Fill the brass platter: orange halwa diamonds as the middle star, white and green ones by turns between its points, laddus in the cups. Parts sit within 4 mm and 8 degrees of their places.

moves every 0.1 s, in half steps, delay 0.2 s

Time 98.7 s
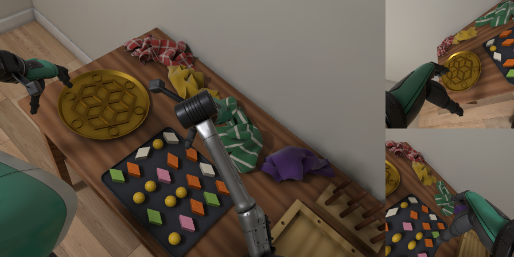C555 R529669368500600500553500585096t515488623i521606624m504606625r487607622l472604602e556656279 L433681393500600501446501416096t515512623i521394624m504394625r487393622l472396602e361691353

hold
Lm500502500
Li498500500m500519499r500511501l500502501
Li496500500m500544485r500542494l502524507
Li495500500m502554462r502563467l506554496
Lm502539457r503549448l507560468
Li498500500m502516471l504536455
Ll501509466
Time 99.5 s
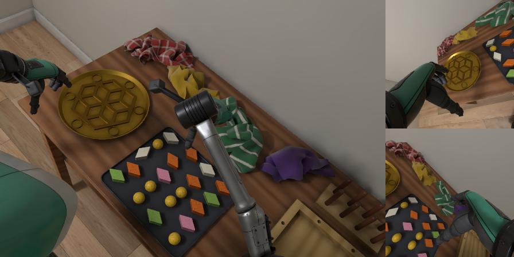C555 R529669368500600500553500585096t515488623i521606624m504606625r487607622l472604602e556656279 L433681393500600501446501416075t515512623i516395624m505449597r489452600l476440604e361691353

Lm500501494r500500496l500499488
Lm500500495r500499495l501500495
Ll501499497 B500500494
Ll500499497 B500500479
B500500460
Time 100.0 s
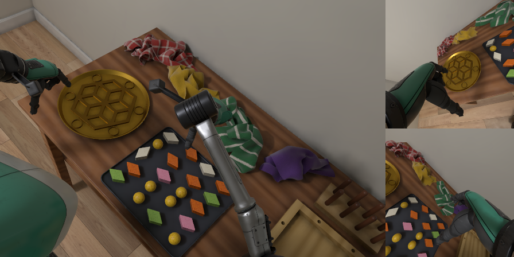C555 R529669368500600500553500585096t515488623i521606624m504606625r487607622l472604602e556656279 L433681393500600501446501416072t515512623i515394624m506457575r490460568l479462562e361691353

B500500448
B500500445
B500500453
B500500469
hold
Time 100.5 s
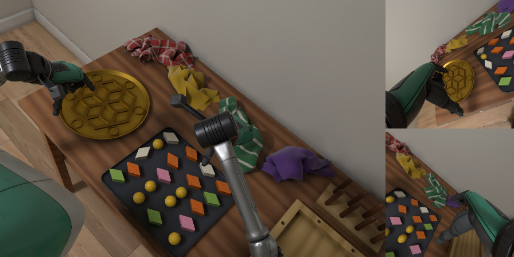C555 R544669352500600500566500576096t515488623i521606624m504606625r487607622l472604602e557656259 L453681391500600501434501425072t515512623i515394624m506457574r490460566l478461560e377691364

hold
hold
hold
hold
R503500495 L512504496500502500500t500495501i500504501e493486507
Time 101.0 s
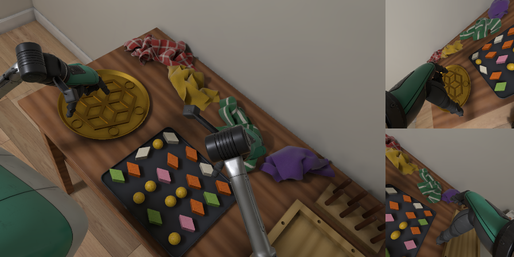C555 R547669349500600500568500573096t515488623i521606624m504606625r487607622l472604602e557656257 L458681391501600501431501427072t515512623i515394624m506457574r490460566l478461560e379691366

R509500491 L525510492498504502500t500490502i500510502e488472516
R516500483 L546520485498506502500t500488501i500512501e492460526
R523498476 L566528480500510500500t500488500i500513500e514474524
R532500469 L583538473500512498500t500490500i500511500
R535498466 L596542469500514498500t500489500i500512500
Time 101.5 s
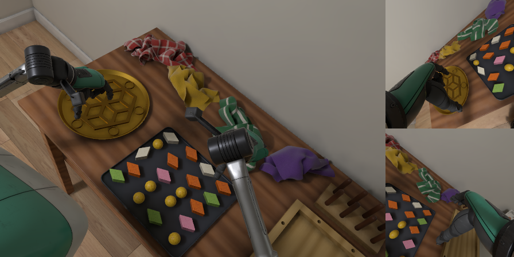C555 R549669346501600500568500573096t515488623i521606624m504606625r487607622l472604602e558656253 L464684389499600500429499429054t515501625i515407626m506457574r490460566l478461560e379685370

R535500464 L602544468500516498500t500488500i500512500
R535500464 L604544468500516498500t500490500i500510500
R537498464 L602546468500516498500t500491500i500505500
R535498464 L604546466502516498500t500501500i500503500
R535500464 L604544466502514498500t500496499i500508499m500500498r500500498l501500499
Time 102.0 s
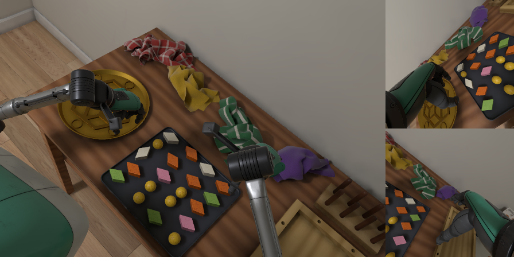C555 R558669338500600500568500573096t515488623i521606624m504606625r487607622l472604602e560656243 L489695382499600499421499439028t515484625i515425625m506457574r490460566l478461560e399691372

R535500464 L604544466502514498500t500498500i500501500m500500501r499500500l501500500
R537498462 L602546468500516498500t500495499i500503499m500500501r500499500
R535498464 L602546466500516498500t500499500i500497500r500500501
R535498464 L604544466499516496500
R535500464 L604544466501516496500
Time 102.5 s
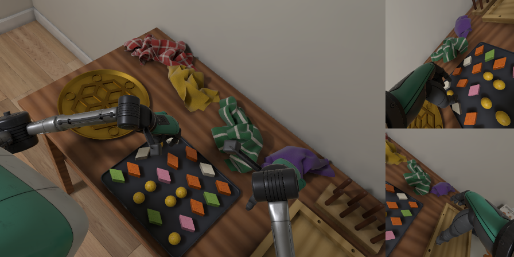C555 R568669329500600500568500573096t515488623i521606624m504606625r487607622l472604602e560656232 L515707375498600500413498450021t515479624i516429625m506457574r490460566l479461559e419695368

R537500464 L602546468502514498500
R535500464 L602546468502514498500
R535498464 L604546466500516498500
R535498464 L602544466499516496500
R530500469 L587536471499512496500
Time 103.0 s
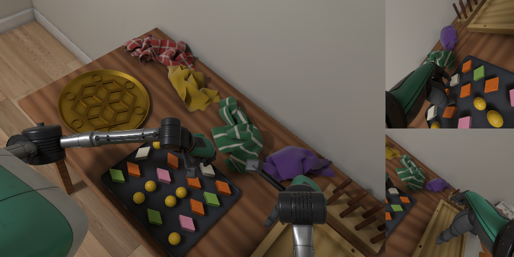C555 R577669321500600500568500573096t515488623i521606624m504606625r487607622l472604602e559655223 L541719368499600500408499462023t515479624i516427625m506457574r490460566l479461560e439694360

R523500476 L567528478502510498500
R514498484 L544518485
R507498493 L525508490500504498500
R502498498
L504500497
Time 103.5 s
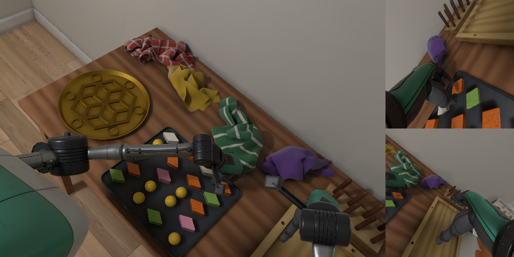C555 R583669314500600500568500573096t515488623i521606624m504606625r487607622l472604602e558655218 L559727363499600500405499470023t515479624i516427625m506457574r490460566l479461560e452689353

hold
hold
hold
hold
L499514504
L499530504502498498500
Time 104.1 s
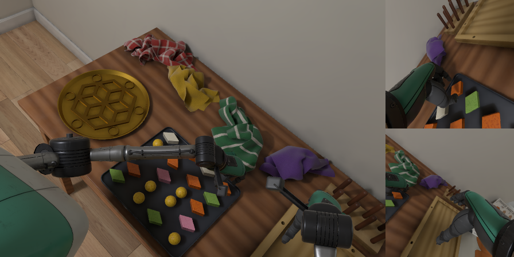C555 R583669314500600500568500573096t515488623i521606624m504606625r487607622l472604602e558655218 L560727363500600500404500471023t515479624i516427625m506457574r490460566l479461560e452689353

L499538504
L498534500
L500524500
L500514498t500498500i500502500
Lt500495500i500507500
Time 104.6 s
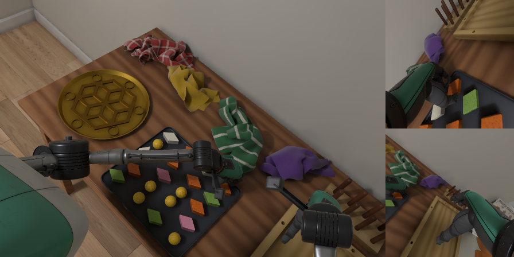C555 R583669314500600500568500573096t515488623i521606624m504606625r487607622l472604602e558655218 L560734363500600500405501470023t515479624i516427625m506457574r490460566l479461560e451692351

Li500509500
L500496500t500496500i500504500
L500492502t500498500i500501500
L498478502t500493499i500504499m500500498r500500499l500500499
L493462505500498500500t501489497i501510497m500500497r500500497l500500497
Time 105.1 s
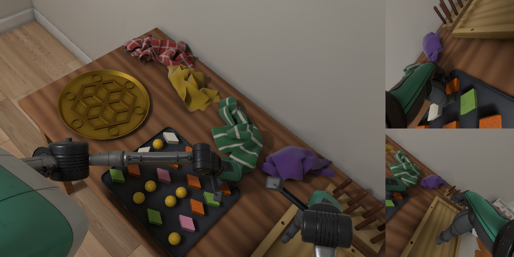C555 R583669314500600500568500573096t515488623i521606624m504606625r487607622l472604602e558655218 L560735363500600501405501470017t515476625i515431626m506457574r490460566l479461560e451692351

L480448515500494500500m500500497
L464446530500490500500t500488497i501512497m500500497r500500497l501500497e475494534
L443460549498486502500m500500497r500500497
L425480564498484502500m500500497r500500497l501499498
L414494572500484500500t501489498m500500497r500500497l500500498
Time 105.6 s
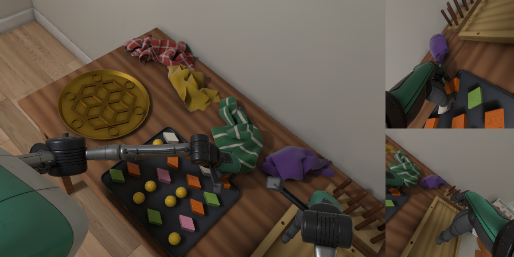C555 R583669314500600500568500573096t515488623i521606624m504606625r487607622l472604602e558655218 L555725367501600501406501465015t515474624i515432625m506457570r490460562l479461556e446691357

L410500574500486500500
L409500577500486502500m500500497r500499497l500500498
L407500579498484502500
L407500577498484502500
L409502577500484502500m500499498r499499499l500499499
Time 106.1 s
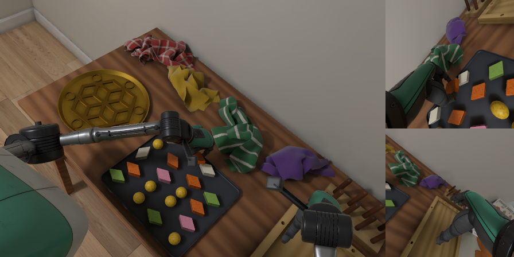C555 R583669314500600500568500573096t515488623i521606624m504606625r487607622l472604602e558655218 L532723385501600501412501453015t515475624i515432625m506457565r490460558l479460553e426695366

L411502576500484502500e423492524
L409500577500484500500
L409500577500486500500m500499499r500498499l500499499
L408500575500486500500
L410500574500484502500
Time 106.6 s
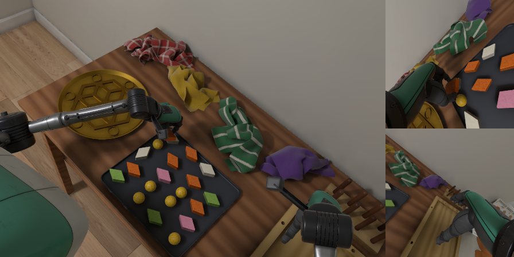C555 R583669314500600500568500573096t515488623i521606624m504606625r487607622l472604602e558655218 L508723404501600500419501441016t515475624i515432625m506456563r490459557l478459552e405694370

L410500574500484502500
L409500577500484502500
L411502576500484500500
L418508569500484500500
L428516560500486500500
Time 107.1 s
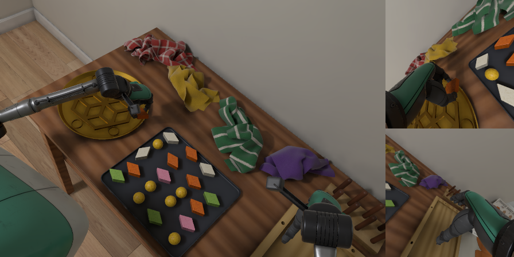C555 R583669314500600500568500573096t515488623i521606624m504606625r487607622l472604602e558655218 L484723423500600501428500430016t515475624i515432625m506455562r490457556l478458551e389689371

L444520545500486502500
L460520530500488502500
L478518517500490500500
L489514510500494500500
hold
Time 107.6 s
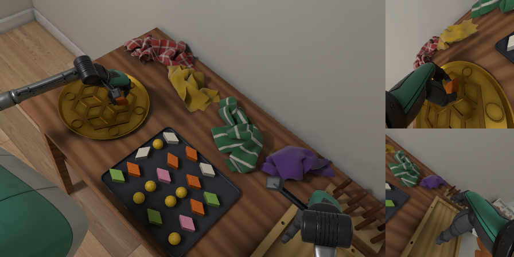C555 R583669314500600500568500573096t515488623i521606624m504606625r487607622l472604602e558655218 L469728435500600500437500422016t515475624i515432625m506455562r490457556l478458551e382687370

hold
hold
hold
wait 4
L502508498500498500500
L502518498
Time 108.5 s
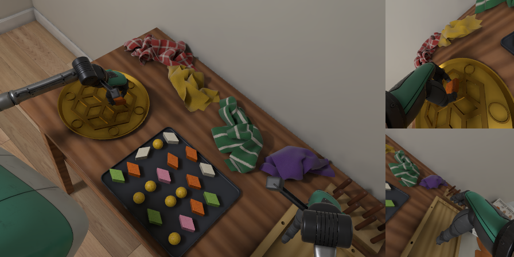C555 R583669314500600500568500573096t515488623i521606624m504606625r487607622l472604602e558655218 L469729436500600500438500421016t515475624i515432625m506455562r490457556l478458551e382688370

L502524498
L500522500
L500516500
L500510500t500491498i502508498
Lt500497500i501503500
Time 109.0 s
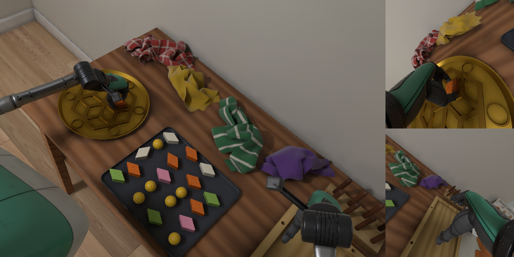C555 R583669314500600500568500573096t515488623i521606624m504606625r487607622l472604602e558655218 L469734436500600500439500421016t515475624i515432625m506455562r490457556l478458551e383689369

L500500500500498500500t500501500i500499500
Lt500501500i499499500
L500496500500500500500t500502500i499498500
L500494500t500502500i500498500
L500488500t500503500i500497500
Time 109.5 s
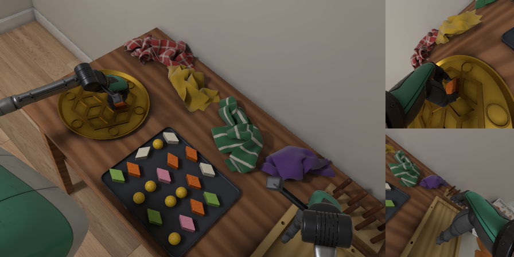C555 R583669314500600500568500573096t515488623i521606624m504606625r487607622l472604602e558655218 L469735436500600500439500420019t515477624i514430625m506455562r490457556l478458551e383690369

L500474498m500501502r500501502l500501501
L503460495m500501507r500503503l501502503
L516454483500498500500m500502507r500502506l501502505
L530456469500496500500m500501507r500501504l500500504e509492509
L547470448500496500500m500500502r500500503l500500502
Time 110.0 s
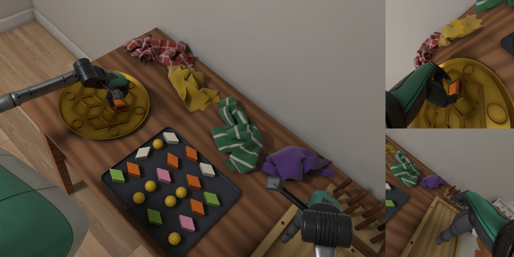C555 R583669314500600500568500573096t515488623i521606624m504606625r487607622l472604602e558655218 L470727434500600500440500420023t514480624i514427625m506456568r490460560l479460554e383688370

L559484436500494500500m500500502r500500502l500500502
L567496425500494500500m500500502r500500502
L571498422500494500500r500500502l500500502
L573500420500494500500m500500502r500500502
L573498420500494500500m500499502r500500502l501500501
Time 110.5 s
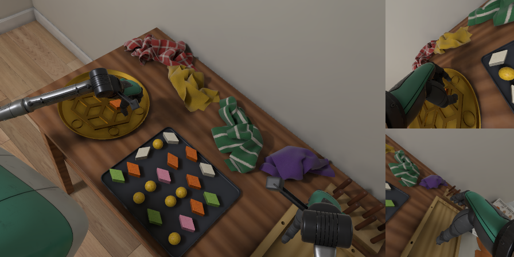C555 R583669314500600500568500573096t515488623i521606624m504606625r487607622l472604602e558655218 L485724419500600500444500417023t514480624i514427625m506457573r490460564l478460558e392692370

L573498420500494500500
L571498422500494500500l501500501
L571500422500494500500l500501501
L571500422500494500500
L566500427500494500500e568508481
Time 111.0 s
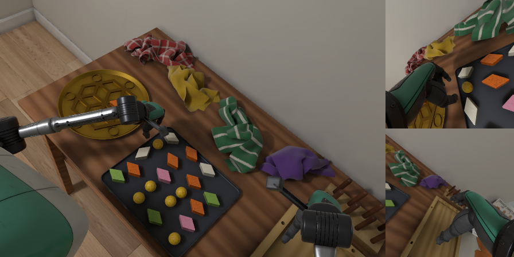C555 R583669314500600500568500573096t515488623i521606624m504606625r487607622l472604602e558655218 L505723399500600500449500414023t514480624i515427625m506456574r490460566l479461559e409698366

L557500437500494500500
L543506453500494500500
L529516465
L515516481500496500500
L507514491
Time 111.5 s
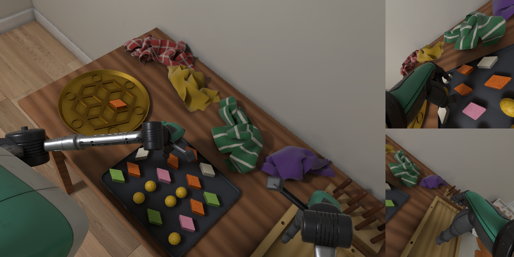C555 R583669314500600500568500573096t515488623i521606624m504606625r487607622l472604602e558655218 L518725385500600500453500412023t514480624i515427625m506456574r490460566l478461560e423700362

L504506497
L502502498
hold
hold
L498516500
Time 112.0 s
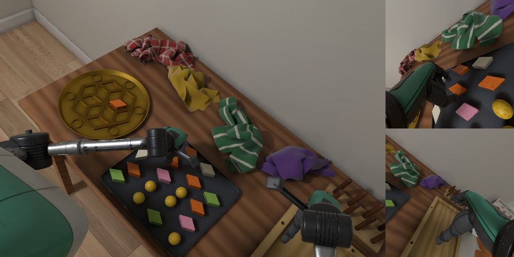C555 R583669314500600500568500573096t515488623i521606624m504606625r487607622l472604602e558655218 L519727384500600500454500411023t514480624i515427625m506456574r490460566l478461560e425701361

L498532500
L498538500
L500532500
L500524500
L500514498t501497500i501503500
Lt501495500i501505500
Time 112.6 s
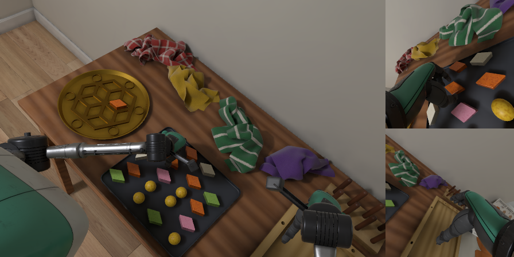C555 R583669314500600500568500573096t515488623i521606624m504606625r487607622l472604602e558655218 L519734384500600500454500411023t514480624i515427625m506456574r490460566l478461560e423703359

L498502500500498500500t500495500i500505500
L500498500t500495500i500505500
L500492500t500498499i500502499
L498478502500502500500t501494498i501506498m500500498r500500499l500500499
L495462507500504498500t501490497i501510497m500500497r500500497l501500497
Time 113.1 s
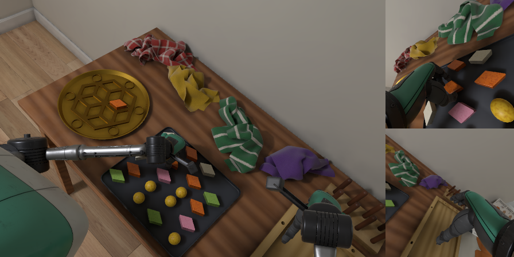C555 R583669314500600500568500573096t515488623i521606624m504606625r487607622l472604602e558655218 L519735384500600500455500411017t515475625i515431626m506456574r490460566l478461560e423703359

L485448519500514498500t501489498i501511498m500500497
L473446533500524500500m500500497r500500497l501499497e465476536
L456460553500532500500m500500497r500500497l501499497
L444480569500538500500m500500497r500500497
L435496577498540500500m500500497r500500497l500500498
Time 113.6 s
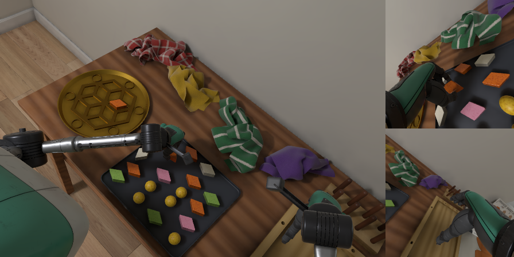C555 R583669314500600500568500573096t515488623i521606624m504606625r487607622l472604602e558655218 L515725388500600500444501417015t515474624i515432625m507456570r490460562l479461556e416699365

L432498581498540500500
L432500583500538500500m500500497r500499497l500500498
L432498583500538500500
L430500584500538500500m500500497l500499498
L430500584500538498500
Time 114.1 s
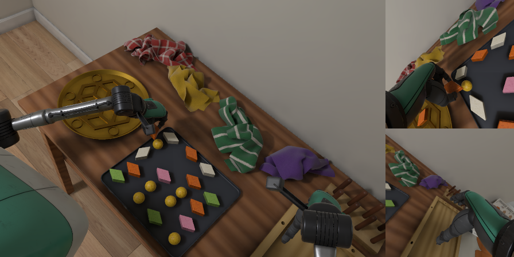C555 R583669314500600500568500573096t515488623i521606624m504606625r487607622l472604602e558655218 L498724408500600500419500441015t515474624i515432625m507456566r490459558l479460553e397692371

L432500583500540498500t500490498m500499498r499499499l500499499
L432500583500540500500
L432500583500540500500
L431502579498538500500r500498499l500499500
L439508574500538500500
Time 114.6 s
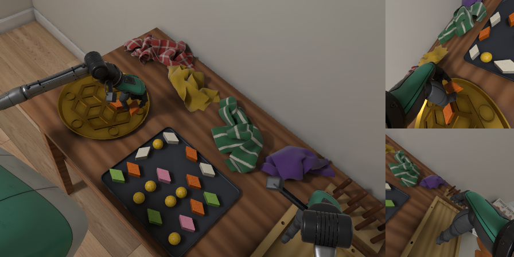C555 R583669314500600500568500573096t515488623i521606624m504606625r487607622l472604602e558655218 L480724429500600500404500472016t515474624i515432625m507455563r490458556l478459551e390684374

L445516565500538500500
L459520551500538500500
L471520535500534500500
L485518519502524502500
L491512507502514502500
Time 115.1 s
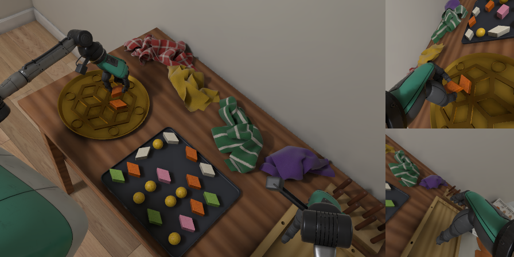C555 R583669314500600500568500573096t515488623i521606624m504606625r487607622l472604602e558655218 L466727445501600499400501504016t515474624i515432625m507455563r490457556l478458551e400680379

L496506503
L498502500500502500500
hold
hold
L500508500
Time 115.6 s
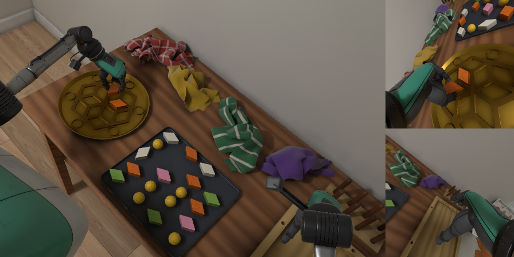C555 R583669314500600500568500573096t515488623i521606624m504606625r487607622l472604602e558655218 L464729447500600500401500514016t515474624i515432625m507455563r490457556l478458551e403679379

L500518500
L500524498
L500520498
L498514500
L500508500t500492498i501508498
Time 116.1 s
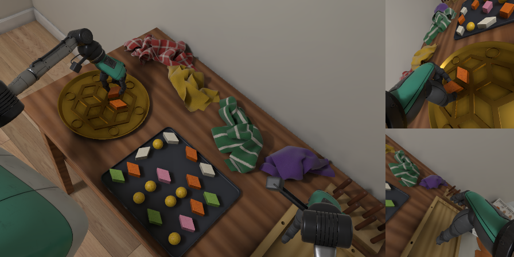C555 R583669314500600500568500573096t515488623i521606624m504606625r487607622l472604602e558655218 L464733447500600500401500514016t515474624i515432625m507455563r490457556l478458551e404680379

L500504500t500497500i500503500
Lt500501500i500499500
L500498500t500501500i500499500
L500496500t500502500i500498500
L500492500t500502500i500498500
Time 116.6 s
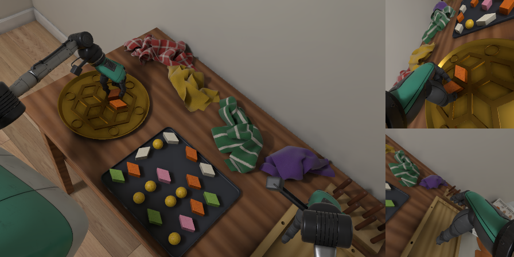C555 R583669314500600500568500573096t515488623i521606624m504606625r487607622l472604602e558655218 L464735447500600500401500514018t514476624i515431626m507455563r490457556l478458551e405680379

L500488500t500503500i500497500
L500474498t500503500m500501503r500501502l500501501
L503462495m500501507r500504504l501502505
L514454484500496500500i500499500m500502507r500501505l500501503
L529456467500494500500t501500500m500500506r500501503l501502503
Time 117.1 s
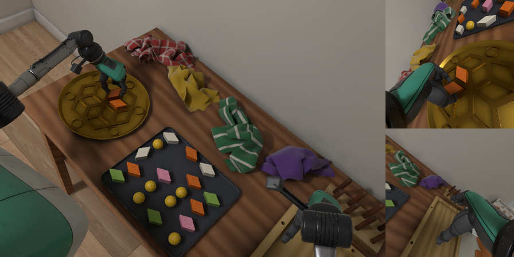C555 R583669314500600500568500573096t515488623i521606624m504606625r487607622l472604602e558655218 L464731447500600500401500513023t514479624i515427626m507456565r490458557l478459552e403679379

L544470447500490500500m500500505r500499504l501502503
L556486431500490500500e468518489
L565498421500488500500r500499503
L570500416500488500500r500500502l500500502
L572500416498488498500
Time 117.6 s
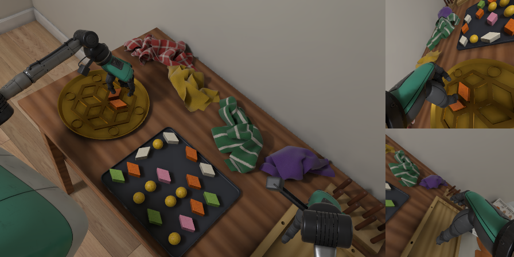C555 R583669314500600500568500573096t515488623i521606624m504606625r487607622l472604602e558655218 L475723435500600501400500507023t515480624i515426626m507457574r490459563l479462557e396683377

L570498416498490498500r500501501
L570498416500490498500r500501501l500499501
L570500416500490500500
L570498416500488500500
L572498416500488500500
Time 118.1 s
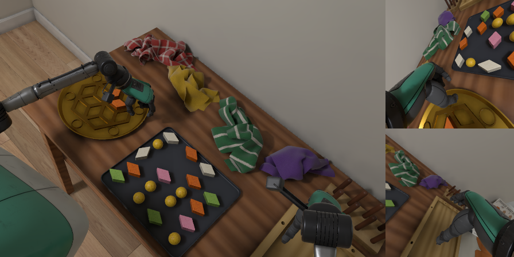C555 R583669314500600500568500573096t515488623i521606624m504606625r487607622l472604602e558655218 L493724414500600500400500497023t515480624i515426626m507457574r490459566l478461559e398688374

L572498416500488500500
L570498416500490500500
L570498416500490498500
L570498416500488498500
L570498416500488500500
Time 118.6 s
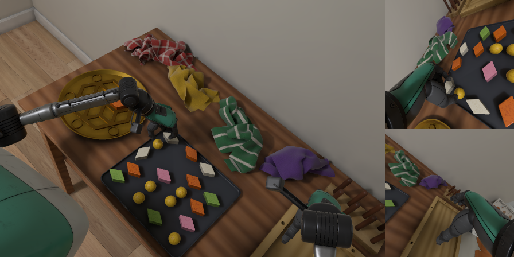C555 R583669314500600500568500573096t515488623i521606624m504606625r487607622l472604602e558655218 L512724393500600500401500487023t515480624i515426626m507457574r490460566l478461560e410693371

L568498419502488500500
L563498426502490500500
L557500435500490500500
L543508449500490500500e542504481
L529516463500490500500e526504484
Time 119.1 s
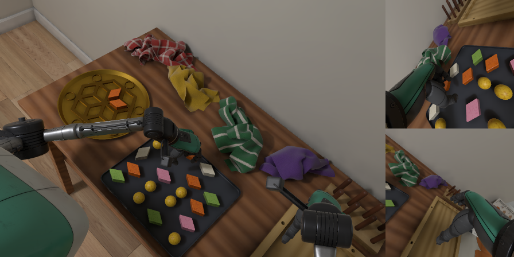C555 R583669314500600500568500573096t515488623i521606624m504606625r487607622l472604602e558655218 L530724373500600500403500477023t515480624i515426626m507457574r490460566l478461560e426696365

L515516481
L509512491500496498500
L501508496
hold
hold
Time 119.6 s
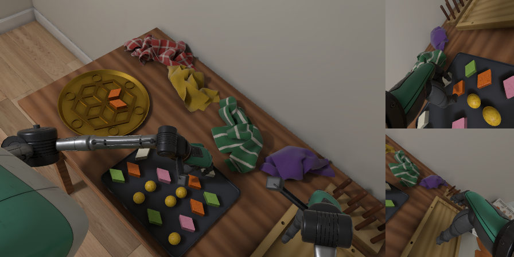C555 R583669314500600500568500573096t515488623i521606624m504606625r487607622l472604602e558655218 L536727367500600500404500471023t515480624i515426626m507457574r490460566l478461560e430697362

hold
L500514500
L500530500
L500538500
L500532500
L500522498
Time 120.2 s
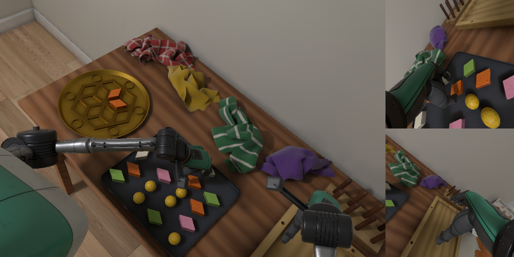C555 R583669314500600500568500573096t515488623i521606624m504606625r487607622l472604602e558655218 L536731367500600500404500471023t515480624i515426626m507457574r490460566l478461560e429699361

L498514498t500497500i500504500
L498506500t500495500i500506500
Lt500495500i500506500
L500498502t500496500i500506500
L500492500t500498499i501504499
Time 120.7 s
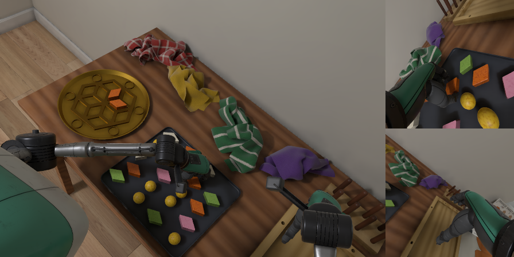C555 R583669314500600500568500573096t515488623i521606624m504606625r487607622l472604602e558655218 L536736367500600500404500471018t515476624i515430626m507457574r490460566l478461560e428700360

L498478500t500494498i501507498m500500499r500500499l501500499
L495462505t501489497i502511497m500500497r500500497l501500497
L482448515500504500500t501488497
L468446527500508500500m500500497r500500497l501500497
L448460544500510500500t501489498i501511497m500500497r500500497
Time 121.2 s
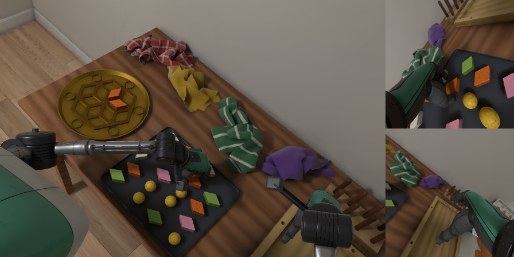C555 R583669314500600500568500573096t515488623i521606624m504606625r487607622l472604602e558655218 L535730367500600500404500471016t515475624i515433625m507457572r490460564l479461558e428698362

L432480557500512502500m500500497l501500498
L421494567500512502500m500500497r500500497l500500498
L418498569500512500500
L418500569498514500500m500500497r500499497l500500498
L418500569498514500500
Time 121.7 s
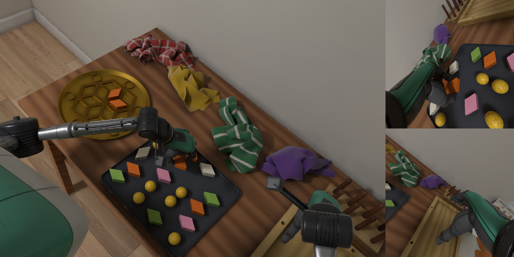C555 R583669314500600500568500573096t515488623i521606624m504606625r487607622l472604602e558655218 L519724380500600501402500480015t515475624i515433625m507457567r490460560l479461554e411695369

L418500569500512500500
L418500569500512500500m500499498r499499499l500499499
L416500570498512502500
L418500571498512502500
L418500569500512500500m500499499r500499499l500499499e447468508
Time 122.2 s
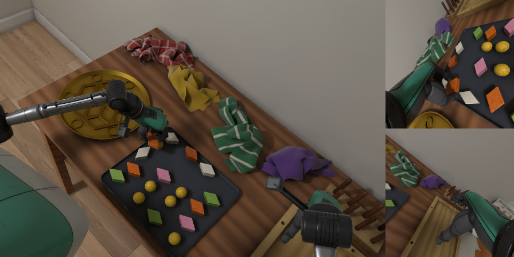C555 R583669314500600500568500573096t515488623i521606624m504606625r487607622l472604602e558655218 L498723397501600501400501491016t515475624i515433625m507456564r490459557l479460552e393689372

L418500569500514500500e450468506
L416500570500514500500
L418500569498512500500
L425510562498512502500
L434518555500512502500
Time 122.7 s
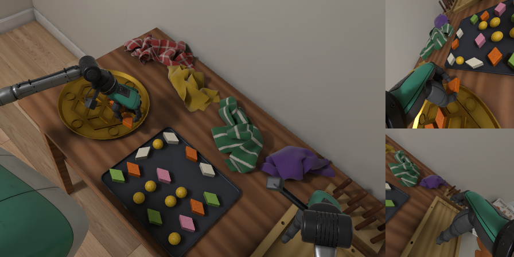C555 R583669314500600500568500573096t515488623i521606624m504606625r487607622l472604602e558655218 L476723415501600500400501503016t515475624i515433625m507455562r490458556l478459551e381682373

L450522542500512500500
L464520530500510500500
L480518517500508500500
L491514507500504502500
hold
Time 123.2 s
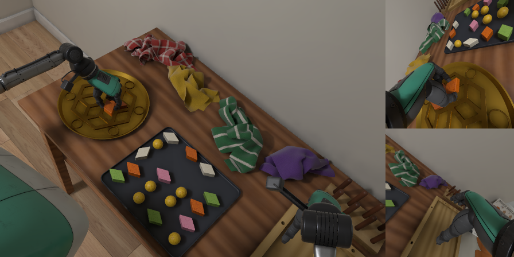C555 R583669314500600500568500573096t515488623i521606624m504606625r487607622l472604602e558655218 L462728426501600500401501513016t515475624i515433625m507455562r490458556l478459551e380682373

hold
hold
L500510500
L500520500
L502524500500498500500
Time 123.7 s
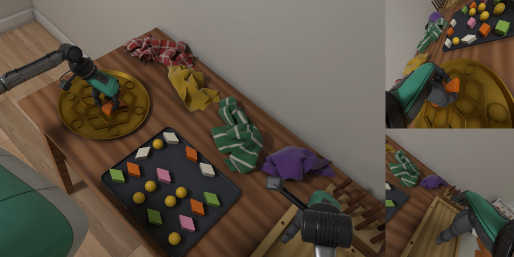C555 R583669314500600500568500573096t515488623i521606624m504606625r487607622l472604602e558655218 L461730427500600500401500514016t515475624i515433625m507455562r490458556l478459551e381682373

L500520500
L500514500
L500510500t501492498i501508498l500499500
Lt500497500i500503500l500499500
Lt500501500i500499500l500501500
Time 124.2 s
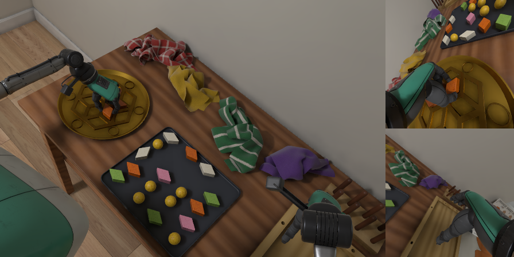C555 R583669314500600500568500573096t515488623i521606624m504606625r487607622l472604602e558655218 L462735427500600500401500513016t515475624i515433625m507455562r490458556l478459551e381684372

L500498498t500501500i500499500l500501500
L500496498t500502500i500498500
L500492500t500502500i500498500
L500488500t500503500i500497500
L500474500t500502500i500497500m500501502r500501502l501500501
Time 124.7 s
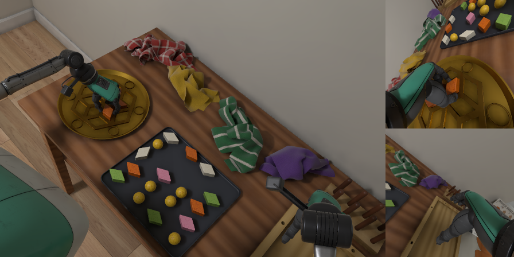C555 R583669314500600500568500573096t515488623i521606624m504606625r487607622l472604602e558655218 L462734426500600500401500513021t515478624i515430625m507455562r490458556l478459551e381684372

L503462495m500502507r500501504l501500503
L516452483500498500500m500502507r500501503l501501503
L529456465500494500500m499501507r500501506l501501505
L548470446500492500500m499500505l500500503
L562488432500492500500r500501504l500500503
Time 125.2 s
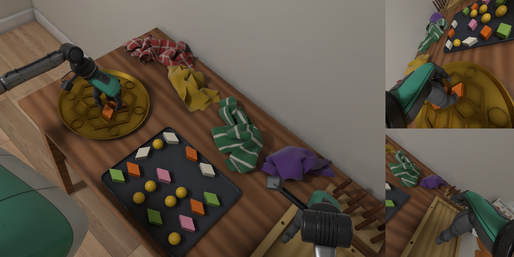C555 R583669314500600500568500573096t515488623i521606624m504606625r487607622l472604602e558655218 L465725423500600500401500511023t515480624i515427625m507457570r490459561l479460555e380681373

L571498420500492500500r500500502
L574498418500492500500m500499501r500500502l500500502
L576498416500492498500l500500501
L578498415500492498500e536520500
L576498416500492500500m500500501l501501501
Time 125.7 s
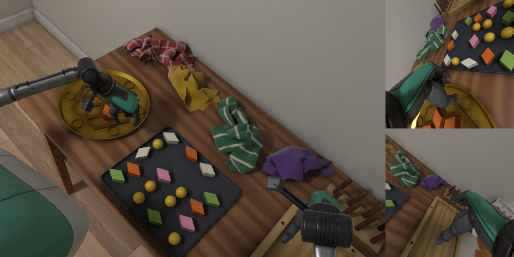C555 R583669314500600500568500573096t515488623i521606624m504606625r487607622l472604602e558655218 L483724404500600500400500504023t515480624i515426626m506457573r490460566l478460559e384685372

L576498416500492500500
L576498416500492498500
L576498416500492498500
L576498417500492500500
L576500416500492500500
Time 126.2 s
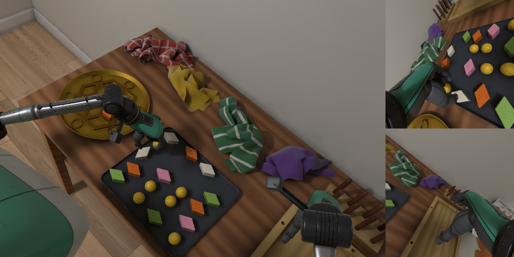C555 R583669314500600500568500573096t515488623i521606624m504606625r487607622l472604602e558655218 L503724383500600500400500497023t515480624i515426626m506457574r490460566l479461560e398692371

L576498416502492500500
L574498416502492498500
L574498418500492498500
L574498418500490500500
L569498423500490500500
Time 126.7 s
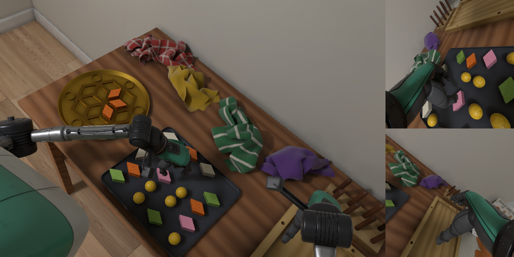C555 R583669314500600500568500573096t515488623i521606624m504606625r487607622l472604602e558655218 L523724362500600500401500489023t515480624i515426626m506457574r490460566l479461560e418698366

L560500432502492500500
L545508451502492500500
L531514465500494498500
L517516479500496498500
L508514489500498498500
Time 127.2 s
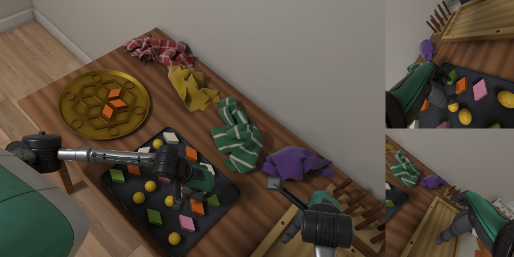C555 R583669314500600500568500573096t515488623i521606624m504606625r487607622l472604602e558655218 L538725347500600500402500482023t515480624i515426626m506457574r490460566l479461560e433700358

hold
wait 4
L498500500
hold
hold
hold
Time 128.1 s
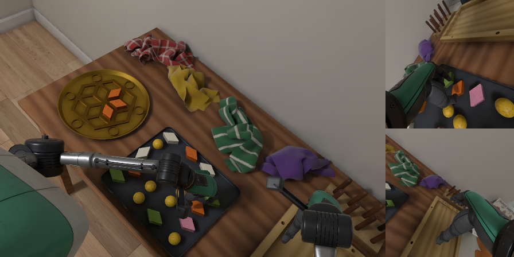C555 R583669314500600500568500573096t515488623i521606624m504606625r487607622l472604602e558655218 L539727346500600500402500481023t515480624i515426626m506457574r490460566l479461560e433701357

L500516500500498500500
L500532500
L500538498
L500530498
L500522500
L500514500t500497500i500503500
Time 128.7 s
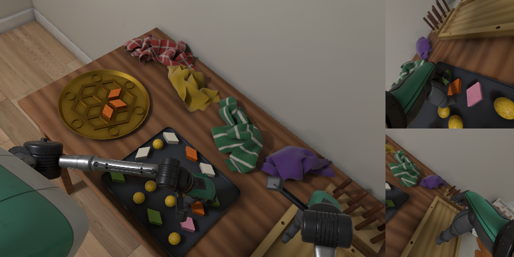C555 R583669314500600500568500573096t515488623i521606624m504606625r487607622l472604602e558655218 L539734346500600500402500480023t515480624i515426626m506457574r490460566l479461560e432702355

L500506500500498500500t500495500i500506500
hold
L500498498t500496500i500506500
L498492498t500499500i500503500
L498476500t500495499i501507498m500500499r500500499l500500499
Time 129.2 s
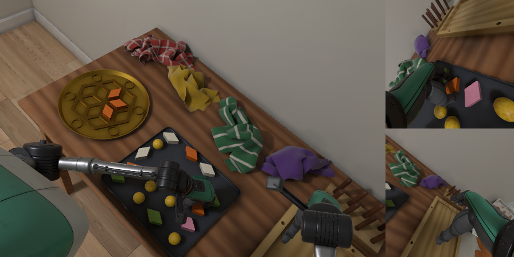C555 R583669314500600500568500573096t515488623i521606624m504606625r487607622l472604602e558655218 L539736346500600500402500479017t515476624i515431626m506457574r490460566l479461560e432703355

L495460505500496500500t500490498i501510497m500500497r500500497l500500497
L484450517500486500500t501488497i502511497l501500497
L470448529500476502500t501487497i501511497m500500497r500500497e489490518
L454462545500468502500m500500497r500500497l501499497e471494521
L440480560500464500500m500500497r500500497
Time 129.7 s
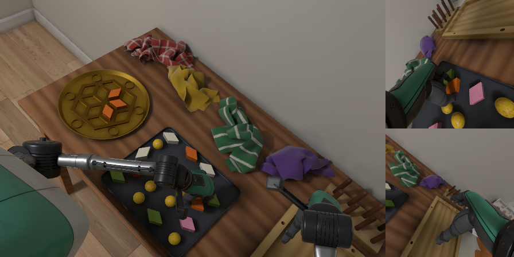C555 R583669314500600500568500573096t515488623i521606624m504606625r487607622l472604602e558655218 L536726349500600500404500471015t515475624i515433625m506457571r490460563l479461557e431701357

L431494567500462500500m500500497r500500497l500500498
L428498570500462502500m500500497r500500497l500500498
L426500570500462502500
L426500572500462502500m500500497r500499498l500499498
L426500572500462502500
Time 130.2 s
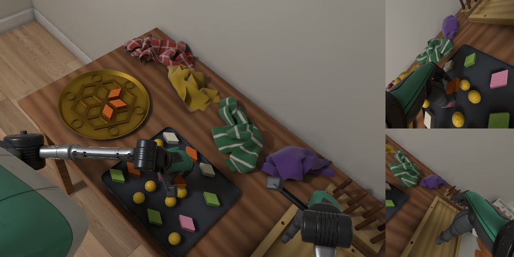C555 R583669314500600500568500573096t515488623i521606624m504606625r487607622l472604602e558655218 L518724365501600500419500442015t515475624i515433625m506457566r490460559l479460553e417703361

L426500572500462502500e444494515
L426500572500462502500m500499499r499499499l500499499e445492512
L426500572500462502500e447490510
L426500570500462502500
L426500570502462502500m500499499r500499499
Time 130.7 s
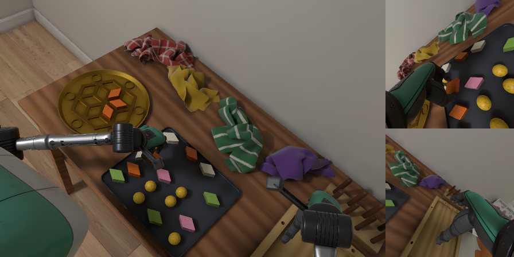C555 R583669314500600500568500573096t515488623i521606624m504606625r487607622l472604602e558655218 L499724383501600500443500418016t515475624i515433625m506456563r490459557l478459551e402701363

L428500570502462502500
L428500570500462502500
L426500572500462502500
L426500572500462500500e460482506
L426500570500462500500
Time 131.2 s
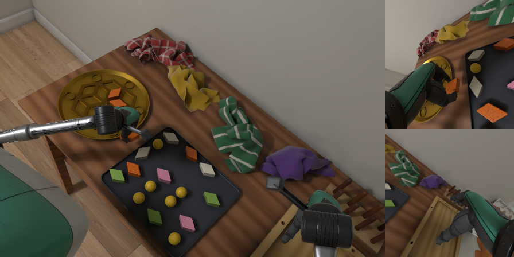C555 R583669314500600500568500573096t515488623i521606624m504606625r487607622l472604602e558655218 L480724400500600500473500404016t515475624i515433625m506455563r490458556l478458551e391699364

L426500570500462502500
L428500570500462502500
L428500570502462502500
L433508563500462502500
L442516555500462502500
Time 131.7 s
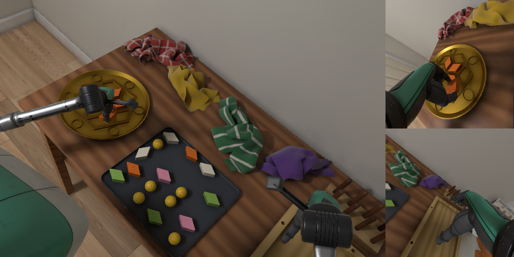C555 R583669314500600500568500573096t515488623i521606624m504606625r487607622l472604602e558655218 L460724418500600500507500400016t515475624i515433625m506455563r490458556l478458551e383695364

L456520543500464500500
L470520529502468500500
L482518517502478502500
L493514507502486502500e507500503
hold
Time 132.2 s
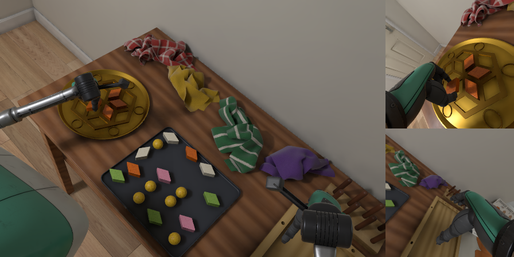C555 R583669314500600500568500573096t515488623i521606624m504606625r487607622l472604602e558655218 L450729428500600500535500406016t515475624i515433625m506455563r490458556l478458551e384696363

hold
hold
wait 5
L500510500
L502520500498498500500
L502524500
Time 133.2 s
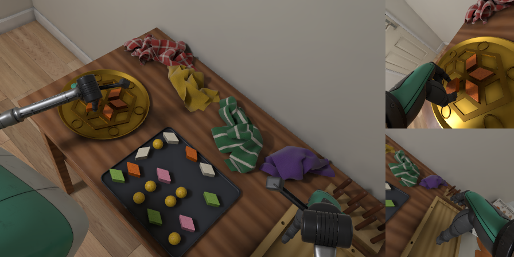C555 R583669314500600500568500573096t515488623i521606624m504606625r487607622l472604602e558655218 L449730428500600501537501407016t515475624i515433625m506455563r490458556l478458551e384696364

L500520500
L498514500
L498510500t500491498i501508498r500499500
L500504500t500497500i500503500
Lt500501500i500499500r500501500
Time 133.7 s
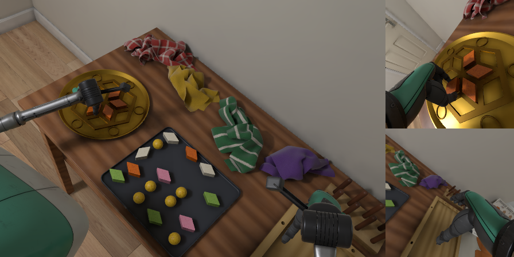C555 R583669314500600500568500573096t515488623i521606624m504606625r487607622l472604602e558655218 L450735428500600500538500408016t515475624i515433625m506455563r490458556l478458551e384697363

Lt500501500i500499500r500501500
L500496500t500502500i500499500
L500492500t500502500i500498500
L500488500t500503500i500497500
L500474498i500497500m500500501r500500501l500500501
L503462493500502500500m500501505r500500503l500501503
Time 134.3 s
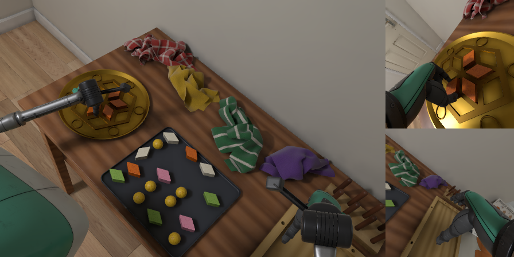C555 R583669314500600500568500573096t515488623i521606624m504606625r487607622l472604602e558655218 L450734428500600500538500408021t515478624i514430625m506455563r490458556l478458551e385697363

L513454480500510500500i500499500m500502507r500501503
L526456462500516500500m500502508r500501507l501502505
L541470439500522500500m500500506l500500503
L555486421500524500500l500500503
L561498408500524500500r500500502l500500502e517514493
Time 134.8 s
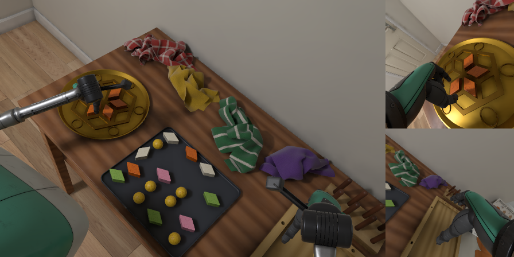C555 R583669314500600500568500573096t515488623i521606624m504606625r487607622l472604602e558655218 L453725423500600500531500405023t515480624i514427626m506457571r490460562l479460556e385696364

L564498403500524498500m500500501r500500502
L566498403498524498500m500500501l500500501
L566498403498526500500l500500501
L566498405498526500500
L564500405500526500500
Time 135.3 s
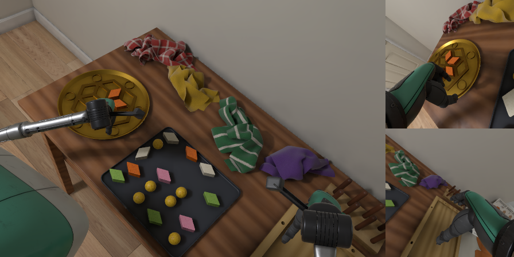C555 R583669314500600500568500573096t515488623i521606624m504606625r487607622l472604602e558655218 L470724399500600500510500400023t515480624i515427626m506457574r490460566l478460558e392701362

L559500412500524498500e545514491
L553502421500524498500l501501501
L540508441498522500500
L528514459498522500500
L515516478498516500500
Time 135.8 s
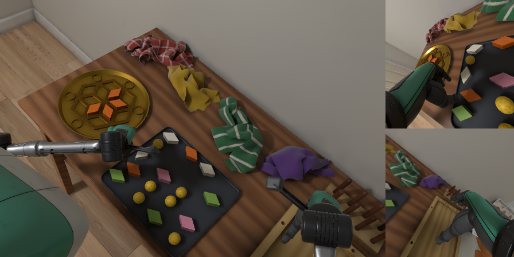C555 R583669314500600500568500573096t515488623i521606624m504606625r487607622l472604602e558655218 L486724378500600501487501401023t515480624i515427626m506457574r490460566l479461560e402705359

L506514489500510498500
hold
hold
L500500500
hold
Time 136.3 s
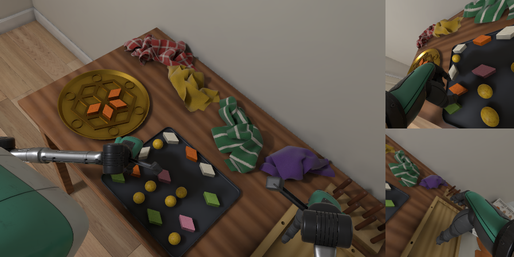C555 R583669314500600500568500573096t515488623i521606624m504606625r487607622l472604602e558655218 L489727373500600500478500403023t515480624i515427626m506457574r490460566l479461560e402706358

L500502500
L500514500
L500530498
L500536498
L498530500
L498522500500502500500
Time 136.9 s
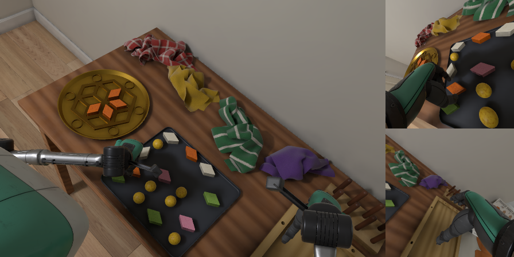C555 R583669314500600500568500573096t515488623i521606624m504606625r487607622l472604602e558655218 L489732373500600500478500402023t515480624i515427626m506457574r490460566l479461560e401707357

L500516500t500497500i500504500
L500506500500500500500t500495500i500506500
Lt500495500i500506500
L500496500t500495500i500506500
L500492500t500498499i501504499
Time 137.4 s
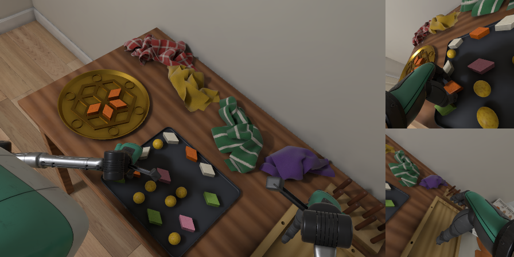C555 R583669314500600500568500573096t515488623i521606624m504606625r487607622l472604602e558655218 L489736373500600500477500403018t515476625i515431626m506457574r490460566l479461560e399707356

L500478500t500494498i501508498m500500499r500500498l500499498
L497462505t501489497i502511497m500500497r500500497l500500497
L491448522500504500500t501488497l501500497
L482446541500508500500t501488498i501511497m500500497r500500497l501500497e482472529
L471460563500512500500i501511497m500500497r500500497e461464534
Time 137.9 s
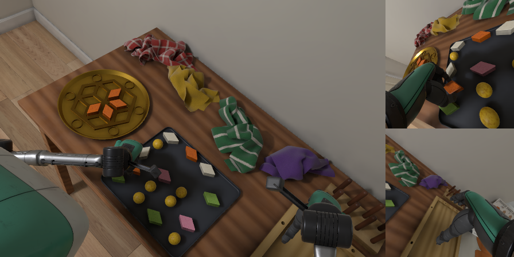C555 R583669314500600500568500573096t515488623i521606624m504606625r487607622l472604602e558655218 L488729375500600500477500403016t515475624i515433625m507457571r490460564l479461557e400706358

L464478580500514500500t501489498m500500497r500500497l500500498
L457494590498514500500m500500497r500500497l500500498
L456496596500514500500
L454500598500514500500m500500497r500499497l500499498
L456500598500514500500
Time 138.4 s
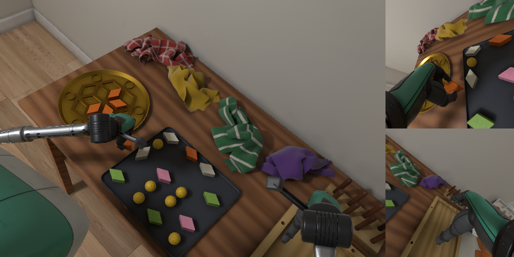C555 R583669314500600500568500573096t515488623i521606624m504606625r487607622l472604602e558655218 L478724395500600500466500406015t515475624i515433625m507456567r491460559l479461554e387697364

L454500596500514500500
L454498596502514500500m500499498r499499499l500499499
L454500598502512498500e465460511
L456500598500512498500e476464512
L456498598500514500500r500499499l500499499
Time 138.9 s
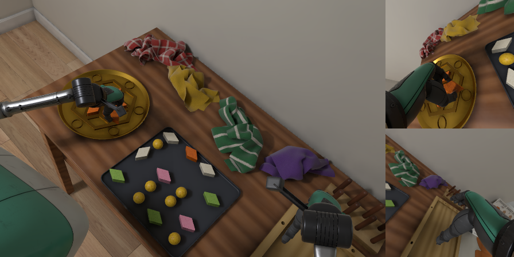C555 R583669314500600500568500573096t515488623i521606624m504606625r487607622l472604602e558655218 L466724419500600500454500411016t515475624i515433625m507456563r490458557l478459552e375687367

L456500596502514500500
L459508587502514500500
L463516576502514500500
L473522559500512500500
L482522541500510500500
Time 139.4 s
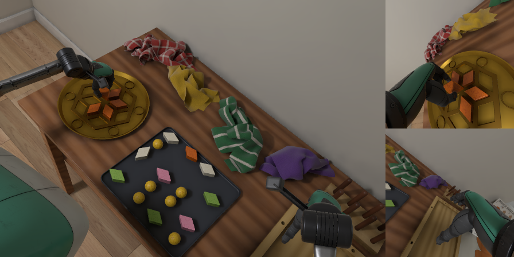C555 R583669314500600500568500573096t515488623i521606624m504606625r487607622l472604602e558655218 L455725443500600500443500418016t515475624i515433625m507455563r490458556l478458551e375682370

L491518522500508500500
L495512509
L496506503502502500500
L498502500
hold
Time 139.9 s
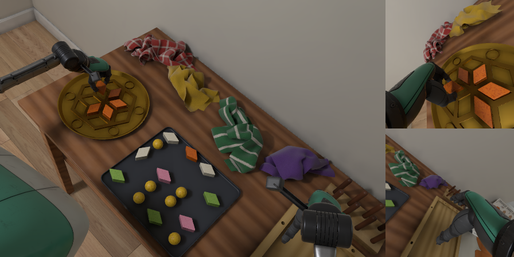C555 R583669314500600500568500573096t515488623i521606624m504606625r487607622l472604602e558655218 L452729448500600500439499421016t515475624i515433625m507455563r490458556l478458551e377683370

hold
L502510500
L500520500
L500524500
L498520500
L500514500
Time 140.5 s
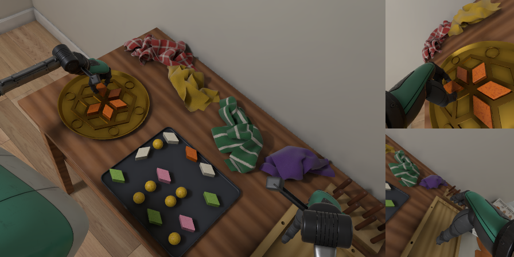C555 R583669314500600500568500573096t515488623i521606624m504606625r487607622l472604602e558655218 L452732449500600500438500421016t515475624i515433625m507455563r490458556l478458551e377684370

L500508500t501491498i501508498
L500504500t500497500i500503500
Lt500501500i500499500
L500500498t500501500i500499500
L500496498t500502500i500498500
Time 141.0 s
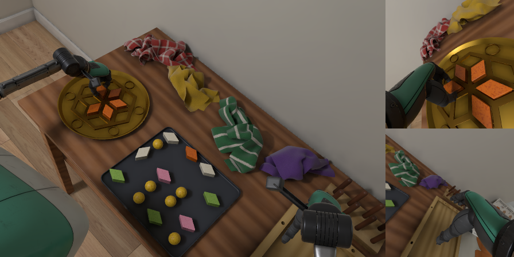C555 R583669314500600500568500573096t515488623i521606624m504606625r487607622l472604602e558655218 L452735449500600500438500421018t515476625i515432626m507455563r490458556l478458551e377685370

L500492500t500502500i500498500
L500488500t500504500i500497500
L502474500t500502500i500497500m500501503r500501502l500501501
L505462495500502500500m500500506r500503503l501503503
L520452487500508500500m500501507r500501506l500501504
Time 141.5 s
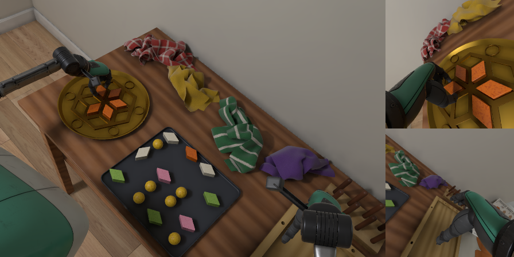C555 R583669314500600500568500573096t515488623i521606624m504606625r487607622l472604602e558655218 L452732449500600500438500421023t515480624i514428626m507456564r490458557l478458551e377684370

L537454474500516500500m500500506r500501504l500501503
L556470459500520500500m500500505r500500503l501501505
L574486444500522498500m500500502r500500502l501501504
L585496436498522500500m499500502r500500502l501500504
L589498434500522500500r500500502l500500502
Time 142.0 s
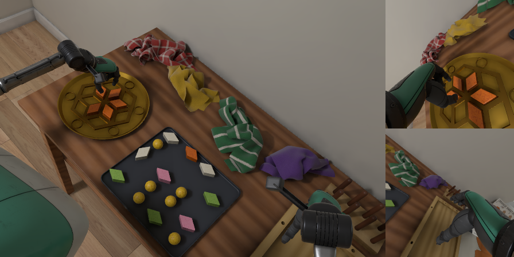C555 R583669314500600500568500573096t515488623i521606624m504606625r487607622l472604602e558655218 L464724441500600500429500430023t515480624i515427626m507456573r490460563l479461558e380684371

L591500433500522500500m500500501r500500502
L591500433500524498500r500500502
L591498433500524498500
L591498431500522500500
L591498431500522500500
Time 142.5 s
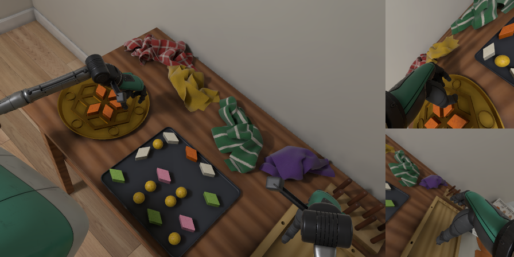C555 R583669314500600500568500573096t515488623i521606624m504606625r487607622l472604602e558655218 L487724425500600500416500446023t515480624i515427626m506457574r490460566l479461560e393689372

L591498433500522498500
L591500433500522498500
L591500433500522500500
L591498433500522500500
L589498434500522500500
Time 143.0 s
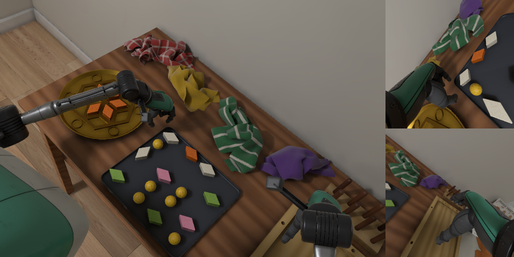C555 R583669314500600500568500573096t515488623i521606624m504606625r487607622l472604602e558655218 L511724408500600500407500463023t515480624i515427626m506457574r490460566l479461560e411692371

L582498439500522498500
L571500447500522498500e559488489
L554508459500522498500
L538514472500520498500
L520518483500514500500
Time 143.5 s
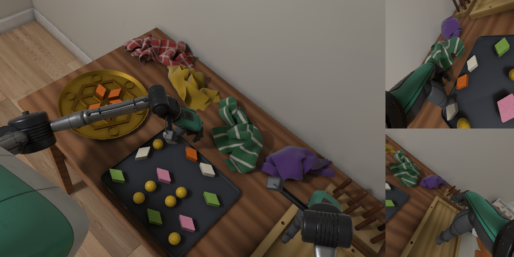C555 R583669314500600500568500573096t515488623i521606624m504606625r487607622l472604602e558655218 L531724394500600500402500482023t515480624i515427626m506457574r490460566l479461560e427691369

L511512492500508500500
L504506497
hold
L498500500
L498500500
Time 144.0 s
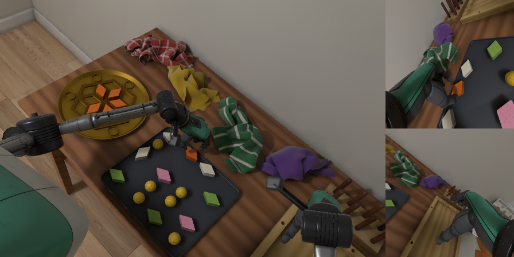C555 R583669314500600500568500573096t515488623i521606624m504606625r487607622l472604602e558655218 L534727392499600500401499489023t515480624i515427626m506457574r490460566l479461560e430691367

hold
hold
L498514500t500499500i500501500
L498530500500498498500
L498538498t500499500
L498532498
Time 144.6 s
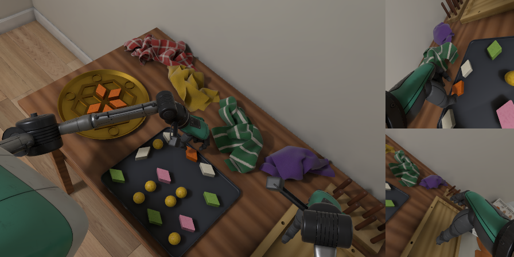C555 R583669314500600500568500573096t515488623i521606624m504606625r487607622l472604602e558655218 L534729392500600500401500489023t515480624i515427626m506457574r490460566l479461560e430692367

L500522500
L500514500t500497500i500504500
Lt500495500i500506500
L502502500t500495500i500506500
L502498500t500499500i500503500
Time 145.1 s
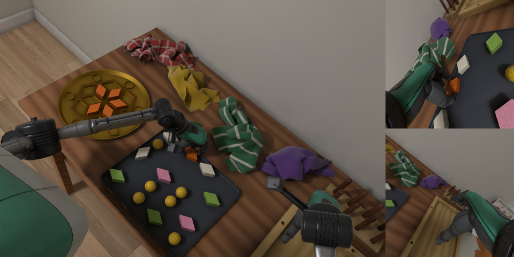C555 R583669314500600500568500573096t515488623i521606624m504606625r487607622l472604602e558655218 L534735392500600500401500488019t515477624i515429626m506457574r490460566l479461560e430693366

L500492500t501496499i501505499
L498478500500498500500t501491498i502509498m500500498r500500497l500499498
L495460505500496500500t501488497i502512497m500500497l501500497
L479448511500492500500m500500497r500500497l501499497
L459446522500486502500t501488498i501513497m500500497r500500497l501499497
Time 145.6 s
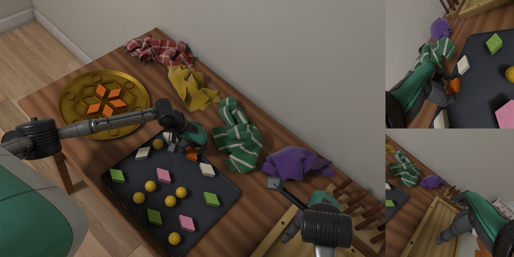C555 R583669314500600500568500573096t515488623i521606624m504606625r487607622l472604602e558655218 L534733392500600500401500487016t515475624i516432626m507457573r490460564l478461558e429693366

L435462536500482502500m500500497r500500497
L418480547500478500500m500500497r500500497l500500498
L405494553500478500500
L401498556500478500500t501488497m500500497r500499497l500500498
L401500556498478502500
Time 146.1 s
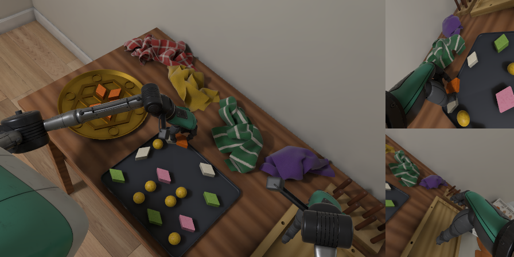C555 R583669314500600500568500573096t515488623i521606624m504606625r487607622l472604602e558655218 L519723400501600500404501473015t515475625i515433626m507456568r490460560l479460554e414693370

L401500556498478502500m500500497l500499498
L401498556500478502500m500499498r499499498e416482507
L399500556500478500500
L399500556500478500500
L402500558500478500500m500499499r500498499l500499499
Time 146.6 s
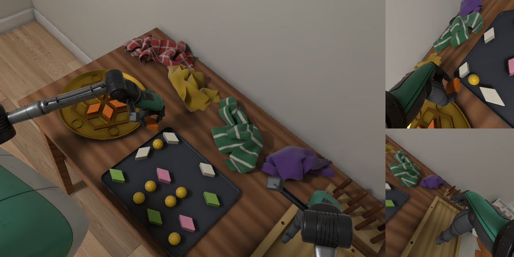C555 R583669314500600500568500573096t515488623i521606624m504606625r487607622l472604602e558655218 L494723413500600500411500455015t515475624i515433626m507456564r490459557l478459552e392690371

L402500558500478502500
L401500556498478502500
L399500556498478502500
L401502556500478500500
L409508550500478500500
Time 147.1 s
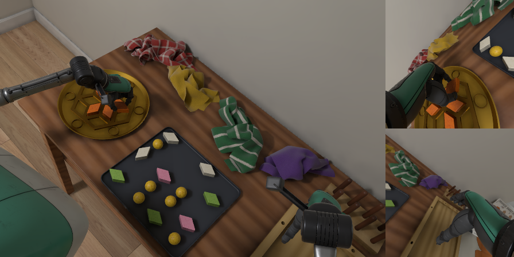C555 R583669314500600500568500573096t515488623i521606624m504606625r487607622l472604602e558655218 L468723427500600500421500438016t515475624i515433626m507455563r490457556l478458551e374682369

L422516542500478500500
L440520533500480502500
L457520525500482502500
L476518514500486502500
L487514506500492500500
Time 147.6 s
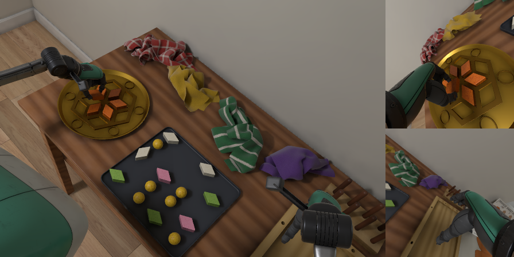C555 R583669314500600500568500573096t515488623i521606624m504606625r487607622l472604602e558655218 L448727438500600500434500425016t515475624i515433626m507455563r490457556l478458551e365675367

L496508501500496500500
hold
hold
hold
L500510500
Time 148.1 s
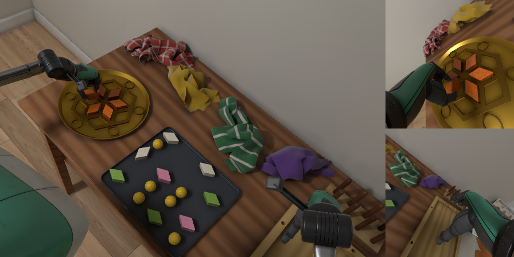C555 R583669314500600500568500573096t515488623i521606624m504606625r487607622l472604602e558655218 L445729439500600500438500421016t515475624i515433626m507455563r490457556l478458551e364676366

L500520498
L500524498
L500520500
L500514500
L500508500t500491498i501509498
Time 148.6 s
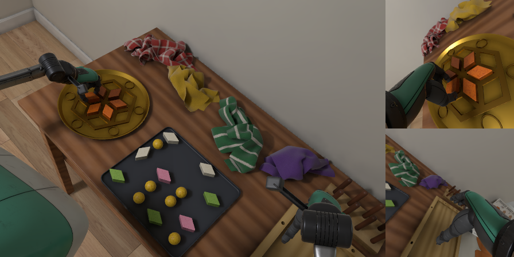C555 R583669314500600500568500573096t515488623i521606624m504606625r487607622l472604602e558655218 L445733439500600500438500421016t515475624i515433626m507455563r490457556l478458551e365678366

L498504498t500497499i500503499
L497502496t500501500i500499500
L497498496t500501500i500499500
Lt500502500i500499500
L500494500t500503500i500498500
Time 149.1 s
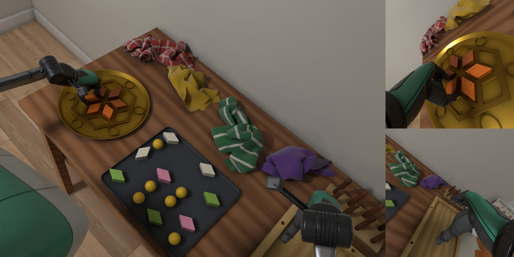C555 R583669314500600500568500573096t515488623i521606624m504606625r487607622l472604602e558655218 L445735439500600500438500421019t515476624i515431626m507455563r490457556l478458551e365678365

L500488500t500504500i500496500
L502474498t500502500
L503462493m500501504r500501502l500501501e491474507
L511454480500504500500m500501506r500504504l501503503
L521456462500510500500m500500506r500501505l500501503
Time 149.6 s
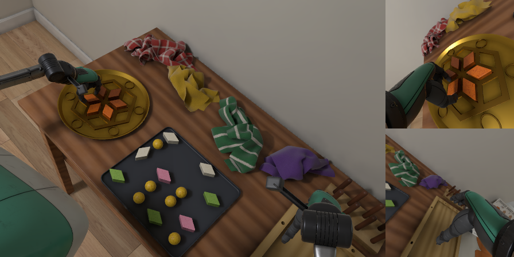C555 R583669314500600500568500573096t515488623i521606624m504606625r487607622l472604602e558655218 L445730438500600500439500421024t515480624i515426626m507455564r490457556l478458551e364675366

L535470440500514500500m500500506r500501503l501502504
L545488422500514500500m500501505r500499505l501501505
L553498411498514500500m499500502
L554500407498514500500m499500502l500499503
L556498404500514500500r500500502l500500502
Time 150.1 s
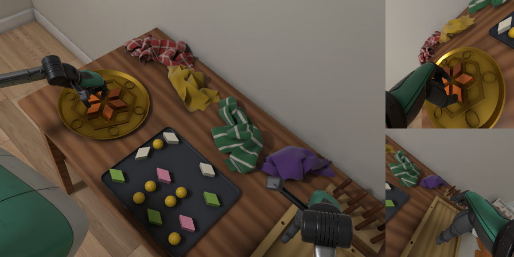C555 R583669314500600500568500573096t515488623i521606624m504606625r487607622l472604602e558655218 L455724423500600500431500428024t515480624i515426626m506456573r490459564l479461558e362672366

L554498405500516500500
L556498404498516498500r500501501
L554500405498514498500r500501501
L556498404500514500500
L556498404500516500500
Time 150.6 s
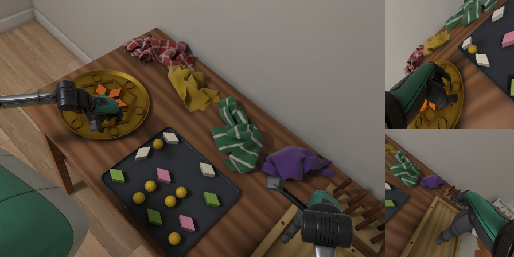C555 R583669314500600500568500573096t515488623i521606624m504606625r487607622l472604602e558655218 L470724399500600500422500438024t515480624i515426626m506456574r490460566l479461560e367681365

L556498404500516500500
L554500405500514498500
L554498405500514498500
L554498405498514500500
L556498404498516500500
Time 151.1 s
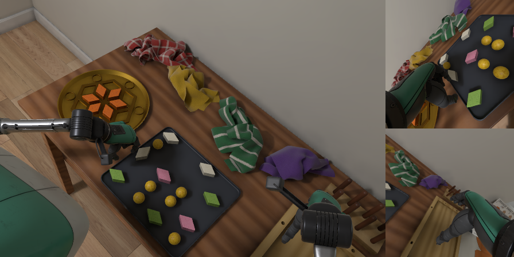C555 R583669314500600500568500573096t515488623i521606624m504606625r487607622l472604602e558655218 L484724374500600500414500448024t515480624i515426626m506456574r490460566l479461560e379694364

L556498404500516500500
L556498404500514500500
L554498407500514500500
L549500414500514498500
L543500425500516498500
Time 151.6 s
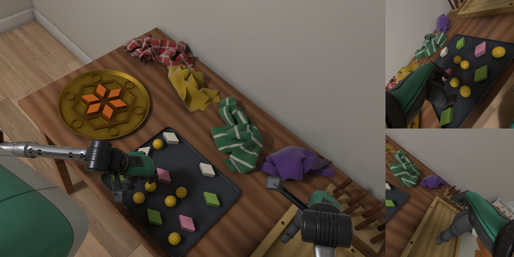C555 R583669314500600500568500573096t515488623i521606624m504606625r487607622l472604602e558655218 L499724350499600500408500460024t515480624i515426626m506456574r490460566l479461560e399704360

L532508443500514500500
L522516460500512500500
L512518476498508498500
L506512489498506498500
L501506496
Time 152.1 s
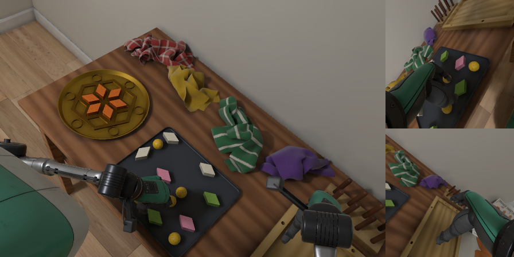C555 R583669314500600500568500573096t515488623i521606624m504606625r487607622l472604602e558655218 L508727337500600500405500470024t515480624i515426626m506456574r490460566l479461560e408708356

hold
hold
L500500500
L500502500
L500516500
L500530498
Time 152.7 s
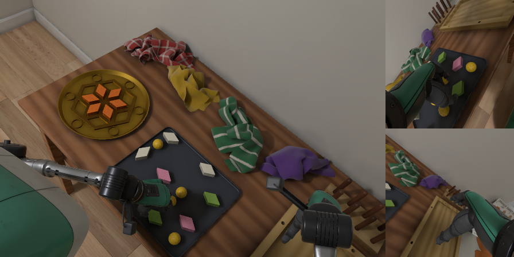C555 R583669314500600500568500573096t515488623i521606624m504606625r487607622l472604602e558655218 L508728337500600500404500472024t515480624i515426626m506456574r490460566l479461560e408708356

L498536498500498500500
L498532500
L500522500
L500514500t500497500i500505499
L500506500t500495500i500507499
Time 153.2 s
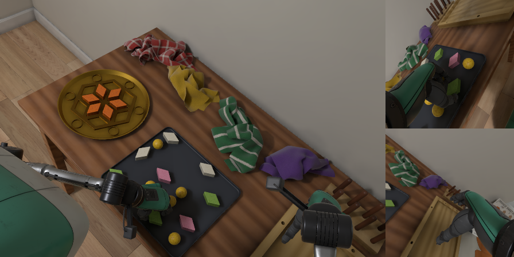C555 R583669314500600500568500573096t515488623i521606624m504606625r487607622l472604602e558655218 L508735336500600500404500471024t515480624i515426626m506456574r490460566l479461560e405709354

Lt500495500
L500498500t500496500i500505500e503494506
L500492500t500498500i500502500
L498478502t501494499i501506499m500500499r500500498l500499498
L497462505500498500500t501490497i502510497m500500497r500500497l501500497
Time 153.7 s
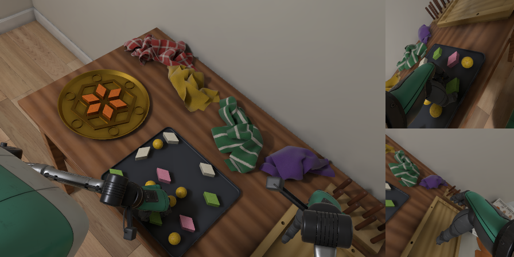C555 R583669314500600500568500573096t515488623i521606624m504606625r487607622l472604602e558655218 L508736337500600500404500471017t515476625i515431626m506456574r490460566l479461560e405709355

L489448520500494500500t501489497i502511497r500500497l501500497
L477446536500488500500t501488497i501512497m500500497r500500497l501499497
L462460558500484502500m500500497r500500497l501500497
L451478576500484502500m500500497r500500497l500500498
L445492587500484500500m500500497r500500497l500500498
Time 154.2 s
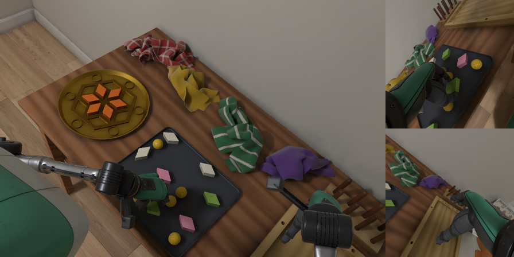C555 R583669314500600500568500573096t515488623i521606624m504606625r487607622l472604602e558655218 L503725343500600500407500464015t515475624i515432625m506456569r490460561l479460555e403706358

L441498592500484500500
L441500592500482502500m500500497r500499497l500499498
L441500592500482502500
L441500592500482500500m500500497e428450517
L441500592502484500500m500499498r499499499l500499499e429444515
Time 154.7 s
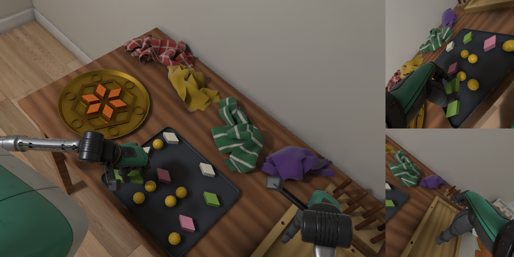C555 R583669314500600500568500573096t515488623i521606624m504606625r487607622l472604602e558655218 L488724366500600500413500450015t515475624i515433625m506456565r490459557l479460552e384698362

L441500592502484502500
L441500592500482502500
L441502592500482500500r500498499
L442500594500482500500
L442500594500482502500
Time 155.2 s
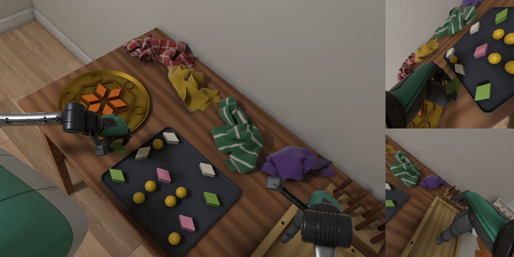C555 R583669314500600500568500573096t515488623i521606624m504606625r487607622l472604602e558655218 L473724389500600500422500438016t515475624i515433625m506455563r490458556l478459551e368684364

L441500592500482502500
L446510583502484500500
L452516572502484500500
L464522554500484500500
L475520538500484500500
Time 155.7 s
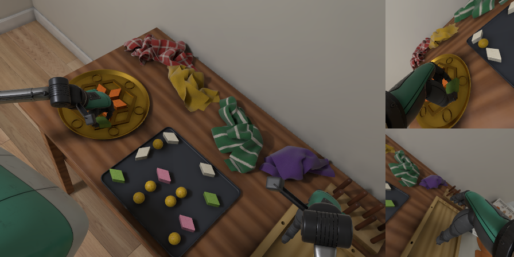C555 R583669314500600500568500573096t515488623i521606624m504606625r487607622l472604602e558655218 L458725411500600500432500427016t515475624i515433625m506455563r490457556l478459551e361673365

L485518522500488500500
L494512511
L498506502502498502500
L500502500
hold
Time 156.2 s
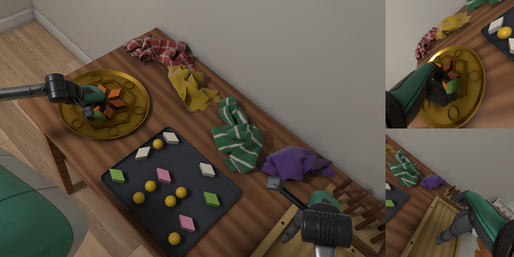C555 R583669314500600500568500573096t515488623i521606624m504606625r487607622l472604602e558655218 L454729417500600500438500421016t515475624i515433625m506455563r490457556l478459551e361674364

hold
L500510500
L500520500500498498500
L500524500
L500520500
L500514500
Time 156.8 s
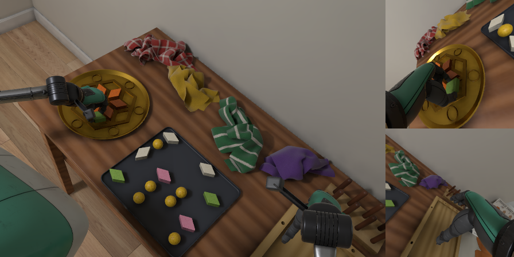C555 R583669314500600500568500573096t515488623i521606624m504606625r487607622l472604602e558655218 L454732417500600500439500421016t515475624i515433625m506455563r490457556l478459551e361676363

L500510498t500491498i501508498
Lt500497500i500503500
L497500496t500501500i500499500
Lt500501500i500499500
L498496498t500502500i500498500
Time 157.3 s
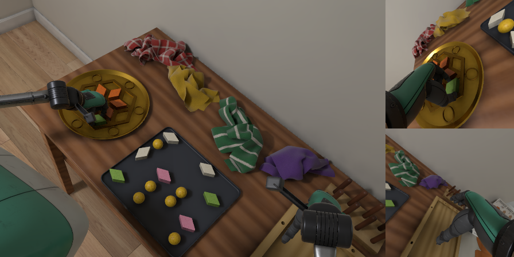C555 R583669314500600500568500573096t515488623i521606624m504606625r487607622l472604602e558655218 L454735417500600500439501421017t515475624i515432625m506455563r490457556l478459551e361677363

L500494498
L500490500
L502476498
L505462495500502500500t500501500m500500501
L520452487500506500500i500499500m500501505r500501502l501502503
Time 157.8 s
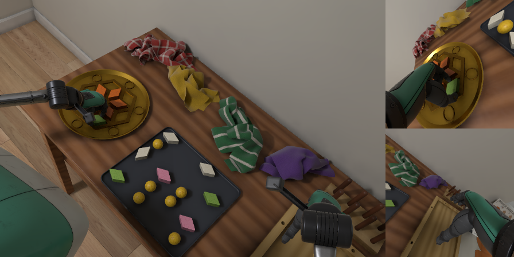C555 R583669314500600500568500573096t515488623i521606624m504606625r487607622l472604602e558655218 L454733417500600500439501421020t515477624i515429625m506455563r490457556l478459551e361676363

L537454474498510500500t500502500i500498500m500500506r500502506l500502505
L560470458498512500500m500500506r500501504
L579486445500514500500m500500502r500503504
L592496437500514500500m500500502r500502504l501500502
L595498435500514500500m500500502
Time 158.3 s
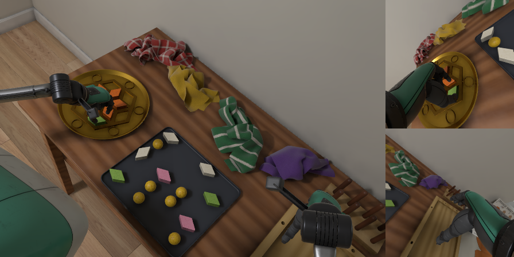C555 R583669314500600500568500573096t515488623i521606624m504606625r487607622l472604602e558655218 L463724410500600500434500425023t515479624i515427625m506456570r490459561l478461556e367681366

L597498433500514500500l501500502
L597498433502516500500m500500502r500499502l500500502
L595498433500516498500m500500502
L595500433500514498500m500500502
L595500433500514500500m500500502
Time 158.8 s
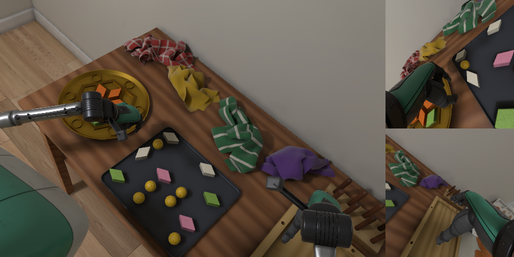C555 R583669314500600500568500573096t515488623i521606624m504606625r487607622l472604602e558655218 L488724394499600500424500435023t515479624i515427625m506456572r490460565l479461559e389695367

L597498433500514500500
L597498435500514498500
L595500433500514498500
L595500433500516498500e589500484
L595498433500516498500
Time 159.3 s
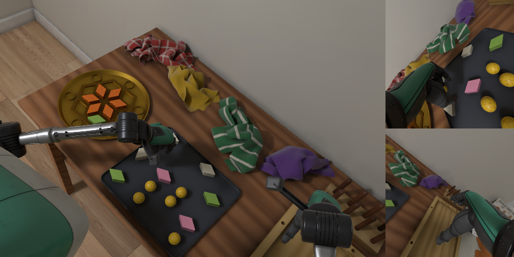C555 R583669314500600500568500573096t515488623i521606624m504606625r487607622l472604602e558655218 L513724378500600500417499444023t515479624i515427625m506456574r490460566l478461559e413701364

L595498435502514498500
L593498433502514498500
L586498438500514498500
L575500448500514498500
L557510461500514498500
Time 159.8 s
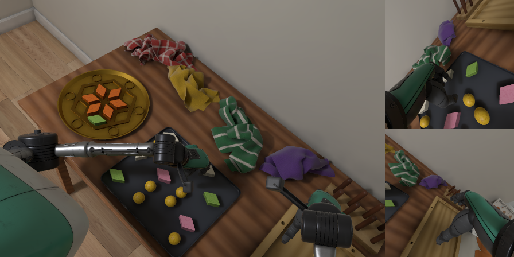C555 R583669314500600500568500573096t515488623i521606624m504606625r487607622l472604602e558655218 L538724361500600500410500456023t515479624i515427625m506456574r490460566l478461559e436698358

L538516474500512498500
L522518485500508498500
L511512494500504498500
L504508497500502500500
hold
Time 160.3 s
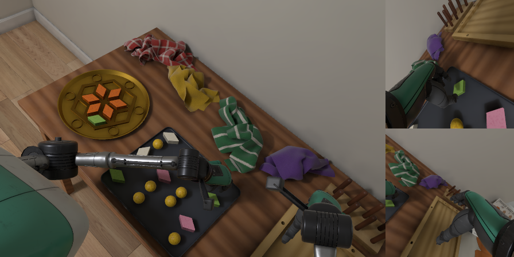C555 R583669314500600500568500573096t515488623i521606624m504606625r487607622l472604602e558655218 L550727354500600500406500465023t515479624i515427625m506456574r490460566l478461559e444697354

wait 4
L498500500
hold
hold
hold
L498514500
L500528498
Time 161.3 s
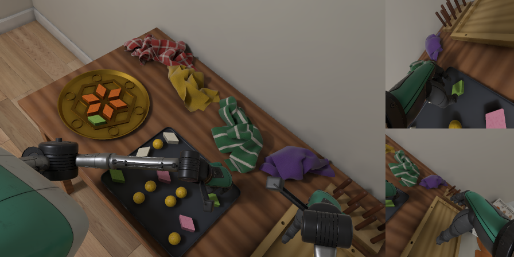C555 R583669314500600500568500573096t515488623i521606624m504606625r487607622l472604602e558655218 L550727353500600500406500466023t515479624i515427625m506456574r490460566l478461559e444697353

L500536498
L500530498
L498524500
L498514500t500497500i500503500
L500506500t500495500i500505500
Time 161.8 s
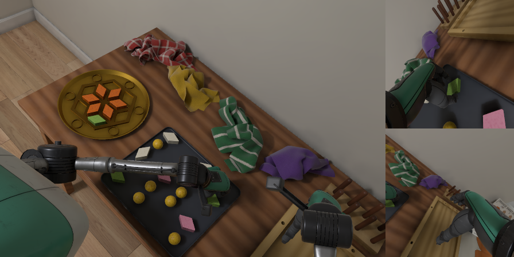C555 R583669314500600500568500573096t515488623i521606624m504606625r487607622l472604602e558655218 L550735353500600500406500466023t515479624i515427625m506456574r490460566l478461559e443699352

L500500500500498500500t500495500i500505500
L500496500t500496500i500505500
L500492500t500498499i500503499
L498478502t501494498i501507498m500500499r500500499l501500499
L495462505500496498500t501490497i502510497m500500497r500500497l501500497
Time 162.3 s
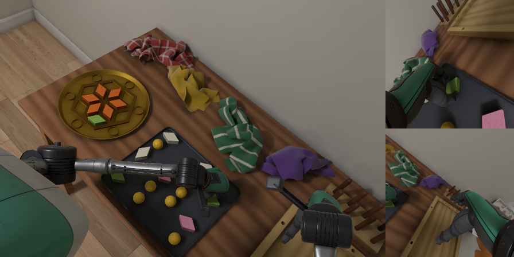C555 R583669314500600500568500573096t515488623i521606624m504606625r487607622l472604602e558655218 L550735353500600500406500465017t515476625i515431626m506456574r490460566l478461559e443699352

L482448517500488498500t501488498i502511498e493490519
L466446529500480500500t501489498i501510498m500500497r500500497l501500497
L447460551500474502500m500500497r500500497
L433482563500470502500i501511497m500500497r500500497l500500498
L422496573500468502500m500500497r500500497l500500498
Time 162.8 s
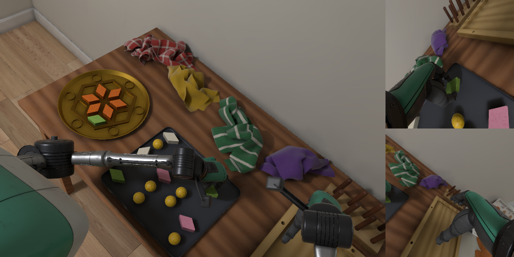C555 R583669314500600500568500573096t515488623i521606624m504606625r487607622l472604602e558655218 L543724359501600500411501454015t515474624i515432625m506456570r490460562l479461555e439698356

L418498575500466500500
L415500578498466500500m500500497r500499497l500499498
L415502578498468502500e433502524
L415502578500468502500i501510498m500500497
L417500577500468502500m500499498r499499499l500499499
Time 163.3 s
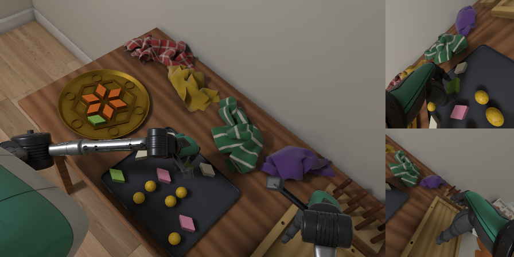C555 R583669314500600500568500573096t515488623i521606624m504606625r487607622l472604602e558655218 L522723378501600500428500430015t515474624i515432625m506456565r490459558l479460552e422701362

L417500577500468502500
L417500577500468502500
L417502577500468502500m500499499r500498499l500499499
L417500577500468502500e443488513
L417500577500468502500e445484512
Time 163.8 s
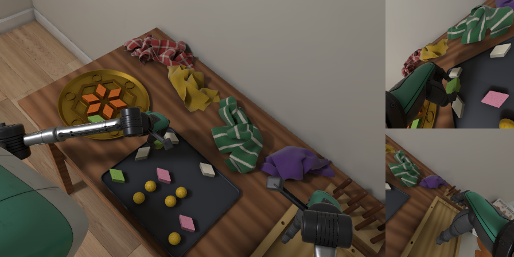C555 R583669314500600500568500573096t515488623i521606624m504606625r487607622l472604602e558655218 L501724397501600500451500413016t515474624i515432625m506455563r490458556l478458551e406700365

L417500577500468502500
L416500576500468502500
L416500576500468502500
L416500576500468500500
L419500577502468500500
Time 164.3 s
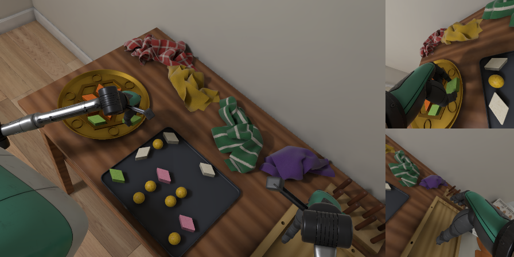C555 R583669314500600500568500573096t515488623i521606624m504606625r487607622l472604602e558655218 L479724416500600500477500403016t515474624i515432625m506454563r490457556l478458551e393697366

L419500577502468502500
L417498577500466502500e473480508
L416500576500466502500e475480510
L418500575500468502500
L426508570500468500500
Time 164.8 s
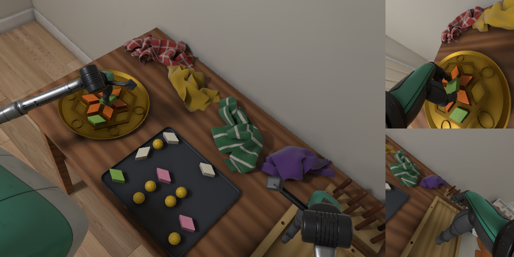C555 R583669314500600500568500573096t515488623i521606624m504606625r487607622l472604602e558655218 L457724435500600500506500400016t515474624i515432625m506454563r490457556l478458551e385692368

L435514563502468500500
L450520546502470502500
L464520532502474502500
L480518517500480500500
L491514507500488500500
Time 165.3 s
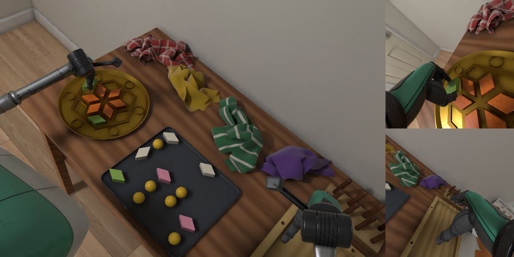C555 R583669314500600500568500573096t515488623i521606624m504606625r487607622l472604602e558655218 L441727449500600500532500405016t515474624i515432625m506454563r490457556l478458551e385691368

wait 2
L500498500
hold
L500500500
L500510500
L498520498500498500500
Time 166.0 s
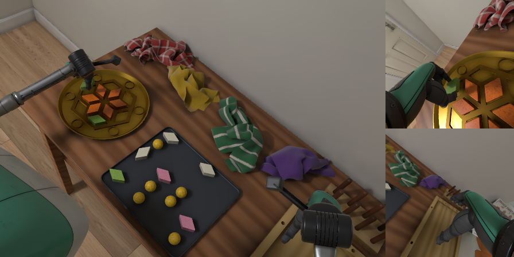C555 R583669314500600500568500573096t515488623i521606624m504606625r487607622l472604602e558655218 L440729450500600500537500407016t515474624i515432625m506454563r490457556l478458551e387692368

L498522498
L500520500
L500516500
L500510500t500493498i501508498
Lt500497500i500503500
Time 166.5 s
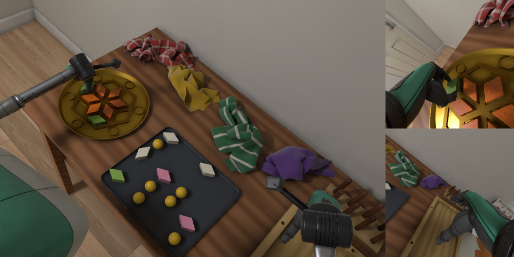C555 R583669314500600500568500573096t515488623i521606624m504606625r487607622l472604602e558655218 L440734450500600500538500408016t515474624i515432625m506454563r490457556l478458551e387693368

L498500502t500501500i500499500
Lt500501500i500499500
L498496502t500502500i500498500
L500494500t500502500i500498500
L500488500i500498500
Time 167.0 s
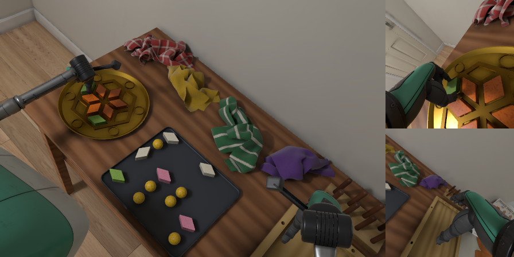C555 R583669314500600500568500573096t515488623i521606624m504606625r487607622l472604602e558655218 L440735451500600500538500407019t515477624i515430626m506454563r490457556l478458551e387693367

L502474498
L506460497500502500500
L520454487500504500500i500499500m500501504r500502503l500502503
L539456476500508500500t500501500m500501506r500503504l500501503
L561470462500510500500i500499500m500500506r500502506l501502506e523498507
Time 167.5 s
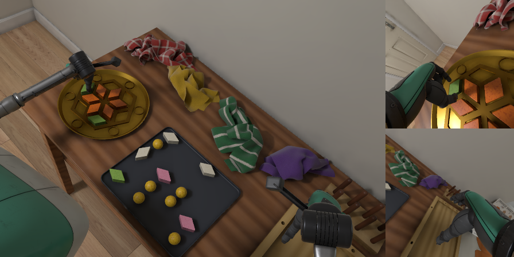C555 R583669314500600500568500573096t515488623i521606624m504606625r487607622l472604602e558655218 L441729450500600500537500407022t515478624i515428626m506455563r490457556l478458551e387692369

L580486451500510500500m500500506l501501503
L591496444500512500500m500501505
L596500441500512500500m500501504r500500502l500500502
L596498441500512500500r500500502
L596498439500512500500r500500502
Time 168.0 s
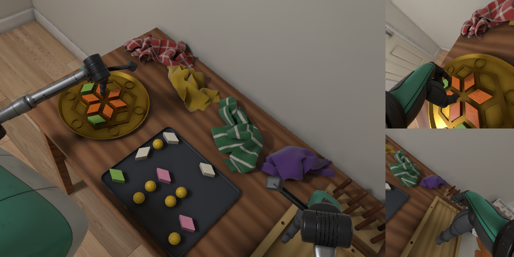C555 R583669314500600500568500573096t515488623i521606624m504606625r487607622l472604602e558655218 L459724439500600500529500404022t515479624i515427626m506456572r490460563l478460556e397694369

L596500439500512500500m500500501r500500502l500500502
L596500439500512500500e564506494
L596500441500512500500l501500501e566502494
L596498441498512500500e569500489
L596498441498510498500e572498483
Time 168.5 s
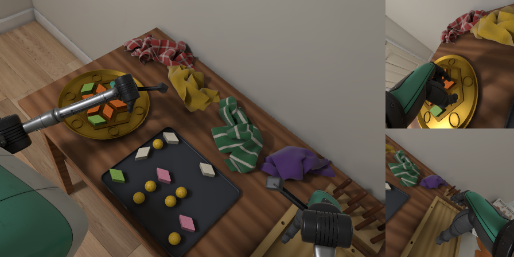C555 R583669314500600500568500573096t515488623i521606624m504606625r487607622l472604602e558655218 L484724424500600501519501402022t515479624i515427626m506457574r490460566l478460559e413697368

L594498441500510498500e570496481
L587500444502512500500
L576502452500512500500
L557508463500512498500
L540514474500510498500
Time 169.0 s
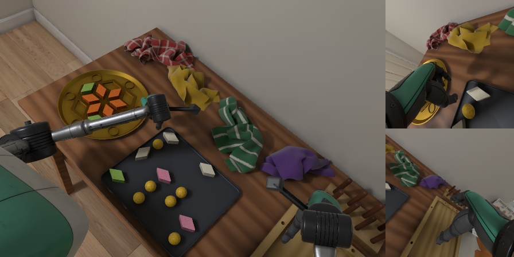C555 R583669314500600500568500573096t515488623i521606624m504606625r487607622l472604602e558655218 L508724410499600500509500400022t515479624i515427626m506457574r490460566l479460559e431696363

L522518485
L511512494500504500500
L504508497
hold
hold
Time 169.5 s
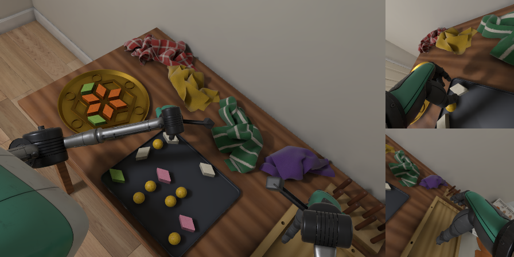C555 R583669314500600500568500573096t515488623i521606624m504606625r487607622l472604602e558655218 L516727406500600500502500400022t515479624i515427626m506457574r490460566l479460559e435696361

hold
L498514500
L500530500
L500538498
L500530500
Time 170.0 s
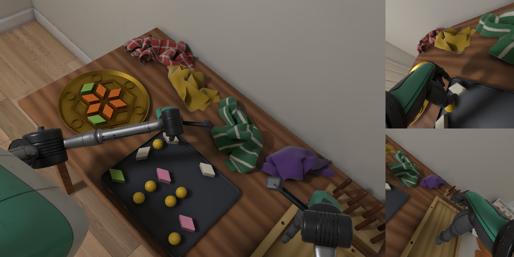C555 R583669314500600500568500573096t515488623i521606624m504606625r487607622l472604602e558655218 L516730406500600500502500400022t515479624i515427626m506457574r490460566l479460559e434697361

L500522500
L500514500t500497500i500504500
L500506498500498498500t500495500i500506500
Li500506500
L498496500t500496500i500506500
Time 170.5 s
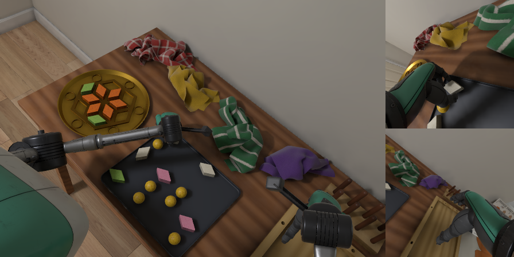C555 R583669314500600500568500573096t515488623i521606624m504606625r487607622l472604602e558655218 L516736406500600500503500400018t515477624i515430626m506457574r490460566l479460559e434698359

L498492500i501505499
L498478502t501493498i501508497m500500498r500500498l500500498
L495462505500498500500t501488497i501512497m500500497r500500497
L482450517500494502500i501511497m500500497r500500497l500500497
L468446531500492502500t501488497m500500497r500500497e486482524
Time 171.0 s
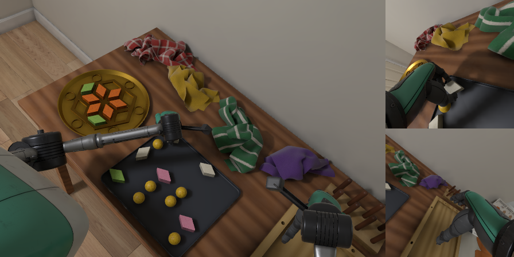C555 R583669314500600500568500573096t515488623i521606624m504606625r487607622l472604602e558655218 L516732406501600500504500400016t515475624i515433625m507457572r490460564l479460558e434697360

L449460550500490500500m500500497r500500497l501499498e470486529
L433480565500488500500m500500497r500500497l501499498e456492529
L420496575500488500500
L419496579500488500500m500500497r500499497l500500498
L419498579500488500500
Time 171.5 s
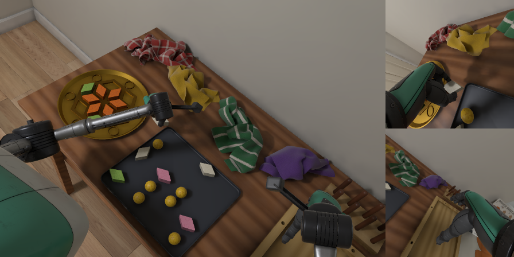C555 R583669314500600500568500573096t515488623i521606624m504606625r487607622l472604602e558655218 L502724419500600500513500401015t515475624i515433625m507456568r490460560l479459554e425695366

L419500579500488502500m500500497r500499498l500500498
L417500577500488502500
L417500579500488500500m500499498r499499498l500499498
L417500579500486500500e460482518
L419502577500486500500
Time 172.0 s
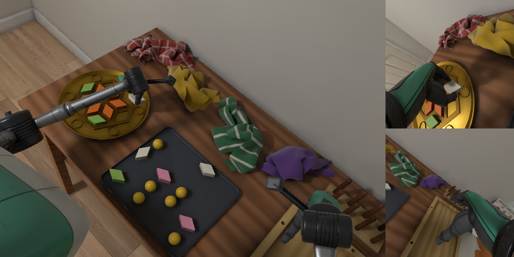C555 R583669314500600500568500573096t515488623i521606624m504606625r487607622l472604602e558655218 L480723439500600500523500403015t515475624i515433625m507456564r490458557l479459552e414693371

L426506572502488500500
L435516563502488500500
L450520546502488500500
L466520531500490500500
L481516519500492502500
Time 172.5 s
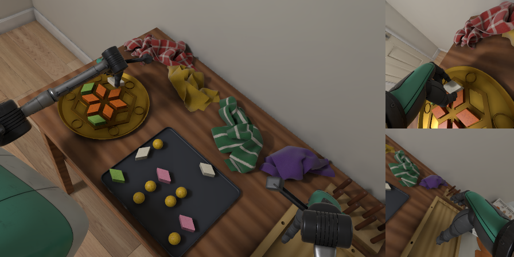C555 R583669314500600500568500573096t515488623i521606624m504606625r487607622l472604602e558655218 L462726455500600500534500406016t515475624i515433625m507455563r490458556l478458551e408690373

L489512510
L498506502502498500500
hold
hold
hold
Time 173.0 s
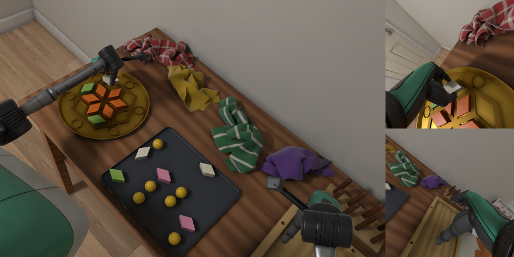C555 R583669314500600500568500573096t515488623i521606624m504606625r487607622l472604602e558655218 L459729458500600500537500407016t515475624i515433625m507455563r490458556l478458551e408689374

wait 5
L500508498500502500500t500489498i502512497m500499499r500499500
L500518498
L500524498
L500522498
L500516498
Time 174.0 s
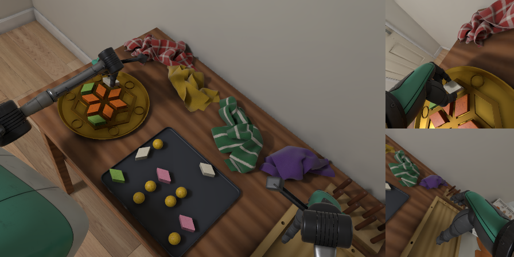C555 R583669314500600500568500573096t515488623i521606624m504606625r487607622l472604602e558655218 L460732458500600500537500407016t514475624i515433625m507454563r490457556l478458551e408690373

L498508500t500492498i501509498
L498504502t500497499i500503499
L499500504t500501500i500499500
Lt500501500i500499500
L500496500t500502500i500498500
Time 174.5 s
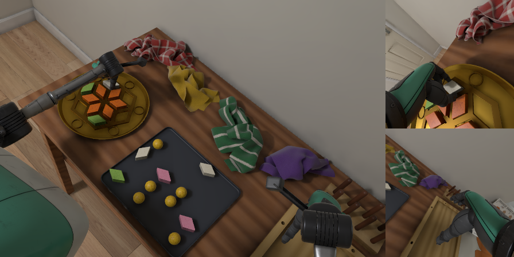C555 R583669314500600500568500573096t515488623i521606624m504606625r487607622l472604602e558655218 L459735458500600500537500407018t514476624i515432625m507454563r490457556l478458551e408691373

L500492500t500502500i500498500
L500488500t500503500i500498500
L500474500t500502500i500498500m500501502r500501501l500501501
L503462495500502500500t501501500m500502506r500503503
L516454483500506500500t501500500m500502507r500502506l501502505
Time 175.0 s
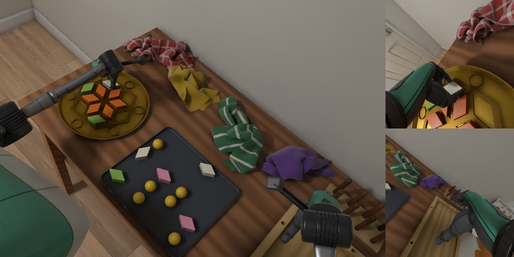C555 R583669314500600500568500573096t515488623i521606624m504606625r487607622l472604602e558655218 L460732458500600500537500407023t514479624i515429625m507455563r490458556l478459551e408690373

L532456469500508500500i501499500m500501507l501501504
L549470452500510500500m499500505r500500503e508500499
L565486437498512500500i500499500m499500504r500500502l500500502e515506494
L574496428498512500500r500500502e523512490
L578498425498512500500r500500502l500500502
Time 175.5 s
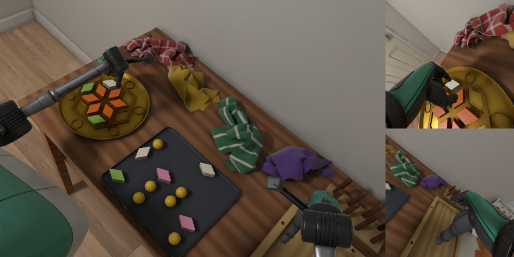C555 R583669314500600500568500573096t515488623i521606624m504606625r487607622l472604602e558655218 L469724449500600501530501404022t515479624i515427625m506457573r490460562l478460556e409690373

L580498425500512500500r500500502
L580498425500512500500r500500502l500500502
L578500425500514498500
L578500425500514498500l501500501
L577500423498512500500
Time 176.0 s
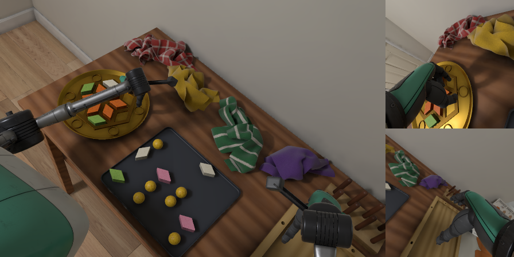C555 R583669314500600500568500573096t515488623i521606624m504606625r487607622l472604602e558655218 L490724431500600500519500402023t515479624i515426625m506457574r490460566l478461559e418694369

L579498423498512500500e550500482
L579500423500512500500
L580498425500512500500
L577500423500512500500
L578498425500512500500
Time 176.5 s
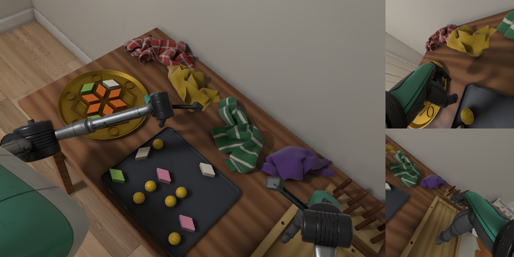C555 R583669314500600500568500573096t515488623i521606624m504606625r487607622l472604602e558655218 L511724412500600500508500400023t515479624i515426625m506457574r490460566l479461559e432695364

L578498425500514498500
L580498425500514498500
L577500423500512500500e558482467
L577500423500512500500e557476465
L570498431500512498500e552474470
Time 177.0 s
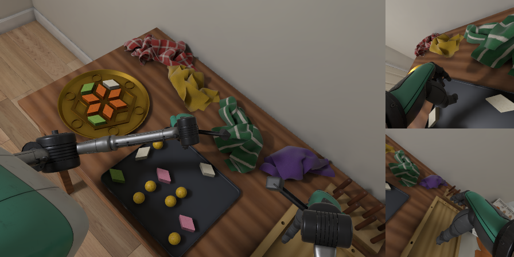C555 R583669314500600500568500573096t515488623i521606624m504606625r487607622l472604602e558655218 L531724393500600500497500400023t515479624i515426625m506457574r490460566l479461559e447692356

L562500440500514498500e543470479
L548508454500512500500e529472492
L534514469500510500500e520478497
L518516483500508498500e509490503
L509512491e501494504
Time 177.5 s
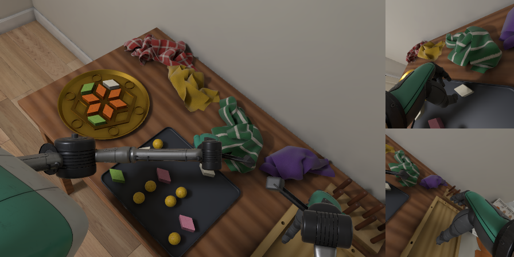C555 R583669314500600500568500573096t515488623i521606624m504606625r487607622l472604602e558655218 L546725379499600501487500401023t515479624i515426625m506457574r490460566l479461559e457685351

hold
L500502498498500500500
hold
hold
L498514500500502500500e497500505
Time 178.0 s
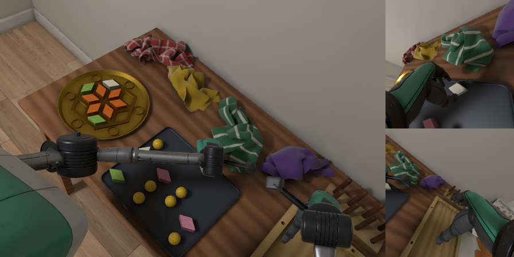C555 R583669314500600500568500573096t515488623i521606624m504606625r487607622l472604602e558655218 L547727378500600500485500401023t515479624i515426625m506457574r490460566l479461559e457685351

L498530500e495498509
L498536500e497496509
L500532502e499494508
L500522500e501496504
L498514500t500498500i500503500
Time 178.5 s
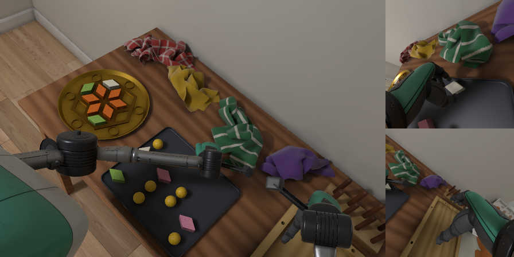C555 R583669314500600500568500573096t515488623i521606624m504606625r487607622l472604602e558655218 L547734378500600500484500401023t515479624i515426625m506457574r490460566l479461559e457684353

L500506498t500495500i500505500
Li500505500e503494504
L500496498t500496500i500505500
L498490502t500501500i500501500
L498478502t500496499i500505499m500499500e500488512
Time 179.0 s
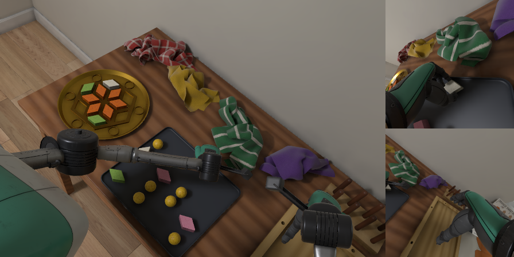C555 R583669314500600500568500573096t515488623i521606624m504606625r487607622l472604602e558655218 L547735378500600500484500401017t515476624i515430626m506457574r490460566l479461559e457683354

L494462503t501491498i501509498m500500497r500500497l500500498
L479448511500504500500t501488497i501511497
L461446520500508500500m500500497r500500497l501500497
L436460534500510500500i501511498m500500497r500500497
L417480541500512500500m500500497l501499498
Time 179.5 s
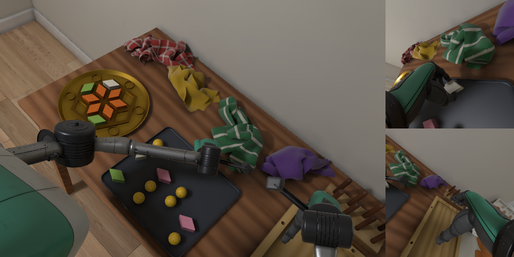C555 R583669314500600500568500573096t515488623i521606624m504606625r487607622l472604602e558655218 L543726380500600500481500402015t515474624i515432625m506457571r490460563l479460557e452681360

L404494547500512500500m500500497r500500497l500500498e400512562
L400500550498512502500i502511497m500500497l500500498e395508553
L401500552498512502500m500500497r500499497l500500498e393510541
L401500552500512500500
L398500550500512500500m500499498r500499498l500499498
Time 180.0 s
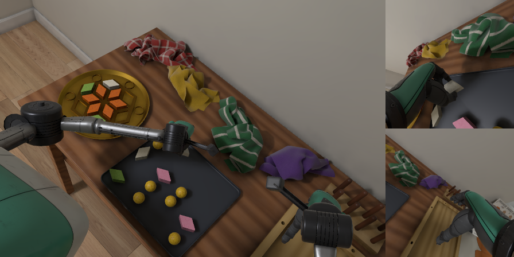C555 R583669314500600500568500573096t515488623i521606624m504606625r487607622l472604602e558655218 L520723391500600500471500404015t515474624i516432625m506457566r490460559l479460553e427684373

L400500550498512500500
L400500550498512502500
L400500550500510502500m500499499r500499499l500499499e393468512
L400498550500510500500
L400500550498512500500
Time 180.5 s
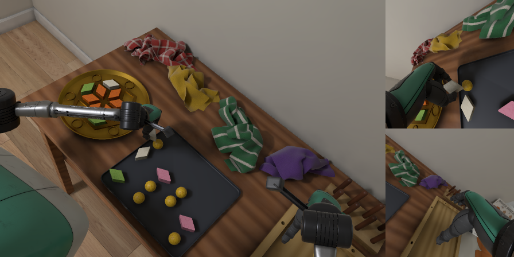C555 R583669314500600500568500573096t515488623i521606624m504606625r487607622l472604602e558655218 L494723403500600500461500408015t515474624i516432625m506455564r490459557l478459551e398681378

L400500550498512500500t501489498r499499499
L400500550500512500500
L402498549500512500500
L400500550500512500500
L401500552500512500500
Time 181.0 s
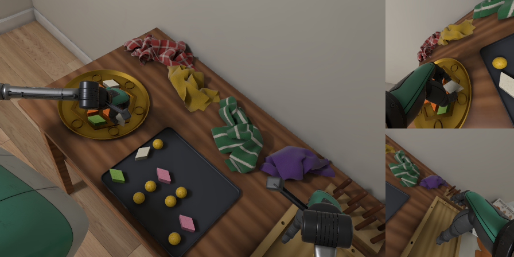C555 R583669314500600500568500573096t515488623i521606624m504606625r487607622l472604602e558655218 L468723415500600500452500412016t515474624i516432625m506455563r490458556l478458551e373668375

L402502549498512500500
L410506546498512500500
L421514540500510500500
L440520529500510500500
L456522519500510500500
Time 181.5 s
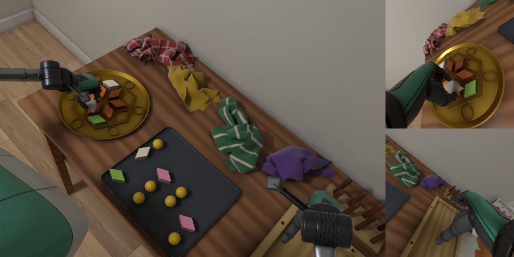C555 R583669314500600500568500573096t515488623i521606624m504606625r487607622l472604602e558655218 L444725427500600500443500418016t515474624i516432625m506455563r490458556l478458551e359652368

L476518512
L487514506500504500500
hold
hold
hold
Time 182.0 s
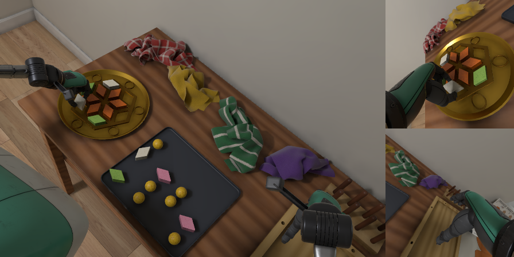C555 R583669314500600500568500573096t515488623i521606624m504606625r487607622l472604602e558655218 L438729430500600500438500421016t515474624i516432625m506455563r490458556l478458551e357649367

L500510500
L498520500
L498526500
L498520500
L498516500
L500510498t501492498i500508498
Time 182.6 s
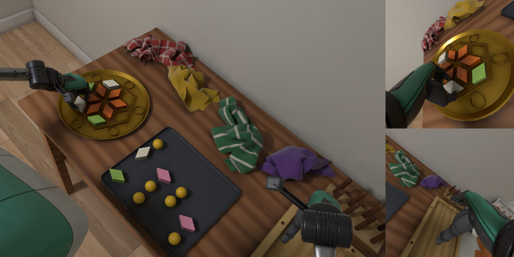C555 R583669314500600500568500573096t515488623i521606624m504606625r487607622l472604602e558655218 L438733430500600500438500421016t515474624i516432625m506455563r490458556l478458551e358651368

L499504496t500497500i500503500
L497500496t500501500i500499500
Lt500501500i501499500
L500496500t500502500i501499500
L500494500t500502500i500498500
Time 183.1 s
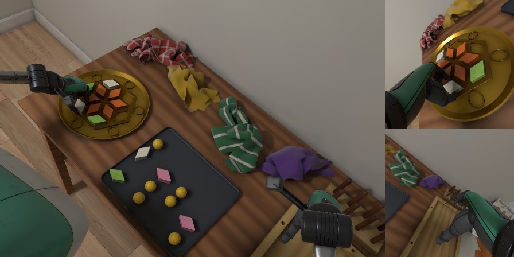C555 R583669314500600500568500573096t515488623i521606624m504606625r487607622l472604602e558655218 L437735430500600500438500421018t515476624i515430626m506455563r490458556l478458551e358652368

L500488500t500502500
L500474498
L503460493500502500500t500501500m500501505r500502503l500501501
L511454480500506500500m500502507r500502506l501502505
L523456462500510500500t500502500i500499500m500501507r500501505l500501504
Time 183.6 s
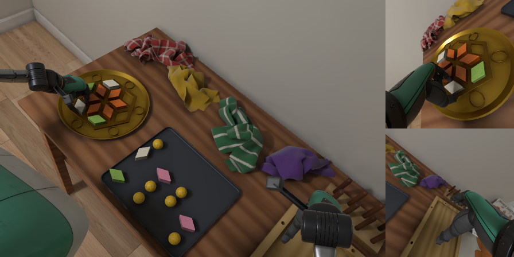C555 R583669314500600500568500573096t515488623i521606624m504606625r487607622l472604602e558655218 L437731429500600500438500421021t515478624i516428626m506455563r490458556l478458551e357649367

L536470442500514500500m500500506r500500503l501502504
L547486424500516500500t500501500m500500503r500500502l501501504
L553498413498518500500m500500502r500500502l501501504
L555500409498518500500m500500502r500500502l500500502
L556500406498516500500r500500502l500500501
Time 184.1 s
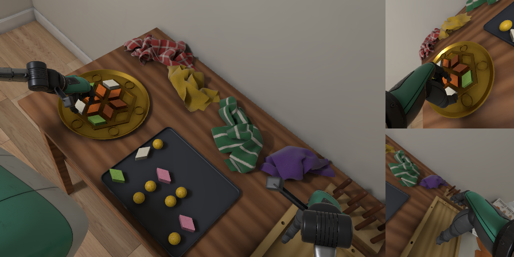C555 R583669314500600500568500573096t515488623i521606624m504606625r487607622l472604602e558655218 L446724416500600501430500428023t515480624i516427626m506457573r490460563l479461558e356647366

L556498406500516498500r500500502
L556498406500516498500r500500502
L556498406500518500500
L556500406500518500500
L555500409500516500500e537552519
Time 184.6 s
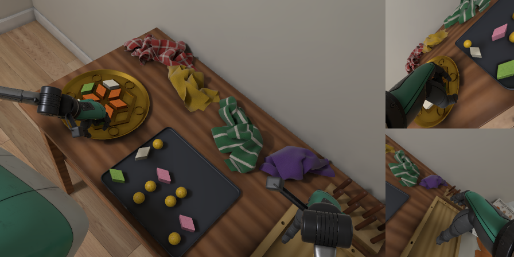C555 R583669314500600500568500573096t515488623i521606624m504606625r487607622l472604602e558655218 L461724393500600500420500439023t515480624i516427626m506457574r490460566l479461559e360655369

L552498415498516500500e541550518
L545498426500518500500e541546514
L534508442500516500500
L522516460500514500500
L512518476498510498500
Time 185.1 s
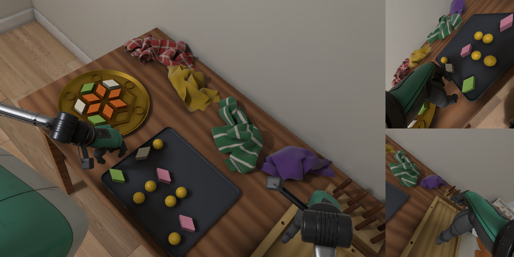C555 R583669314500600500568500573096t515488623i521606624m504606625r487607622l472604602e558655218 L475724372500600501412500452023t515480624i516427626m506457574r490460566l479461559e369668373

L506514489498506498500
hold
L500502500
hold
hold
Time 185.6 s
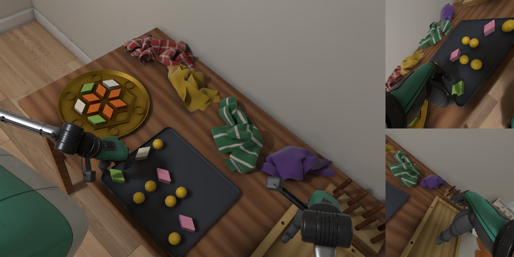C555 R583669314500600500568500573096t515488623i521606624m504606625r487607622l472604602e558655218 L477728367500600500409500458023t515480624i516427626m506457574r490460566l479461559e371670373

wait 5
L500514500500502500500
L500530500
L500536500
L498532498
L500522498
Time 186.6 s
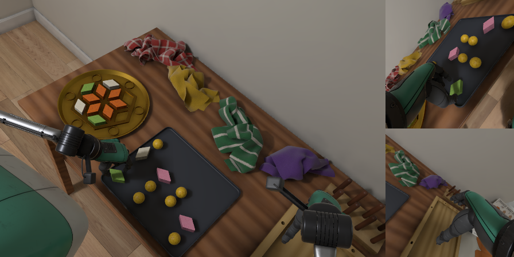C555 R583669314500600500568500573096t515488623i521606624m504606625r487607622l472604602e558655218 L477732368500600500409500459023t515480624i516427626m506457574r490460566l479461559e371672372

L500514498t500497500i499503500
L500506500t500495500i499505500
Li500506500
L500498500t500496500i500506500
L500492500t500499500i500504499
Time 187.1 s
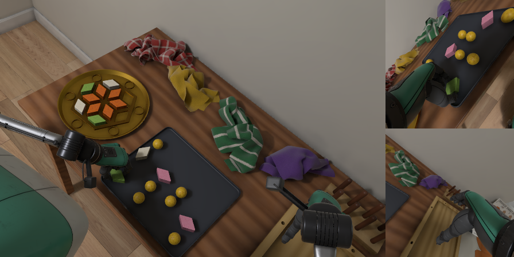C555 R583669314500600500568500573096t515488623i521606624m504606625r487607622l472604602e558655218 L477736367500600500409500459018t515476624i515430626m506457574r490460566l479461559e371673372

L498478502t501494499i501507498m500500498r500500499l500500499
L499462508t501489497i502511497m500500497r500500497l501500497
L500450524502506500500t501488497m500500497
L501446544500514500500t501488497i501511497m500500497r500500497l501499497
L501460573500518500500m500500497r500500497
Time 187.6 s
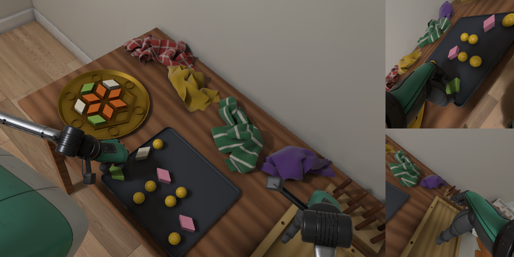C555 R583669314500600500568500573096t515488623i521606624m504606625r487607622l472604602e558655218 L477729369500600500408500460015t515475624i516433625m506457572r490460563l479461557e370670373

L502478595500520500500m500500497l500499498
L503492609500520500500m500500497r500500497l500500498
L501496615500520500500
L499500615500520500500m500500497r500499497l500499498
L501500615500520500500
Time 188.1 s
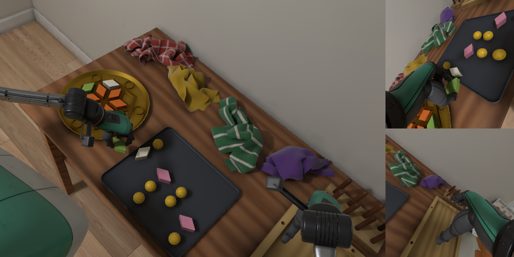C555 R583669314500600500568500573096t515488623i521606624m504606625r487607622l472604602e558655218 L477723393500600500403500476015t515475624i515433625m506457567r490460559l479460554e370665374

L501500613500520500500m500500497r500499498l500499498
L501500613500520500500
L500500617502520500500
L501502615502522500500m500498499r500499499l500499500
L500510605502520500500
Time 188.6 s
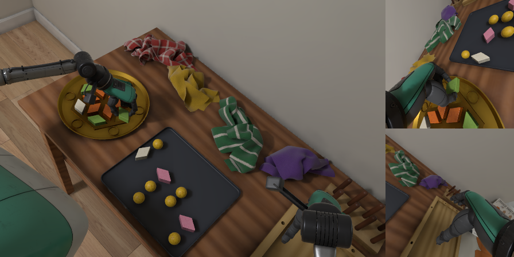C555 R583669314500600500568500573096t515488623i521606624m504606625r487607622l472604602e558655218 L476723423500600499400500493015t515475624i515433625m506457563r490459557l478459551e382671378

L500518593502520500500
L499522571502518500500
L499520549502518500500
L498518527502512502500
L500512512502508502500
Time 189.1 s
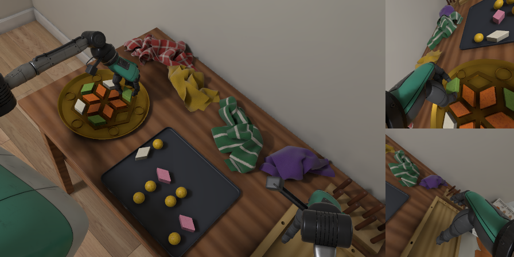C555 R583669314500600500568500573096t515488623i521606624m504606625r487607622l472604602e558655218 L476727444501600499401501511016t515475624i515433625m506455563r490458556l478458551e405673382

L499508504
hold
hold
hold
L500508500502498500500
L500518502
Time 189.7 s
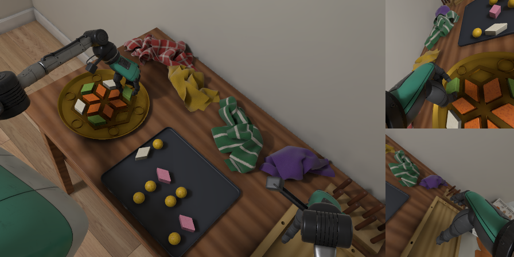C555 R583669314500600500568500573096t515488623i521606624m504606625r487607622l472604602e558655218 L476729445500600500401500514016t515475624i515433625m506455563r490458556l478458551e409673382

L500524500500498500500
L500520500
L500514500
L500508500t500492498i501509498r500499500
L502504500t500497500i500503500
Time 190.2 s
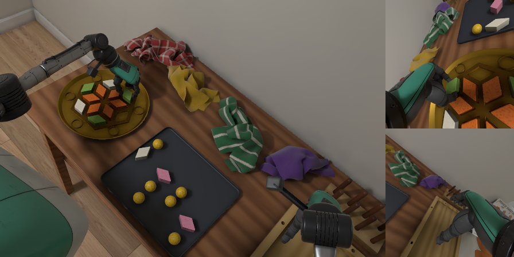C555 R583669314500600500568500573096t515488623i521606624m504606625r487607622l472604602e558655218 L476734445500600500401500513016t515475624i515433625m506455563r490458556l478458551e411674381

Lt500501500i500499500r500501500
L504498499t500501500i500499500r500501500
L502496500t500502500i500498500
L500494498t500502500i500498500
L498488498
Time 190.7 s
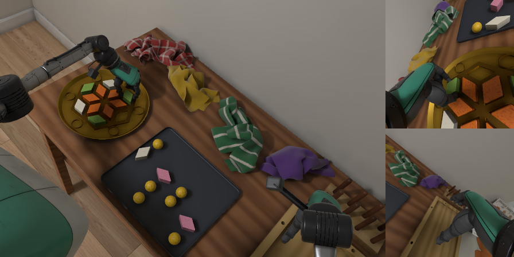C555 R583669314500600500568500573096t515488623i521606624m504606625r487607622l472604602e558655218 L477735445500600500401500513019t515477624i515431626m506455563r490458556l478458551e411674381

L500474498
L501462496i500499500m500501505r500502502l500501501e481484507
L507454481500502500500i500499500m500501506r500501506l501503503e467486507
L510454460t500501500i500498500m500500506l501502506
L518470434498504500500m500499504r500500503
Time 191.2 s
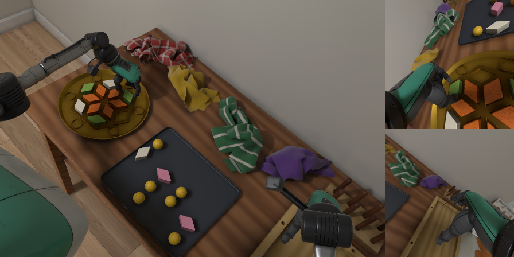C555 R583669314500600500568500573096t515488623i521606624m504606625r487607622l472604602e558655218 L477729445500600500401500513021t515478624i515429626m506456566r490459558l478459552e407672382

L522486420498504500500m500500502r500500502l500500503
L526498407498504500500m500500502r500500502l500500502
L528500403500504500500m500500502l500500502
L529500400500504498500m500500502r500500502
L529498400498504498500m500500502r500500502e473498496
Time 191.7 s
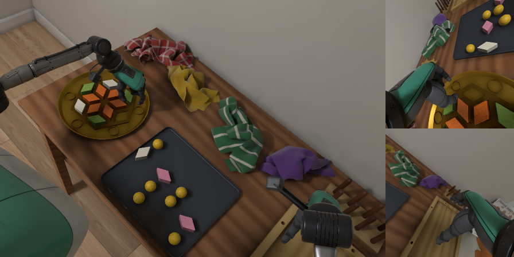C555 R583669314500600500568500573096t515488623i521606624m504606625r487607622l472604602e558655218 L483724426500600500401499516023t515479624i515427626m506455571r490460564l479461558e394674380

L527498401498504500500
L528498403500506500500m500501501
L525500409m500501501
L524500421498504498500
L517508441498504500500
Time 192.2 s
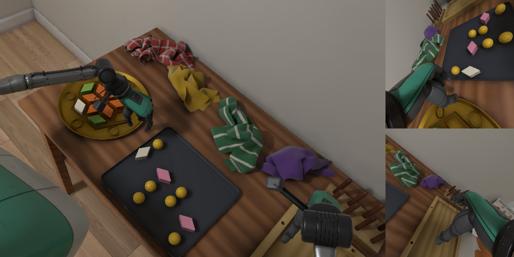C555 R583669314500600500568500573096t515488623i521606624m504606625r487607622l472604602e558655218 L491724401500600501402500520023t515479624i515427626m507456573r490459566l478460559e389674379

L512514458498504500500
L507516477
L504512487500502498500
L501508496
hold
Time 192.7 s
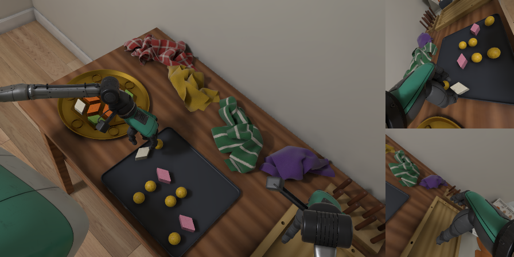C555 R583669314500600500568500573096t515488623i521606624m504606625r487607622l472604602e558655218 L495726389500600500403500523023t515479624i515427626m507457574r490459566l478460559e390676379

hold
hold
L500514500t500499500i500501500
L502528500500502500500
L502534498
L500528500
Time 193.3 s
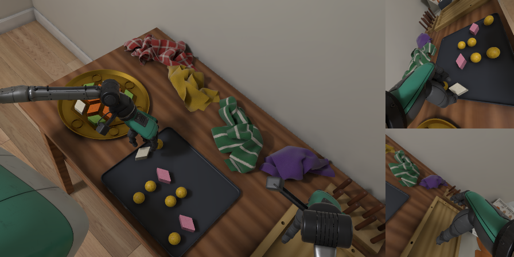C555 R583669314500600500568500573096t515488623i521606624m504606625r487607622l472604602e558655218 L495729389500600500403500523022t515479624i515427626m507457574r490459566l478460559e391677378

L498520500
L500512500t500498500i500504500
L500506500t500496500i500506500
L498500500t500496500i500506500
Lt500496500i500503500
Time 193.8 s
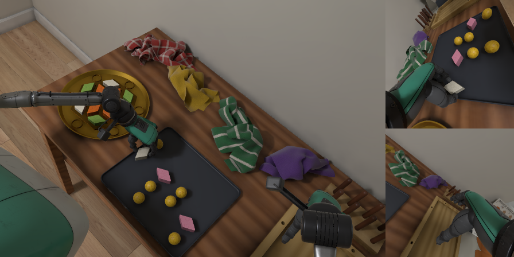C555 R583669314500600500568500573096t515488623i521606624m504606625r487607622l472604602e558655218 L495735389500600500403500524019t515477624i515429626m507457574r490459566l478460559e391679378

L498492500i501505499
L498478502t501493498i502509497m500500498r500500498l500500498
L497460507500498500500t501489497i502513496m500500497r500500497
L489448520i501511497m500500497l501500497
L477448538500496502500m500500497r500500497
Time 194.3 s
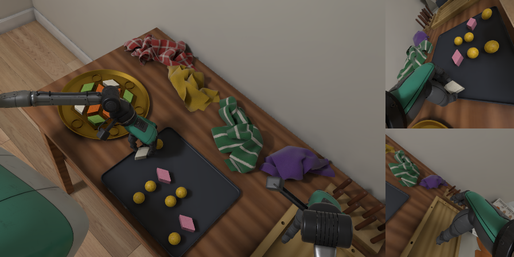C555 R583669314500600500568500573096t515488623i521606624m504606625r487607622l472604602e558655218 L495732389500600500403500524016t515476624i516433625m507457573r490459565l478460558e390678378

L465464562500494500500m500500497r500500497l501499498e481472505
L454486582500494500500m500500497l500500498e478476503
L447498593500494500500m500500497r500500497l500500498
L446502595
L449508591500496500500m500500497r499499497l500499498
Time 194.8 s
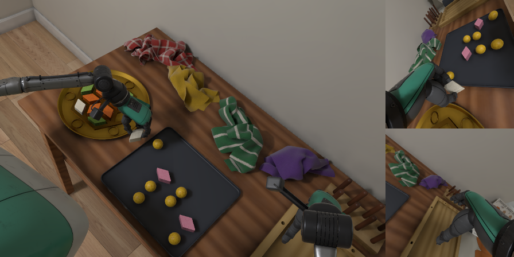C555 R583669314500600500568500573096t515488623i521606624m504606625r487607622l472604602e558655218 L486723403500600500402500520015t515475624i515433625m507456568r491460560l479460555e385672379

L456516580500494500500
L467520560500494502500
L476522540500494502500m500499498r500499499l500499498
L487518522
L492512511
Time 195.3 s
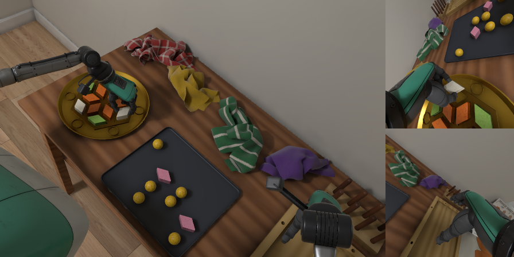C555 R583669314500600500568500573096t515488623i521606624m504606625r487607622l472604602e558655218 L475727423500600500401500515016t515475624i515433625m507456564r490459557l478459552e386673379

L497506505t501489498r500499499
hold
hold
hold
hold
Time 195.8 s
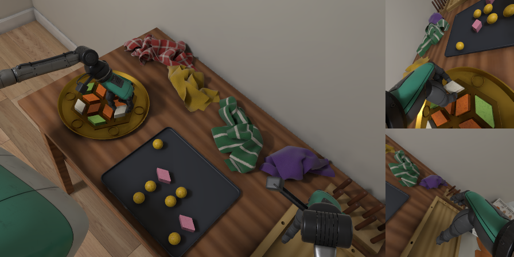C555 R583669314500600500568500573096t515488623i521606624m504606625r487607622l472604602e558655218 L473729425500600500401500514016t515475624i515433625m507455563r490457556l478458551e386673379

L502508498
L504518497
L502524498
L500520500
L500514500
L500508500t501492498i501508498
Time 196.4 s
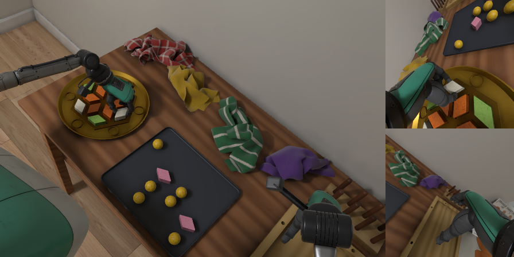C555 R583669314500600500568500573096t515488623i521606624m504606625r487607622l472604602e558655218 L473733425500600500401500514016t515475624i515433625m507455563r490457556l478458551e387675378

L502504500t500497500i500503500
Lt500501500i500499500
L502498500t500501500i500499500
L502496500t500502500i500498500
L502494500t500502500i500498500
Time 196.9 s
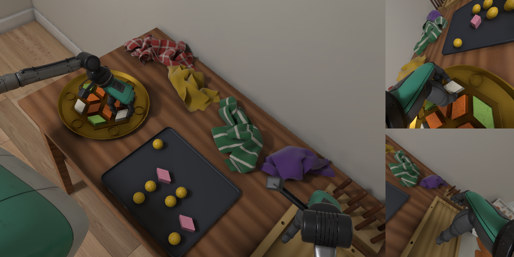C555 R583669314500600500568500573096t515488623i521606624m504606625r487607622l472604602e558655218 L474735425500600500401500514019t515477624i515431625m507455563r490457556l478458551e387675378

L500488498
L500474498
L503460493
L511454478i500499500m500501505r500500503l500501504
L518458459t500501500i500497500m500502507r500501504l500501503e484480502
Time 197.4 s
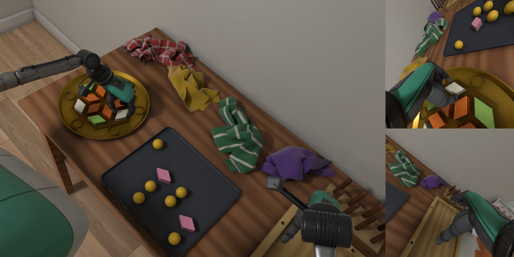C555 R583669314500600500568500573096t515488623i521606624m504606625r487607622l472604602e558655218 L474730424500600500401500514021t515479624i515429625m507455563r490457556l478458551e386674379

L528474433500502500500t500502500m500501507r500502507l501502505e484484500
L537488413m499500506r500501504l500501502
L543498400i500499500r500499503l500500502
L545500396500502500500m500500502r500500502l500500502
L546500394500504498500m500499502
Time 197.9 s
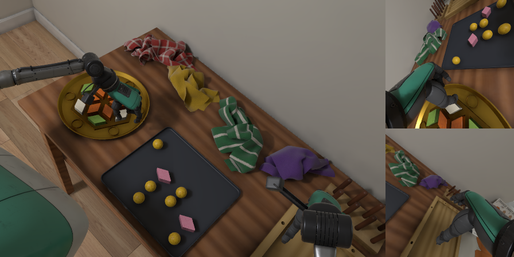C555 R583669314500600500568500573096t515488623i521606624m504606625r487607622l472604602e558655218 L482724407500600500401499515024t515481624i515426625m506457573r490459563l478460556e383671378

L546498394r500500502l500500502
L546498394r500500502
L546498394500502500500r500501501l501500501
L546498394500504500500r500501501e541518502
L546498394l501500501
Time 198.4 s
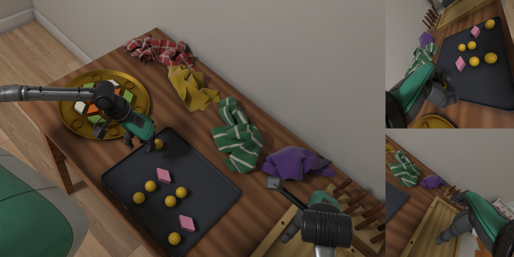C555 R583669314500600500568500573096t515488623i521606624m504606625r487607622l472604602e558655218 L495724380500600500401500517025t515481624i515426625m506456574r490459566l478460558e388676378

L546498394l500501501
L546498394498502500500
L546496394500504500500
L546498394500504500500
L546498394
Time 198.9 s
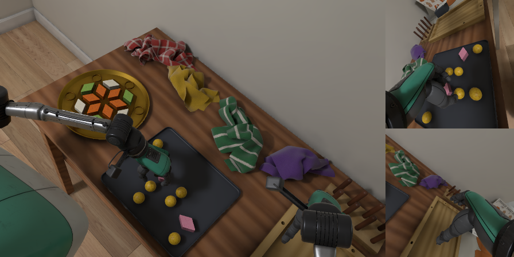C555 R583669314500600500568500573096t515488623i521606624m504606625r487607622l472604602e558655218 L508724353499600500402499520025t515481624i515426625m506456574r490460566l479461560e403682377

L545500396500502498500
L542498405500502498500e571520477
L536500416
L529508437500502500500
L519514455500504500500
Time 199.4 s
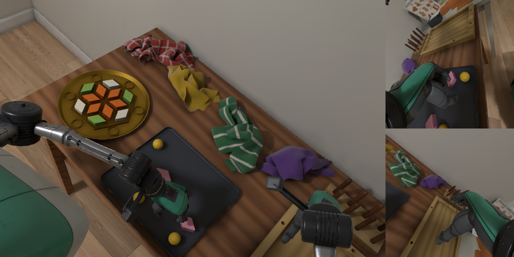C555 R583669314500600500568500573096t515488623i521606624m504606625r487607622l472604602e558655218 L520724329500600500402500521025t515481624i515426625m506456574r490460566l478461560e421689372

L511516476
L504512487
L501508496
hold
hold
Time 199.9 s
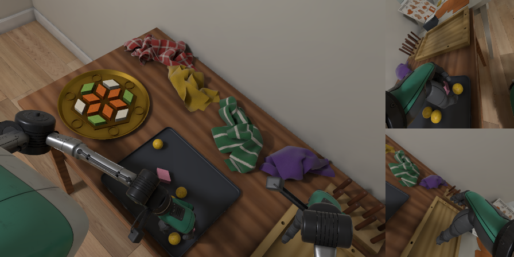C555 R583669314500600500568500573096t515488623i521606624m504606625r487607622l472604602e558655218 L523728322500600500403500523025t515481624i515426625m506456574r490460566l478461560e426691369

hold
L500514498
L500530498
L500536498
L500532498
L500524500
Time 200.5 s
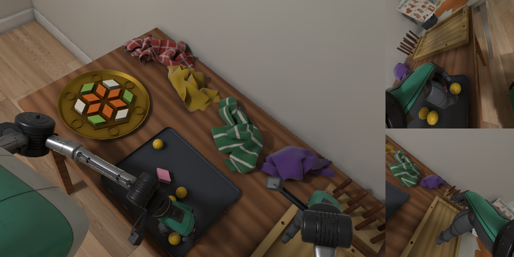C555 R583669314500600500568500573096t515488623i521606624m504606625r487607622l472604602e558655218 L523732322500600500403500523025t515481624i515426625m506456574r490460566l478461560e425693368

L498514500t500497500i500503500
L498504500t500495500i500508500
Lt500495500i500505500
L500498500t500495500i500505500
L500492500t500499500
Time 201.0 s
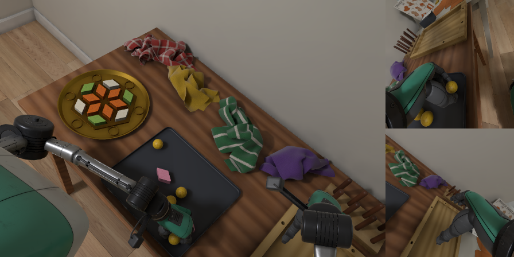C555 R583669314500600500568500573096t515488623i521606624m504606625r487607622l472604602e558655218 L523736322500600500403500523019t515477624i515430626m506456574r490460566l478461560e425694367

L500476502t500495499i501507499m500500499r500500498l500500499
L497462507500498500500t501490498i502511497m500500497r500500497l501500497
L487450520500496500500t501489497i502511497r500500497
L476448540500494500500t501487497i501512497m500500497r500500497l501499497
L463458564500492500500m500500497r500500497
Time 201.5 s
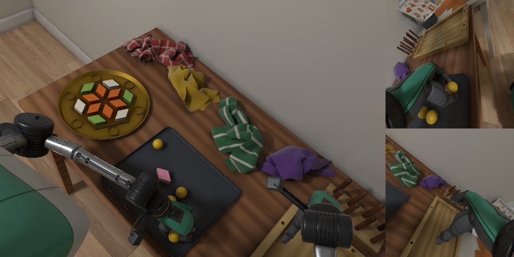C555 R583669314500600500568500573096t515488623i521606624m504606625r487607622l472604602e558655218 L522729323500600500402500522016t515476624i516433625m506456572r490460564l479461557e424692369

L452478582500492500500m500500497r500500497l501500498e430470535
L444492594500492500500m500500497r500500497l500500498e416466533
L442498600500492500500
L440500600500492502500m500500497r500499497l500500498
L440502600500492502500
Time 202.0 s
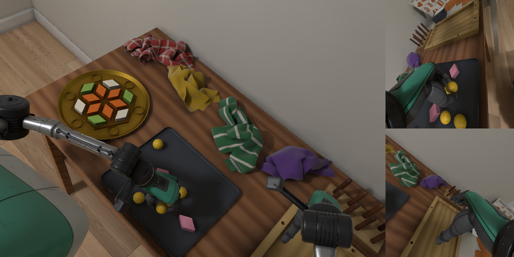C555 R583669314500600500568500573096t515488623i521606624m504606625r487607622l472604602e558655218 L509723344501600500401501515016t515475624i515433625m506456567r491460559l479460554e406685376

L442500600500492500500m500500497l500499498
L440502600500492500500r499499499
L440500600500492502500
L440500600500492502500m500499499r499499499l500499499
L443500602500492500500
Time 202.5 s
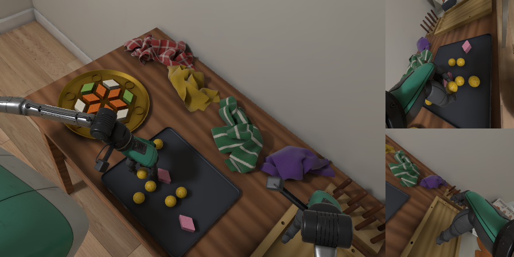C555 R583669314500600500568500573096t515488623i521606624m504606625r487607622l472604602e558655218 L493724369500600500400500508016t515475624i515433625m506456564r490459557l478459551e385675378

L440500600500492500500
L440500600500492502500
L442502598500492502500
L447510591500490500500
L454518580500490500500
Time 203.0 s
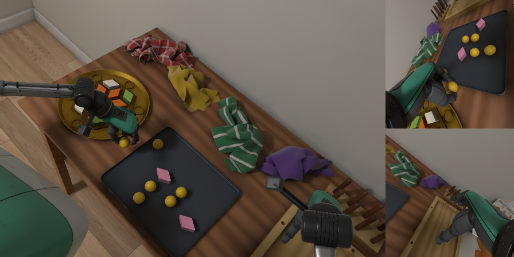C555 R583669314500600500568500573096t515488623i521606624m504606625r487607622l472604602e558655218 L478723395500600500400500500016t515475624i515433625m506455563r490458556l478459551e373667375

L465522560500492500500
L474520542500494502500
L485518522500496502500
L494512511500496500500
L499508504
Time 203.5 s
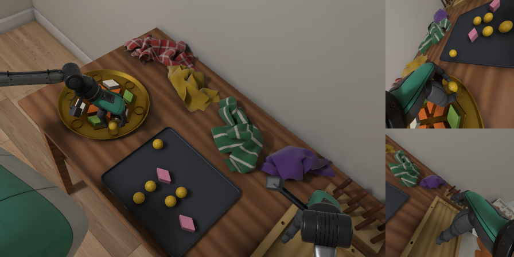C555 R583669314500600500568500573096t515488623i521606624m504606625r487607622l472604602e558655218 L469728409500600500400500494016t515475624i515433625m506455563r490458556l478459551e370665374

hold
L500500498
L500498498
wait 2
L502510500e502498502
L502522500
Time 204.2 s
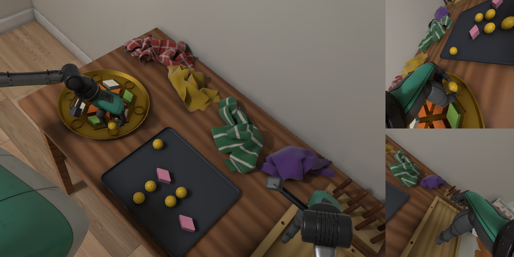C555 R583669314500600500568500573096t515488623i521606624m504606625r487607622l472604602e558655218 L468729409500600500400500493016t515475624i515433625m506455563r490458556l478459551e370666374

L502526500
L500524498
L500516498
L500510500t500491498i502509498r500499500
L500504500t500497500i501503500
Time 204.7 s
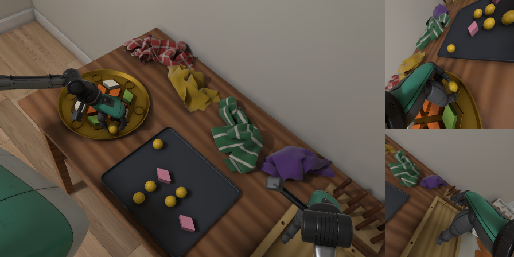C555 R583669314500600500568500573096t515488623i521606624m504606625r487607622l472604602e558655218 L469735409500600500400500493016t515475624i515433625m506455563r490458556l478459551e371667374

Lt500501500i500499500r500501500
Lt500501500i499499500r500501500
L500498500t500502500i499498500
L500492500t500502500i500498500
L500484500t500504500i500495500m500500502r500500501l500501501
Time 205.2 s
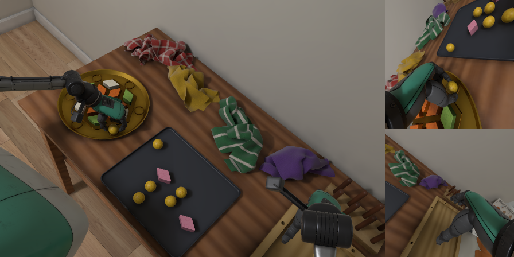C555 R583669314500600500568500573096t515488623i521606624m504606625r487607622l472604602e558655218 L469735409500600500400500493020t515478624i514430626m506455563r490459556l478459551e372667374

L502466500m500501505r500502503l500501503
L503452495m500500506r500501506
L513450482m500500506r500501504l501501506
L529462463t500499500m500500505l501500504
L546476442500502500500m500501504r500500502l500500503
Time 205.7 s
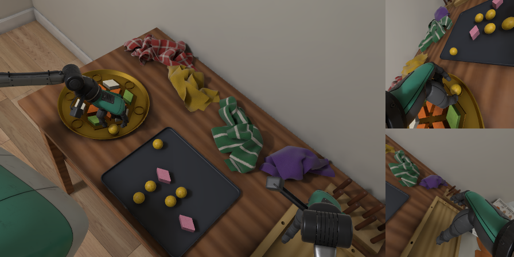C555 R583669314500600500568500573096t515488623i521606624m504606625r487607622l472604602e558655218 L470727408500600500400500493026t515481624i514425626m506456569r490460561l478460555e370665374

L559490426m500501503r500500502l500500502
L566496415500502500500m500500502r500500502
L571498410r500500502
L571498408500502500500t500501500r500500502l501500501e554530512
L571498408
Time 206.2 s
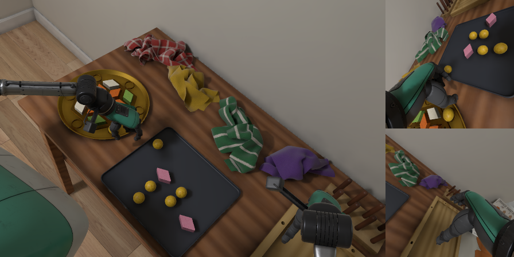C555 R583669314500600500568500573096t515488623i521606624m504606625r487607622l472604602e558655218 L485724390500600500400500494024t515480624i514425626m506457574r490460564l478460559e378670377

L571498410l500501501
L571498410
L571498410500502500500
L569498410
L564498417502502498500
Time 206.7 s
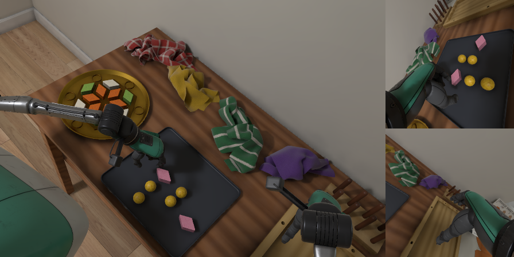C555 R583669314500600500568500573096t515488623i521606624m504606625r487607622l472604602e558655218 L504724367499600500400499495025t515481624i514425626m506456574r490460565l478461560e397680378

L556500427502502498500
L542508445
L528516461500502500500
L517518477
L509514491
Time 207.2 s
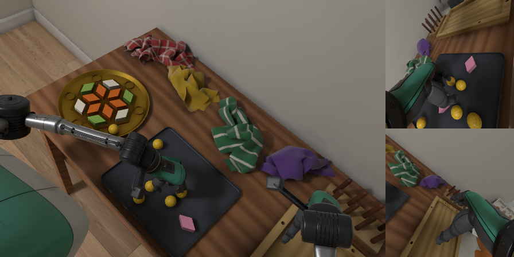C555 R583669314500600500568500573096t515488623i521606624m504606625r487607622l472604602e558655218 L518726351500600500400500497025t515481624i514425626m506456574r490460565l478461560e413687375

Le502498502
hold
L500498500
hold
hold
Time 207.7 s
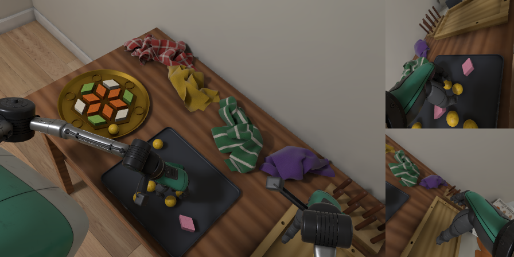C555 R583669314500600500568500573096t515488623i521606624m504606625r487607622l472604602e558655218 L519727349500600500400500497025t515481624i514425626m506456574r490460565l478461560e414687375

hold
L498516498
L498530498
L500536498
L502532500
L500524500
L498514500t500497500i500504500
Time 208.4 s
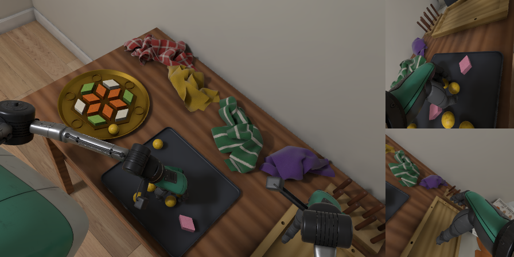C555 R583669314500600500568500573096t515488623i521606624m504606625r487607622l472604602e558655218 L519734349500600500400500497025t515481624i514425626m506456574r490460565l478461560e413689373

Lt500495500i500506500
Lt500495500i500506500
L500498500t500496500i500506500
L500492500500498500500t500496500i500506500
L500478502t500497499i501505499l501500499
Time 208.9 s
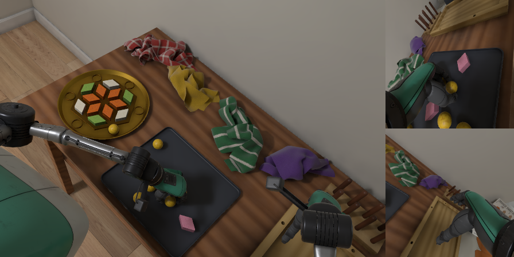C555 R583669314500600500568500573096t515488623i521606624m504606625r487607622l472604602e558655218 L519736349500600500400500497018t515477625i515431626m506456574r490460565l478461560e413690373

L499462506500498500500t501492498i502508497m500500498r500499498l501499498
L491450524500492500500t501488497i502512496m500500497r500500497l501500497
L484448543500484500500i501511497m500500497r500500497l501500497
L476460570500480500500m500500497r500500497
L469476590500478500500m500500497r500500497l501500497
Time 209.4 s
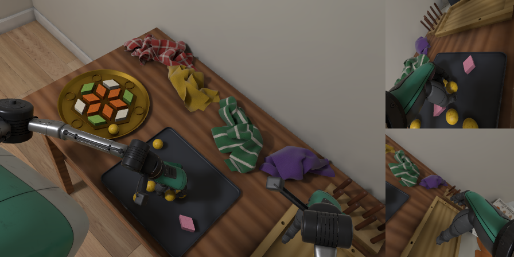C555 R583669314500600500568500573096t515488623i521606624m504606625r487607622l472604602e558655218 L517726354500600500400500491016t515476624i515433625m507456571r490460563l479461557e411687375

L463492603500476500500m500500497r500500497e450472516
L464498607500476500500
L464500609500476502500m500500497r500499497l500500498
L462500609500476502500
L462500609500476500500m500500497l500499498
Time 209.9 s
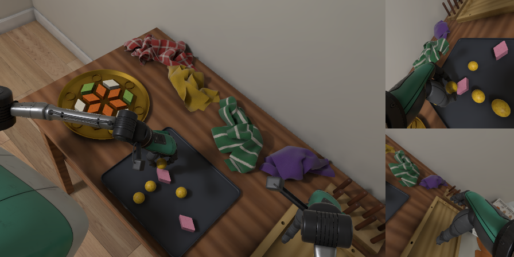C555 R583669314500600500568500573096t515488623i521606624m504606625r487607622l472604602e558655218 L508723379500600500404500471016t515475624i515433625m507456567r490460559l479461554e400681378

L462500609500476500500
L462500609500476500500m500499498r499499499l500499499
L462500609502476500500
L462500609502476500500
L464502607502476502500m500500499r500498499l500499499e493484505
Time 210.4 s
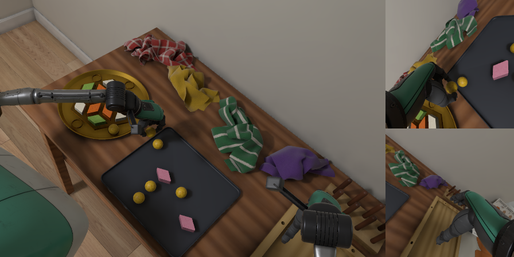C555 R583669314500600500568500573096t515488623i521606624m504606625r487607622l472604602e558655218 L497723407500600500413500451016t515475624i515433625m507455564r490459557l479460552e392677379

L466508598500474502500
L471516585500476500500
L477522564502478500500
L483520545502480500500
L492516526502484500500
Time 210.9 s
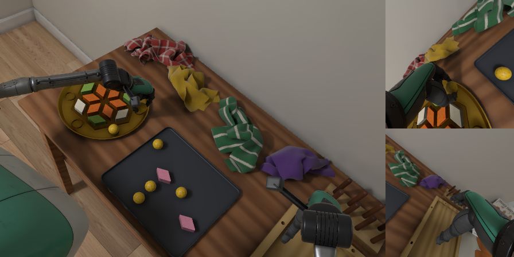C555 R583669314500600500568500573096t515488623i521606624m504606625r487607622l472604602e558655218 L489726430500600500425500434016t515475624i515433625m507455563r490457556l478459551e393675379

L496512513502490500500
L498508502
hold
hold
hold
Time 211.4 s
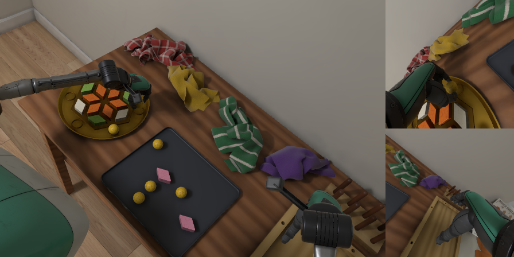C555 R583669314500600500568500573096t515488623i521606624m504606625r487607622l472604602e558655218 L487729433500600500431500428016t515475624i515433625m507455563r490457556l478459551e393677379

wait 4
L502510500
L502522500
L500528498
L498524500
L500516500
L500510498t500492498i501508498
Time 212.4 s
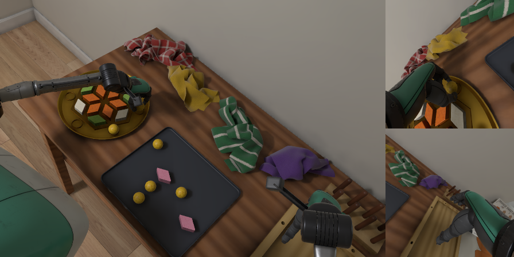C555 R583669314500600500568500573096t515488623i521606624m504606625r487607622l472604602e558655218 L487733433500600500431500428016t515475624i515433625m507455563r490457556l478459551e394678379

L500504498t500497500i500503500
Lt500501500i500499500
Lt500501500i500499500
L500498500t500502500i500498500
L500492500t500502500i500498500
L500484500t500504500i500496500
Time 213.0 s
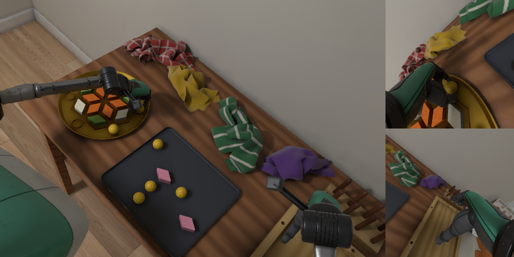C555 R583669314500600500568500573096t515488623i521606624m504606625r487607622l472604602e558655218 L487735433500600500431500428019t515477624i515431625m507455563r490457556l478459551e394679378

L502466498t500503500m500500501r500500501l500500501
L503452493i500497500m500501506r500502504l500501503
L509450480m500502507r500501503l501503504
L519460463m500501507r500502506l501502505
L531478437m499500505r500501505l500500503
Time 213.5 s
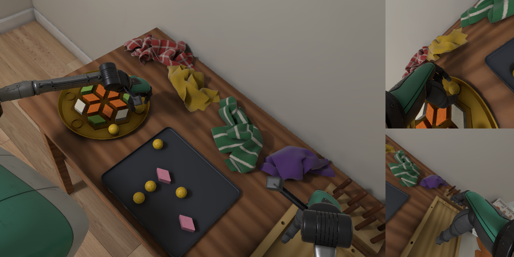C555 R583669314500600500568500573096t515488623i521606624m504606625r487607622l472604602e558655218 L488728432500600501431500428025t515481624i514426625m507456566r490458558l478459553e393676379

L540490417m499499504r500500504l500500502e514504500
L544498406m500500502r500500502l500500502
L546496404m500500502r500500502
L547500400498498500500r500500502l501500502
L547500400
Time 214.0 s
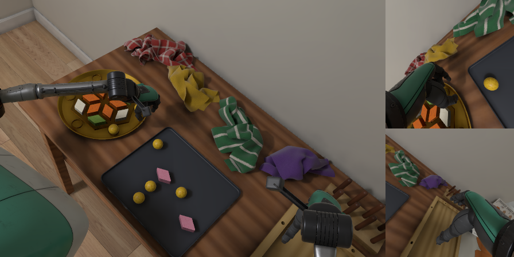C555 R583669314500600500568500573096t515488623i521606624m504606625r487607622l472604602e558655218 L497724414500600501431501428025t515481624i515425625m506457573r490459564l478461558e397678379

L547500400
L547498400e551518492
L547498400
L547498400
L547498400
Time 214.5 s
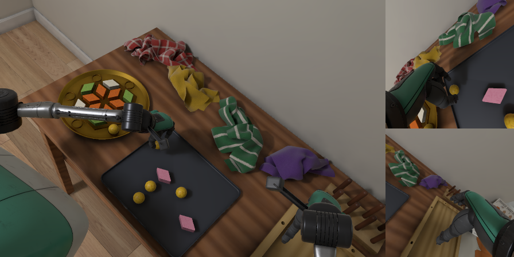C555 R583669314500600500568500573096t515488623i521606624m504606625r487607622l472604602e558655218 L510724389500600500431500427025t515481624i515425625m506457574r490459566l479461559e409684377

L548498402
L543498410
L539500421e557510477
L529508439e542506481
L520516459
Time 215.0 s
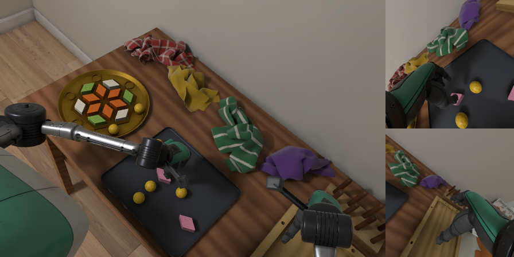C555 R583669314500600500568500573096t515488623i521606624m504606625r487607622l472604602e558655218 L523724365500600500431500427025t515481624i515425625m506457574r490459566l479461559e425689371

L511516476
L504514487
hold
hold
L500498500
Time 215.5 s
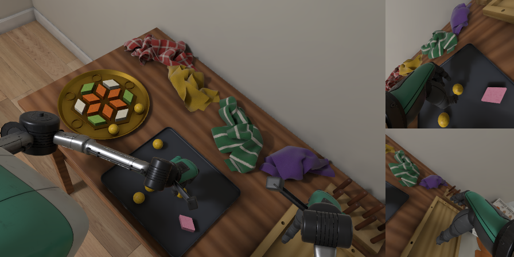C555 R583669314500600500568500573096t515488623i521606624m504606625r487607622l472604602e558655218 L527727357500600500431500427025t515481624i515425625m506457574r490459566l479461559e430691368

hold
L500502500
L500516500
L500530500
L500534500
L500530500
L500524498
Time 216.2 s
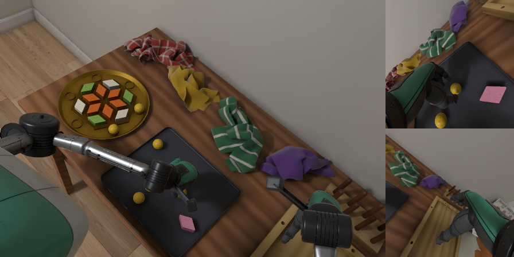C555 R583669314500600500568500573096t515488623i521606624m504606625r487607622l472604602e558655218 L527731357500600500431500427025t515481624i515425625m506457574r490459566l479461559e429692367

L500514498t500497500i500503500
L500506500500498498500t500492500i500508500
Lt500498500i500502500
L500498500t501494499i501506499m500499498r500500499l500500499
L500492500t501490498i502510498m500500497r500500497l500500497
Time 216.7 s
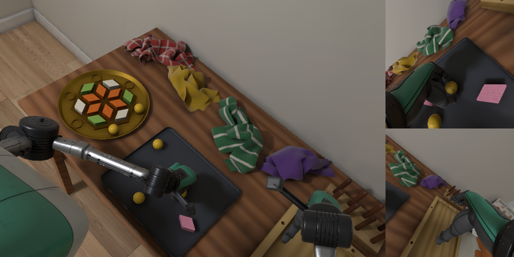C555 R583669314500600500568500573096t515488623i521606624m504606625r487607622l472604602e558655218 L527736357500600500432500427018t515477624i515430625m506457574r490459566l479461559e428694366

L498476500t501488498i501512498m500500497l501500497
L495462505m500500497r500500497
L485450521m500500497r500500497l501499498
L474446538500502500500m500500497l500500498e474472530
L459458561i502511497m500500497r500500497l500500498
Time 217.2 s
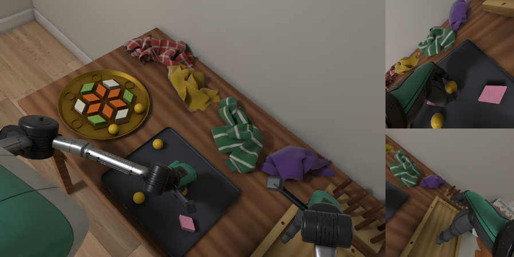C555 R583669314500600500568500573096t515488623i521606624m504606625r487607622l472604602e558655218 L526731357500600500432500427015t515474624i515432625m506457570r490459562l479461556e428692368

L445476577500504502500m500500497l500500498
L436492587m500500497r500499497l500499498
L435496591500502500500
L433500593500502500500i501510498m500499498r500499498l500499499e415470523
L433502593
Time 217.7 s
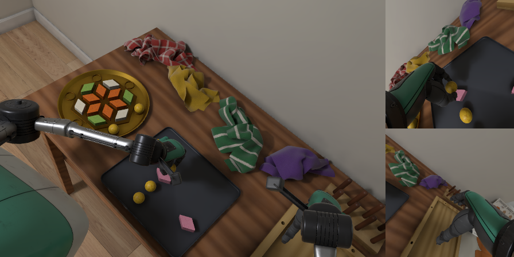C555 R583669314500600500568500573096t515488623i521606624m504606625r487607622l472604602e558655218 L513723375500600500430500428015t515475624i516432625m506457565r490459558l479460553e410686376

L434500595500502500500
L433500593500504500500m500499499r499499499l500499499
L433500593
L433500593500502500500
L433500593
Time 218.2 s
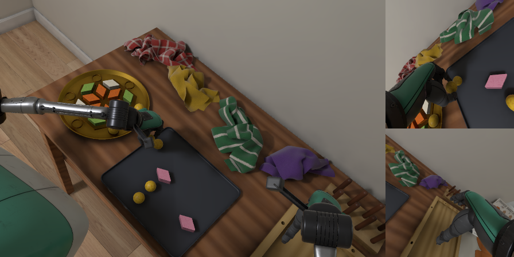C555 R583669314500600500568500573096t515488623i521606624m504606625r487607622l472604602e558655218 L496723398500600500428500430016t515475624i516432625m506455563r490458557l478459551e391678378

L434500595500502500500
L434500595500504500500e459466498
L433500593e467468499
L433500593500502500500
L433500593500502500500
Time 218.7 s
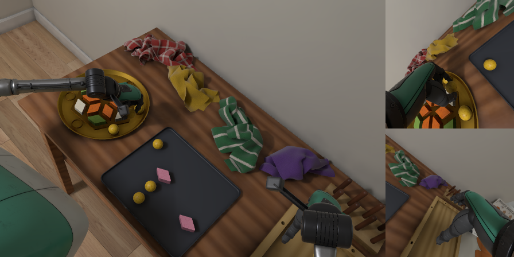C555 R583669314500600500568500573096t515488623i521606624m504606625r487607622l472604602e558655218 L478723422500600500427500432016t515475624i516432625m506455563r490458556l478458551e379670377

L433500593500502500500
L433500593500502500500
L435500593
L435502591502502500500
L440508584502504500500
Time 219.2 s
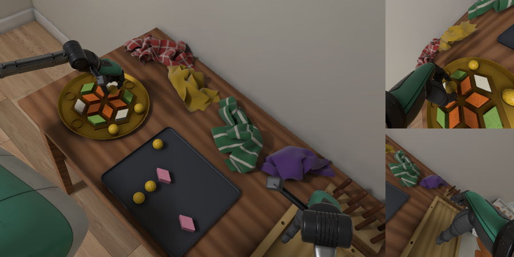C555 R583669314500600500568500573096t515488623i521606624m504606625r487607622l472604602e558655218 L460723446500600499425500433016t515475624i516432625m506455563r490458556l478458551e377667377

L447516575
L462520556
L472520539500502500500
L485516521
L492512511
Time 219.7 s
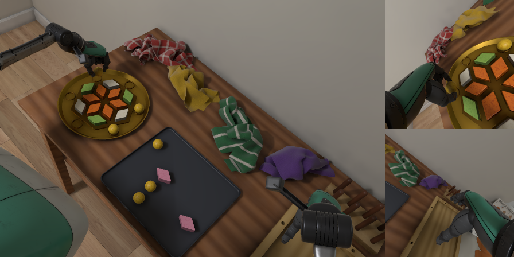C555 R583669314500600500568500573096t515488623i521606624m504606625r487607622l472604602e558655218 L447727464500600499424500435016t515475624i516432625m506455563r490458556l478458551e384670379

L498508502502500502500
L498502500
hold
hold
L500510500
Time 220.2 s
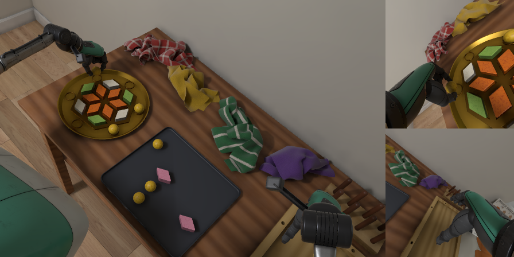C555 R583669314500600500568500573096t515488623i521606624m504606625r487607622l472604602e558655218 L445729466500600500424500435016t515475624i516432625m506455563r490458556l478458551e385671379

L500520498
L502526498
L500522500
L500516500
L500510498
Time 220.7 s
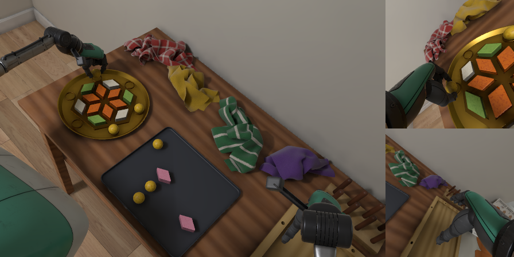C555 R583669314500600500568500573096t515488623i521606624m504606625r487607622l472604602e558655218 L445733466500600500424500435016t515475624i516432625m506455563r490458556l478458551e387673379

hold
hold
hold
L500500500t501494499i500505499
Lt499500500i500501500
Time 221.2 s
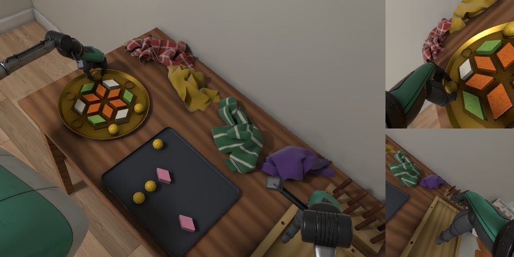C555 R583669314500600500568500573096t515488623i521606624m504606625r487607622l472604602e558655218 L445735466500600500424500435016t515475624i516432625m506455563r490458556l478458551e387673379

L500498500t500501500i500499500
L500496500t500502500i500498500
L500492500t500502500i500498500
L500484500t500502500i500498500
L500466498t500504500i500496500m500501504r500501502l500501503
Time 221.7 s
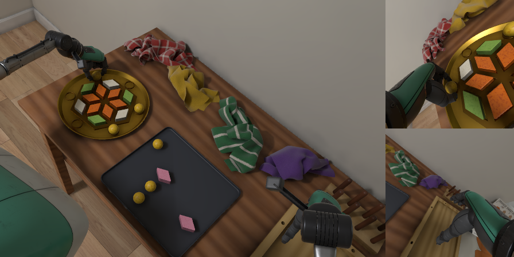C555 R583669314500600500568500573096t515488623i521606624m504606625r487607622l472604602e558655218 L445735466500600500424500435020t515477624i515430626m506455563r490458556l478458551e387673379

L503452493m500500506r500502506e482476503
L511452480500504500500m500500506l501502506e474474500
L520462460500506500500m500500506
L531480437498508500500m500501505r500500502l500500503
L540490419498510500500r500500502l500500502
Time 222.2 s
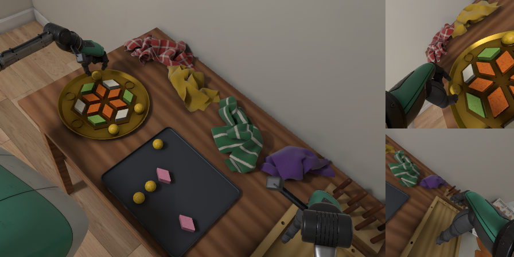C555 R583669314500600500568500573096t515488623i521606624m504606625r487607622l472604602e558655218 L447726463500600501423500437026t515481624i515425626m506455569r490460562l478460556e381669379

L547498408498510500500r500500502
L550500403500510498500m500500501r500500502
L550500401500510498500r500500502l501500501
L549498399498510500500
L552498401498510500500
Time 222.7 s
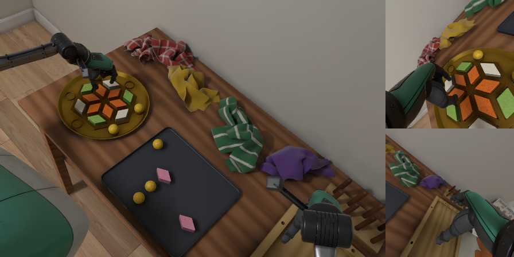C555 R583669314500600500568500573096t515488623i521606624m504606625r487607622l472604602e558655218 L458724442500600501418501443025t515481624i515425626m506456574r490460565l478461559e373666376

L552498401498510500500
L550500401498510500500
L550498401500510498500
L552498401500510498500e513510504
L552498401500510500500e521514505
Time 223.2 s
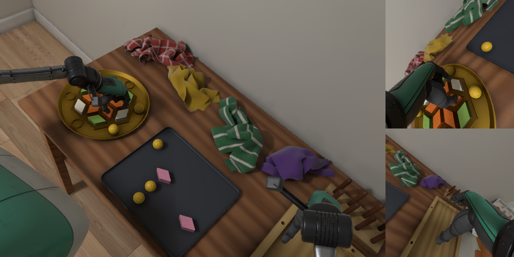C555 R583669314500600500568500573096t515488623i521606624m504606625r487607622l472604602e558655218 L472724417500600500413500450025t515481624i515425626m506456574r490460566l479461559e372667375

L550498401500510500500e527520506
L550500401498510500500
L550500401498510500500
L552498403500510500500
L552498401500510500500
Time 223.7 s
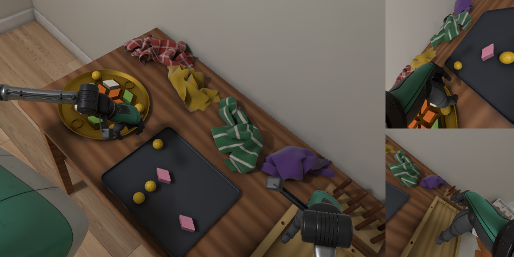C555 R583669314500600500568500573096t515488623i521606624m504606625r487607622l472604602e558655218 L486724392500600500409500458025t515481624i515425626m506456574r490460566l479461559e380673377

L550498401500510500500
L545498410500510500500
L541500423500510498500
L531506441500508498500
L520514457500508500500
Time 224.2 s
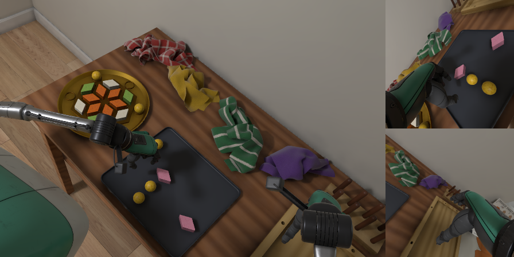C555 R583669314500600500568500573096t515488623i521606624m504606625r487607622l472604602e558655218 L499724368500600500406500466025t515481624i515425626m506456574r490460566l479461559e393683376

L511518476500506500500e514506498
L504514489500504500500
L502506498
hold
hold
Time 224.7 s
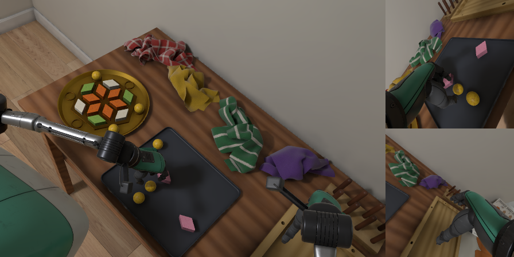C555 R583669314500600500568500573096t515488623i521606624m504606625r487607622l472604602e558655218 L503727360500600501404500471025t515481624i515425626m506456574r490460566l479461559e397685376

hold
L500516498
L500530498
L500536500
L500532500
L500524498
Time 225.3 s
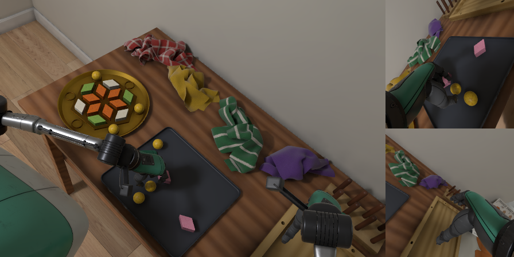C555 R583669314500600500568500573096t515488623i521606624m504606625r487607622l472604602e558655218 L503731360500600500404500471025t515481624i515425626m506456574r490460566l479461559e397686375

L500516500t501497500i500503500
Lt501491500i500509500
Lt500497500i500503500
L500496500t500493499i500508499m500500498r500500498l500500499
L500492500t500489497i501511497m500500497r500500497l500500497
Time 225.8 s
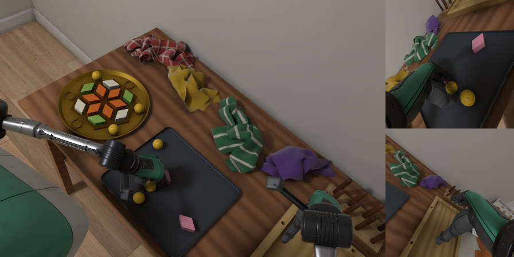C555 R583669314500600500568500573096t515488623i521606624m504606625r487607622l472604602e558655218 L503736360500600500404500471018t516476625i515430626m506456574r490460566l479461559e397688374

L498476502500498500500i501511497m500500497r500500497
L497462507500496500500t501488497i502511497m500500497r500500497l501500497
L495450521500486500500t501489498m500500497r500500497
L490446542500474500500m500500497r500500497l501499498
L484460565500466500500m500500497r500499497l500500498
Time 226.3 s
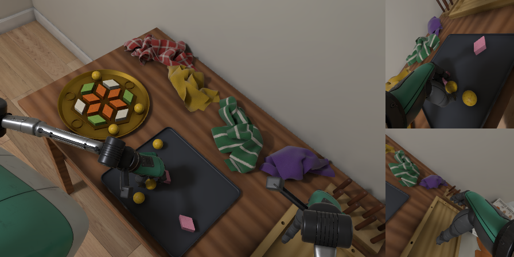C555 R583669314500600500568500573096t515488623i521606624m504606625r487607622l472604602e558655218 L503731361500600500405500469015t515474624i516432625m506456570r490460562l479461556e397686375

L479478584500462500500
L477492599500460502500m500500497r500499497l500500498
L475498603500460502500e483480507
L475500603500460500500
L475498603500460500500m500499498r500499499l500499499
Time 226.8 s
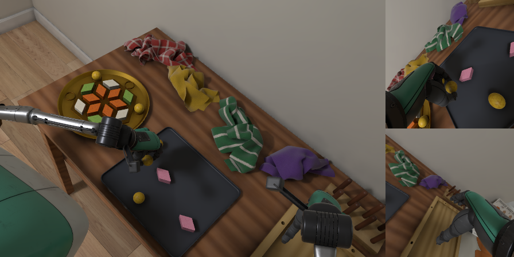C555 R583669314500600500568500573096t515488623i521606624m504606625r487607622l472604602e558655218 L498723381500600500419500441015t515474624i516432625m506456565r490459558l479460553e392682377

L473500603500460500500
L475500603502460500500
L475500603502460502500
L475500603502460502500
L476500605502460500500
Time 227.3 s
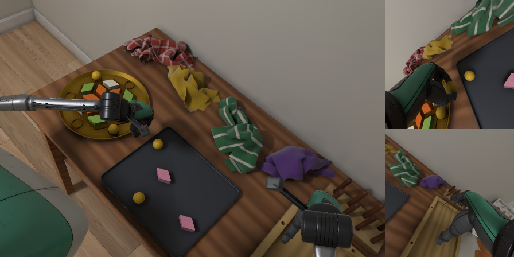C555 R583669314500600500568500573096t515488623i521606624m504606625r487607622l472604602e558655218 L490723407500600499445500417016t515474624i516432625m506455563r490458557l478459552e392680377

L473500603502460500500e521494507
L475498603502462500500e530492510
L475500603502462502500
L475500603500460502500
L475500603502460500500t502489498i500510498r500499499l500499499
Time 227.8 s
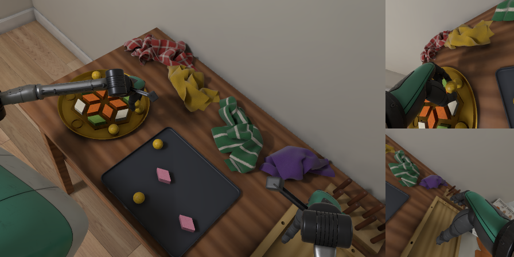C555 R583669314500600500568500573096t515488623i521606624m504606625r487607622l472604602e558655218 L483723433500600500477500403016t515474624i516432625m506455563r490458557l478459552e398679379

L478506594502460500500
L480516582502460502500
L487520563502462502500
L491522544502466502500
L495518523502476500500
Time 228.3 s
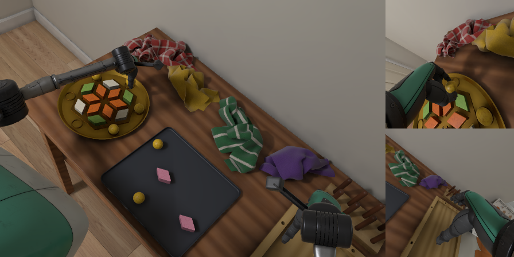C555 R583669314500600500568500573096t515488623i521606624m504606625r487607622l472604602e558655218 L477726457500600499512499401015t516474624i515432625m506455563r490457556l478458551e413677380

L498512510504486499500
hold
L500502500
hold
hold
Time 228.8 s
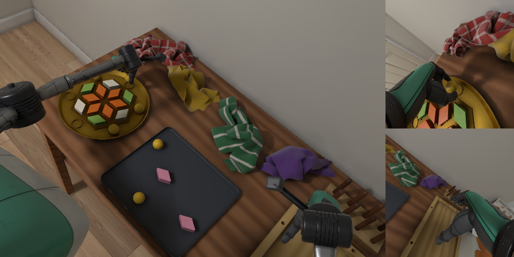C555 R583669314500600500568500573096t515488623i521606624m504606625r487607622l472604602e558655218 L476729462500600500527500404015t516474624i515432625m506455563r490457556l478458551e419677379

L500512498
L501522496
L501528496t500490497i502512497
L502522498
L498516500
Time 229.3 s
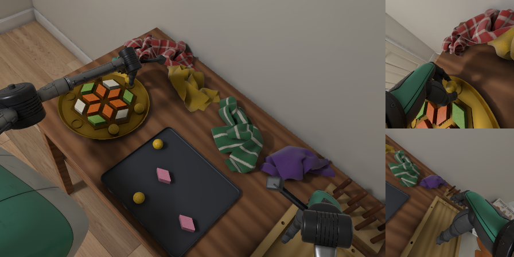C555 R583669314500600500568500573096t515488623i521606624m504606625r487607622l472604602e558655218 L476732461500600500527500404015t516474624i515432625m506455563r490457556l478458551e419678378

L498510500t500492498i502508498
Lt500497500i500503500
Lt501500500i499499500
Lt500501500i499499500
L500498500t500502500i500498500
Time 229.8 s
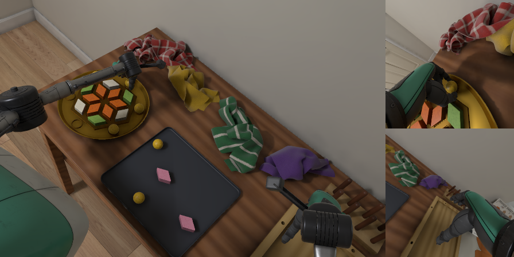C555 R583669314500600500568500573096t515488623i521606624m504606625r487607622l472604602e558655218 L476735461500600500527500404017t515475624i515431626m506455563r490457556l478458551e420679378

L500492500t500502500i500498500
L500484500t500504500i500496500m500500502r500501501l500501501
L500466498t500504500m500501505r500501502
L501452496498502500500m500502507r500502506l501502505
L509450480498506500500i501499500m500501507r500501504l501501504e479486511
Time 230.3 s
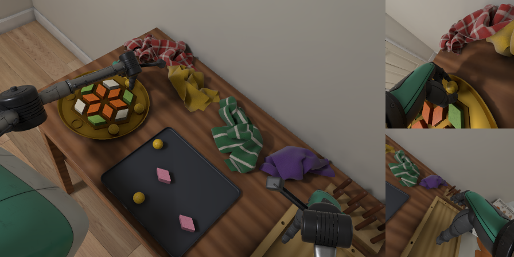C555 R583669314500600500568500573096t515488623i521606624m504606625r487607622l472604602e558655218 L476733461500600500527500404023t516479624i514427626m506455564r490458556l478459551e419678378

L517460463500512500500m500500506l501501506e473492508
L525478439500516500500r500500502e468506503
L535488422500516500500l500501503e471512498
L541498409498518500500r500500502
L542498407498518500500r500500502l500500501
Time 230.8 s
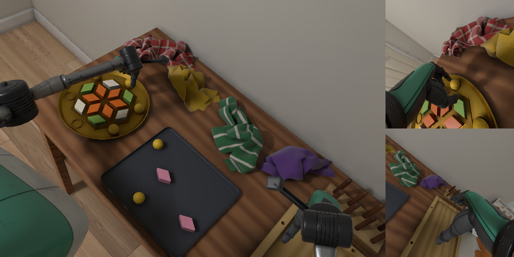C555 R583669314500600500568500573096t515488623i521606624m504606625r487607622l472604602e558655218 L480724452500600500518500402025t515481624i515425626m506457574r490459562l479461558e412678380

L542498405498518500500
L542500405498518500500r500500502
L542500405498518500500
L544500404498518500500r500500502
L542500405500518500500e513510492
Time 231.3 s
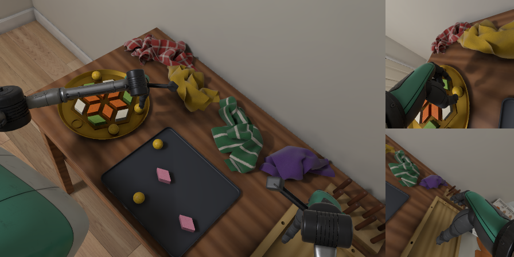C555 R583669314500600500568500573096t515488623i521606624m504606625r487607622l472604602e558655218 L491724429500600500503500400025t515481624i515425626m506456574r490459565l478461559e410682378

L540500407500518500500e515508494
L538498415498518500500
L535500424498518500500
L526506443498516500500
L518516459498516500500
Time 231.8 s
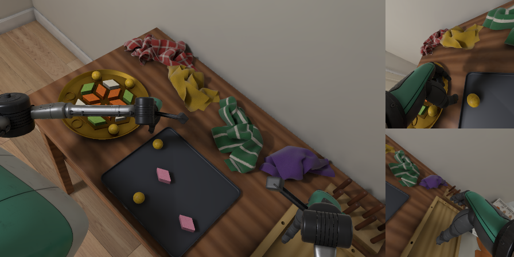C555 R583669314500600500568500573096t515488623i521606624m504606625r487607622l472604602e558655218 L502724406500600500487500401025t515481624i515425626m506456574r490459566l478461559e414685376

L509516476500512500500
L504514489500506498500
L501508496
hold
hold
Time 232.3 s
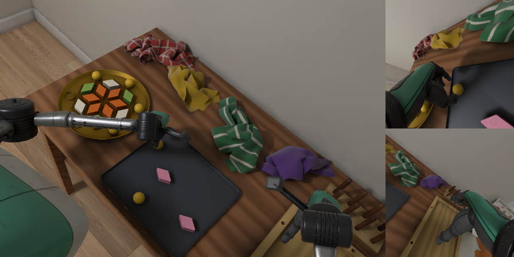C555 R583669314500600500568500573096t515488623i521606624m504606625r487607622l472604602e558655218 L506727398500600500477500403025t515481624i515425626m506456574r490459566l478461559e415687374

hold
L500514502
L498530502
L498536500
L500532498500502500500
L500522498
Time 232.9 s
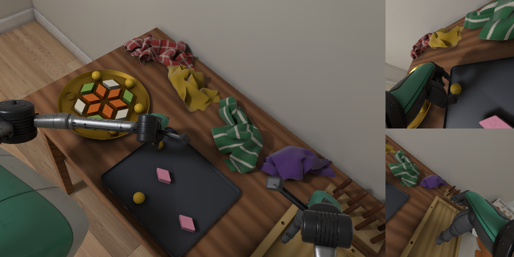C555 R583669314500600500568500573096t515488623i521606624m504606625r487607622l472604602e558655218 L506731398500600500477500403025t515481624i515425626m506456574r490459566l478461559e414689373

L500514500t500498500i500503500
L500506500t500492500i500509500
L500502500500498500500t500498500i500502500
L500496500t500493499i501506499m500500499r500500498l501500499
L500490500t500490498i501510497m500500497r500500497l501500497
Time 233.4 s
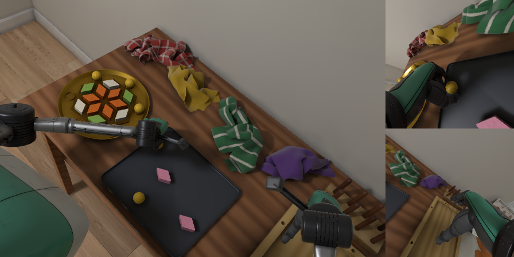C555 R583669314500600500568500573096t515488623i521606624m504606625r487607622l472604602e558655218 L506736398500600500477500403018t516477624i515430626m506456574r490459566l478461559e414690373

L498476500t500488497i501512497
L492462501500498500500m500500497r499500497l501500497e496484511
L479450505500494500500t501490498i501510498m500500497r499500497e488480514
L461448510500488500500m500500497r500500497l500500498e474480516
L436462518500484500500m500500497r500500497l500500498
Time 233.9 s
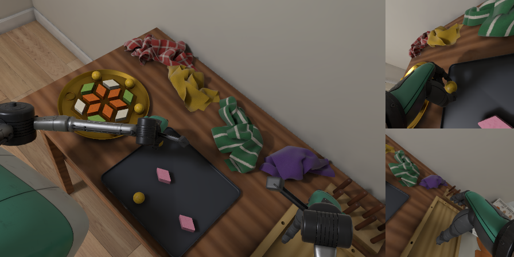C555 R583669314500600500568500573096t515488623i521606624m504606625r487607622l472604602e558655218 L505730398500600500478500402015t515474624i515432625m507456570r490459562l479461556e413687374

L418480523500484500500
L404494523500482502500m500500497r500499497l500499498
L400498523500482502500
L399500526500482502500
L399500526498482500500m500499498r500499498l500499499
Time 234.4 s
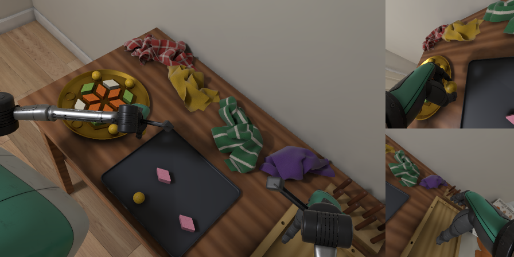C555 R583669314500600500568500573096t515488623i521606624m504606625r487607622l472604602e558655218 L486724402500600500492500400015t515474624i515432625m507456565r490459558l479460553e396684376

L399500526498482500500e417458497
L401498525500482502500e418448494
L401498525500482502500
L402500523500482502500
L408510520498482500500
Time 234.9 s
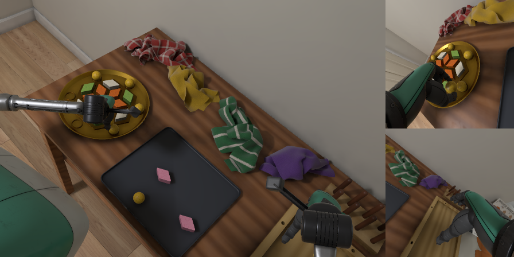C555 R583669314500600500568500573096t515488623i521606624m504606625r487607622l472604602e558655218 L460724408500600500508500400016t515474624i515432625m507455563r490458556l478459551e375673374

L420516520498482500500
L440520515500484500500
L457520511500484502500
L477518506500488502500
L488512504
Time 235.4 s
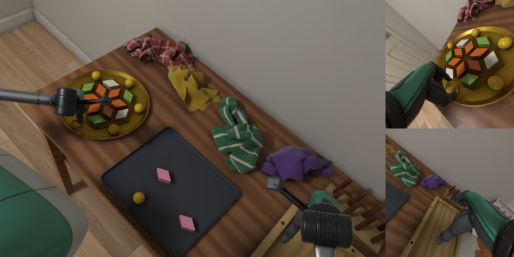C555 R583669314500600500568500573096t515488623i521606624m504606625r487607622l472604602e558655218 L440727413501600500523500403016t515474624i515432625m507455563r490458556l478459551e363662370

L496506501500498500500
hold
hold
hold
L500512500
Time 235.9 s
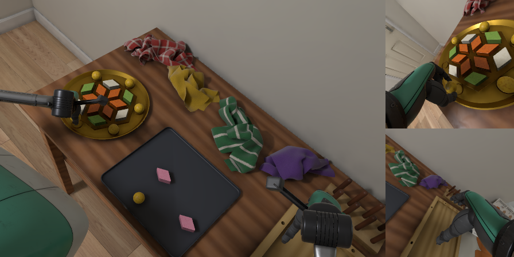C555 R583669314500600500568500573096t515488623i521606624m504606625r487607622l472604602e558655218 L438729413500600500527500404016t515474624i515432625m507455563r490458556l478459551e363662370

L502522500
L502528500
L502524500
L500516500
L500510500t501493499i501507499r500499500l500499500
Lt500497500i500502500l500499500
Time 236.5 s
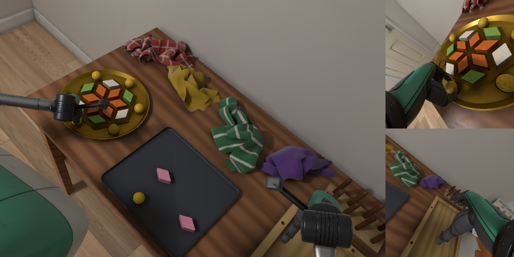C555 R583669314500600500568500573096t515488623i521606624m504606625r487607622l472604602e558655218 L438735413500600500527500404016t515474624i515432625m507455563r490458556l478459551e364665370

Lt500501500i500499500r500501500l500501500
Lt500501500r500501500l500501500
L500496498t500502500i500499500
L500492500t500502500i500498500
L500484500t500504500i500496500
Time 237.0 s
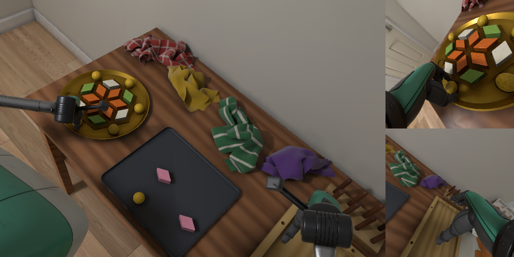C555 R583669314500600500568500573096t515488623i521606624m504606625r487607622l472604602e558655218 L438736413500600500527500404019t515476624i515430625m507455563r490458556l478459551e364665370

L500466500t500503500i500497500
L503452495500502500500m500501504r500500503l500500502
L513452482500510500500t500501500i500499500m500501507r500501504l501501503
L529462467500516500500m500501507r500501507l501502504
L545476449500520500500m500500506l501501505
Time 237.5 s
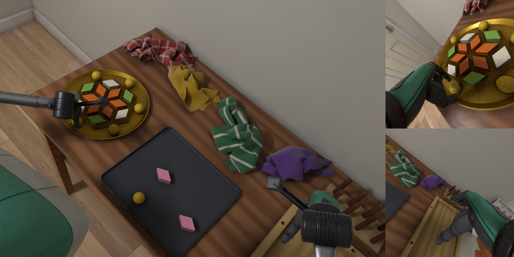C555 R583669314500600500568500573096t515488623i521606624m504606625r487607622l472604602e558655218 L439728413500600500526500404024t515480624i515426625m507456565r490459558l478459553e363662370

L558488432500522500500m500500504r500500504
L567496421500524500500l500500503
L570498418500524500500r500500502e546552511
L570500416498524500500m500500501
L570500416498524498500
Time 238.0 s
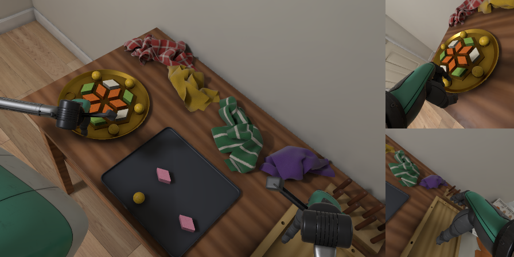C555 R583669314500600500568500573096t515488623i521606624m504606625r487607622l472604602e558655218 L453724397500600500508500400024t515480624i515426625m507457573r491459565l479461559e370671372

L570500416500524498500
L572498416500526500500
L572500416500524500500
L570500418500524500500e578544494
L570500418500524500500e580538492
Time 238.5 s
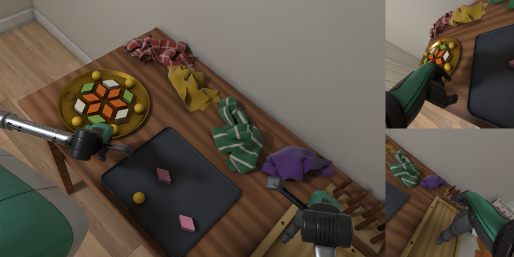C555 R583669314500600500568500573096t515488623i521606624m504606625r487607622l472604602e558655218 L471724376500600500486500401024t515480624i515426625m507457574r491459566l478461559e387686373

L570498418498524498500e581532490
L563500424498524498500
L555500435500524498500
L543508449500524500500
L529514465500520500500
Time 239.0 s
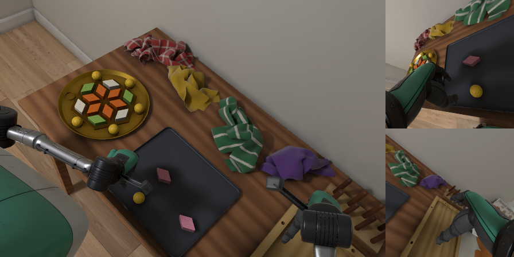C555 R583669314500600500568500573096t515488623i521606624m504606625r487607622l472604602e558655218 L489724357500600500465500406024t515480624i515426625m507457574r491459566l478461559e407694370

L515516479500514498500
L507514491500510498500
L501508496
hold
L500500500
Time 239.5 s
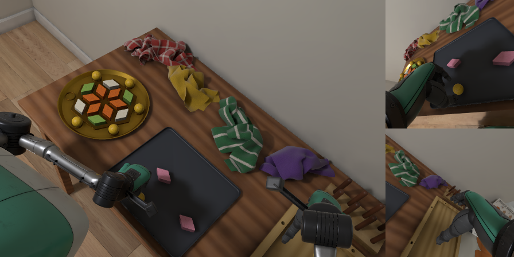C555 R583669314500600500568500573096t515488623i521606624m504606625r487607622l472604602e558655218 L495728350500600500452500412024t515480624i515426625m507457574r491459566l478461559e410695369

hold
L500502500
L500514500
L502528500
L500534500
L500532500
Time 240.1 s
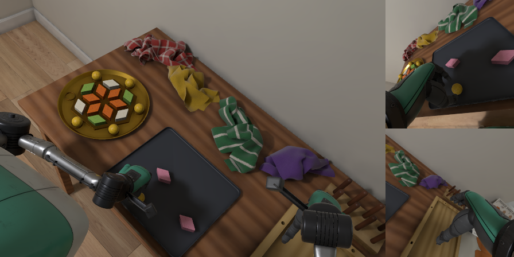C555 R583669314500600500568500573096t515488623i521606624m504606625r487607622l472604602e558655218 L495730350500600500452500412024t515480624i515426625m507457574r491459566l478461559e409696368

L500524500
L500514500t500497500i500503500
Lt500495500i500505500
L500502500500498500500i500505500
L500498500t500496500i500505500
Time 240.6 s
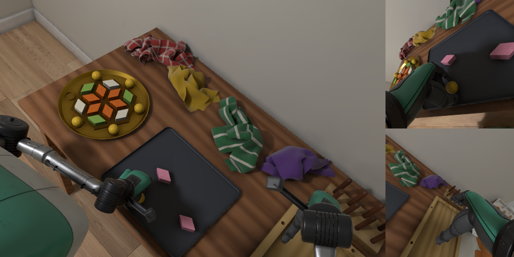C555 R583669314500600500568500573096t515488623i521606624m504606625r487607622l472604602e558655218 L496736350500600500452500412022t515479624i515427625m507457574r491459566l478461559e408697367

L498492500t500501500i500501500e503494506
L498478500t501496499i501505499m500500499r499500499e503490510
L495462505t501491498i501509498m500500497r499500497l501499498
L487450518498498500500t501488497i501511497r500500497
L474446538500494500500m500500497r500500497l501499497
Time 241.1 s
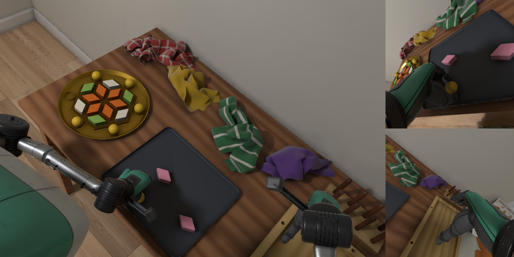C555 R583669314500600500568500573096t515488623i521606624m504606625r487607622l472604602e558655218 L495733350500600500453500412017t515476624i516431625m507457573r490459565l478461559e408696369

L457460561500492500500i501511498m500500497r500500497
L445476577500492500500m500500497r500500497l500500498
L437490589500492502500m500500497r500500497l500500498e408448522
L433498593500490502500t500490498m500500497l500500498e405440517
L432500595500490500500m500500497r500499497l500499498e405436511
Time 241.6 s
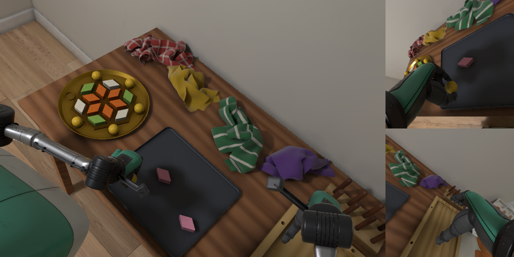C555 R583669314500600500568500573096t515488623i521606624m504606625r487607622l472604602e558655218 L485724364500600500458500409015t515475624i515432626m507457568r490459561l479460555e393687373

L431500593500490500500e409434502
L431500593500492500500i502511497m500499498r500499498l500499498e417430497
L432498595500492500500e426426491
L432502595500490500500e435430488
L434498595502490500500t501489498m500499499r500499499
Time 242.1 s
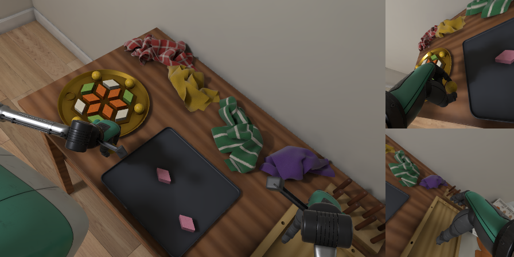C555 R583669314500600500568500573096t515488623i521606624m504606625r487607622l472604602e558655218 L467724388500600500465500406016t515475624i516432625m507456564r490459557l478459552e371670373

L431500593500490500500
L431500593500492500500
L432500595500492500500
L432500595500490502500
L432500595500490500500
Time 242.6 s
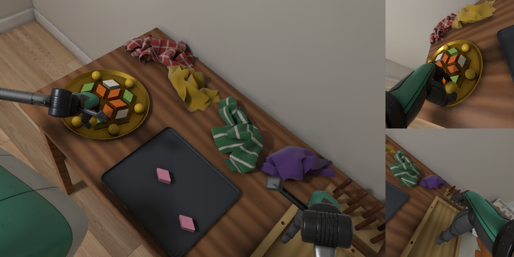C555 R583669314500600500568500573096t515488623i521606624m504606625r487607622l472604602e558655218 L449724411500600500473500404017t515475624i516432625m507455563r490458556l478458551e360654369

L433500591502490500500
L438508584502492500500
L447516575502492500500
L458522557500492500500
L472522539500492500500
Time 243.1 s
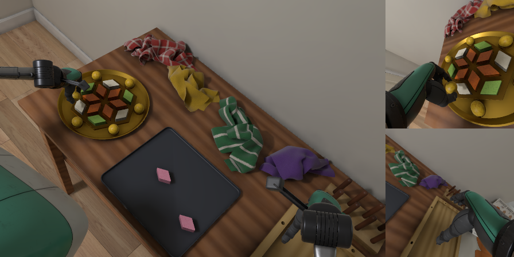C555 R583669314500600500568500573096t515488623i521606624m504606625r487607622l472604602e558655218 L432725434500600500481500402017t515475624i516432625m507455563r490458556l478458551e358650367

L483518521500494502500
L492512511502496502500
hold
hold
hold
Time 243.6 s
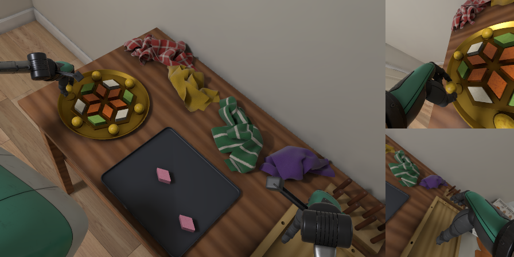C555 R583669314500600500568500573096t515488623i521606624m504606625r487607622l472604602e558655218 L426729442500600500486500401017t515475624i516432625m507455563r490458556l478458551e359652368

L500512500
L500524500
L500528500
L500524500t502489498r499499499
L500516500
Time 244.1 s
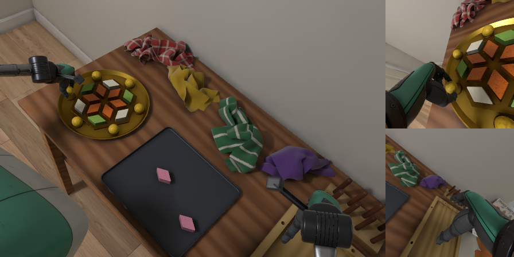C555 R583669314500600500568500573096t515488623i521606624m504606625r487607622l472604602e558655218 L426733442500600500486500401017t515475624i516432625m507455563r490458556l478458551e359654369

L500510498t501491498i500507498
L500504498t500497499i500503499r501500500
Lt499501500i500499500
L500500500r500501500
L500498500t500502500i501499500
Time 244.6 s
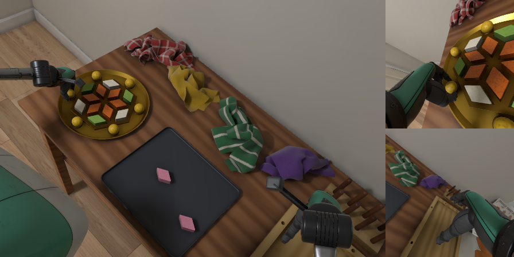C555 R583669314500600500568500573096t515488623i521606624m504606625r487607622l472604602e558655218 L426735442500600500486500401018t515476624i515431625m507455563r491457556l478458551e360656369

L500492500t500502500i501498500
L500484500t500505500i500495500m500501502r500500502l500501501
L502466500t500504500m500501505r500500504l500500503
L503450495500502500500t500502500i499497500m500502507r500501503l500501503
L511438482500510500500m499501507r500502506l501503504
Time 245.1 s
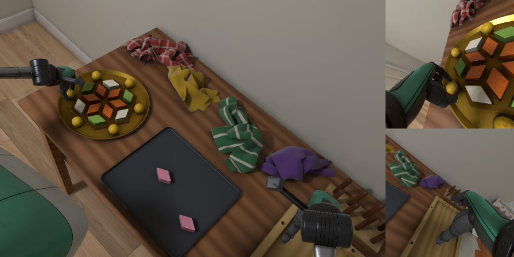C555 R583669314500600500568500573096t515488623i521606624m504606625r487607622l472604602e558655218 L426732442500600500486500401025t515481624i516426625m507456566r490458558l478459553e359654369

L521438464500518498500t500502500i499497500m499500505r500501505l501502504
L534440442498522498500t501508500i500492500m500500503r500500504l501501503
L541442427498524500500t500513500i500487500m500500502r500500502
L548444420500526500500t500512500i500489500r500500502l500500502
L548446418500526500500
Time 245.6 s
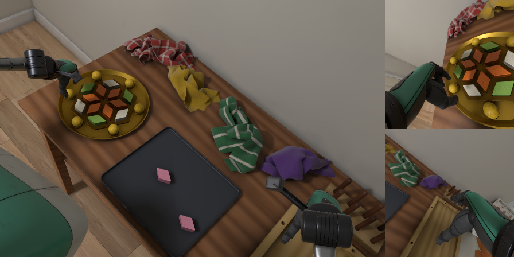C555 R583669314500600500568500573096t515488623i521606624m504606625r487607622l472604602e558655218 L433717431500600500472500404037t515489624i515417625m506457574r490460564l479461558e356644365

L548446418498526500500e490488489
L548448420498526500500e491490491
L545460422498528500500e497496496
L540476429498526500500
L534488444498524498500
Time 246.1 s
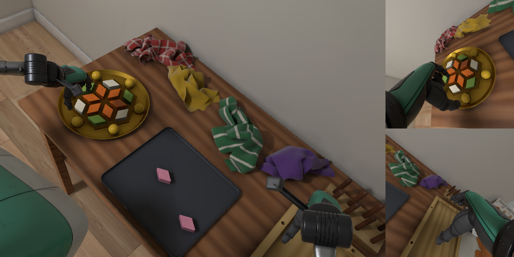C555 R583669314500600500568500573096t515488623i521606624m504606625r487607622l472604602e558655218 L446705411499600501450500413047t515496624i515411625m506457574r490459566l478461559e354640363

L524498460498522498500
L513500478498516498500
L506500489500510500500
hold
L502500498500502500500
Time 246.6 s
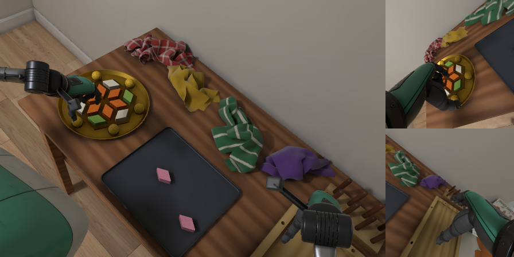C555 R583669314500600500568500573096t515488623i521606624m504606625r487607622l472604602e558655218 L451703402500600500437500422047t515496624i515411625m506457574r490459566l478461559e354640363

hold
hold
hold
hold
hold
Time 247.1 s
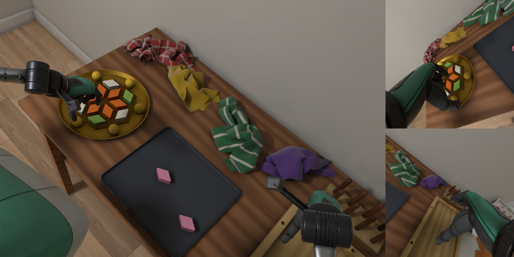C555 R583669314500600500568500573096t515488623i521606624m504606625r487607622l472604602e558655218 L452703402500600500436500423047t515496624i515411625m506457574r490459566l478461559e354640363

hold
hold
hold
hold
hold
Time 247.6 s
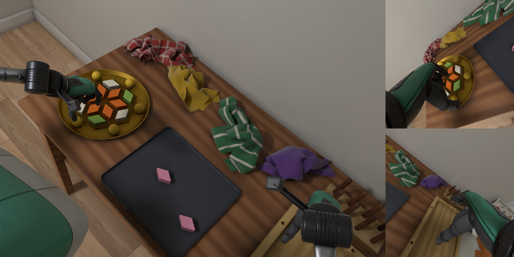C555 R583669314500600500568500573096t515488623i521606624m504606625r487607622l472604602e558655218 L452703402500600500436500423047t515496624i515411625m506457574r490459566l478461559e354640363

done
